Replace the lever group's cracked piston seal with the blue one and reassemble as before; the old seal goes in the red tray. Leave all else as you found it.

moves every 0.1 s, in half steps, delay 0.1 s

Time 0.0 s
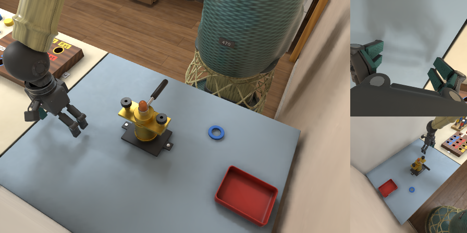C554 R425654349500600500412500547112e474517426

hold
R504486500
R508464499
R523440497
R543426493500500500497
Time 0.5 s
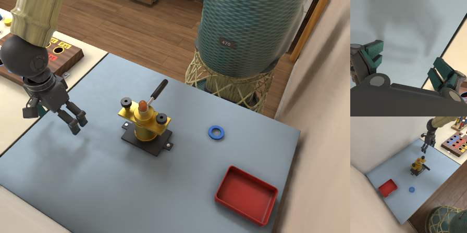C554 R427647349500600500412500547112e477514429

R561420491
R570424490
R573430489
R577434487502500499496
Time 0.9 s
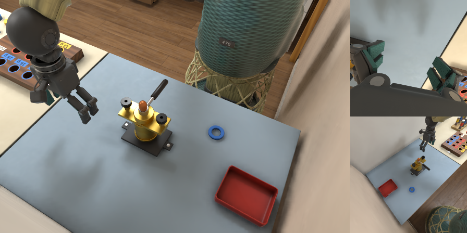C554 R439633347499600500412500547109e487508433

R580438488
R583440487
R584444488
R586448488499500498496
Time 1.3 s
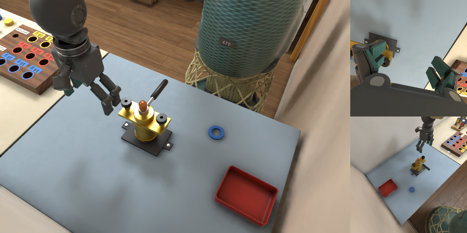C554 R459618344499600500412499547105e504502440

R588452487
R591456485
R583470487
R570490490
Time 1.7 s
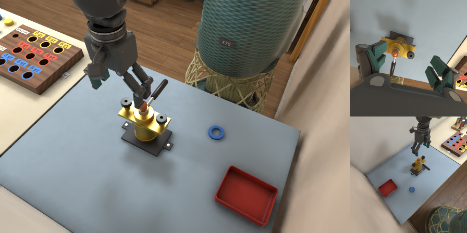C554 R478609341499600500412500547101e516499443

R544508492
R520520496
R504522498
R498516501
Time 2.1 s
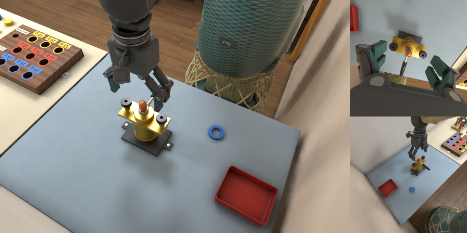C554 R484611340500600500412500547101e520500443

R500508500
hold
R500500500
hold
R500498500500500500494
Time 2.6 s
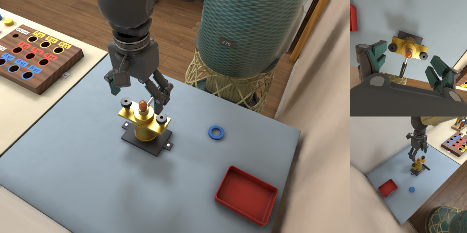C554 R484613340500600500412500547101e519500442

R500490500
R501480502500500500460
R502486506500500500464
R503506507500500500460
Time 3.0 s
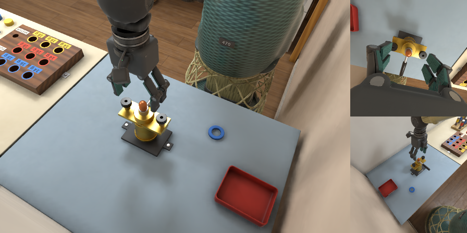C554 R484610340500600500412500547073e519500443

R501530508500500500479
R500546506500500500494
R502544504
R501532502
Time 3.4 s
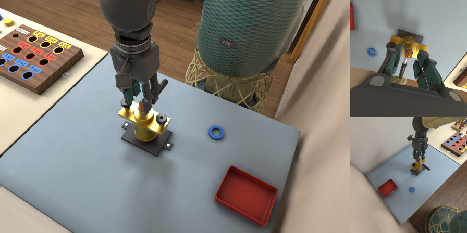C554 R484617342500600500412500547038e519500442

R501520502
R501512502
R500506500
hold
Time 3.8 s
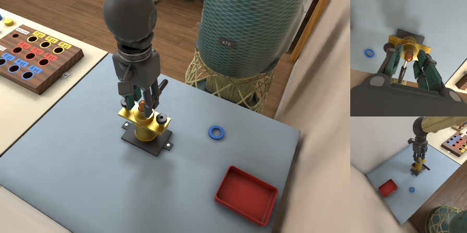C554 R484621342500600500412500547038e518501439

R500500500500500500462
hold
hold
hold
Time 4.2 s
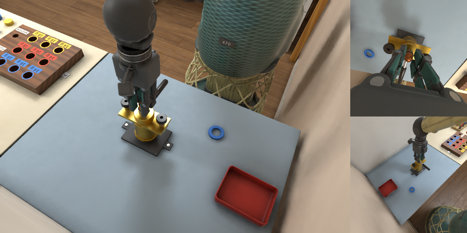C554 R484621342500600500412500547017e518501439

hold
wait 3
R500486500
R500470500
R503454501
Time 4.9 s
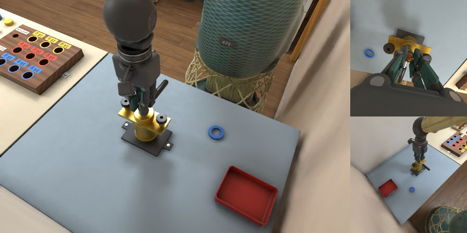C554 R484620342500600500412500547016e518501441

R508456503
R530474514e500488530
R553498528e501488534
R573524539e501490534
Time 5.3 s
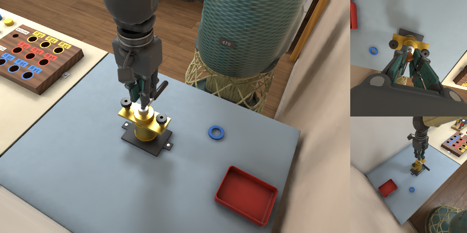C554 R489613344500600500412500547016e519498447

R583544543e501492528
R584560545e494494518
R581566544e492496508
R578570541e488500497
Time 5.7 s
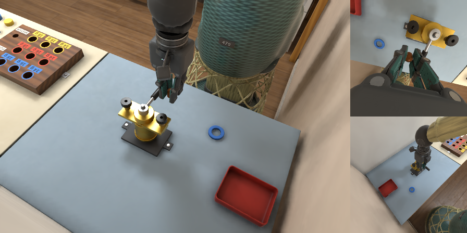C554 R506623353499600500412500547016e520497451

R575574538e483504485
R569580536e476510473
R562582534e491514463
R546578526e508516457
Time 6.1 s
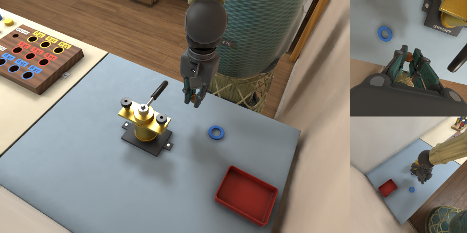C554 R520638360499600500412500547016e518498448

R531568517e501518456
R517548508e486516462
R503530503e481510475
R500514500e487506486
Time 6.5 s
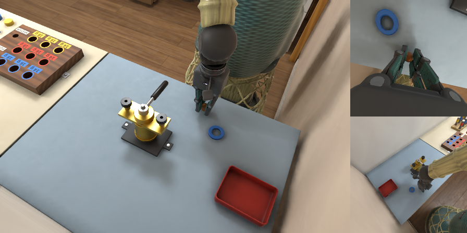C554 R527653364500600500412500547016e518501439

R501508502500500500522e497504493
R500504500e500502496
Re501502497
hold
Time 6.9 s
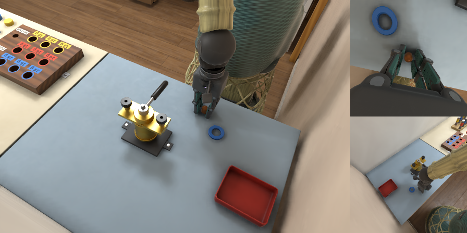C554 R527655364500600500412500547039e516502437

hold
hold
R500472500
R497442497
R484416494
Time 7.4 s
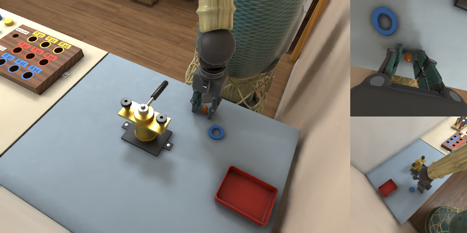C554 R527653364500600500412500547038e516501439

R472404486
R458404477
R446410469502500499503
R434420463502500499503
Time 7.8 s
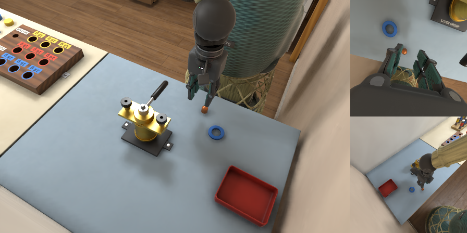C554 R520631361500600499412501547038e509496454

R424430458501500502500e453502513
R416442455e451506501
R411454453e452510490
R407472450e453514476
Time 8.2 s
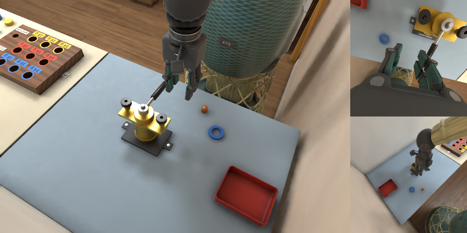C554 R503616352500600500412500547041e498497455

R408496452
R429526460
R455550476
R480552489
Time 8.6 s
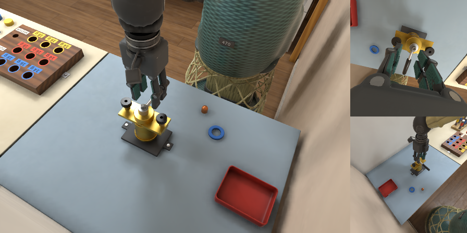C554 R487616343501600500412500548041e491501449

R497540497
R501526502
R501514502
R500506500
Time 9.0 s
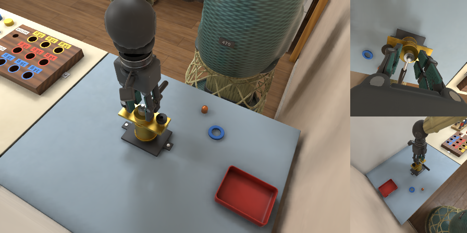C554 R484625342500600500412500547041e489503443

hold
R502500499500500500472
hold
hold
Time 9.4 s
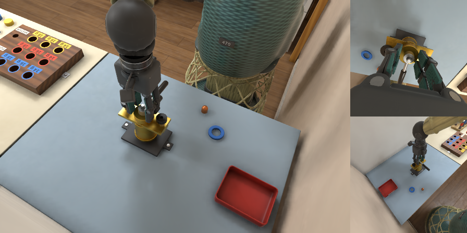C554 R484626342500600500412500547029e489503443

hold
hold
hold
R500472500
R500444500
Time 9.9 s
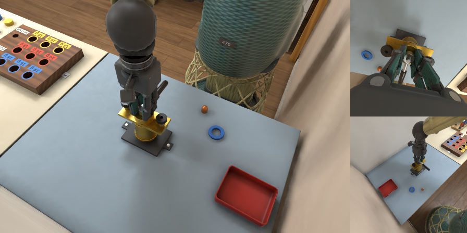C554 R484626342500600500412500547023e489503444

R502418499
R508412499
R530444494
R557492485
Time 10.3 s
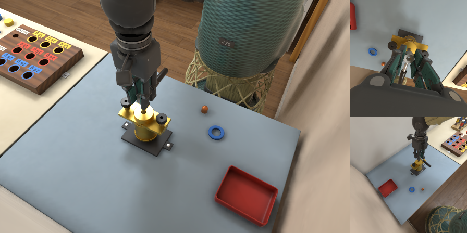C554 R485612342500600500412500548023e491500449

R579528477e534504468
R592544476
R594554480
R593560478
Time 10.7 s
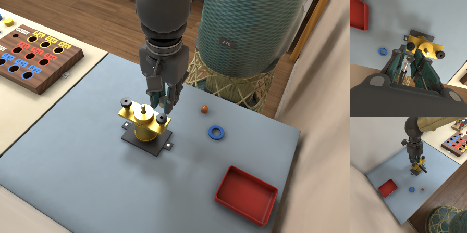C554 R500615338499600500412499548023e499501444

R591564479
R589566480
R587568480e538524447
R585570479e513530443
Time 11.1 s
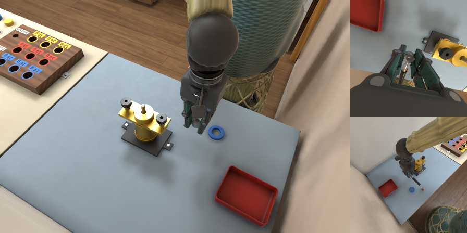C554 R522630332499600500412499547023e513506430

R581574481e507534439
R577574481e501538436
R565570484e504536444
R545562489e502532454
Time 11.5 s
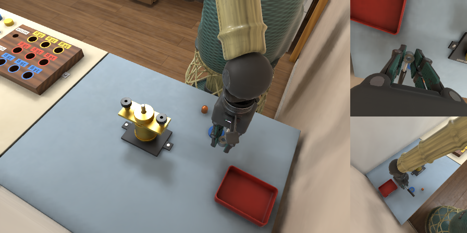C554 R538644329499600500412499548023e514511420

R524544496e489524468
R510526498e483516479
R502514499
R500508500500500500520
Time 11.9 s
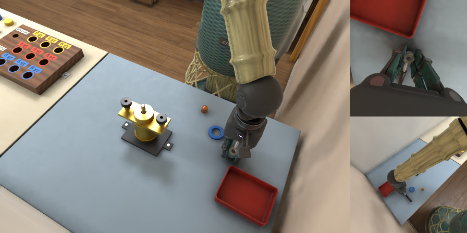C554 R544655327500600500412500547023e513517411

R500504500
hold
R500500500
hold
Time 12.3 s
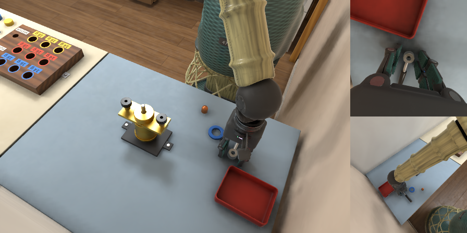C554 R544655327500600500412500547043e513518411

hold
hold
R498476501500502500500
R492452501500506500500
R478428505500520500500
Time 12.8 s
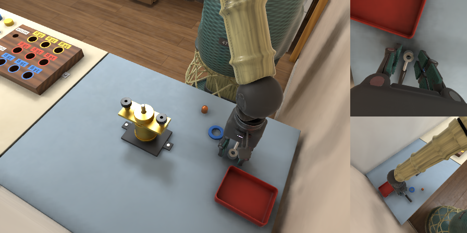C554 R544650327500600500413500549043e513515414

R464418507500536500500
R447416509500550500500
R436422512500560500500e503466558
R427432513500568500500e506470554
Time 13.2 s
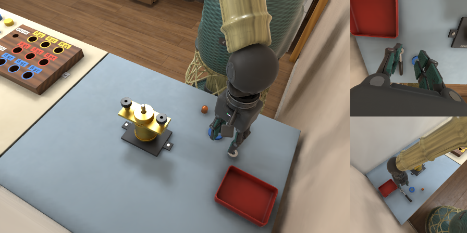C554 R533633329500600500435500576043e513507427

R421440514500574500500e490476548
R417446515503580501500e494480542
R411454516502584499500e515482535
R407466516501588502500e531486526
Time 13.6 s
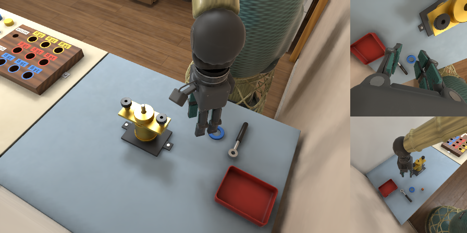C554 R515621332501600500489500599043e513503436

R409480517501588502500e506492519
R419504515501576502500e495498504
R433526511501560502500
R466532506501536502500
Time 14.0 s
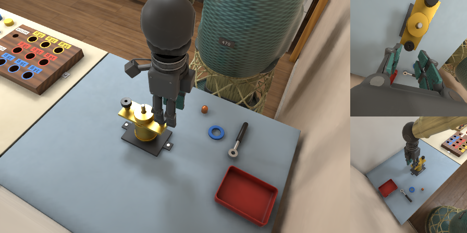C554 R499620335501600500540500592043e514501439

R490526502501514502500
R496518502
R500512500500500500471
R502506499
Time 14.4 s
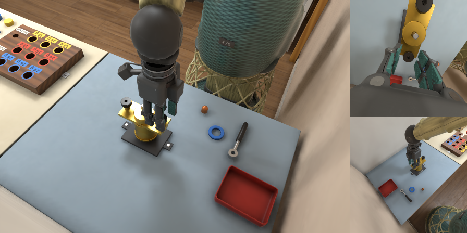C554 R496625336500600500550500586041e515503435

hold
hold
hold
hold
R501500502500454500500
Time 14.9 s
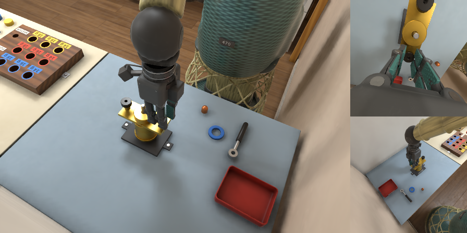C554 R496626336500600500550500586023e515503435

R503500501500410500500e412500513
R501500502499394498500
R503500501499392498500
R503500501499392498500e387520511
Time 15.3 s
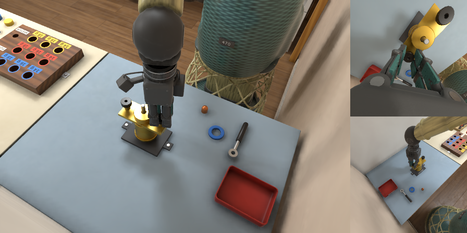C554 R496626336499600500501500600023e502503437

R503500501501392497500
R503500501501392497500
R503500501501398497510e397532502
R503500501501436497506
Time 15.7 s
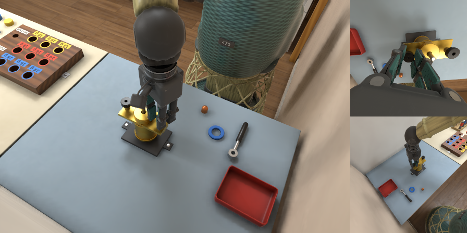C554 R496626336499600500422499563023e475509439

hold
hold
hold
R503498497
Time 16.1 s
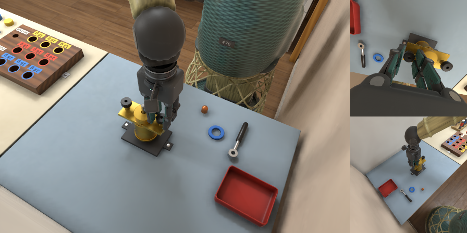C554 R496626336500600500412500548029e472510439

R505498491
R498498475500498500500
R485498461
R480500469
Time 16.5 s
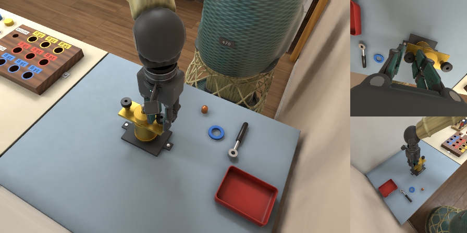C554 R495626334500600501412499548031e472511437

R487500501
R511500547
R535498577e506472556
R537498556
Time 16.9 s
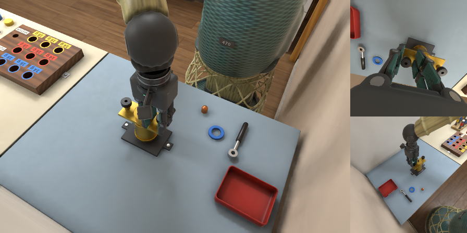C554 R495626336500600500412500547030e472509441

R522498510
R491502452
R467502423
R467502442
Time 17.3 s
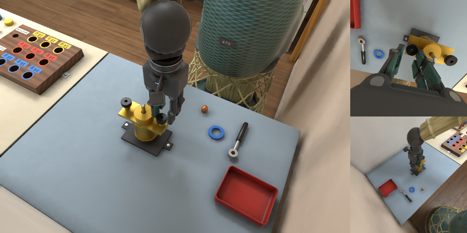C554 R496625335499600500412499548030e473511437

R480502489
R511498545e491488536
R535496577e504474555
R537498556
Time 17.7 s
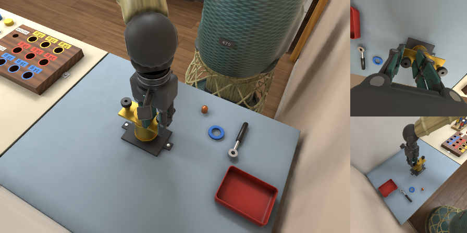C554 R495626336500600500412500547030e471510441

R522498510
R491500454
R467500423
R467502442
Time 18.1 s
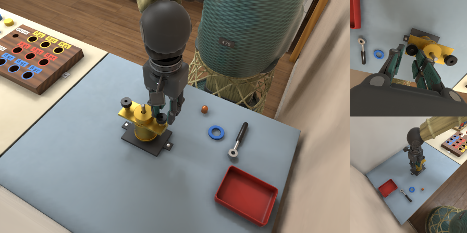C554 R497625338499600500412499547031e473510440

R479502487
R510500544e491486534
R535498577e504472555
R537498558
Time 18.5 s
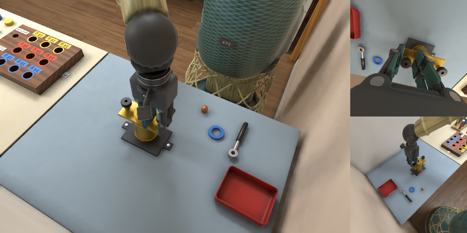C554 R495626336500600500412500547030e472510441

R523498512
R491500454
R467500421
R466502440
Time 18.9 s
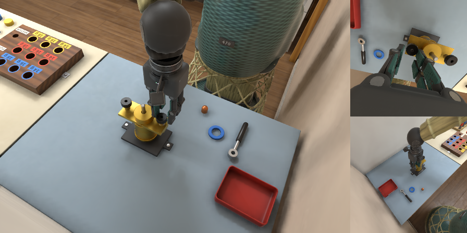C554 R497625338499600500412499547031e473509440

R479502485e479512496
R499500524
R515498539
R517498530
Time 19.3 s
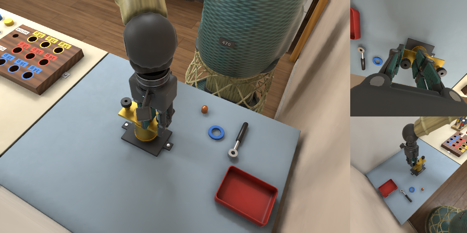C554 R493626332500600500412500547031e470512437

R511498511
R506500500
hold
hold
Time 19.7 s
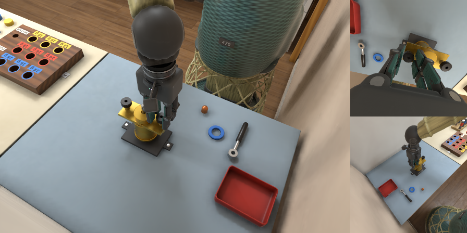C554 R496626336500600500412500547029e472511439

hold
R505500496
R507500491
R496500476
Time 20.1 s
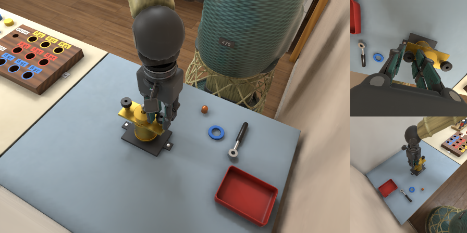C554 R496625336500600500412500547029e472511439

R484500461
R480500469
R487500501
R511500547e494486537
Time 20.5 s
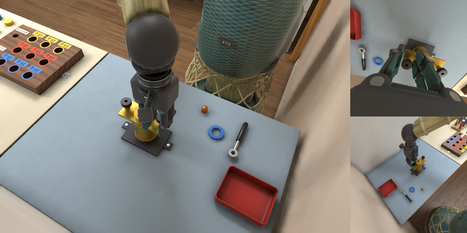C554 R493625330500600501412499547030e472513435

R535498577e504472555
R537498556
R525498513
R503502475
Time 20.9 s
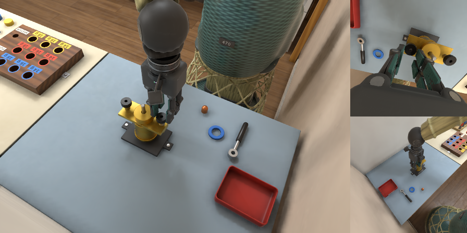C554 R498625341500600499412500547029e472509443

R487502458
R487502469
R491502489
R496500500499500498484
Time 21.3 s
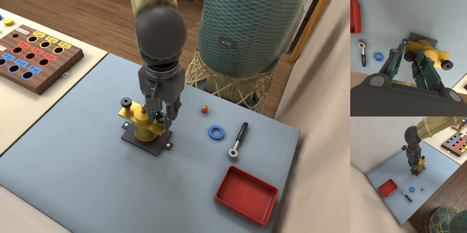C554 R496625336500600501412499547030e472510439

hold
hold
hold
R502500499498478501490
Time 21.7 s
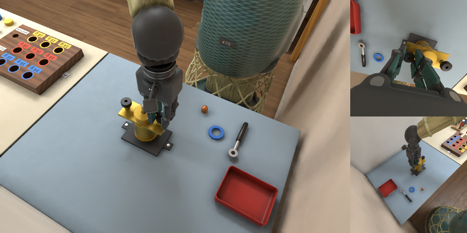C554 R496625336500600500412500548024e472510439

R502500499498438501490e446526501
R502500499499410498500
R502500499499402498500
R504500498499400498500
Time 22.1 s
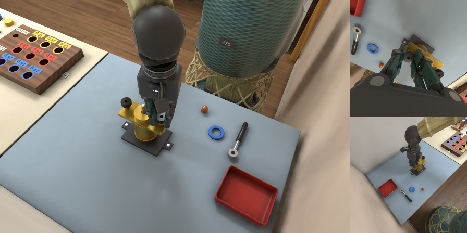C554 R495625336500600500400500502023e459517439

R504500498499400498500e423550491
R504500498499400498500
R504500500501400497500
R504500500501400497500e440556491
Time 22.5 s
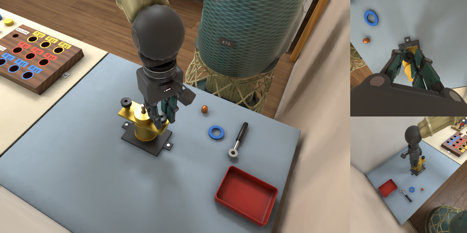C554 R495625336499600500419499441023e448524437

R504500500501400497500
R504500500501402497500e446554490
R504500500501402497500
R504498500501400497500
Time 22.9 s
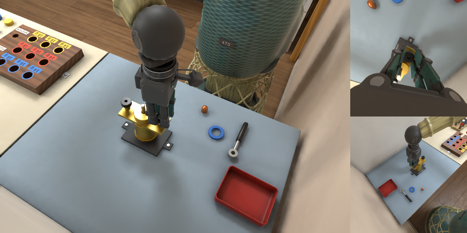C554 R495626336499600500488500401023e435537435

R504498500501400497500e459552489
R505498502501400497500
R505498502501400497500
R505498502501400497500e469548487
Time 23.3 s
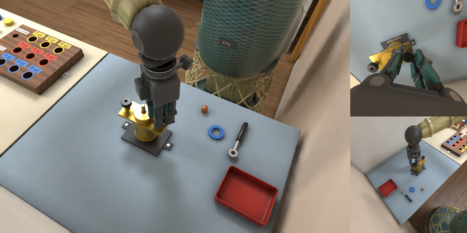C554 R495626336499600500558500419023e428547433

R504500500499400498500
R503498501501424497500
R503492503502462499500
R504490500
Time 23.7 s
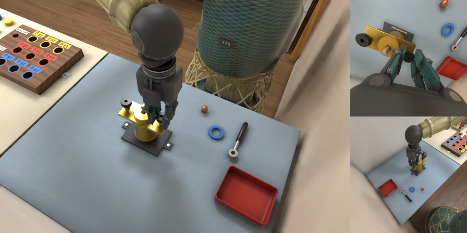C554 R495625336500600500594500467023e424553431

hold
hold
hold
R503482501e497500503
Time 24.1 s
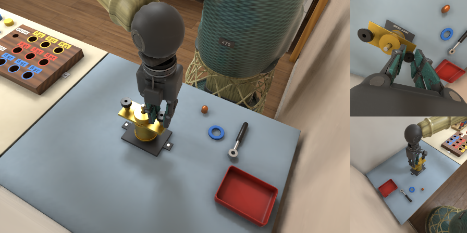C554 R495624336500600500595500469023e424553431

R504468500499506498500e502492506
R512464497500528500500e514478503
R519474494501552502500e527466497
R526492489500576500500e536460493
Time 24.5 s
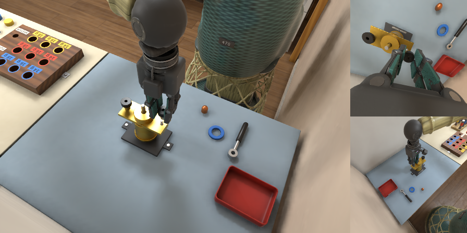C554 R497618335500600500590500456023e425551432

R529508488500594500500e544456492
R534520488500604500500e551454487
R536528487500608500500e555454486
R536534487500608500500e558456484
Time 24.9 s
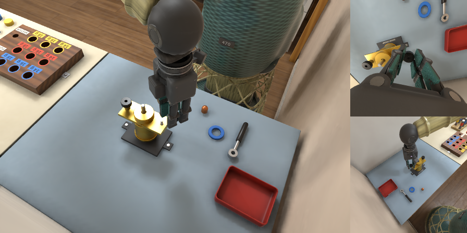C554 R505622332500600500530500405023e438539429

R536538487500608500500e564456482
R535544485500608500500e569458479
R535550485500608500500e574460475
R534560488500608500500e581464470
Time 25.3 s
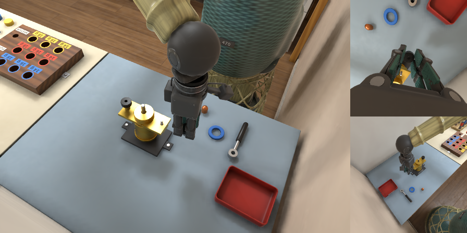C554 R512632329500600500452500413023e453530424

R534566488500606500500e586468468
R528570490500586500500e575482466
R518568492500562500500e558494467
R509552496498534501500e533502475
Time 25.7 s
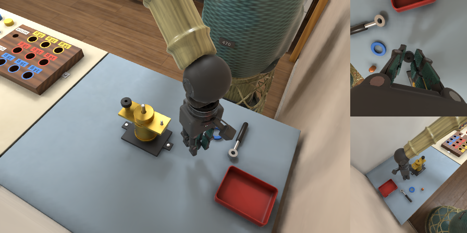C554 R518645327500600500411500455023e466526418

R504530498498512501500
R500514500500502500500
R501508502500500500519
R500504500500500500500
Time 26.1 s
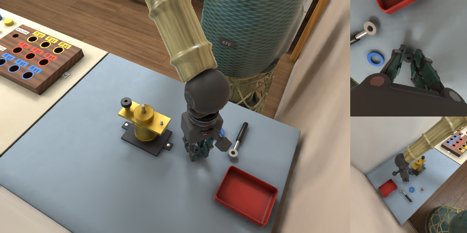C554 R519651327500600500407500464024e470527414

hold
R500500500
hold
hold
hold
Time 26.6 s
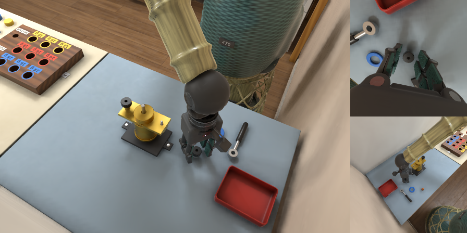C554 R519651327500600500407500464043e470527414

R501476502
R500448500
R498420501500504500500
R493408503500512500500e497468545
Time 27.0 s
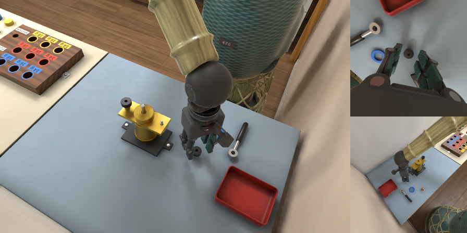C554 R518642327500600500406500465043e470523419

R476404510500538500500e504458557
R458412520502566499500e519450566
R444426528503586501500e531448569
R436442529501596502500e540450568
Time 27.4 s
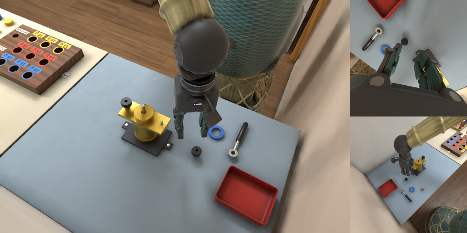C554 R510623331500600500400500509043e474513433

R434458530501600502500e547452560
R434468530500602500500e554458551
R434476530500602500500e557464543
R434480530503602501500e562470534
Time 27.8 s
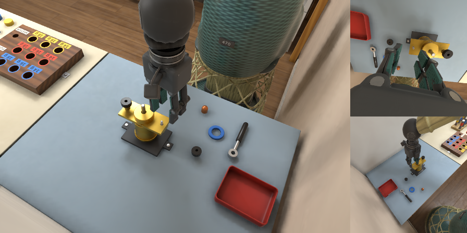C554 R498616336501600499427501568043e481506442

R434486530503602501500e566474527
R436496529501600502500e568480517
R435506532501600502500e568484506
R437516531501598502500e563490495
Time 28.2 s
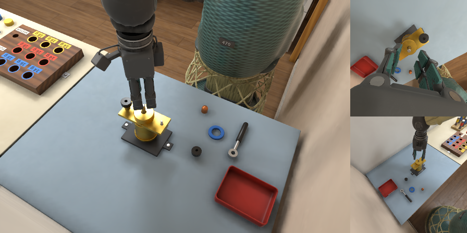C554 R484614343501600500494500600043e494500449

R447534524501584502500
R460548519501562502500
R478546509501534502500
R493532503
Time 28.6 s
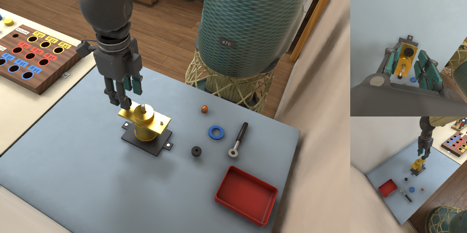C554 R473621348500600500548500588043e505499445

R501520502
R503512501500500500471
R502506499
hold
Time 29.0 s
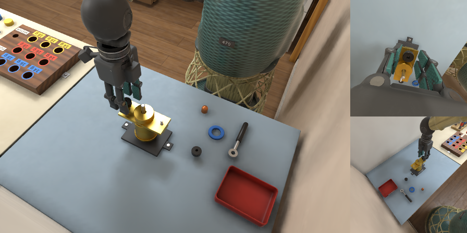C554 R473626348500600500550500586031e506500442

hold
hold
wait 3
R503498501500456500500
R503498501500410500500e410504527
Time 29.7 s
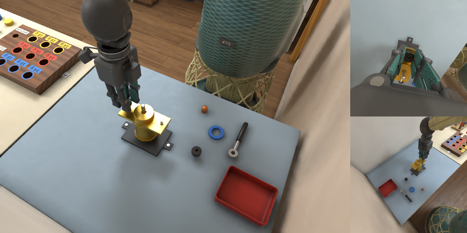C554 R473626348500600500547500588023e503500443

R503498501499392498500
R503498501501392497500
R503498501501392497500e387522526
R503498501501392497500
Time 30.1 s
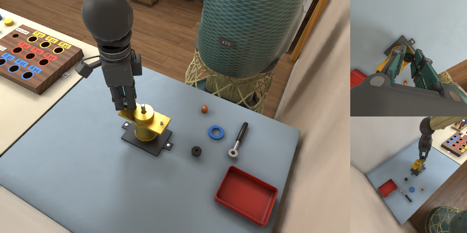C554 R473626348499600500471500596023e481503449

R503498501501392497500
R504498500501400497510e397538519
R503498501499436498506
hold
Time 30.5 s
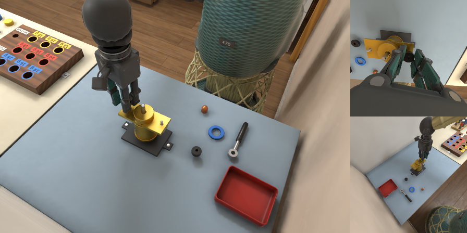C554 R473626348499600500417499556025e465508452

R502498499501496497500
R503500497
R503500497
R506498493
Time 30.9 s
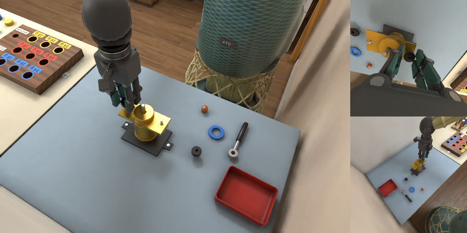C554 R473626348500600500412500547029e461510453

R497498477
R485498461
R480500469
R487500499
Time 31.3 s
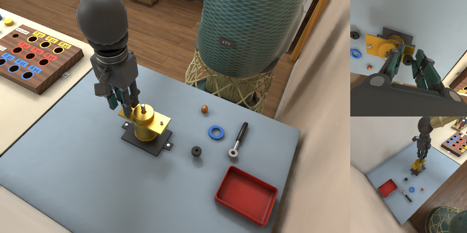C554 R471625344500600501412500547030e461511449

R511498547
R535498577e510474561
R537498558e513480540
R524498510e510494504
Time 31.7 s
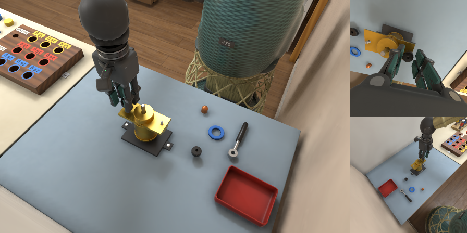C554 R475625353500600500412500547030e462508457

R491502452e499514461
R467502421e486526441
R467502442e483522459
R482502488e486508497
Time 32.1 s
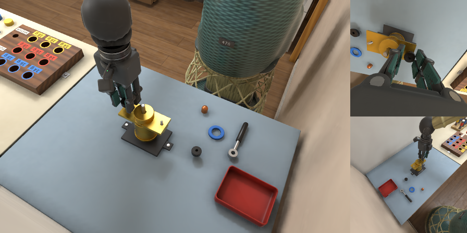C554 R471625344500600501412500548030e461511449

R511498545e499488539
R535496577e510474561
R537498556e515480541
R522498510e512494503
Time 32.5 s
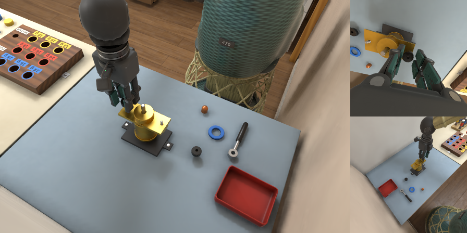C554 R473626351500600500412500547030e462509455

R491502452e499512461
R467502423e486526441
R467502442e483522459
R482502488e486508497
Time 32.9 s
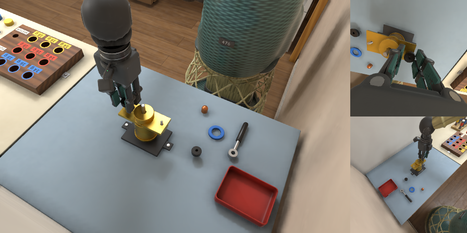C554 R472625346500600501412500548031e462510451

R511498545e497488538
R535496577e510474561
R537498556e515478541
R522498510e512494503
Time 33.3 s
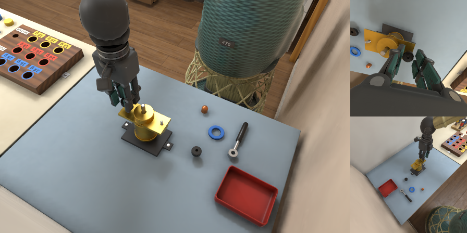C554 R473626351501600500412501547030e461509455

R491502452e499512461
R467502421e488526440
R466502440e483522459
R479502485e485510495
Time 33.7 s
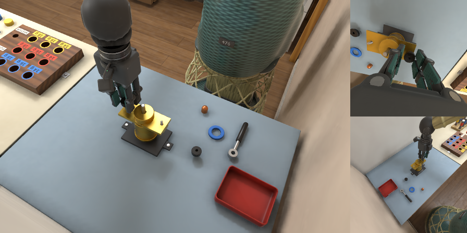C554 R472625346500600501412500548031e462510450

R499498524e494494522
R515498541e503486533
R517498530e507488523
R513500510e507496506
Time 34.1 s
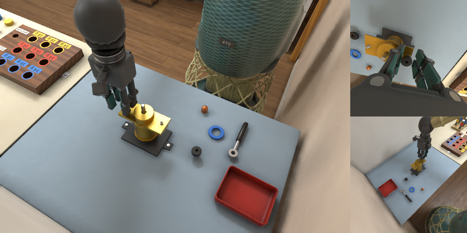C554 R471626347501600500412501547030e461510452

Re503500497
R503500497
hold
hold
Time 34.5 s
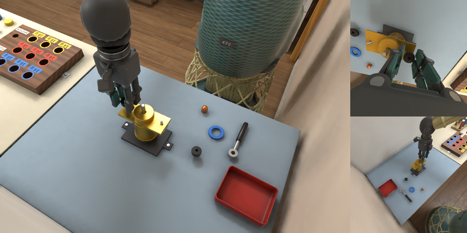C554 R473625348500600500412500547029e461510453

R506500498
R508500492
R496500476
R485500461
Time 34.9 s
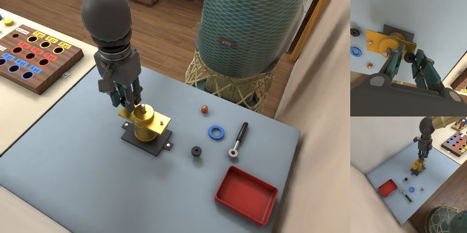C554 R473625348500600500412500547030e462510452

R480500469
R487500499
R511498545e496488541
R535498577e507476562
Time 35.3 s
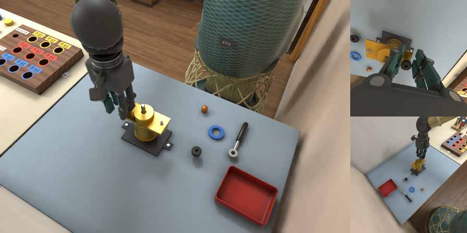C554 R470626343500600501412500547029e461511449

R537498558e513480542
R525498513e511492506
R502502473e503504477
R487502458e495512467
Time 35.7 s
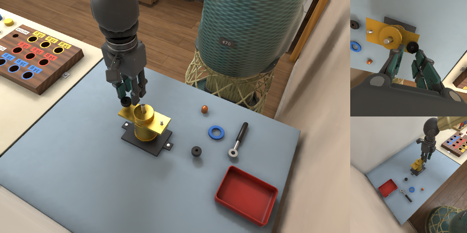C554 R476625353500600500412500547031e463508457

R487502469e491512478
R491500489500500500484e491506495
hold
hold
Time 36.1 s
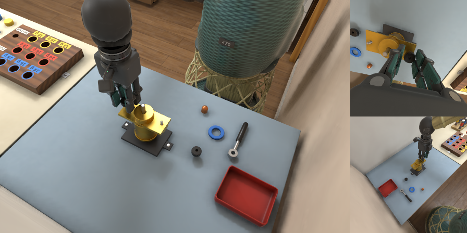C554 R473625348500600501412499548024e462510453

R502500499
R502500499499492498490
R502500499499458498490
R502500499499424498500
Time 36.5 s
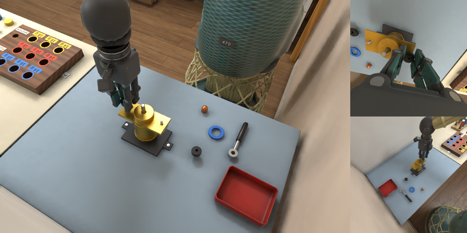C554 R473625348500600500411500546023e461510453

R502500499499406498500
R504500498499402498500e420548510
R504500498499402498500
R504500498498402496500
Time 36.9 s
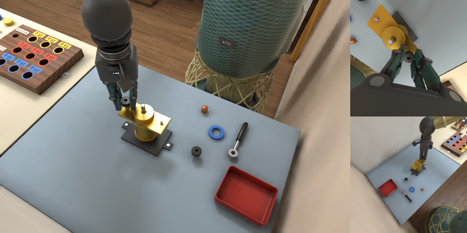C554 R472625348499600501403499476023e444520454

R504500498498402496500e432552505
R504498500499404498500
R504498500499404498500e441554499
R504498500499402498500
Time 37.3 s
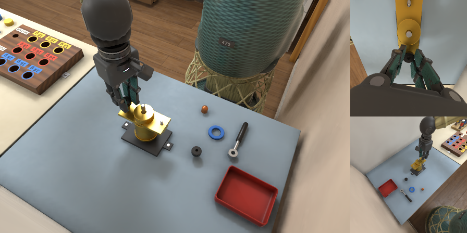C554 R472626348499600500443499418023e432530455

R504498500501402497500
R504498500501402497500e455550495
R504498500501402497500
R504498500501410497500
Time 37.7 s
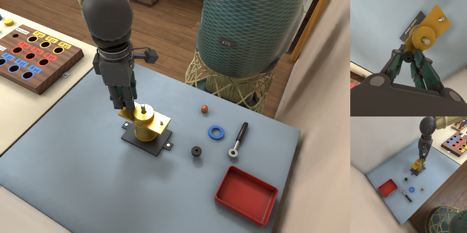C554 R472626348499600500503500400023e425538454

R504494500499442498500
R504488500
hold
hold
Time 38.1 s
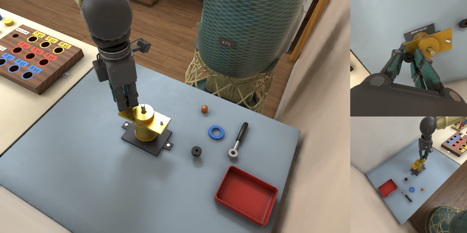C554 R472626348499600500545500410023e420543453

R504494500
R504498500501500497513
hold
hold
hold
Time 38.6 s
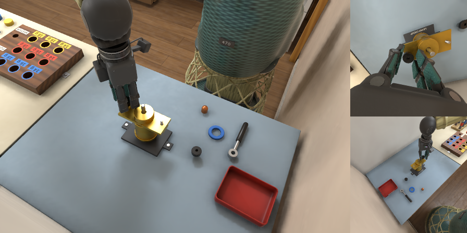C554 R473625348500600500545500411037e420543453

R500500500500506500500e496504502
R500500500500544500500e510488502
R500500500500584500500
R502498499500602500500e537454506
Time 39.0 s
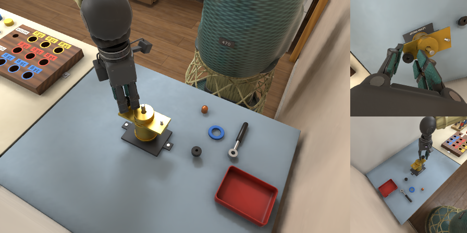C554 R473626348500600500524500403036e423540454

R503500501500604500500
R500502500500604500500e545452503
R500498500501604502500
R502498499501604502500e555450501
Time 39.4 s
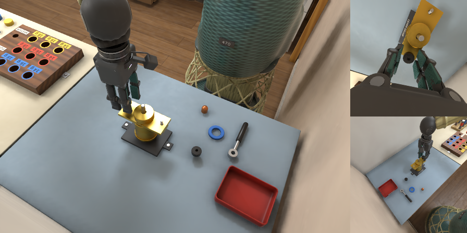C554 R473626348501600500457500410036e430532455

R502498499500598500500
R500500500500562500500
hold
hold
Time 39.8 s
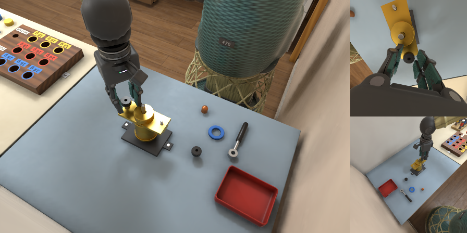C554 R473625348500600500411500455036e441522455

R500500500500500500478
hold
R500498500
hold
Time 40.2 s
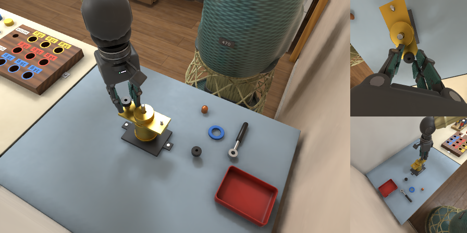C554 R473626348500600500410500456024e441522455

R503498501500492500490
R503498501500456500490
R503498501500416500500e448544500
R503498501500398500500
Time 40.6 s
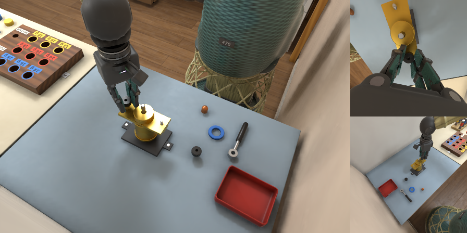C554 R473626348500600500417500444023e439524455

R503500501501394497500
R502500499502394499500e446556497
R502500499500396500500
R502500499499396498500
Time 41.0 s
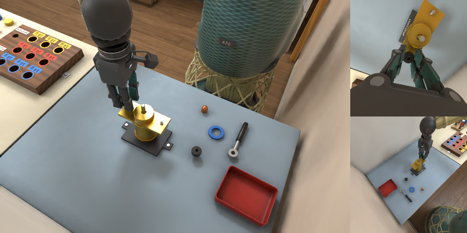C554 R473625348499600500480500402023e427535454

R503498501499402498500e462546497
R502494499500438500500
R502492499
R503492501
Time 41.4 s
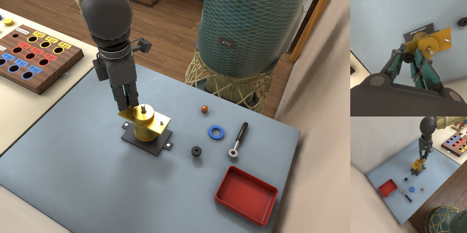C554 R472625348500600500545500411023e420544453

hold
R502500499499500498500
R502500499
R502496499
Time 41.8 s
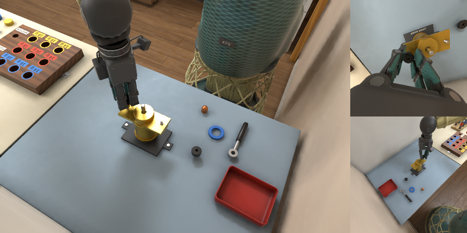C554 R473624348500600500545500411023e420544454

R502484499
R502472504500504500500
R501474519500522500500
R501486539500546500500
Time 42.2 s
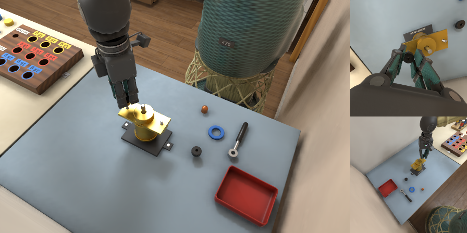C554 R473621348500600500544500410023e420543455

R500512563500572500500e504476555
R500534578502590499500e503476564
R501554584502596499500e507474562
R502564582503594501500e512474554
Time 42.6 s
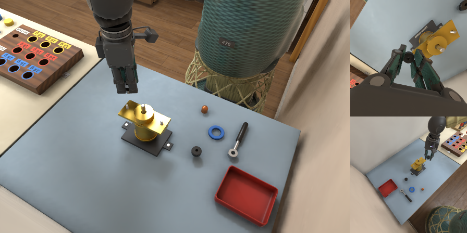C554 R473625363501600499487499401023e422536469

R503574573503586501500e512478538
R500582563502574499500e509484522
R500578541500550500500e505492502
R500566522500526500500e503500486
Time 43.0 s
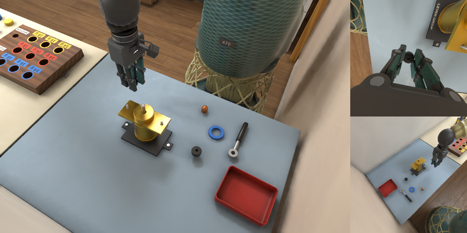C554 R473642378500600500434500425023e424532474

R501546508e501504482
R501528502500502500500e498504486
R501514502e500506489
R502508499500500500519e500502494
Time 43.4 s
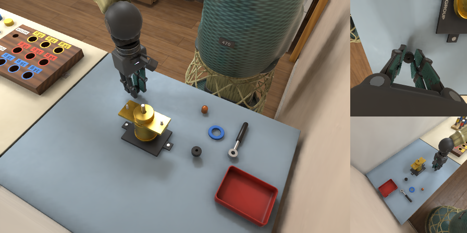C554 R473650379500600500428500430023e424533472

Re501502497
hold
hold
hold
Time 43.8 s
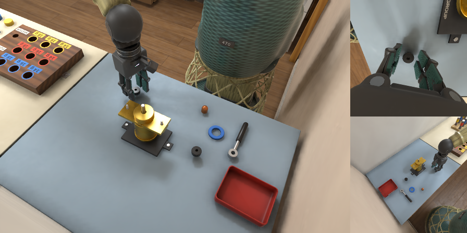C554 R473651379500600500428500430042e424533471

hold
hold
R502476499500502500500
R502450495500506500503
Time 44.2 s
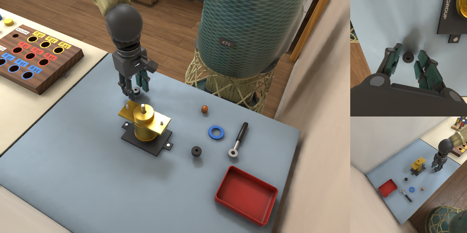C554 R473650379500600500428500431043e424533472

R506426484500516500500e519476518
R509414470501528502503e530468509
R512410456501540502500
R517414447500550500505
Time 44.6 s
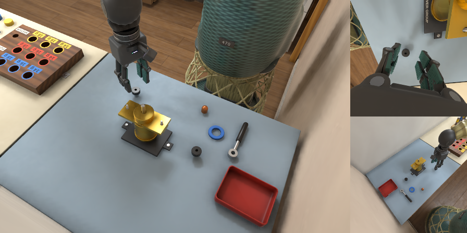C554 R475632373500600500416500446049e431526474

R520420439500560500500
R522428430500568500506e573450458
R525442420500576500500
R526460413500582500505
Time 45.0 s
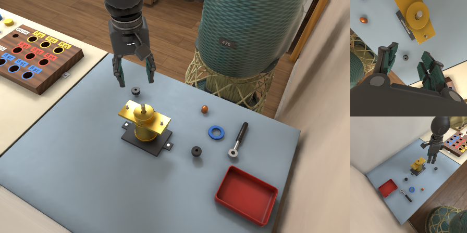C554 R479618361500600500401500486060e442517469

R525496416500580500500
R523530427500570500500e572484419
R514558451500548500500e545500431
R506568474498526501500e522508449
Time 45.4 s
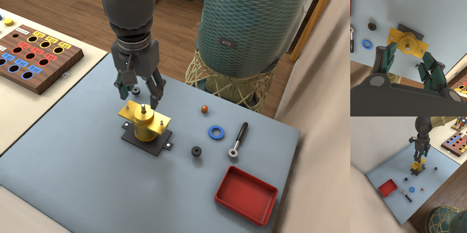C554 R484618344500600501408500540065e461510453

R503558492498512501500
R500538500
R498522501
R501512502499498498475
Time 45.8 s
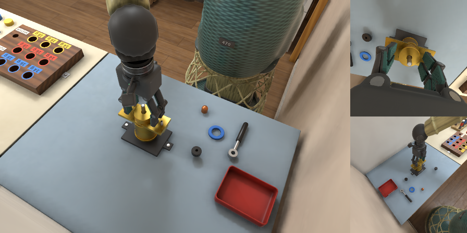C554 R484630342500600500412500548065e464512444

hold
R500500500500500500500
R502500499
hold
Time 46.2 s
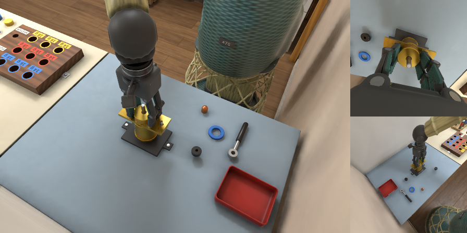C554 R484630342500600500412500547050e464512444

hold
R502474499
R502444499
R502412499e503482538
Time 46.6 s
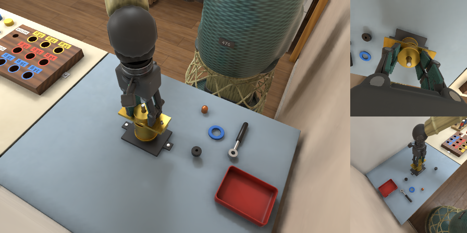C554 R484628342500600501412500548050e464512444

R503398501e503482542
R503410507e506482539
R509440516e506486534
R521486539e507486536
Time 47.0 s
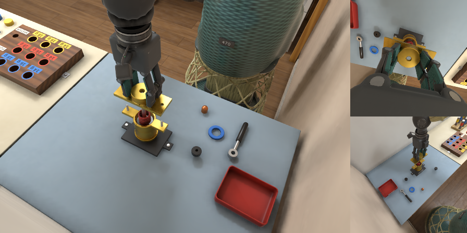C554 R485609343500600500412500547050e465508452

R532526560e507486538
R536554570e508488529
R536572565e507492517
R530584555e506498500
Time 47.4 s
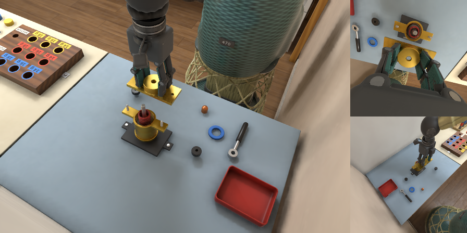C554 R492619357500600500412500547050e467505460

R524590546e508502483
R520596537e508506466
R516596528e509510455
R510584518e509512450
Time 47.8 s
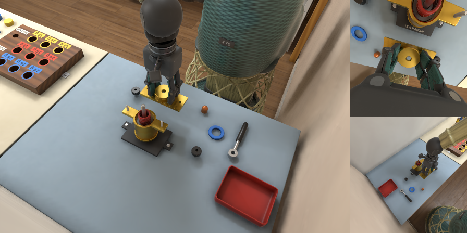C554 R496638365500600500412500547050e469505456

R504568509e509512455
R502544504e506510467
R501524502e503506481
R501508502e502504490
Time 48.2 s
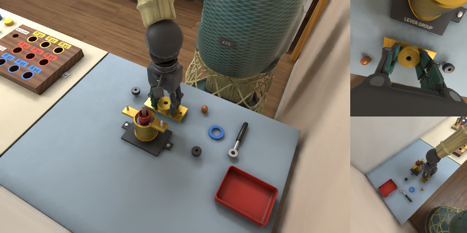C554 R497652366500600500412500547050e471508446

R500506500498500501516e502502495
R502504499
hold
hold
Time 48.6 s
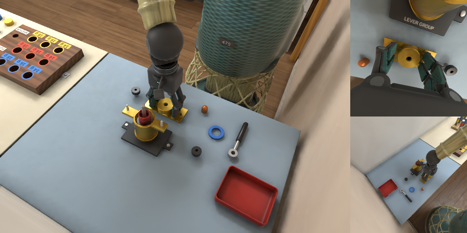C554 R497654366500600499412500547067e471508445

hold
hold
R500474500
R499446498502500499496
R493418490
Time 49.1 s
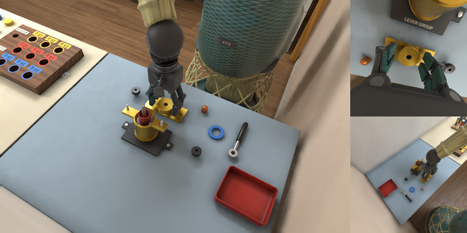C554 R497648366500600500412500547066e470507449

R487404475500500500487e485490552
R478406459e482498536
R471416443500500500487e483504511
R463432427e485510485
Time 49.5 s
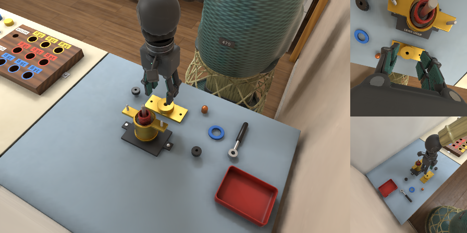C554 R493628358500600500412500547042e467506456

R459450418500500500488e485516465
R457476418e488524451
R460502426e489526444
R475520450e492522456
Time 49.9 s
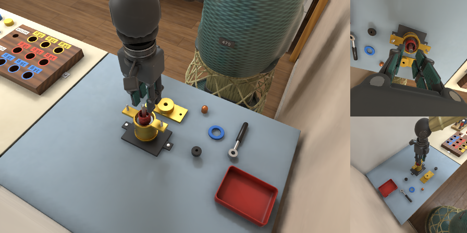C554 R484622342501600500412500547030e464511447

R491526478e497512473
R498522496e501506487
R500514500e500502494
hold
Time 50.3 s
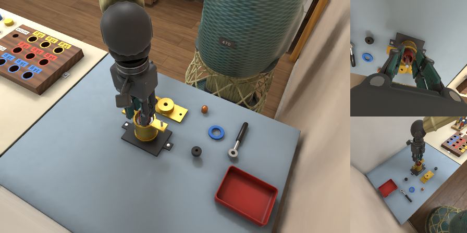C554 R483627339500600500412500547030e463512443

hold
hold
R500500500500500500470
hold
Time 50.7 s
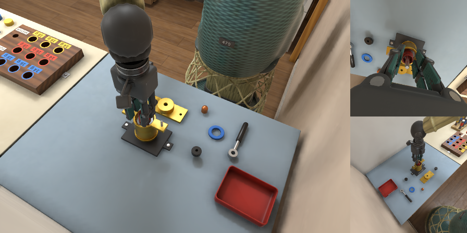C554 R483627339500600500412500547030e463512443

hold
hold
hold
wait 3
R502478499
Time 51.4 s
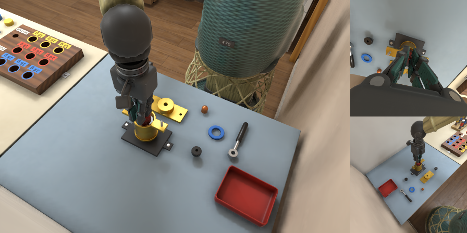C554 R482627339500600500412500547009e463512443

R502454499
R500434500
R501428502
R500424500e503490527
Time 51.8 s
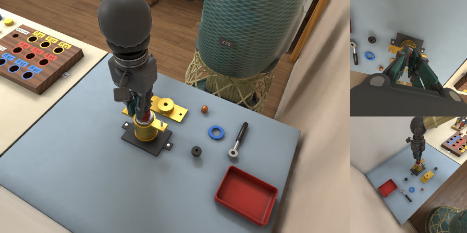C554 R483619339500600500412500547009e464511446

R498422501500504500500e505490526
R481436512500524500500e511484532
R462454527500546500500e521476539
R437470542500572500500e531472548
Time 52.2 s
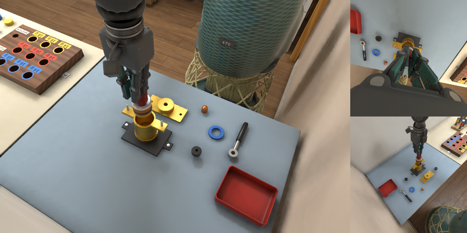C554 R481604340500600500416500554009e466508453

R421484551501590502500e540470548
R415498556503598501500e545474540
R415510556503598501500e548476527
R419526554501594502500e547480513
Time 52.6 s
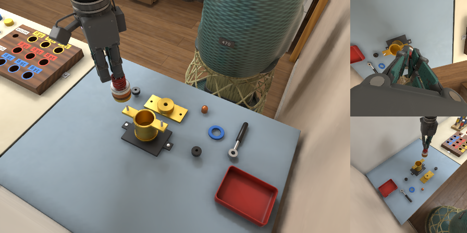C554 R465601350501600500463501593009e473502463

R424540552501588502500e543486499
R435558542503576501500e532494482
R447574533502562499500
R464588524500542500500
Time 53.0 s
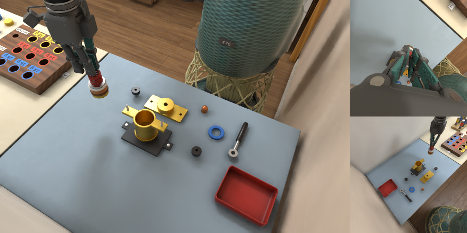C554 R449610361500600500527500596009e481499463

R480590515501524502500
R494578507e487516458
R501560502e480516469
R503538501
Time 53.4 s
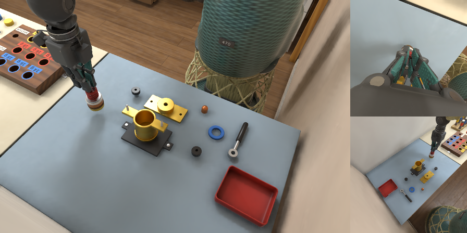C554 R443631364499600500548500588009e480502453

R503520501499500498500
R504508500
R502506499500500500540
R500502500500500500540
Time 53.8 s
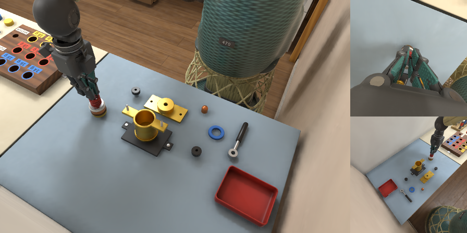C554 R443636364500600500548500588009e479503451

R502500499500500500540
R500500500500500500534
hold
hold
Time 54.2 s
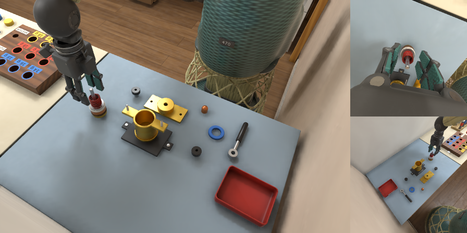C554 R443636364500600500548500588054e479503451

hold
hold
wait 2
R511518495
R520536491
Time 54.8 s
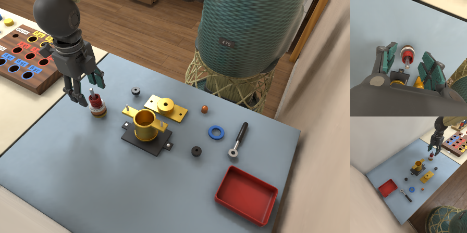C554 R443637364500600500548500588064e479503450

R518546492
R511542495
R504532500
R502520499
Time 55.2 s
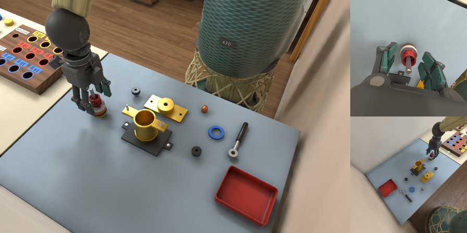C554 R446645363500600500548500588064e479505444

R500512500
R500506500e489504500
R501502502e491502504
Re496500502
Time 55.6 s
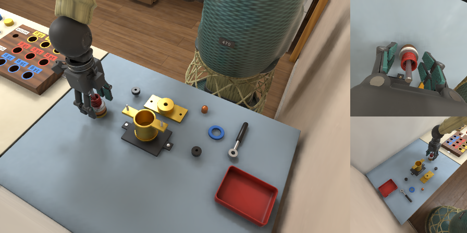C554 R447648363500600500548500588064e477507443

hold
R500500500500500500471
R500500500
hold
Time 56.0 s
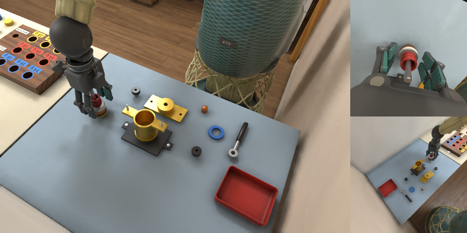C554 R447648363500600500548500588064e477506443

hold
hold
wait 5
R502492499
R502488499
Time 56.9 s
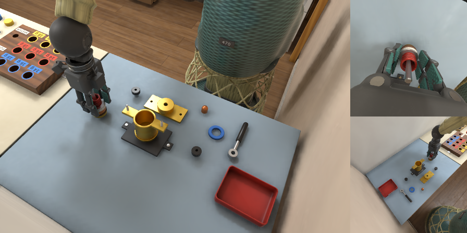C554 R446648363500600500548500588044e477506443

R502486499
R500488500
R500488500
R501486502
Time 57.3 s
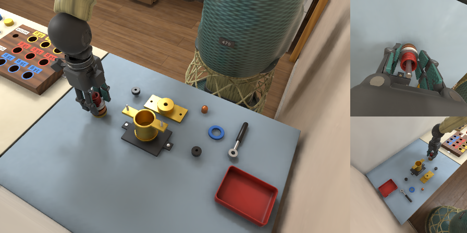C554 R447646363500600500548500588044e478506444

R501486502
R500488500
R500492500
hold
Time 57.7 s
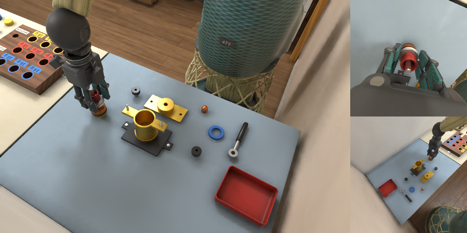C554 R447643363500600500548500588044e479505446

hold
hold
R502476499
R502450499
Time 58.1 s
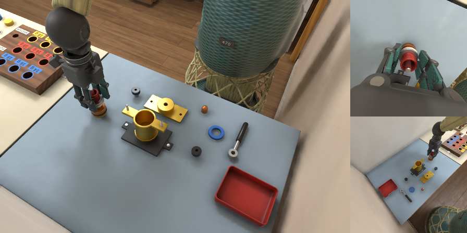C554 R447642363500600500548500588044e480504447

R500422500
R499408498e517480549
R499410498
R498428494
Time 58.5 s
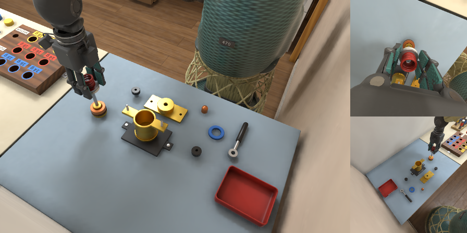C554 R447626363500600500548500588044e483501454

R491464478
R481502460
R473540446
R469564442e459538428
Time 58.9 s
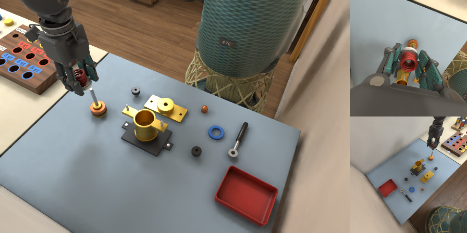C554 R444621357500600500548500588044e483501454

R472578444
R475586450
R479588457
R483588466e468544440
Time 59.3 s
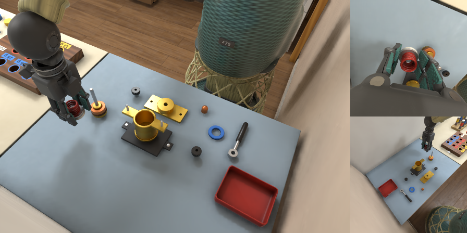C554 R437640344500600501548499588044e474512434

R489576479
R493556490
R500534496
R502520499
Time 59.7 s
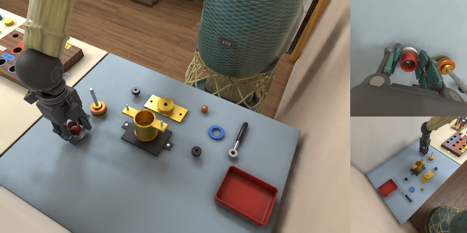C554 R435653341500600500548500588044e470518427

R500512500
R500508500500500500520
hold
hold
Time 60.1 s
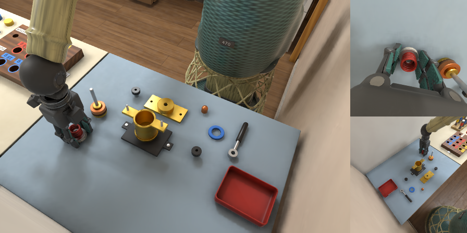C554 R435656341500600500548500588061e470519425

hold
hold
hold
R492478506497500493500
R482458510491500484500
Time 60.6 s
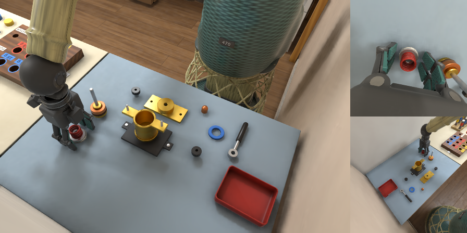C554 R435654341502600500548500588065e468519427

R472452516481500465500e405504588
R468458518472500449497e378522602
R463460520467500438500e370538603
R466460523466500436500e375550599
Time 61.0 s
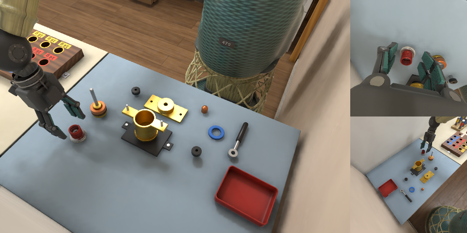C554 R429646345528595485547500588061e452520442

R487464540469500442500e390550605
R509474561472500449500e409546612
R530482576479500461500
R542490580486500473500
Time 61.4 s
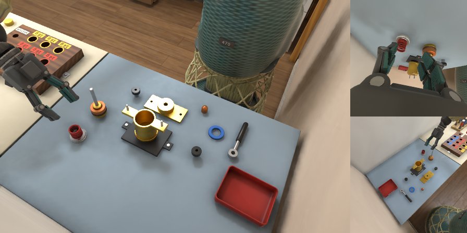C554 R429639357564569465547500588062e426531470

R541496565491500484500
R530498546496500491500
R517500525500500494500
R510500513
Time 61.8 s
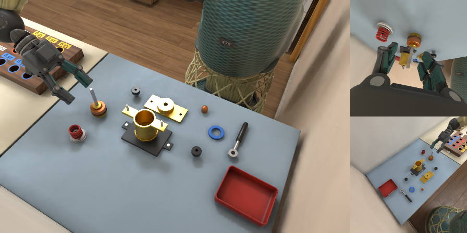C554 R435638368569561462548500588062e423532483

R505500507499498498500
hold
hold
hold
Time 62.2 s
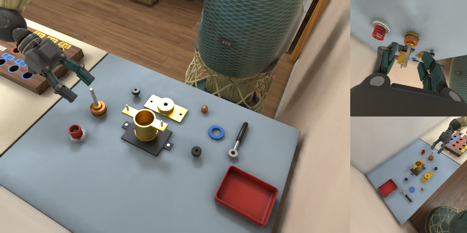C554 R435638369570560462547500588062e422533484

R518516492
R534532483
R541540478
R539534479
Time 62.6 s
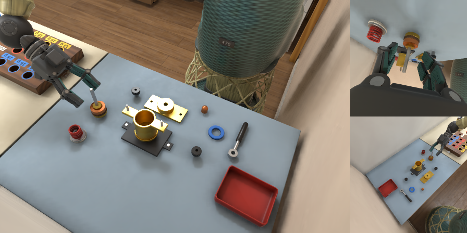C554 R441644365570560463547500588062e421535479

R531524487
R520514491
R511508495
R505504496
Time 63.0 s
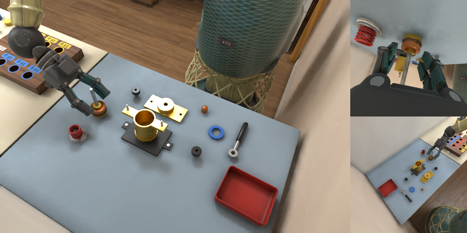C554 R446648363570560463547500588062e420536476

hold
R502500499
R503500501500500500472
hold
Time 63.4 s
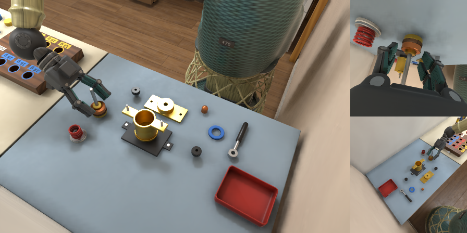C554 R446648363570560462547500588060e420536476

R500498500
hold
hold
hold
R506492498508500514500
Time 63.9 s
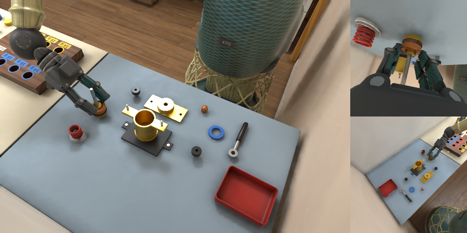C554 R446648363570560463547500588044e420536476

R512486493514500529500e575428462
R521482489523500545500e603412450
R528486488530500555500e622412440
R525490487531500558500e636418427
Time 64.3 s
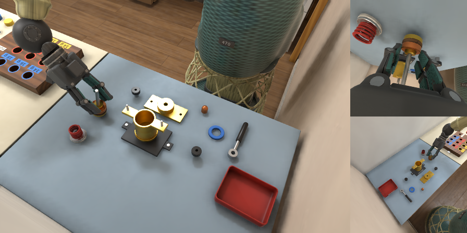C554 R450646361549583474547500588044e440520465

R524496485531500558500e644430415
R524502485530500557500e649446407
R525506487530500557500e650462404
R519508490524500546500e637478414
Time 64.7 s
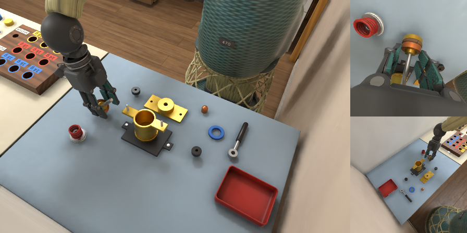C554 R454646359515599492547499588044e463509452

R512508493517500534500e617488429
R507504497512500523500e586496451
R504500498506500515500e555500470
R502498499503500507500
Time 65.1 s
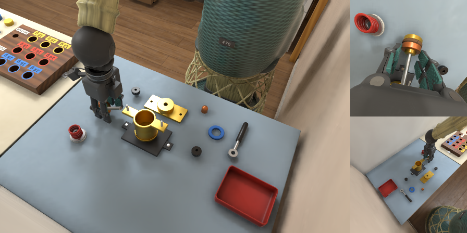C554 R457648357491600505547500588044e490506435

hold
hold
R516502491
R533506482
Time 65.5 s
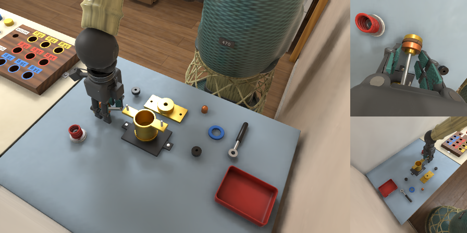C554 R457648357490599505547500588044e491506435

R543504478
R543498478
R535492481
R528488484
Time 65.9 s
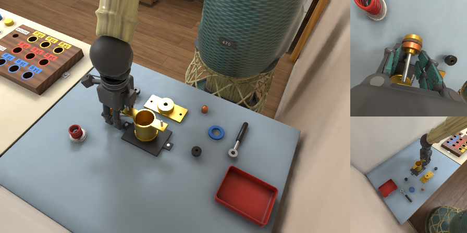C554 R466649352490599505547500588044e498507430

R525484487
R525482487e508498503
R523482488e504498505
R516486491e505498502
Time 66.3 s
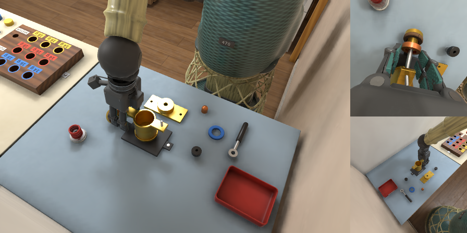C554 R470647349490599505548500588044e500507430

R509492496
R503500501
hold
hold
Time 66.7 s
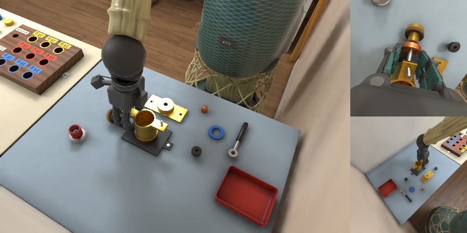C554 R472646349490599505547500588044e501506431

R500498500
hold
R493498503
R481496510
R467496518
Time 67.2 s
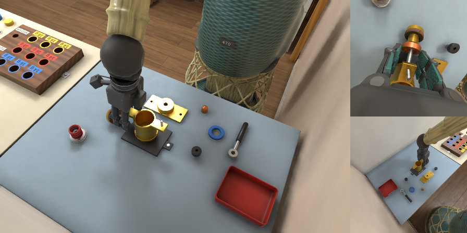C554 R470646349490599505547500588044e499506431

R460498523
R459498522
R468498518
R477500512
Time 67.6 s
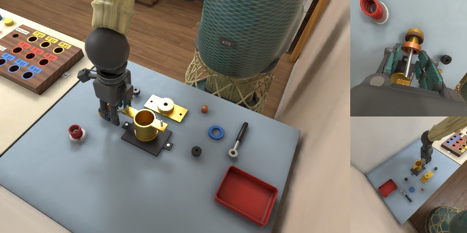C554 R463645354491599505547500588044e496506434

R484500509
R491494504497500493500e458500524
R496486502489500479500e408500554
R493480505480500463500e371506580
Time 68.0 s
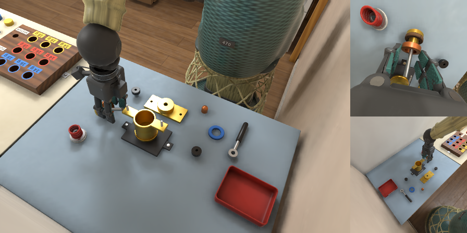C554 R460645355494600503547500588044e491505437

R486476508473500451500e356516596
R482474510470500445500e351530600
R475476513470500443500e352544597
R471480514469500442500e359558592
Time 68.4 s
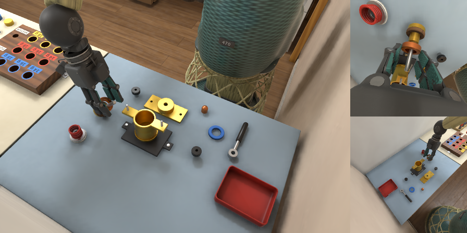C554 R456639357534592482547500588044e455511460

R468482516469500442500e366572585
R464482517469500442500e379578577
R469474515476500454500e401572570
R481466510486500471500
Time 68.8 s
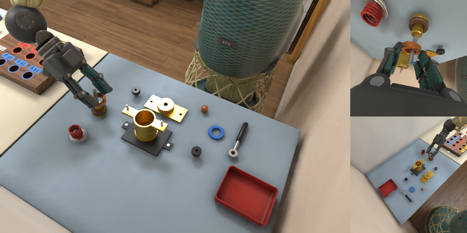C554 R449636361564568466547500588044e435522473

R493448505493500488500
R503434501
R504442500
R502462499
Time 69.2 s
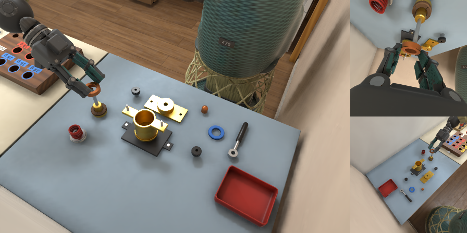C554 R448625362570561462547500588044e429527483

R499484498
R499494498
hold
hold
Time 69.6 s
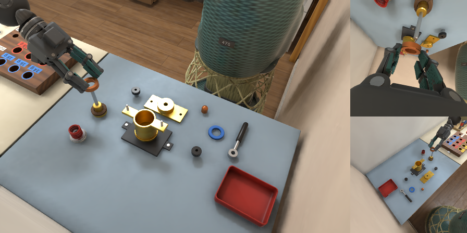C554 R447621362570561463547500588044e431524484

R512500523
R523500549
R536500574
R540510585
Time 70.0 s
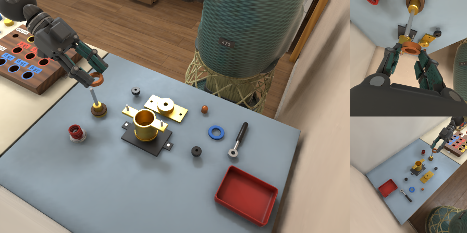C554 R451622369570561462548501588044e432524489

R537536571e494508557
R525566548e473526524
R510592524e459538489
R503600507e453544470
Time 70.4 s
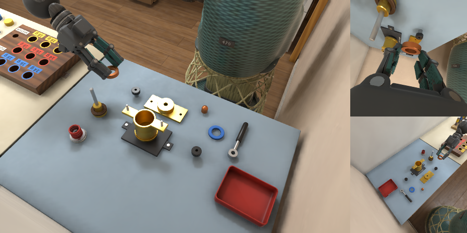C554 R457632382570561462547500588044e431525500

R502588499500500500500e457542466
R502570499
R501544502
R501526502
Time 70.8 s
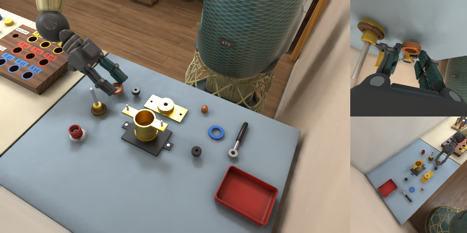C554 R457650382570560462547500588044e421534494

R500514500
R502508499500500500518
hold
R500500500
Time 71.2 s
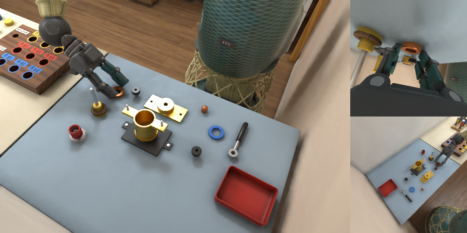C554 R457653382570560462547500588063e419537493

hold
hold
hold
R502476499501500502500
R502452499505500507500e537458510
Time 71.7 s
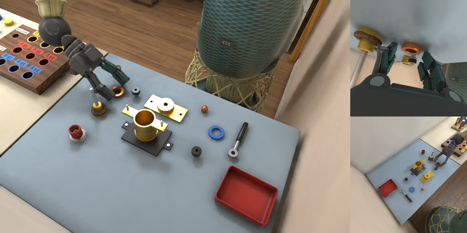C554 R457653382570560462547500588062e419537493

R498430496512500523500e571424505
R496420491522500541500e607400492
R494418485529500553500e631390475
R490424482531500558500e639400459
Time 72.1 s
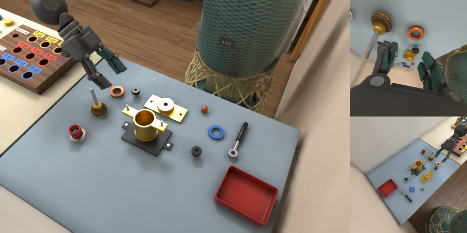C554 R456635381551581472547500588062e441516492

R480438469531500558500e631418434
R473456453530500557500e616442410
R468482440527500549500e599464389
R469502437521500539500
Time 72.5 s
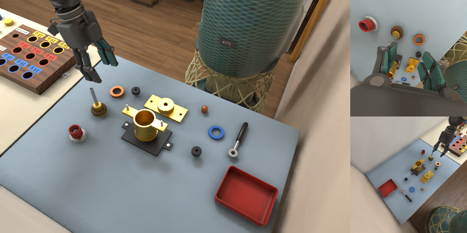C554 R452625373518598490548500588062e461504481

R475510450513500525500
R484508468508498514500
R489506483504500509500
R493504490502500506500
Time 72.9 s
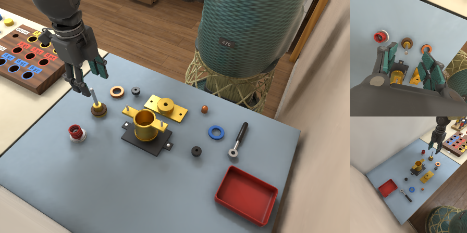C554 R447626364502600499547500588062e474502461

hold
hold
hold
hold
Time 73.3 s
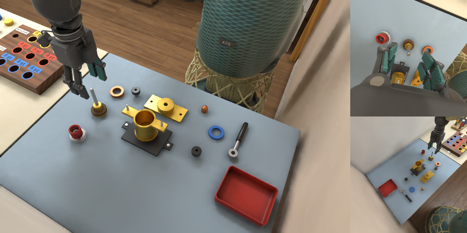C554 R446627363500600500547500588062e476502459

R500522500
R500550500
R499578498e480518458
R502590499e477524451
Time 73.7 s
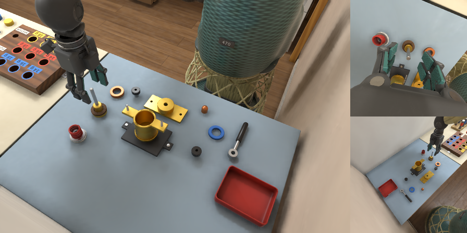C554 R446637363500600500547500588062e474504453

R501584502e481524454
R501564502e487520464
R503540501e492512475
R502522499e494508485
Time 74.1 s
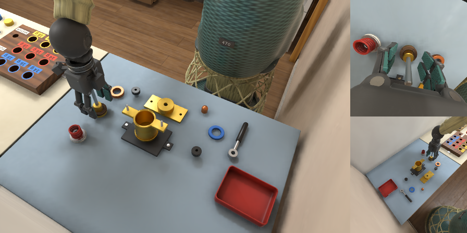C554 R446651363500600500547500588062e470509445

R500512500
R500508500
hold
hold
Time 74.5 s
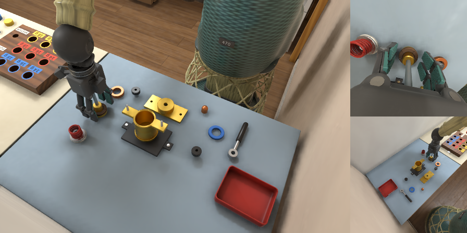C554 R446653363500600500547500588062e470509444

R500498500500500500473
hold
R500500500
hold
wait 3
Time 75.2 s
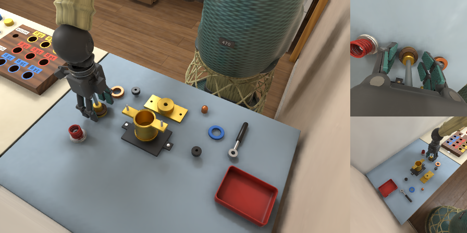C554 R446653363500600500547500588059e470509444

hold
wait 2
R500494500
R500490500
R500486500
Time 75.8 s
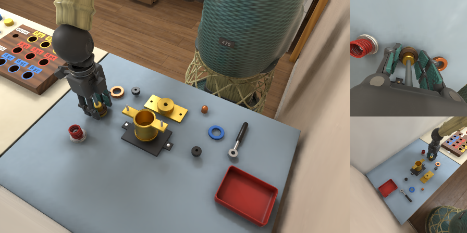C554 R446653363500600500547500588045e470509444

R502486499
R502486499
R500484500
R500484500
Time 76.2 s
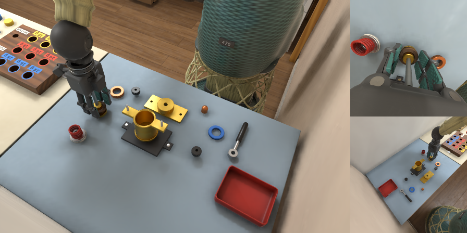C554 R446651363500600500547500588045e470508445

R500486500
R502486499
R503486501
R503486501
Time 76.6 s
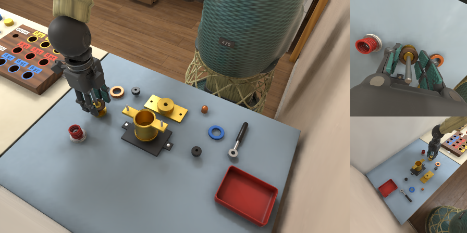C554 R446647363500600500547500588045e471507447

R500488500
R500492500
hold
hold
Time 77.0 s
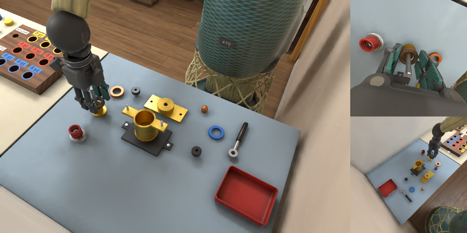C554 R446645363500600500547500588045e472507448

R500476500e502494514
R500446500e509486531
R503418501e516478548
R502404499e520478552
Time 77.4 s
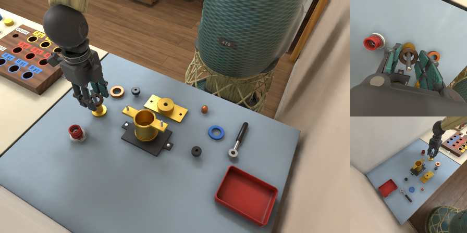C554 R446640363500600500547500588045e473505452

R501410497e519480544
R505428496500498500500e515486531
R527458482500488500500e512494508
R551484467500478500500e510500487
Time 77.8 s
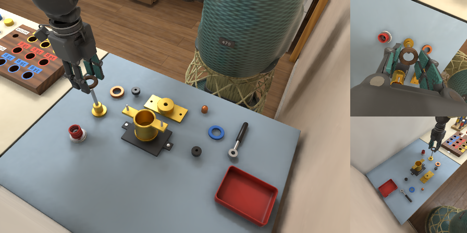C554 R447620362500600499546500589045e477501461

R573498452501468502500e510504472
R588500446500464500500e507508465
R593502443500462500500e507510460
R593506443499460498500
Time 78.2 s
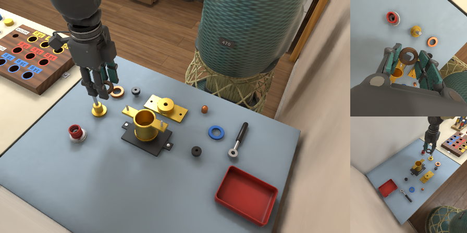C554 R464619352499600500523500597045e480502454

R592508441499460498500
R591506442499460498500
R592508441499460498500e507518449
R592510441499460498500e505520446
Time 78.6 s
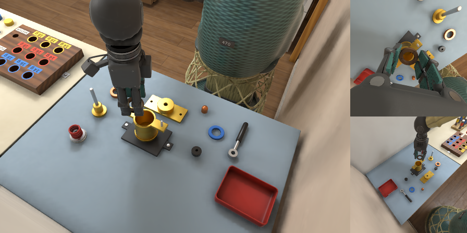C554 R481621341499600501497499600045e482504446

R591512442499460498500e511522443
R591512442499460498500e514522442
R591512442499462498500e516526441
R591514442497462499500e519528438
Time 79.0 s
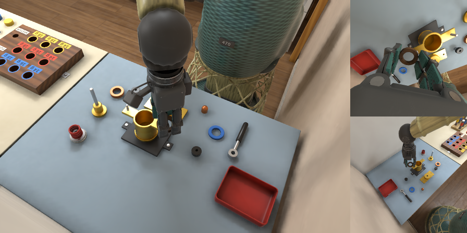C554 R503623327500600501464499593045e486510430

R591518444497460499500e521532437
R591518444500460500500e523534436
R591520444500462500500e527538434
R591524442499462498500
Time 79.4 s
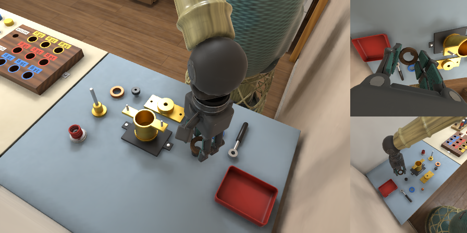C554 R521626316499600501441499581045e490515419

R590528445499462498500
R586534446497464499500
R576542453497468499500e529548440
R560546462499472498500e521546446
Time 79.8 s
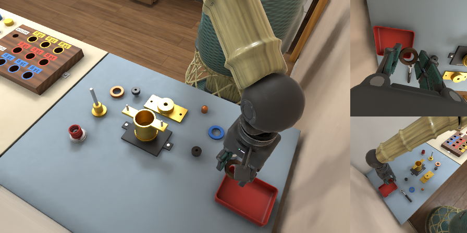C554 R540632304500600501421499561045e498525405

R534542477499484498500e513532464
R513534490e505518481
R502520499
R498512501
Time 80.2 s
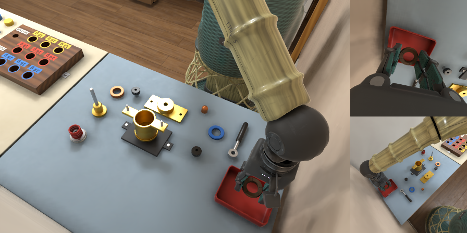C554 R549641298500600500414500551045e502532396

R498506501500500500500
hold
hold
R498520501
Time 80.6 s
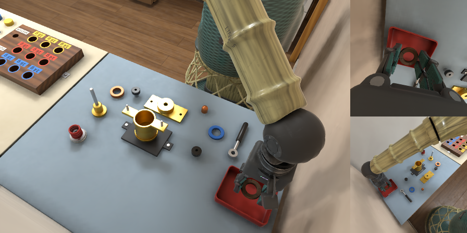C554 R549643298500600500414500550045e501533396

R496540502
R498546501
R498538501
R500526500
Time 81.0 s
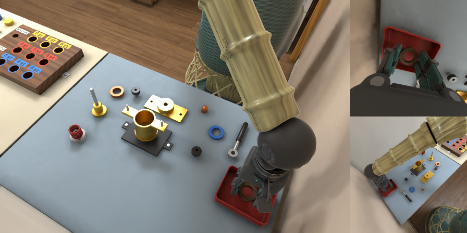C554 R548650298500600500414500551045e502535393

R500518500
R500512500
R500506500500500500513
R500502500
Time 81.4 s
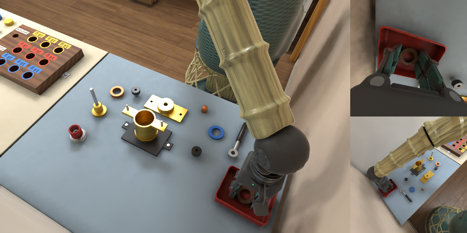C554 R548654298500600500414500551045e502537392

hold
hold
hold
hold
R500474500e493492509
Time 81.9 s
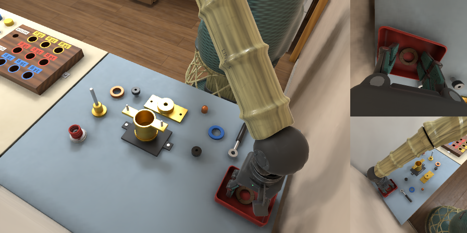C554 R548655298500600500414500551058e502537392

R499448503e493480518
R497438512500506500500e495470528
R494448526500512500500e498464536
R486466558500526500500e498448553
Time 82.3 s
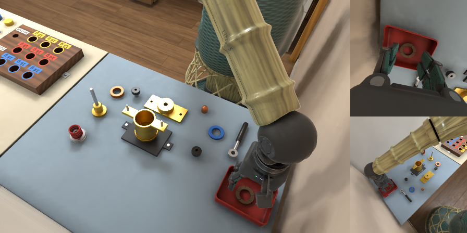C554 R547644301500600500416500554058e501531398

R475480589501542502500e501434569
R470492604501550502500
R471502606500550500500
R471510606502550499500
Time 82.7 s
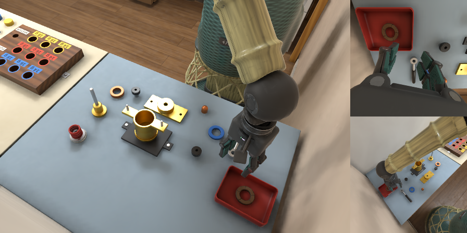C554 R542641319500600499435500576058e502520409

R471514606502550499503
R474522598503546501500e520462559
R477528584503538501500
R484532550502524499500
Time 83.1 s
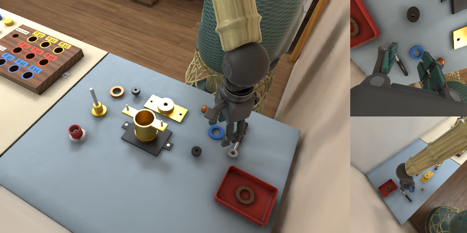C554 R537645340500600500465500594061e506509425

R494530522500510500500
R500524504
R500514500
R500506500
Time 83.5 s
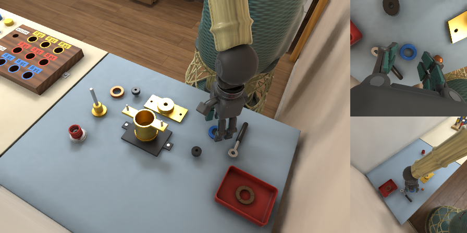C554 R535651345500600500473500596061e509508426

hold
hold
hold
R499510498
R498518496
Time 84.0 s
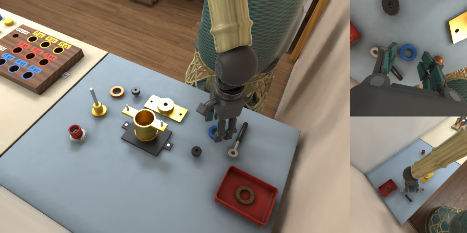C554 R535651345500600500473500596061e509508425

R498518496
R499512498
R500508500
R500506500
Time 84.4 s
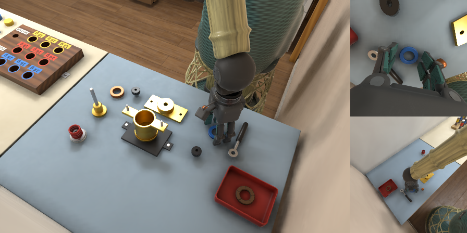C554 R535655345500600500473500596061e510510423

hold
hold
R502500499500500500474
R502500499
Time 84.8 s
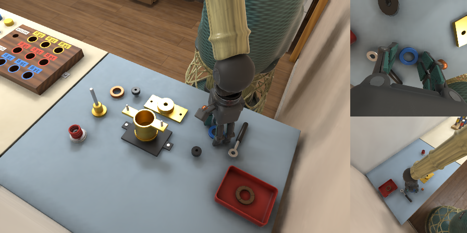C554 R535656345500600500473500596061e510510423

hold
hold
hold
hold
R498476501
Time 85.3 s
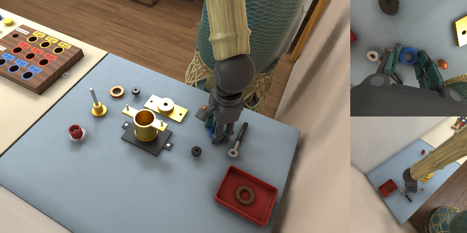C554 R535656344500600500473500596045e510510423

R493450503500502500500
R473430507500506500500e473476548
R450426510500508500500e459474557
R429430513502510499500e454476561
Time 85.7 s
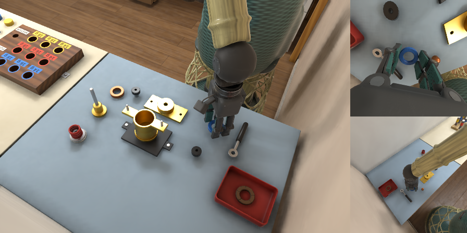C554 R531645345500600499475501597044e505505433

R420440516502512499500e457480557
R412450518501514502500e458484555
R408458519501514502500
R406464520501514502500
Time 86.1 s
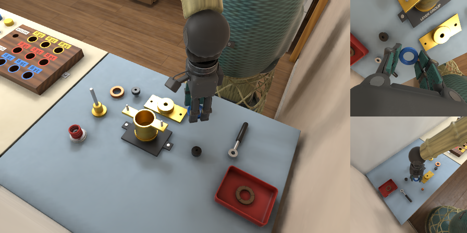C554 R513632349500600500484500599044e494501445

R404468519501514502500
R404470519501514502500e461496540
R402474520501514502500e460498539
R400478520501516502500e465498534
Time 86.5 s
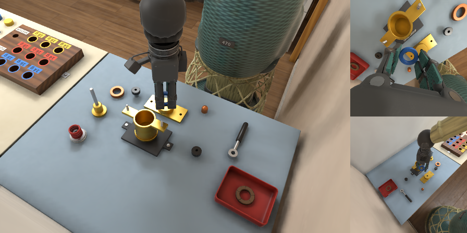C554 R492625353500600500495500600044e486500454

R402480520501516502500e468500531
R402484520501516502500e469502528
R400488520501516502500e468504527
R399492519501516502500
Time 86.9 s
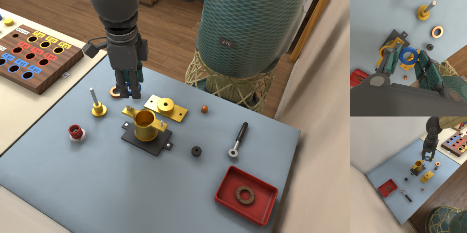C554 R473622358500600500505500600044e479501460

R401498518501514502500
R412508518501512502500
R426516516499510503500e469510504
R456522508499508503500e477510497
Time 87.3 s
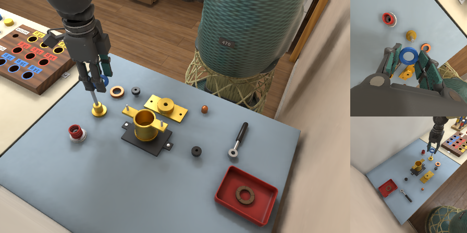C554 R452621362501600500516500599044e472502463

R482524503e489506489
R498520501e500504489
R502512499e501502493
Re500502496
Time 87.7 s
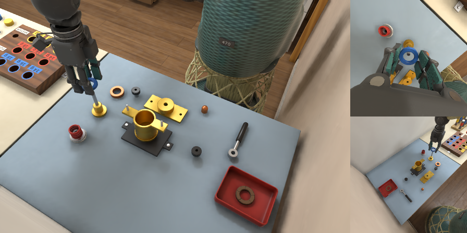C554 R446626363499600500519500598044e469504462

hold
R502500499
hold
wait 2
R502522499
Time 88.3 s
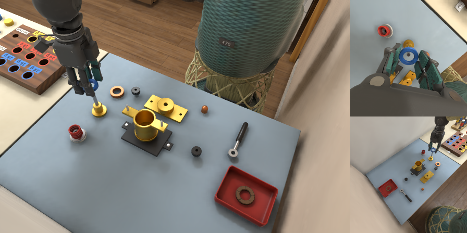C554 R446627363499600500519500598044e469504462

R504546498
R502570499
R500580500
R501564502499502498500e483518466
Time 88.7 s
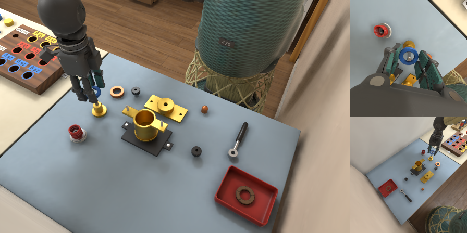C554 R446638363500600500519500598044e467507454

R500538500500506500500e490512481
R501520502500518500500e507502482
R503514501500530500500e522498480
R502512499500536500500e527496478
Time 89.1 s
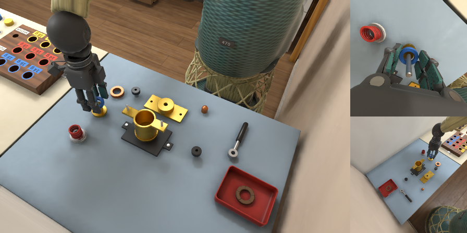C554 R446646363500600500529500596044e468508449

R500514500500534500500e526498478
R500520500500522500500e513502479
R500528500
R500536500500502500500
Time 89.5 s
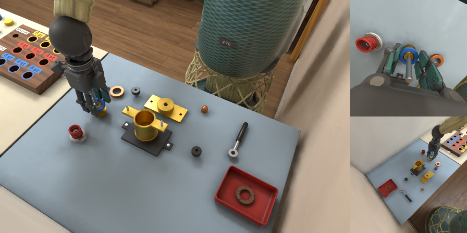C554 R446649363500600500547500588044e471508445

R501540502
R501534502
R500526500
hold
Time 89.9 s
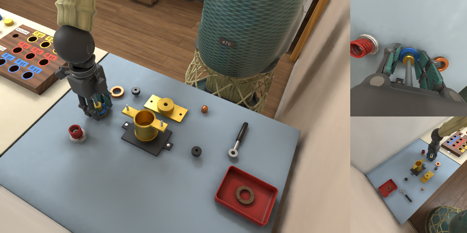C554 R446654363500600500548500588045e471509442

R500524500
R500512500
R500500500502500499516
R500496500
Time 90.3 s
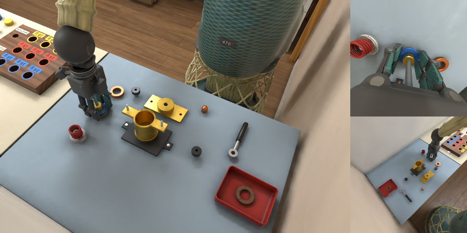C554 R446654363500600500548500588045e471509442

R500496500500498500500
hold
hold
hold
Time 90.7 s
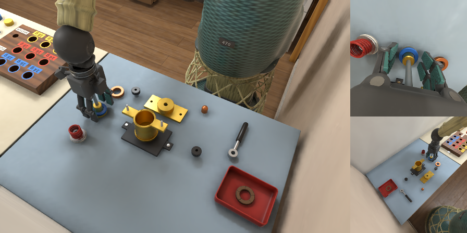C554 R446654363500600500547500588061e471509443

R502476499e499492518
R502450499
R501422502
R503406503
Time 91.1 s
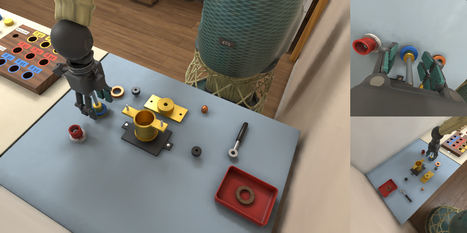C554 R446646363500600500547500588061e473506449

R510400513e524470566
R515406526e524472572
R523426545e529472574
R532454556e530476570
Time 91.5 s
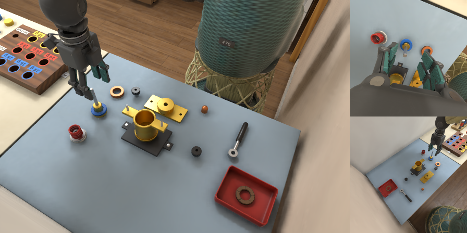C554 R449626367500600500547500588061e479499464

R536500559
R532542556
R524576542
R516590528e486510467
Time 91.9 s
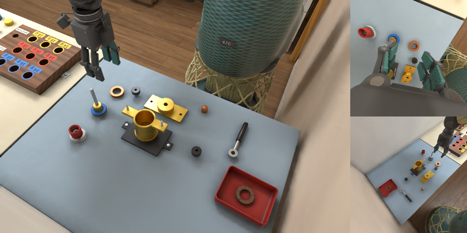C554 R456628379500600500547500588061e483497470

R508590514e478516453
R503580507e479516450
R502556504
R501534502
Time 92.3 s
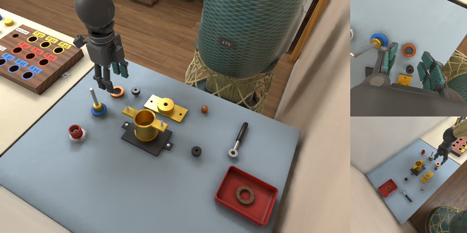C554 R457647382500600500547500588061e479501460

R500518500
R502510499
R502504499
hold
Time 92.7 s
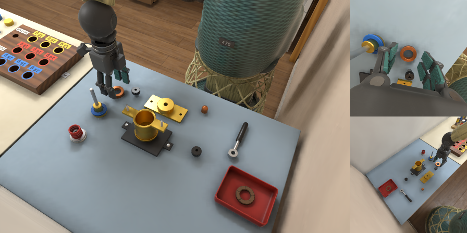C554 R457650382500600500547500588061e478501458

R500500500
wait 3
R502510499
R502522499
R500522500
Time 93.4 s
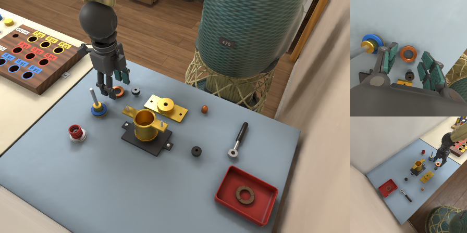C554 R457651382500600500547500588061e478502457

R500514500
R500508500
R502506499
hold
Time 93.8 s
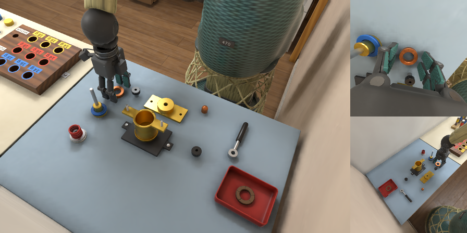C554 R457655382500600500547500588061e478503453

R500500500
R500498500500500500473
R500500500
hold
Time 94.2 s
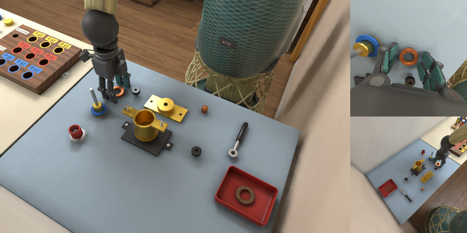C554 R457655382500600500547500588060e477503453

hold
hold
hold
R500476500
R498450496e506486541
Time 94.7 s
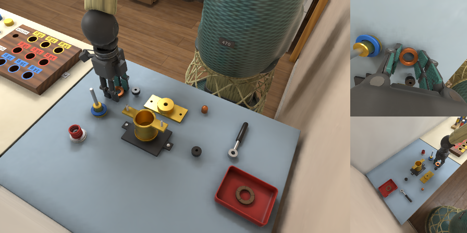C554 R457655382500600500547500588043e478502454

R495422489e510482554
R490408481e512482554
R482402467e510486544
R478408457e505494526
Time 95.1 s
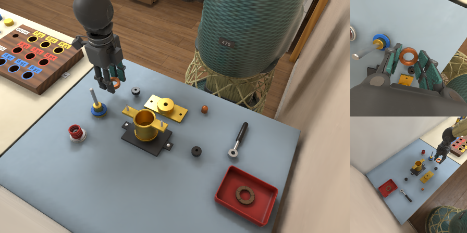C554 R456641380500600500547500588043e480500463

R471418447e498500505
R466432440e493504488
R468464444e486510471
R474498454
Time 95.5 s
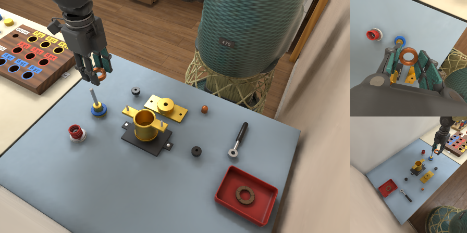C554 R450622369500600500547500588043e479499465

R486520473
R496524491
R501518502
R501512502
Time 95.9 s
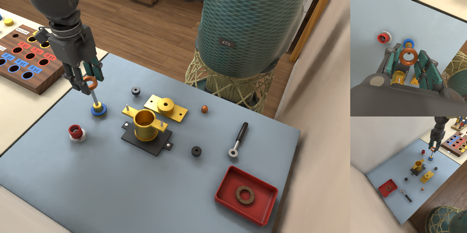C554 R446625363500600501547500588043e477501459

hold
hold
hold
R502522499
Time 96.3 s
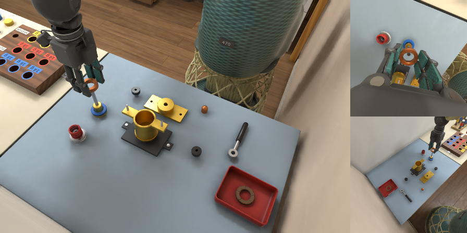C554 R446626363500600500547500588043e477502458

R501548497
R499574498e480518463
R500582500e476522458
R501572502e482520462
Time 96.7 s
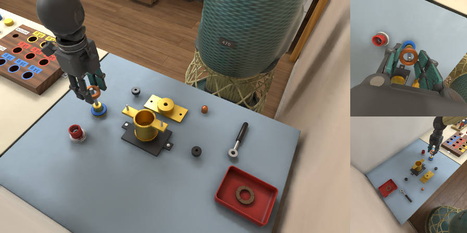C554 R446636362500600500547500588043e475504453

R501552502e488516471
R503538501
R500536500
R500528500
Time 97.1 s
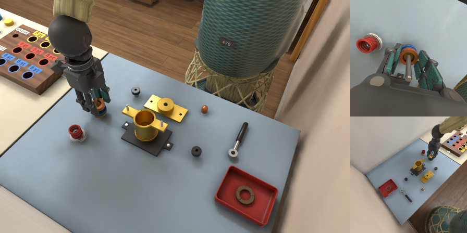C554 R446650363500600500547500588043e471508444

R500516500
R501506502
R501500502500500500519
hold
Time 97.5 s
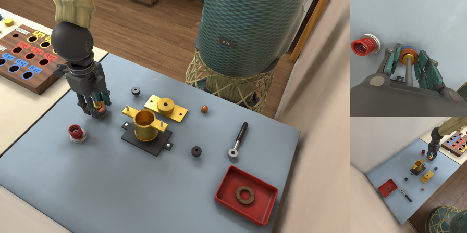C554 R446651363500600500547500588043e471509444

hold
hold
hold
hold
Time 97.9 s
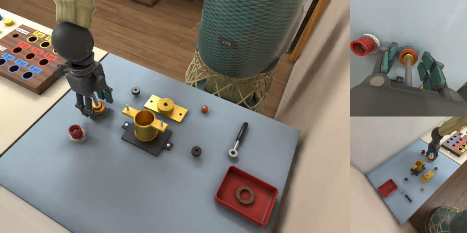C554 R446651363500600500547500588062e471509444

R502474499
R501446497
R498418496e511478547
R497404493e511478552
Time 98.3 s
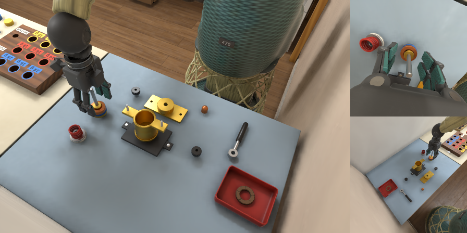C554 R446641362500600500547500588062e473505450

R490400481e513484540
R483408464e507492517
R474440444e493508483
R464478430500500500503e481522454
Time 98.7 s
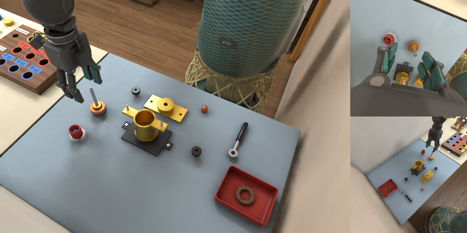C554 R444623357500600500547501588062e475503455

R463528427500500500503
R468560433500500500503
R479580455
R488580477e475534450
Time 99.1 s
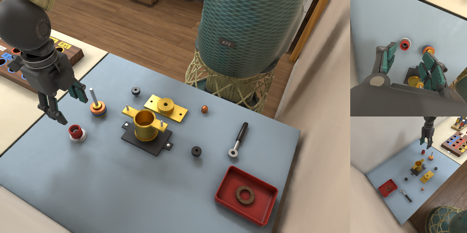C554 R436632342500600501547499588065e469512439

R496562491
R501540497
R502522499
R501512502
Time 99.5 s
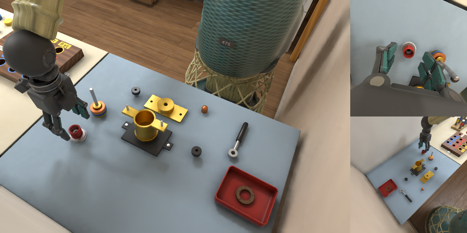C554 R435642341500600500547500588065e467515435

R501506502
hold
hold
R500500500
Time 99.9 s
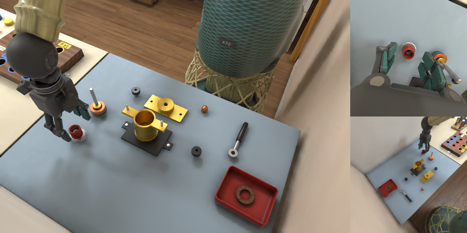C554 R435643341500600500547500588065e467515434

hold
hold
hold
R500500500
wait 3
R500520500
R500540500
R500550500
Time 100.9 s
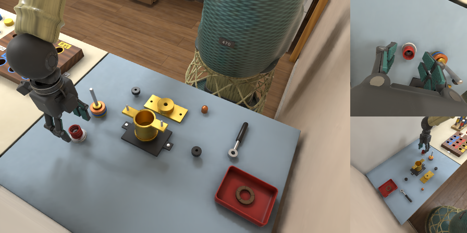C554 R435644341500600500547500588065e466516433

R501544502
R501532502
R500520500e489510494
R500512500
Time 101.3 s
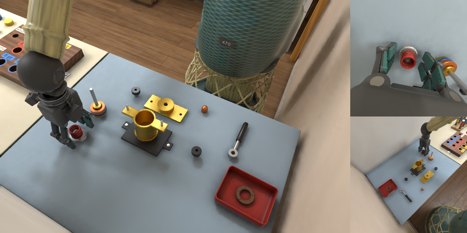C554 R435654341500600500547500588065e464520428

R500506500
hold
R502500499500502500470
hold
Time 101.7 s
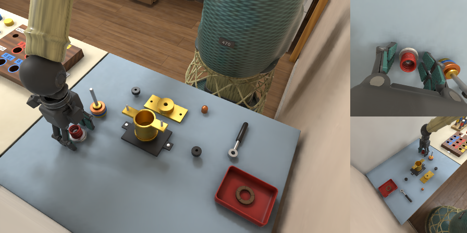C554 R435656341500600500547500588065e464520428

R500500500500500500500
hold
hold
hold
R501474502
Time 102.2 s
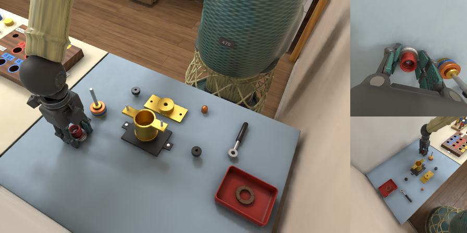C554 R435656341500600500548500588044e464520428

R502448504
R507420512
R514404522e521458561
R519400535
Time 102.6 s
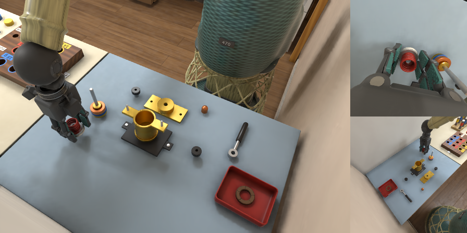C554 R436644343500600500548500588044e468513437

R525406548
R531418558
R536432565e530460581
R533464562
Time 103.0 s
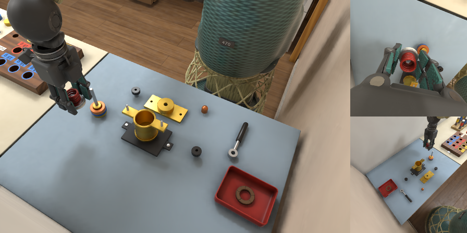C554 R441626352499600499548501588044e474506449

R526496552
R516518528
R507524510
R501520502
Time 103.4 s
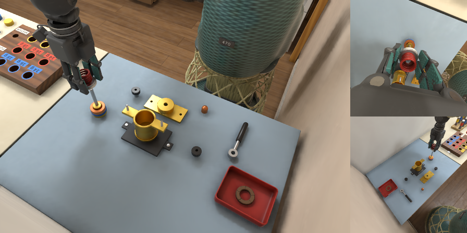C554 R446624362500600500547500588044e477501459

R500514500
hold
hold
hold
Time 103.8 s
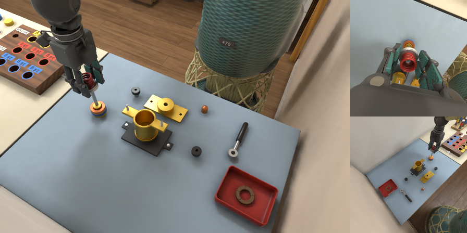C554 R446627363500600500548500588044e477502458

R503510503
R503520503
R503522501
R500514500
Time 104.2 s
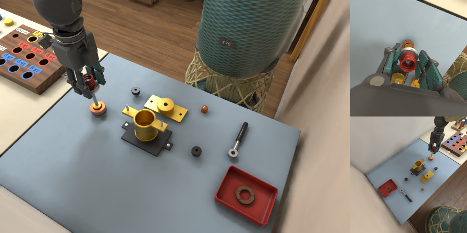C554 R446629363500600500548500588044e477502457

R501508502
R501506502
R502506499e491504499
R502506499e491504499
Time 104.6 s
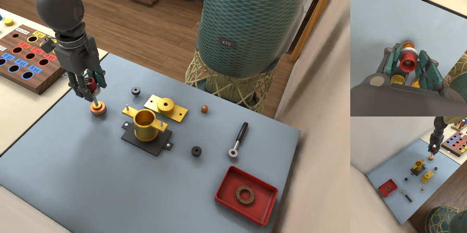C554 R446632363500600500548500588044e476503455

R500504500e496502500
Re499500498
hold
hold
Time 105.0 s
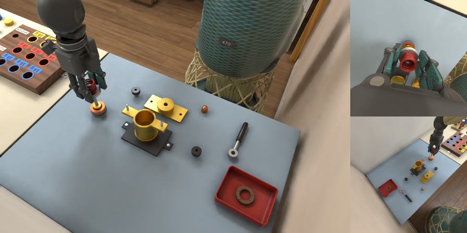C554 R446633363500600500548500588044e475503455

hold
R501508502
R503520501
R502534499
R499542498
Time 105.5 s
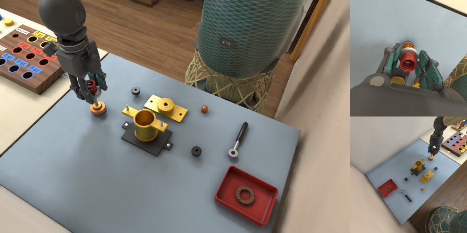C554 R447635363500600500548500588044e475504454

R499546498
R500544500
R500534500e486512482
R500522500e487510490
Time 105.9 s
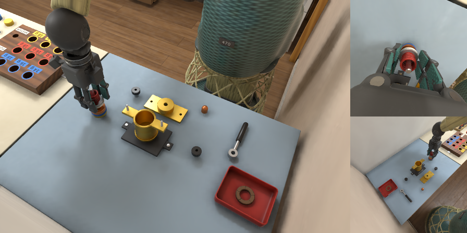C554 R446645363500600500547500588044e473506448

R501514502e495506493
R503508501500500500520
R502502499
hold
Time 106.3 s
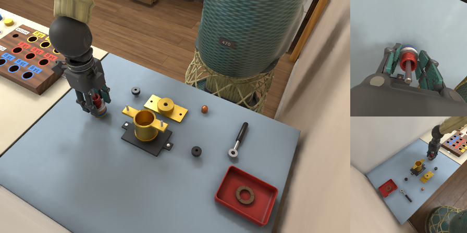C554 R446648363500600500547500588048e472508446

R500500500
hold
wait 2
R493476503500500500490
R487452505500500500484
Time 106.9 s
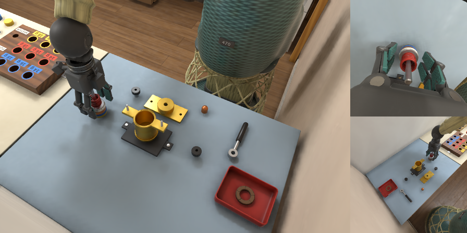C554 R446649363500600500547500588065e472508446

R486446508
R490456507
R493470503
R494482502
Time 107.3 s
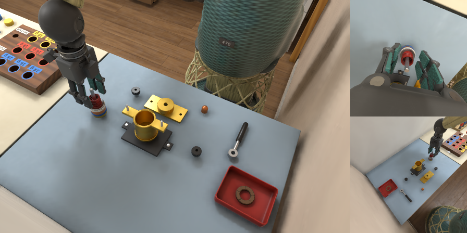C554 R444638364500600500547500588049e473505453

hold
R500498500500500500497
hold
R502500499500500500460
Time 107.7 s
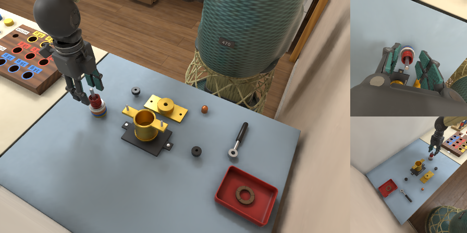C554 R443637364500600500547500588046e473504454

R500500500500500500460
R500500500500500500466
hold
hold
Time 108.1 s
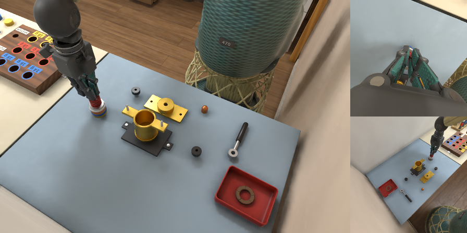C554 R443637365500600500547500588009e473504454

hold
hold
R500476500e498496516
R502450499500498500500e504490531
R509420496500492500500e511484541
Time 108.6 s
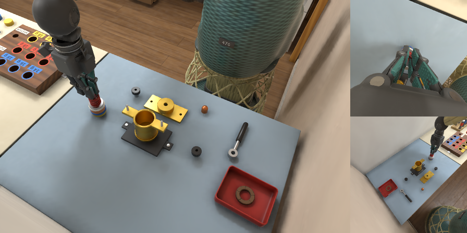C554 R443632364500600500547500588009e473503457

R519400490500482500500e511484545
R532398478498466501500
R544410471497450499500
R559424460499434498500
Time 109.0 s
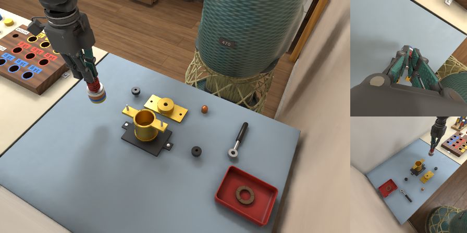C554 R449612361500600500524500597009e475501465

R569438453500422500500e465512504
R580456447499412498500
R583470445499406498500
R585486445499402498500
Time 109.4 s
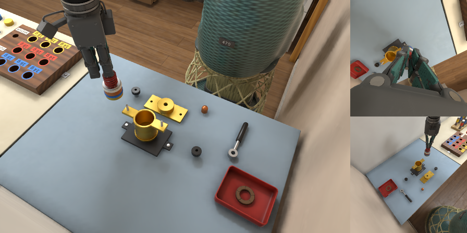C554 R463603351499600501470499595009e469503464

R586500446499404498500e456534451
R574518454498418496500e459536448
R556532463498436496500e468532450
R533532480499462498500e479522465
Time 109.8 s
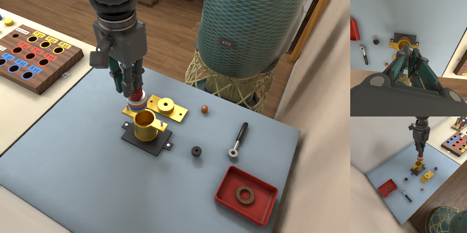C554 R481606339500600500415500553009e460511452

R513526495
R503516501
R501510502500500500500
hold
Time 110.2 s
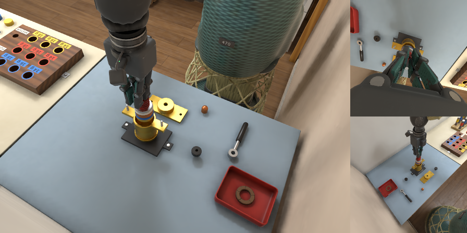C554 R483611339500600500412500547009e459512449

hold
hold
R500496500
R500498500
R498510501502500499500
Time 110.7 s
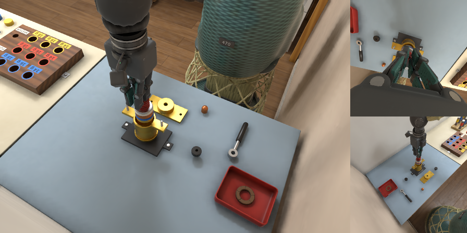C554 R483611338500600500412500547009e459512449

R498524501
R498532501
R501530502
R501536502
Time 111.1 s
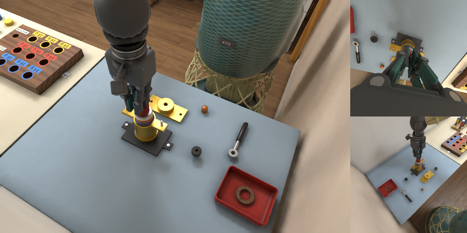C554 R482618339500600500412500547009e459513447

R500542500e491512484
R502538499
R503528501
R503514501
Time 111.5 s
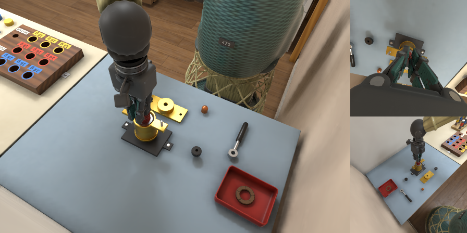C554 R482627339500600500412500547009e458515443

R501510502500500500519
R500506500
hold
hold
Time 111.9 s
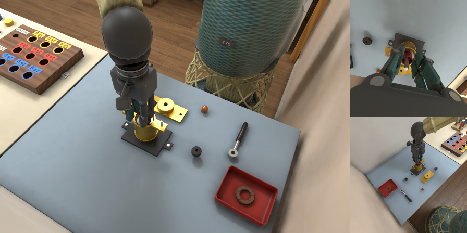C554 R482628339500600500412500547029e458516443

hold
hold
hold
R505480507
R510466518500500500514
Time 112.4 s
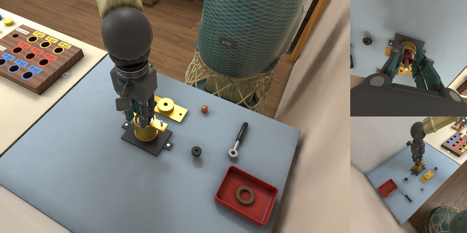C554 R482628339500600500412500547029e458516443

R525470544e503480544
R538490569500500500526e505476554
R543514582e509476553
R543534582500500500509e511480541
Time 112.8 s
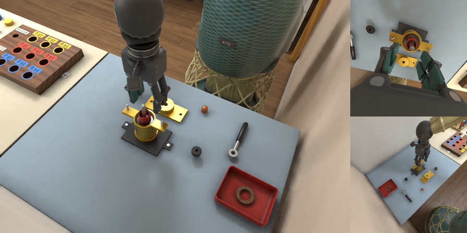C554 R489624352500600500412500547055e460510454

R540554574e511488521
R535566561e510494504
R524574542e510502483
R514572522e508506468
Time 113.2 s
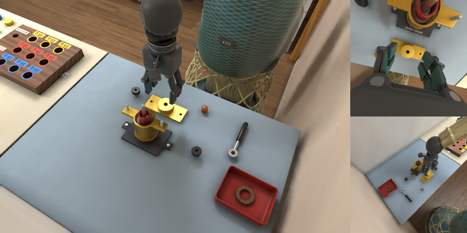C554 R497638365500600499412500547064e463509455

R505554511e504508468
R502534504502500499503
R501518502500500500500
R500510500
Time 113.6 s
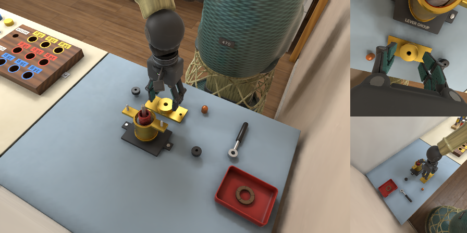C554 R497646366500600500412500547067e463510451

R500504500
hold
hold
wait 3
R499514498
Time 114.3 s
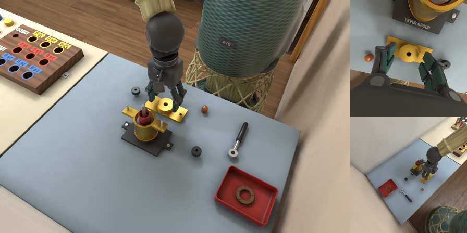C554 R497647366500600500412500547067e464510450

R499528498
R499528498
R501520497
R500512500
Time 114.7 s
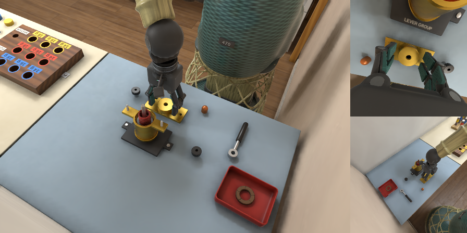C554 R497652366500600500412500547067e464511446

R500508500
hold
hold
R502498499500500500473
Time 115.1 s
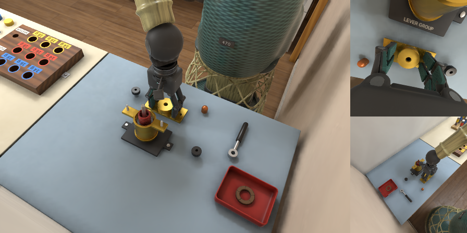C554 R497654366500600500412500547067e465511445

hold
hold
hold
hold
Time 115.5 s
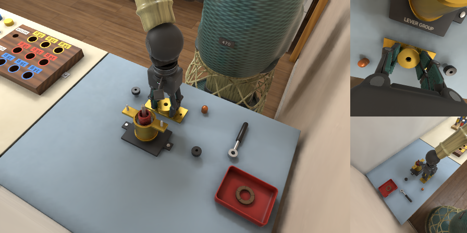C554 R497654366500600500412500547050e465511445

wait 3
R500476500
R500448500e486492539
R498418494e482488555
R493398488e486488558
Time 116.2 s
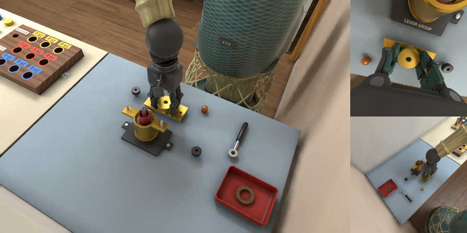C554 R497647366500600500412500547050e463510451

R489392479e488490553
R485396469e492494538
R480404458e494498522
R475410450e496500506
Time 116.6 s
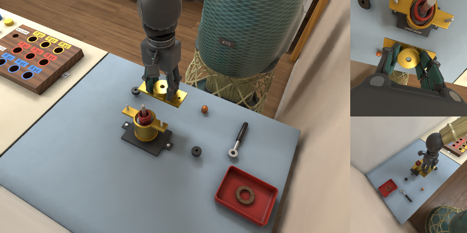C554 R494625361500600500412500547050e461508460

R468422440e495506489
R464436430e495510474
R466468436
R474498448
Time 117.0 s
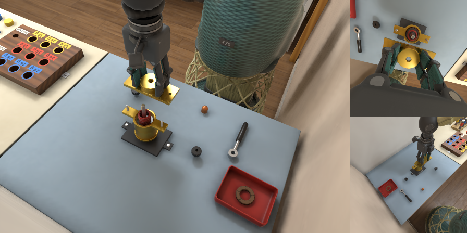C554 R488611349500600500412500547050e460509457

R486518471
R495524489
R500518500
R501508502
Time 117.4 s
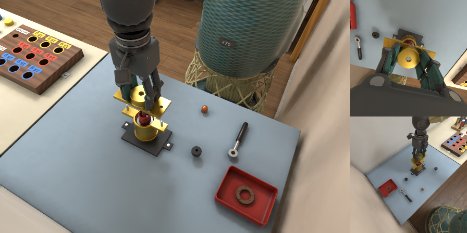C554 R484614342500600500412500547050e459512451

R501502502
hold
hold
hold
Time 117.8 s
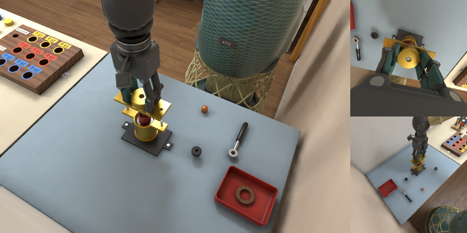C554 R484615342500600500412500547050e459512450

R500514500
R500532500e490510487
R502538499
R500532500
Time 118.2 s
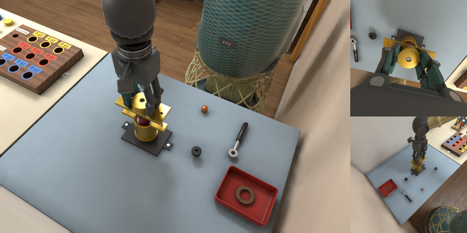C554 R484621342500600500412500547050e458513448

R501526502
R501526502
R500526500
R502522499
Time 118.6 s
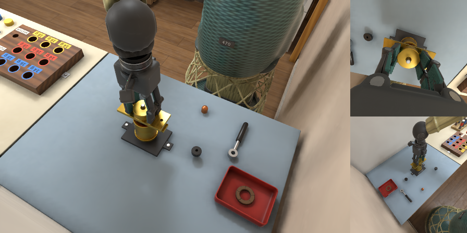C554 R484627342500600500412500547050e458514446

R503512501
R501508502500498500516
hold
R500500500500500500500
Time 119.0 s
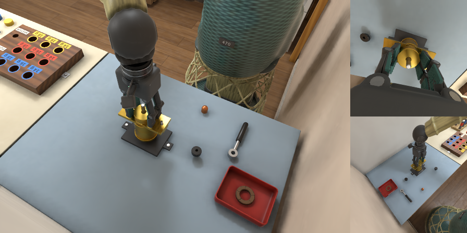C554 R484631342500600500412500547054e458515444

hold
hold
hold
R501474502
R499446507500498500496e495492530
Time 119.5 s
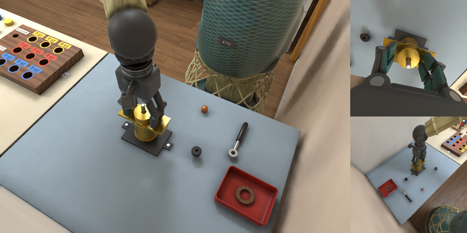C554 R484631342500600500412500547066e458515444

R495424524500492500500e486488554
R488424544500484500489e478488570
R479454569500476500500e463494583
R475492589500470500495e448506587
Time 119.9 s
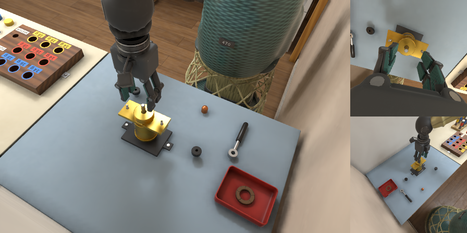C554 R482617347500600500409500541055e456512455

R472530594500468500500
R475554589502468499495
R478572581502472499500
R481580569502476499500e454530535
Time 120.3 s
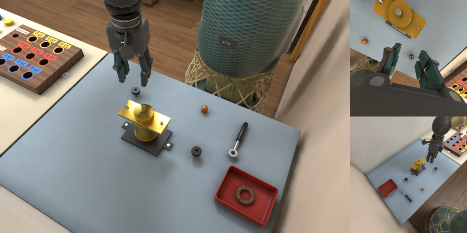C554 R477621366500600499402500519044e444515472

R486584554500482500500e462528512
R490582537501488502500e472522495
R496564521501494502500e485514485
R499542509502498499497e495508483
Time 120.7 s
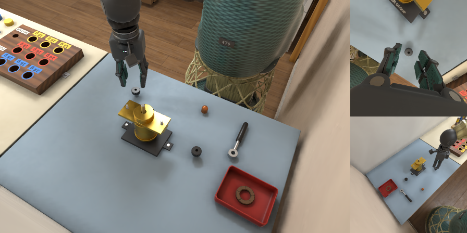C554 R473639378500600499400500505044e436521476

R500522500e499502487
R502512499500500500500e501502491
hold
R500500500
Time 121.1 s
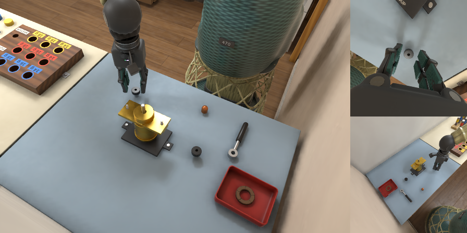C554 R473646379500600500400500504041e435522473

R500500500
hold
R502502499
R500512500
R499522503
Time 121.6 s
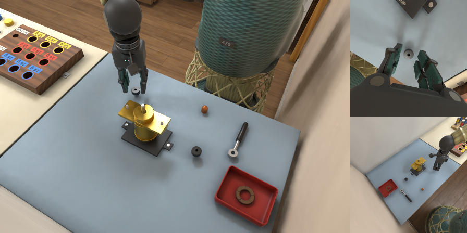C554 R473646379500600500400500504041e435522472

R499522503
R500516500
R500510500
R500506500
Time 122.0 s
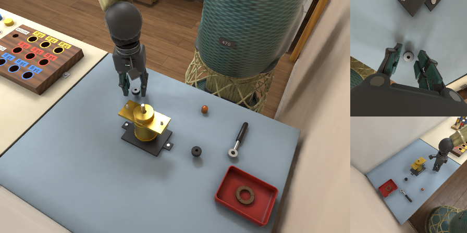C554 R473650379500600500400500504041e435523470

hold
hold
R502500499500500500473
hold
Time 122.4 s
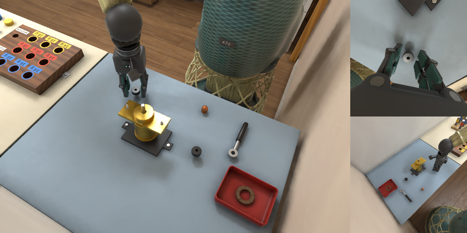C554 R473651379500600500400500504041e435523469

hold
hold
hold
hold
R500474500e498498516
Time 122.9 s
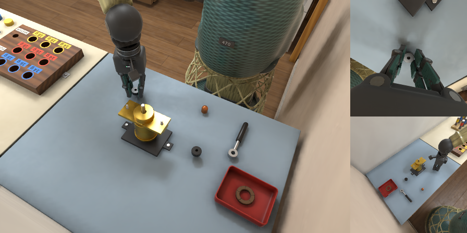C554 R473651379500600500400500504023e435523469

R501448497500498500500e498494531
R500422485500492500500e500494530
R500410465501486502500e503496518
R500410444501478502500
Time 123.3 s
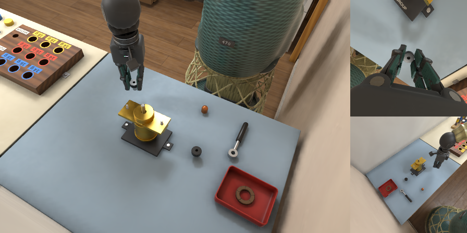C554 R473639377500600500400500500023e435522474

R501418430500472500500
R499428420500468500500
R498440414500466500500e498512444
R500458413500466500500e497518436
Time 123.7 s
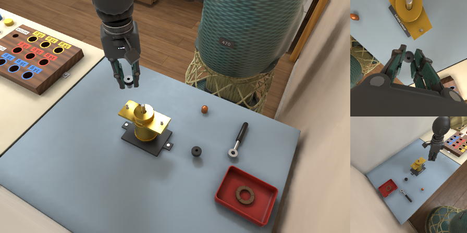C554 R473621362500600500402500479023e436522470

R500476422500468500500
R501498450498478501500
R501516476498490501500
R500518494
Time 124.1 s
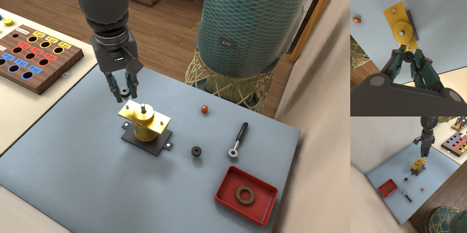C554 R472618349500600500408500461023e436526457

R501514497
hold
hold
hold
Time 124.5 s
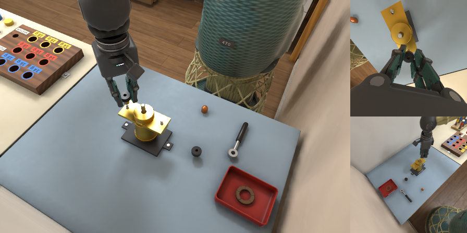C554 R473620348500600500408500461023e436526457

R501510502
R499518503
R498520501
R500516500
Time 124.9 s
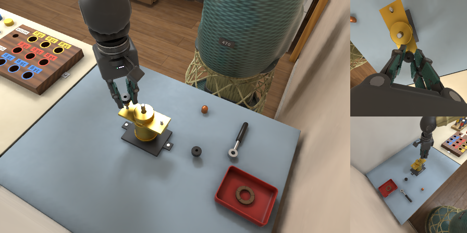C554 R472623348500600500408500461023e435526456

R502516499
R502520499500506500500
R500520500501532497500e508494494
R501516502502562499500e526478495
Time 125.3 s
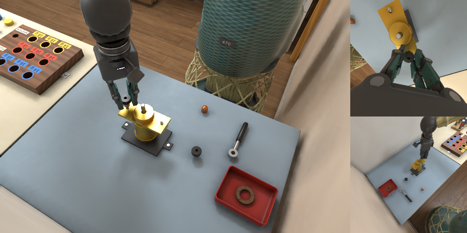C554 R472625348500600500405500470023e436526455

R501500502500578500500e545464498
R501500502500580500500
R501500502503580501500e557460496
R501500502503576501500
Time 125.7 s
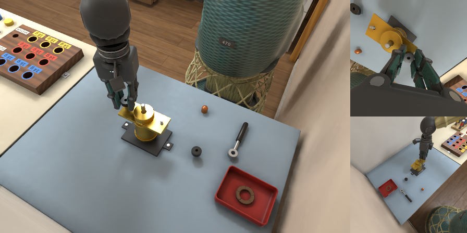C554 R472625348500600499404500527023e447518455

R501494502502548499500
R501490502503518501500
R499488503
hold
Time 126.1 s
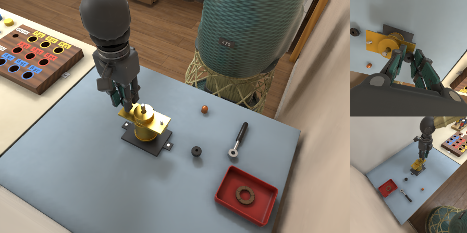C554 R472625348500600500412500547023e451515455

R501488502500500500500
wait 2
R501494502
R500498500500500500510
R500500500500500500506
hold
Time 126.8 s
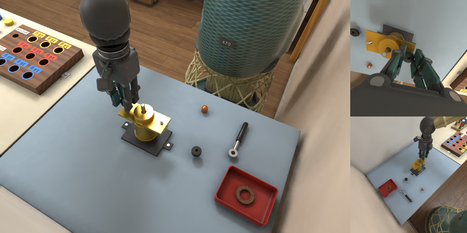C554 R472625348500600500412500547024e452515454

hold
hold
R497500503
R490502502
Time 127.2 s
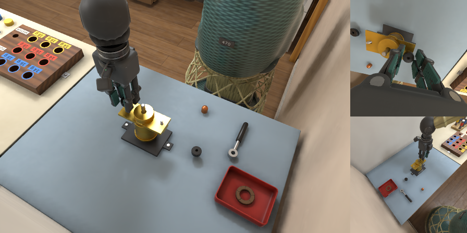C554 R472625348500600500412500547029e452515454

R482502484
R478502464e493514473
R487502464e499510472
R508502488e509500485
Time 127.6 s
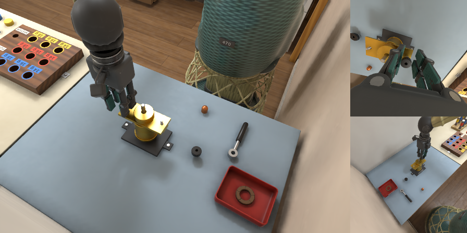C554 R470626344501600500412501547030e450517452

R534498535e514484522
R545496570e514474553
R527496563e505482548
R497498523e494498522
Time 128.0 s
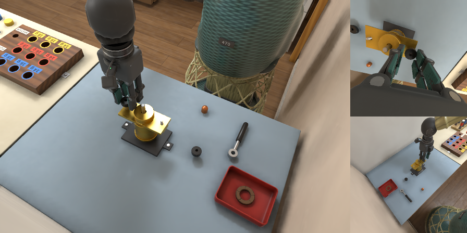C554 R475626352500600500412500547029e452514456

R468502466e486514478
R456502427e487526445
R474502437e499518451
R503502477e510504476
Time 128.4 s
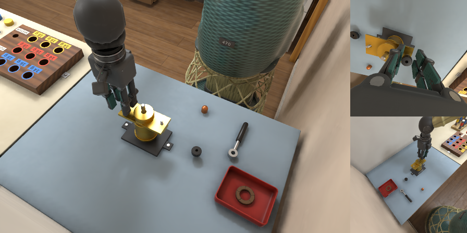C554 R470626343501600500412501547029e450517451

R532498534e515484520
R546496572e514472553
R527496563e505480548
R497498523e492498523
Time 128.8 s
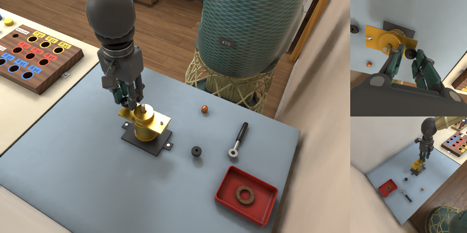C554 R475626353500600499412500547029e452513458

R468500466e485516480
R456502427e488526446
R474502437e499518451
R503502477e508502477
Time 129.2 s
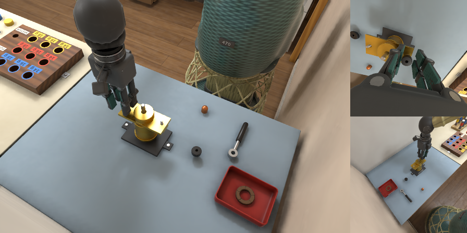C554 R470626344501600500412501547029e450516453

R532498534e513484521
R546496572e514474553
R528498562e505482548
R497498523e494496522
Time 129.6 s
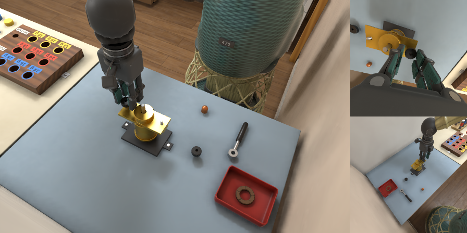C554 R475626353500600499412500547029e452513458

R468500466e487514479
R456502427e486526447
R474502437e497520451
R503502477e508504477
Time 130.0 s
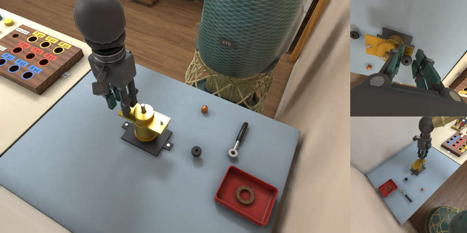C554 R469626343501600500412501547029e450517451

R534498534e513484521
R546496572e514472553
R527496564e505480548
R497496523e492498523
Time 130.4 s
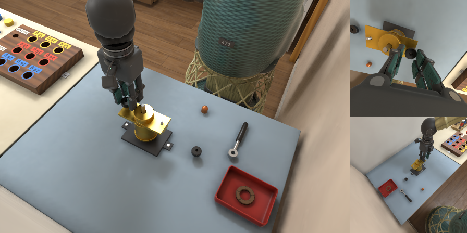C554 R475626352500600500412500547030e452514456

R468502466e486516478
R456504427e488526446
R474504437e499518451
R503502477e510504476
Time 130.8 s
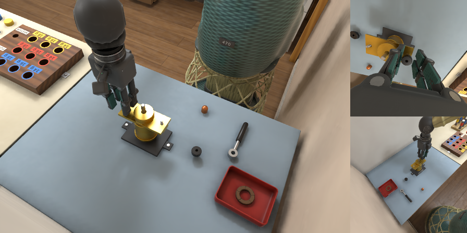C554 R470626343501600500412501547029e450517451

R532498534e513484521
R545496570e514474553
R528496562e505482548
R499496529e493496525
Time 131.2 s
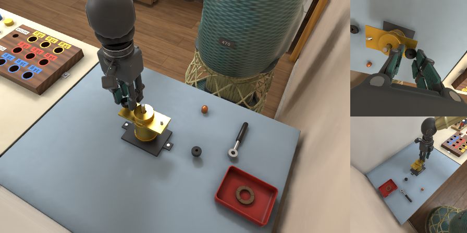C554 R475626353500600499412500547029e452513458

R479500487e489508494
R474502465e491514473
R483502470e498510475
R497502484e505502485
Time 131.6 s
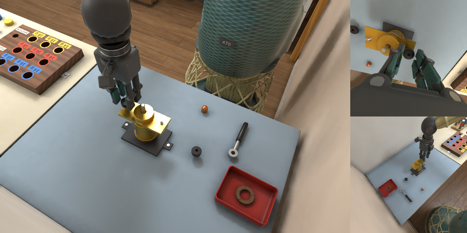C554 R472626349501600500412501547030e450515455

Re506498493
hold
hold
hold
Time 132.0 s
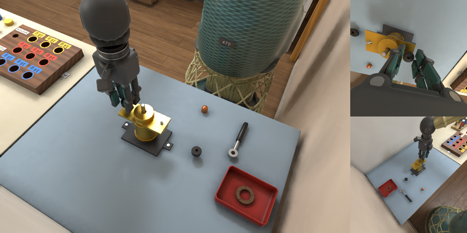C554 R472626348500600500412500547029e451515454

R497500503
R492500501
R482498484
R476498464
R486500462
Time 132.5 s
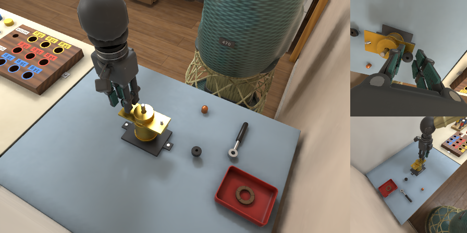C554 R471626347501600500412501547031e451516454

R505502481
R521500513499500503500e507494506
R526498537
R519496535
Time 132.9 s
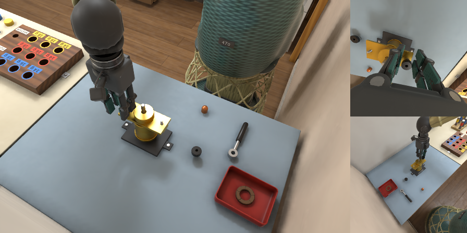C554 R471626345500600500412500547030e452515453

R505498517
hold
hold
R500500500500500500485
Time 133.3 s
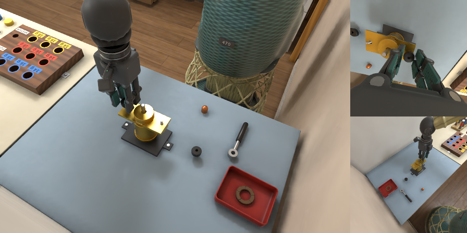C554 R473626348500600500412500547029e452515454

hold
R500500500
hold
R500500500500508500490
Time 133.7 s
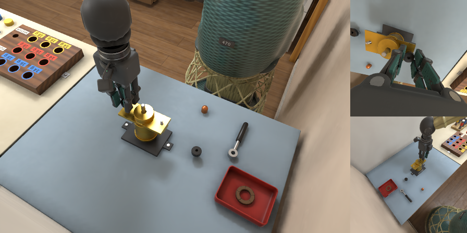C554 R472626348500600500412500547024e452515454

R500500500500542500490
R500500500500578500500e561468491
R500500500501598502500
R499500498501604502500e591462483
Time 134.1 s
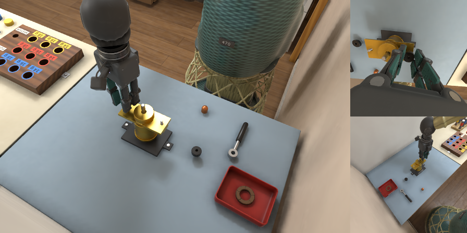C554 R473626348500600500435501576024e462509453

R500500500501606502500
R500500500500604500500
R498500501501604502500e597474478
R498500501503598501500
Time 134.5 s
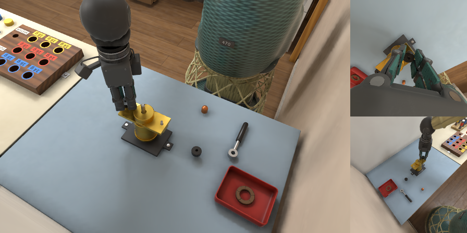C554 R473626348501600499504501600023e482503449

R498500501503564501500
R498500501501526502500
hold
hold
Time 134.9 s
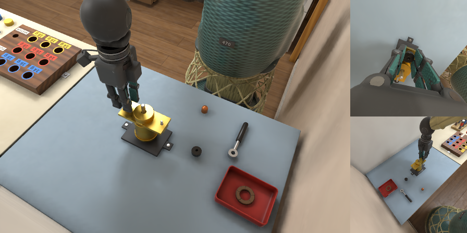C554 R473626348500600500540500592024e489502447

R500500500500500500518
hold
hold
hold
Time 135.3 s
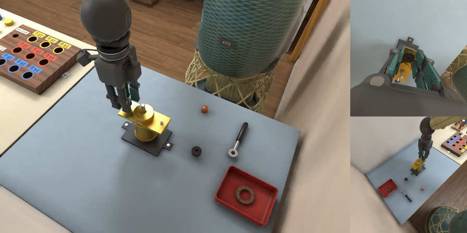C554 R472626348500600500541500591039e490502447

R500494500
R500474500
R506452498500496500500
R529442488500480500500
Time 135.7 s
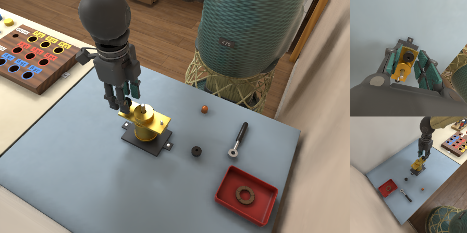C554 R472624348500600500541500591042e490501448

R554448475500460500500
R578472463500442500500e485506491
R592496457500432500500e478514473
R597514452500428500500e477522455
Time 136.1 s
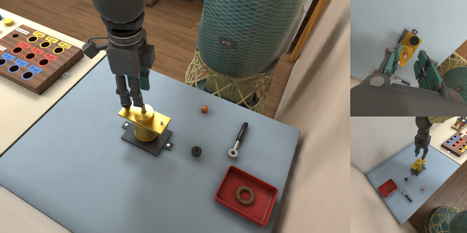C554 R486614342500600500509500600042e489501448

R598528454500426500500
R594540456499430498500
R589550460499434498500
R580564464499440498500e487538429
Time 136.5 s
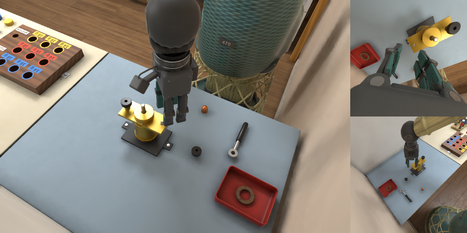C554 R506620332500600500457500590042e487507435

R569576469499448498500e489542427
R543584479499466498500e495538437
R520584491499486498500e501530450
R506566498e499522468
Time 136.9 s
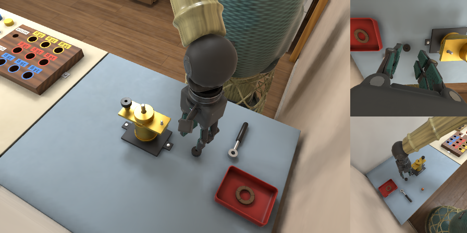C554 R518634327500600500431499572042e486513424

R500544500e500514480
R501524502e500508489
R501512502
R500506500
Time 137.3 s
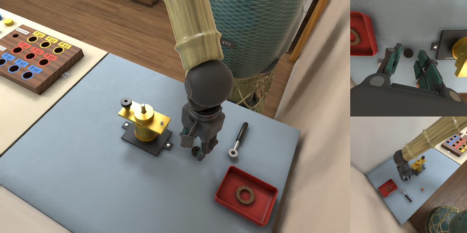C554 R519645326500600500430500572042e486517418

hold
hold
hold
R500512500
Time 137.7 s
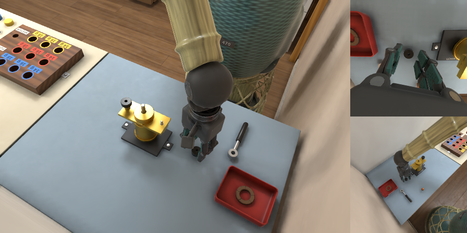C554 R519646326500600500430500572042e486517418

R500524500500498500500
R500524500
R500516500
R500510500
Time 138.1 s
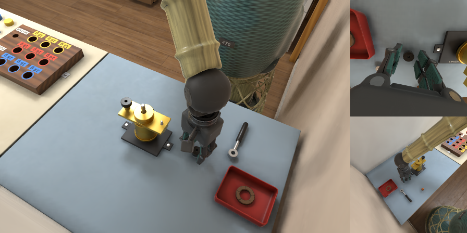C554 R519650326500600500430500571042e486519416

R500506500
hold
R500500500500500500472
hold
R500500500
hold
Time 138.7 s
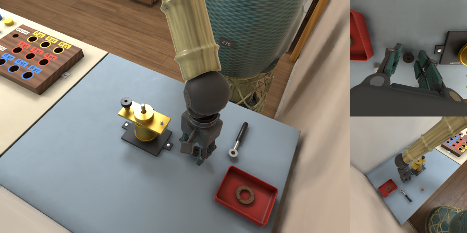C554 R519651326500600500430500571042e487519415

hold
hold
hold
hold
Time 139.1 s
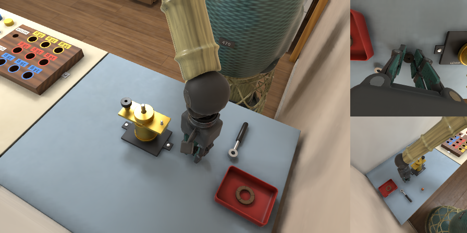C554 R519651326500600500430500571023e487519415

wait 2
R500476500
R496450502500494500500
R486424508500478500500e463482542
R471412512500458500500e437488552
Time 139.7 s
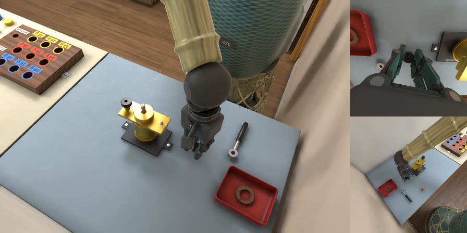C554 R517642327500600500425500566023e483516421

R457410516500438500500e416498557
R447416523500420500500e400510555
R439424526500410500500e392520552
R437436526500406500500e393530550
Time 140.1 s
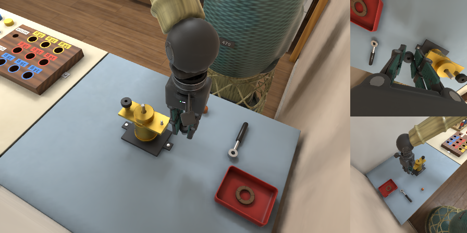C554 R506623332500600499401500516023e463518433

R440456523500412500500e406538540
R450478521501424502500e425538527
R471502512501452502500
R489516505502480499500
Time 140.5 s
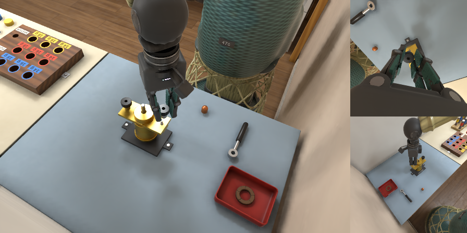C554 R496617336500600499407500463023e446525440

R500518500502494499500
R502512499
hold
R500500500
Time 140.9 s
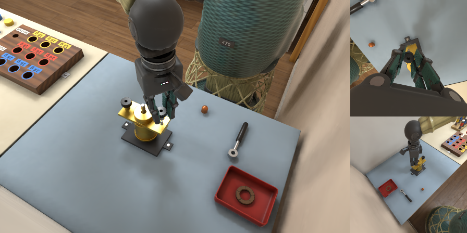C554 R495620336500600500408500460023e445526439

R500500500
hold
R500502500
R502510499
R501518497
R501520497
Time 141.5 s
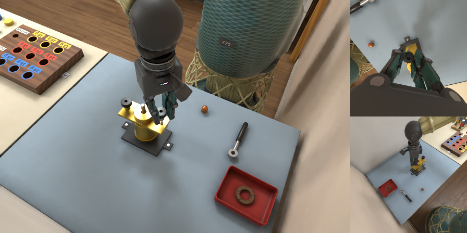C554 R495621336501600500408501461023e445526439

R500518500
R501512502
R501508502498506501500
R500504500501534502500e518486501
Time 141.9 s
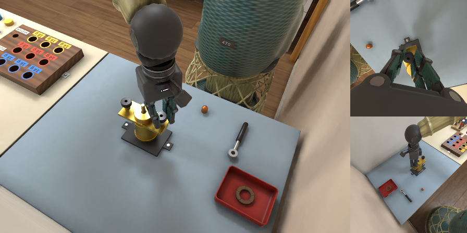C554 R495625336501600500408501461023e445527437

R501502502501562502500
R501502502501578502500
R501502502501580502500e554462503
R501502502503582501500
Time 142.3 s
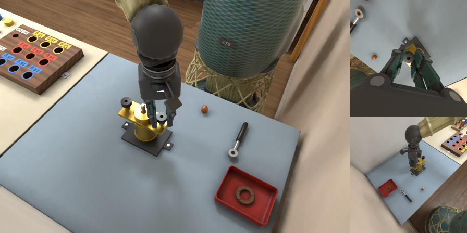C554 R495625336500600499400500498023e452521438

R499502503502576499500
R501496502501548502500
R501492502501518502500
R501490502
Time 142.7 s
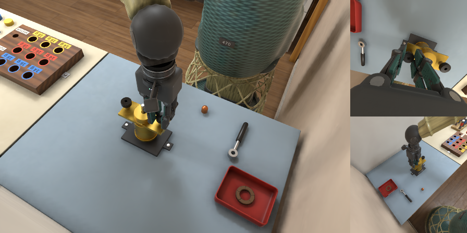C554 R495625336500600499411500546023e462515439

hold
hold
R500494500
R500498500500500500510
R500500500500500500506
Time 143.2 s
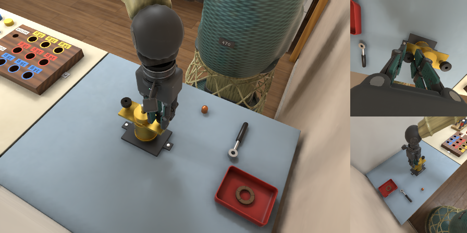C554 R495625336500600500412500547024e463515439

hold
hold
hold
R497502503
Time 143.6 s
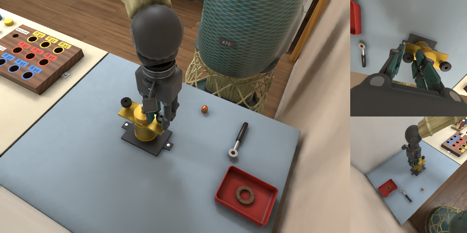C554 R495625336500600500412500547029e463515439

R490502502
R482502484e488512488
R478500464e489518474
R487502464
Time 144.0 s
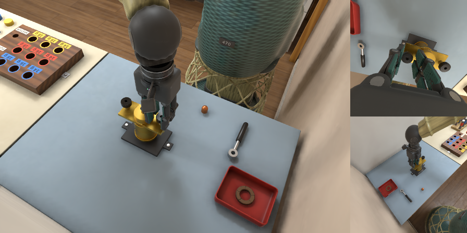C554 R494626335500600500412501547031e462516438

R508500488
R534498535
R543498571
R527498563e503480542
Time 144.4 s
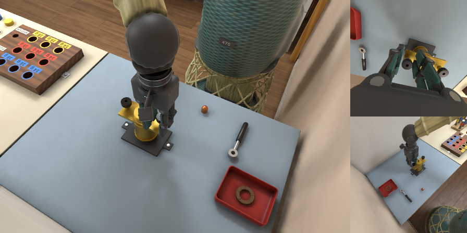C554 R495626333500600500412500547031e463516437

R498496525e489498520
R468500466e483518481
R456502427e485530450
R474502437e498524455
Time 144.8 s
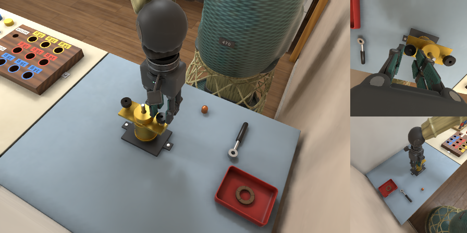C554 R496625338500600499412501547030e462514441

R503502477e509506479
R532498534e514484518
R544496573e513470547
R529496564
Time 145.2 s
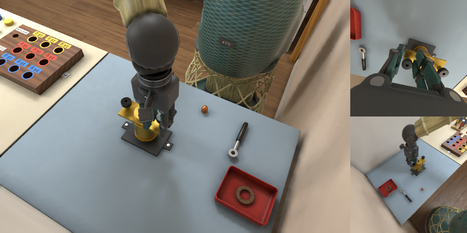C554 R495626333500600500412500547030e463516437

R497498523
R466502466
R456502427e485532450
R474502437
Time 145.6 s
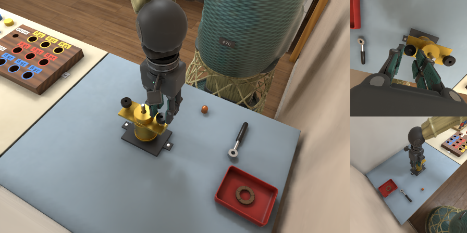C554 R496625338500600499412501547031e462514441

R503502477
R534498534
R546496572
R527498563
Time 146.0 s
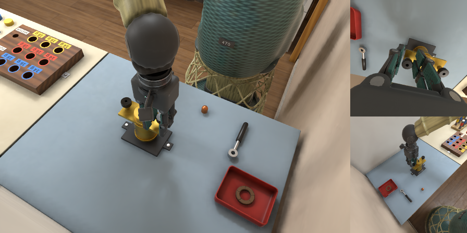C554 R496626335500600500412500547030e464514440

R498498525e487498521
R468500466e479520481
R454502428e483532451
R474502437
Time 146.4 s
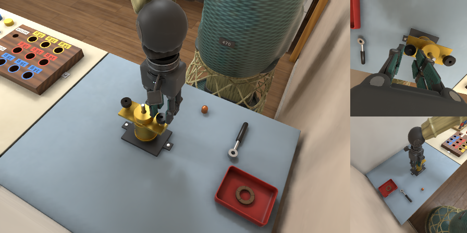C554 R495625336500600499412501547030e461516438

R503502477
R534498534
R546496572e515470546
R527498564e503480542
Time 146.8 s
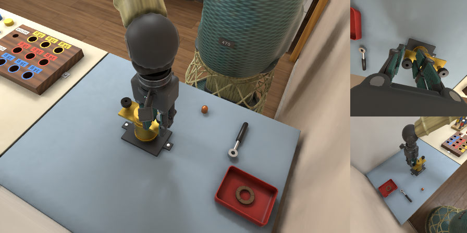C554 R496626335500600500412500547030e464514440

R498498525e491496519
R468500466e485516480
R456500427e488530451
R474502437
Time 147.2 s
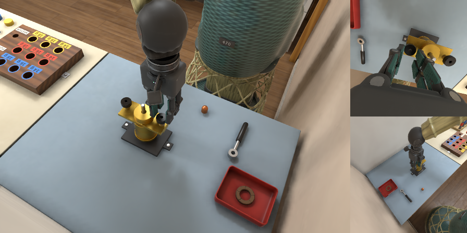C554 R496625338500600499412501547030e462514441

R503502477
R534498534
R546496572e513470547
R527496563
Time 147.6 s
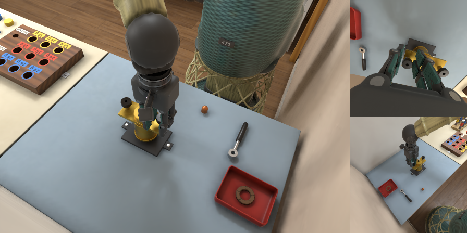C554 R495626333500600500412500547030e463516437

R498498527
R479500487
R474502465
R483502470
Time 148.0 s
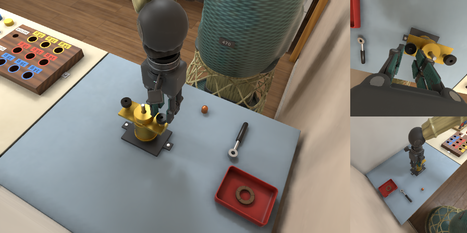C554 R496625339500600499412501547030e462514440

R496502486
R505500496
hold
hold
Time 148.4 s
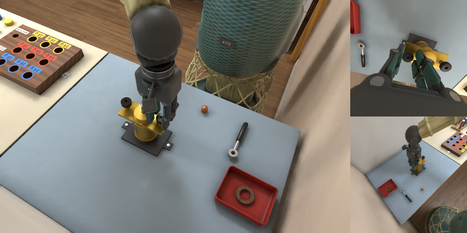C554 R495626336500600500412500547030e463515439

hold
R494500502
R489500500
R482500484e489512489
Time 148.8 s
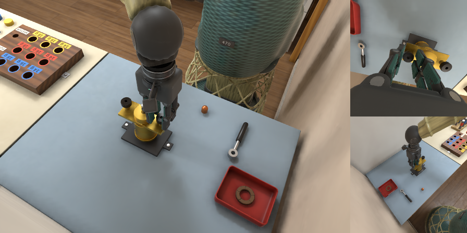C554 R495626336500600500412500547029e463515439

R476500464e490518476
R487500464
R506500482
R523498512
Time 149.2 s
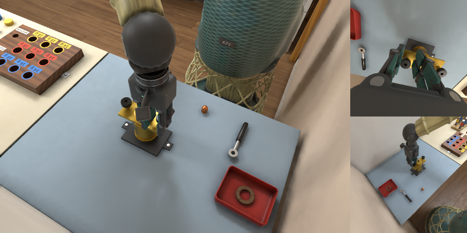C554 R493626330501600500412501547029e462517435

R526498535
R519498533
R505498517
R498502505
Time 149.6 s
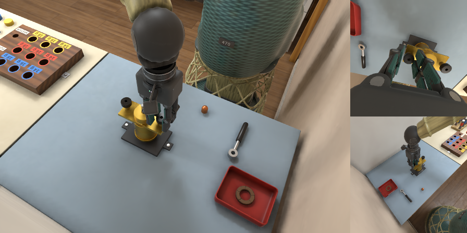C554 R496625335499600499412500547029e463515439

hold
hold
R502498499500500500485
R500500500
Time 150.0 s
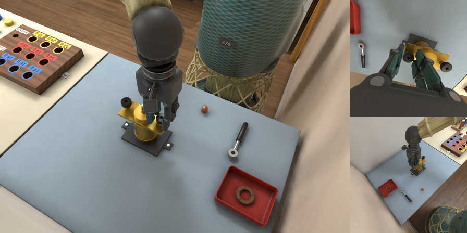C554 R495626336500600500412500547029e463515439

hold
hold
R500500500500508500490
R500500500502542499490e528486499
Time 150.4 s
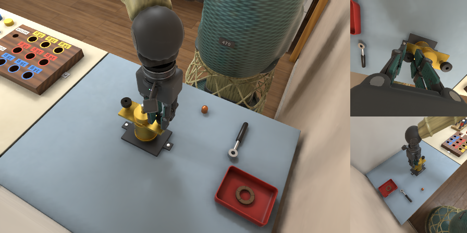C554 R495626336500600500412500548023e464514439

R500500500502580499500
R500500500501598502500e582464500
R500500500501604502500
R500500500501604502500
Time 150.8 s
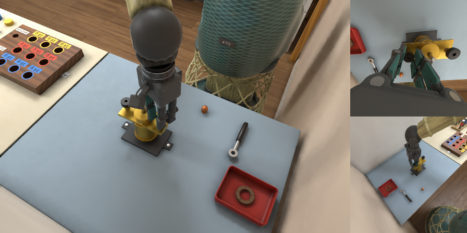C554 R495626336501600500443500582023e473510439

R500500500501606502500e602474494
R498502501501606502500
R497500499501600502500
R497500499501566502500
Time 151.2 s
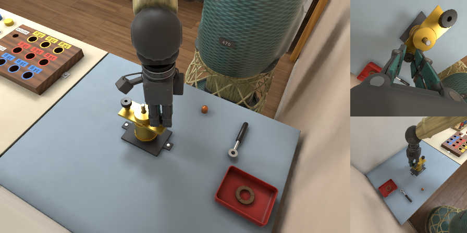C554 R496626336501600499522500598024e498504438

R497500499501526502490
R497500499500506500490
R497500499501502502490e497500499
Re497500499
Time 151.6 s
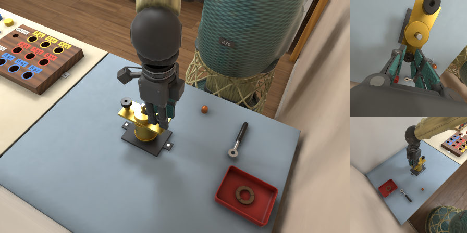C554 R496626336501600500541500591023e502503437

hold
hold
R497500499500500500519
hold
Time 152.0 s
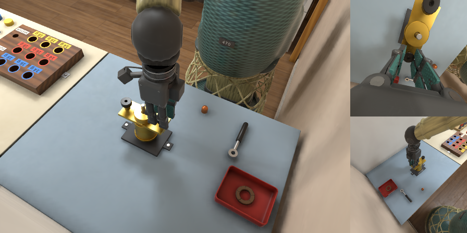C554 R496626336500600500542500591025e501503437

hold
hold
R506488500500494500500
R513468499500488500500
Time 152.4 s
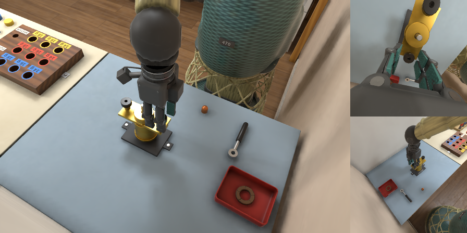C554 R496625335500600500540500592042e501503437

R535460496500470500500
R571470487500440500500
R596494481500418500500
R604518480500408500500e469520468
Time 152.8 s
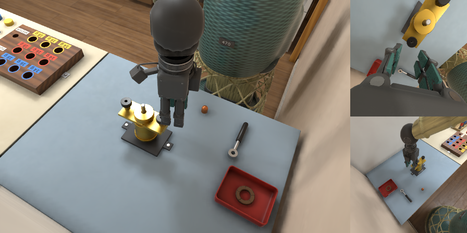C554 R509619333500600500501500600042e499503438

R603534482500408500500e465528454
R599544482499412498500
R595556484499416498500
R591564485499422498500
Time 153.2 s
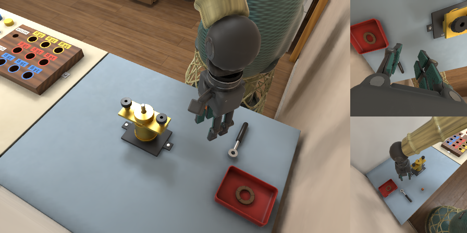C554 R530628329499600500439500579042e494510426

R577572487501432497500e488546431
R559578490501448497500e492546434
R538570493499466498500e498536449
R518550497e502522469
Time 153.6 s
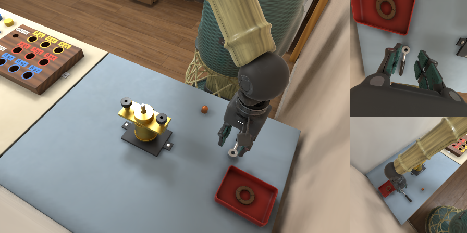C554 R543643327500600501414500551042e494517415

R504532500499496498500
R499520503
R498510501
hold
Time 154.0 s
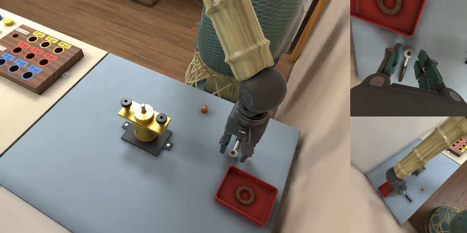C554 R544649327501600500412500547042e494521410

hold
R498516501
R498530501
R500530500
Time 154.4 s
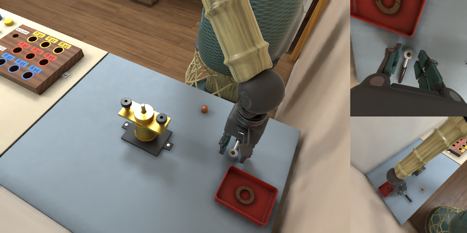C554 R544652327500600500412500547042e494521410

R502520499
R501512502
R500508500
hold
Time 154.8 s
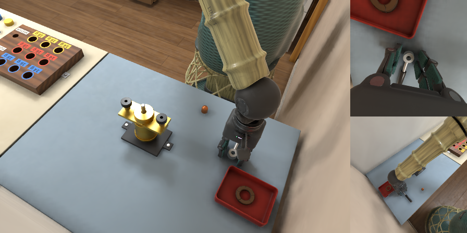C554 R544656327500600500412500547042e495523407

hold
R500498500498500501471
hold
R501500502
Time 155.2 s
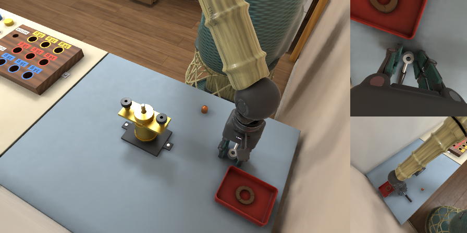C554 R544656327500600499412500547030e495523407

hold
hold
hold
R500478500
R496452502e485486521
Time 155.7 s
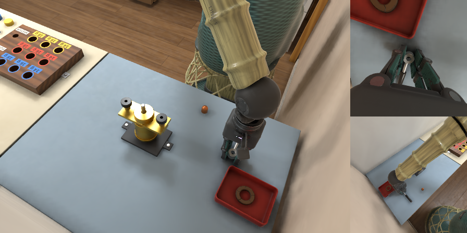C554 R544656327500600499412500547022e496523408

R480428504e471478538
R460418508e460474549
R441420514e450474556
R430426519e444476558
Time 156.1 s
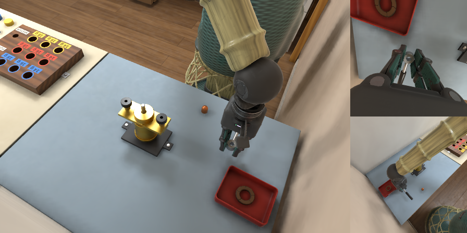C554 R538640328500600499412501547022e487516419

R422434520e444482558
R417440520e446486558
R415446521e445490556
R413448521e447492555
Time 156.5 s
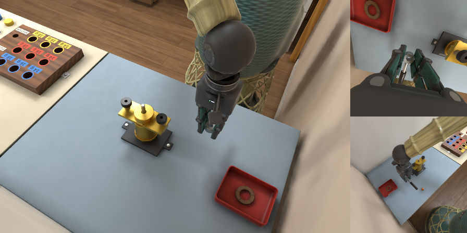C554 R521626333501600499412501547022e475513432

R412452522e447494555
R412456522e449498554
R410462523e450500551
R408468524e451504549
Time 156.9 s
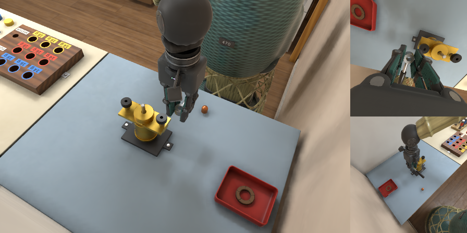C554 R502616338501600499412501547022e463512444

R415482521e456508540
R429498517e464510528
R459512511e479508511
R484522504
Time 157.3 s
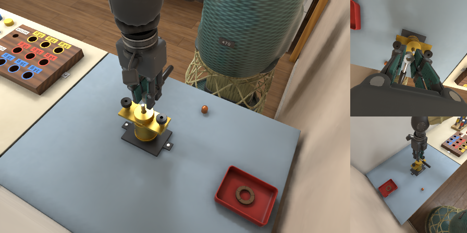C554 R484613342501600499412501547022e454514451

R500520500
R502512499
hold
hold
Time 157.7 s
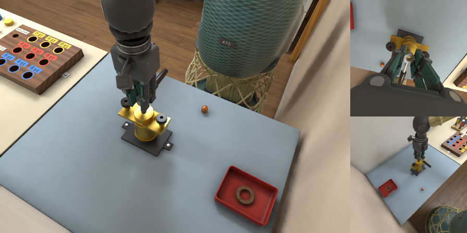C554 R484617342500600500412500547022e454515450

hold
hold
hold
R502512499
R503524497
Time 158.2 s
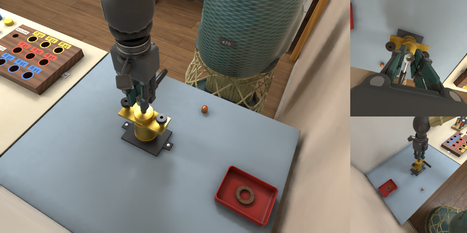C554 R484617342500600499412500547022e454515450

R503530497
R502530499
R500528500500498500500
R500522500
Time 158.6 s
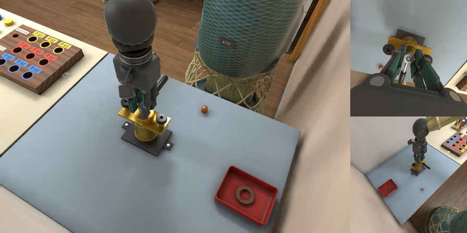C554 R484624342500600500412500547022e454516447

R502512499e493508494
R502506499500500500521
hold
R500502500
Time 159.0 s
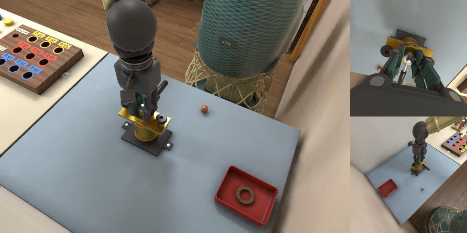C554 R484626342500600500412500547037e454517446

hold
hold
hold
hold
R503476501
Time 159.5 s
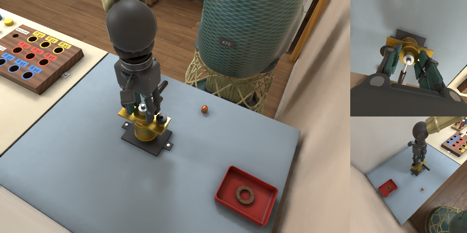C554 R484627342500600500412500547044e453517446

R508450503
R523434512
R542440521500502500497e520476531
R564470534e526478521
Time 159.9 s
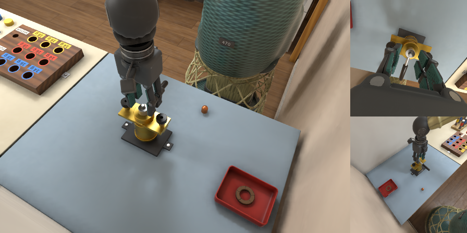C554 R487616344500600500412500547044e457513452

R581502542e533478512
R585530542e538482502
R583548541e537484491
R575560540e536488483
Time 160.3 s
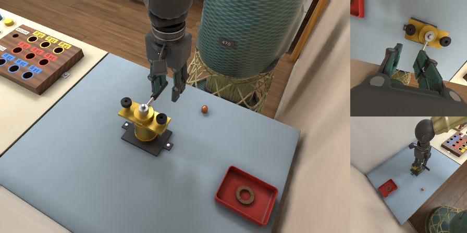C554 R502617351500600499412500547041e463509453

R573564539e538490477
R570568538502500499497e540494470
R565570536e542498465
R556570529e538500462
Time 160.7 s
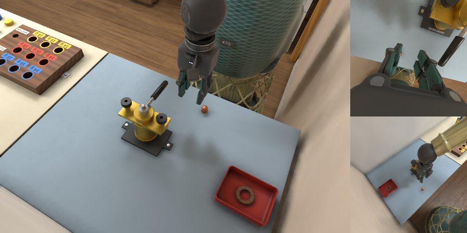C554 R518630359500600500412500547039e472507448

R542564523e535502464
R525550513e522504471
R511534506e510506478
R503520501e501504487
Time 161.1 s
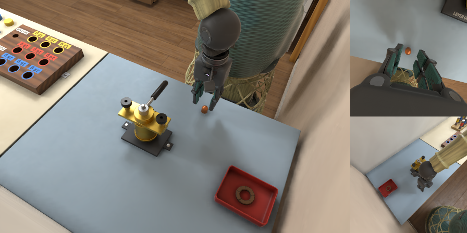C554 R528645364500600500412500547038e480507440

R498512501
hold
hold
hold
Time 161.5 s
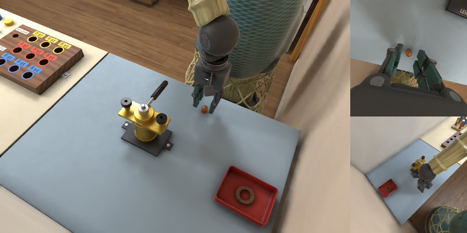C554 R527647364500600500412500547038e480508438

R501518502
R501536502
R499536503
R500526500
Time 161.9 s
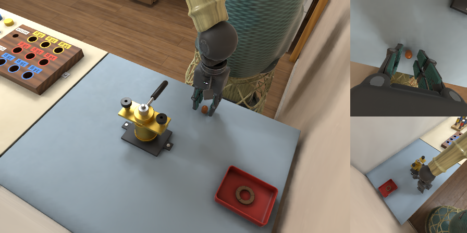C554 R527652365500600500412500547038e482508436

R501514502
R500508500
hold
R500500500
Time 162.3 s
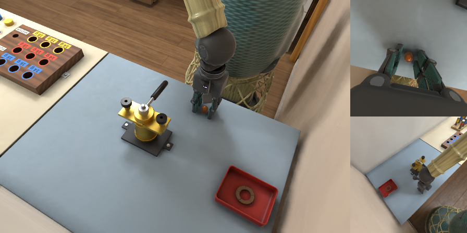C554 R527655365500600500412500547038e483509433

R502500499500500500463
hold
R500500500
hold
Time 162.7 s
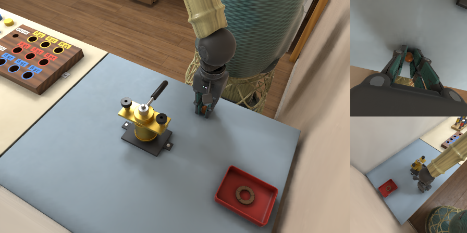C554 R527655365500600500412500547016e483509433

hold
hold
R500476500
R495450498e476490536
R480428489e460490549
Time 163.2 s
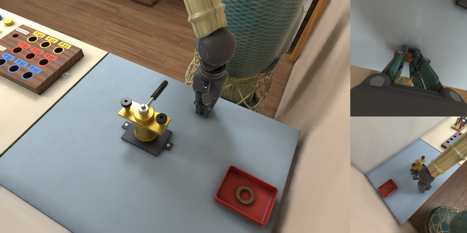C554 R527652364500600500412500547016e481508437

R463418479e453494553
R449418472500500500500e451498549
R441422468e454500541
R436430466e458504533
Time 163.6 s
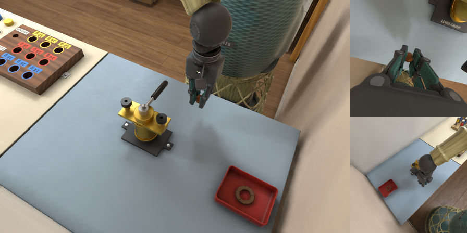C554 R520637361500600500412500547016e473507445

R432434463e462508527
R429438460e464510522
R426442459e467512514
R422448459e467512510
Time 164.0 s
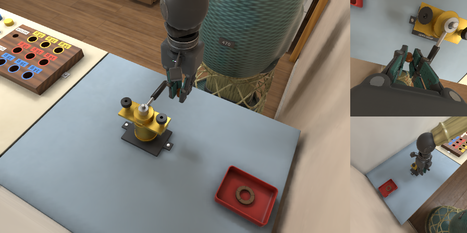C554 R503620352501600500412500547016e462510453

R422456459e471514504
R430472462e474516496
R443490468
R465510480
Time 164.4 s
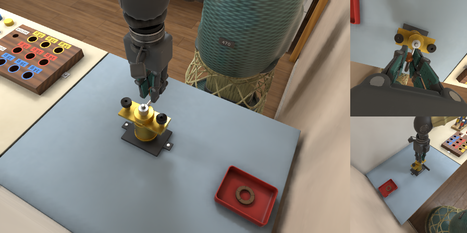C554 R489613345501600500412500547016e456513453

R486522493
R500518500
R503510501
hold
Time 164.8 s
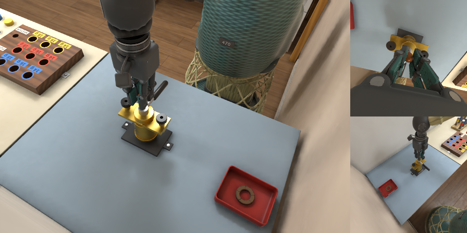C554 R484616342500600500412500547016e455514450

hold
R502500499
hold
hold
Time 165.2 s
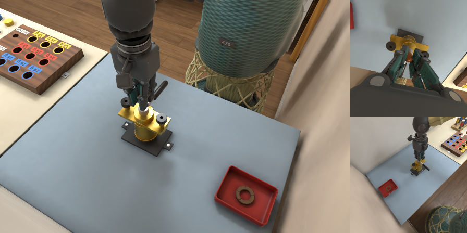C554 R484616342500600500412500547016e455514450

hold
R500510500
R502522499
R502530499
R500530500
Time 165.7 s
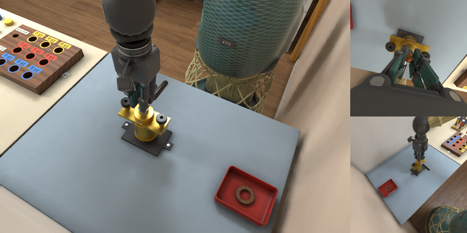C554 R484619342500600500412500547016e455515449

R500528500e491510489
R501526502
R501526502
hold
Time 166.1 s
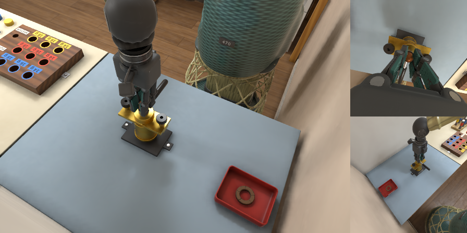C554 R484622342500600499412500548016e454515448

hold
R500516500
R500508500
R501500502
R501496502
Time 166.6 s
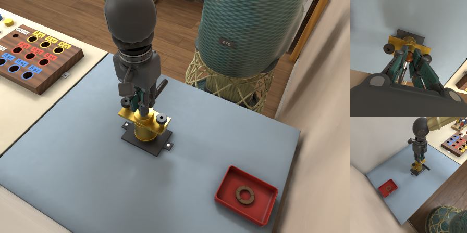C554 R484622342500600500412500548016e455515448

R501494502
hold
hold
R502496499
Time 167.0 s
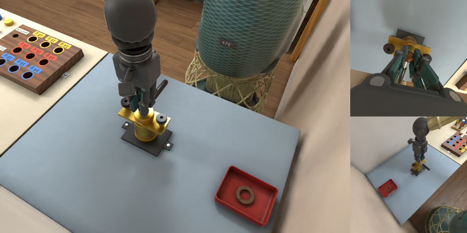C554 R484622342500600500412500547016e455515448

R502498499500500500534
hold
R501498502
hold
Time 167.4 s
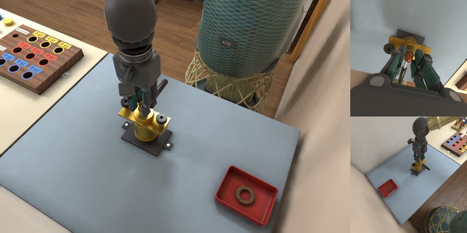C554 R484621342500600500412500547047e455515448

R500498500500500500508
R500478500
R501454502500500500515
R497428512e497490534
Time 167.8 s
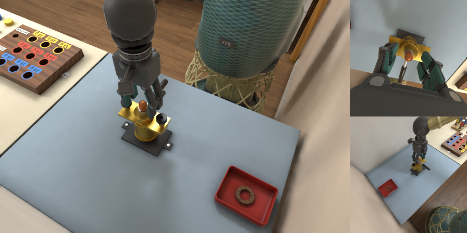C554 R484620342500600500412500547059e455515449

R490414524500500500514e492488549
R481418543
R478432555502500499505
R481450552
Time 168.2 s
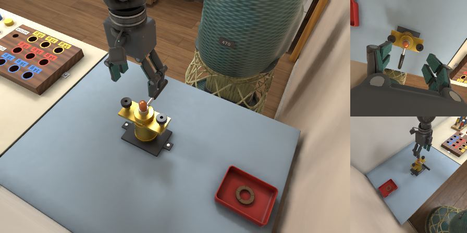C554 R481601349500600499412500547087e453511464

R483466537
R490480522
R497488512
R498494505
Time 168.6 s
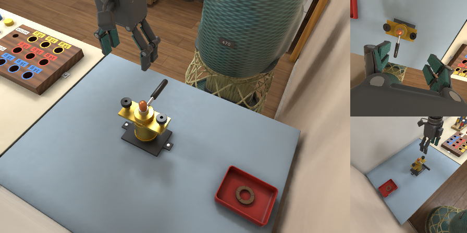C554 R478595356500600500412501547089e452510471

hold
hold
hold
R503500501
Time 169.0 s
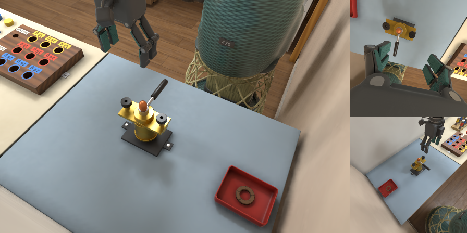C554 R478594357500600500412500548089e452510471

hold
hold
hold
hold
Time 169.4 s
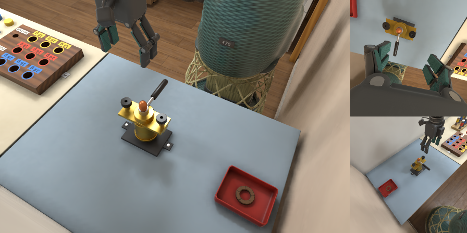C554 R478594357500600500412500548089e452510471

hold
hold
hold
hold
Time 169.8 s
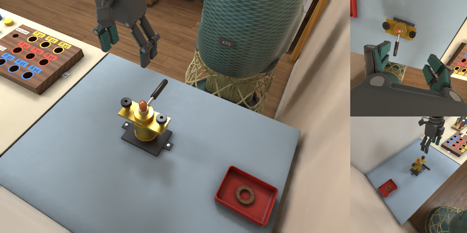C554 R478594357500600500412500548089e452510471

hold
hold
hold
hold
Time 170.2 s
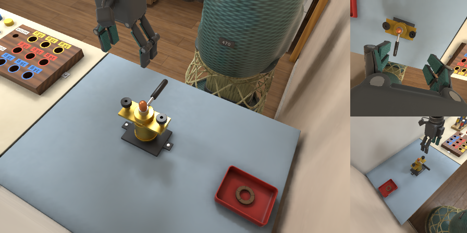C554 R478594357500600500412500548089e452510471

done
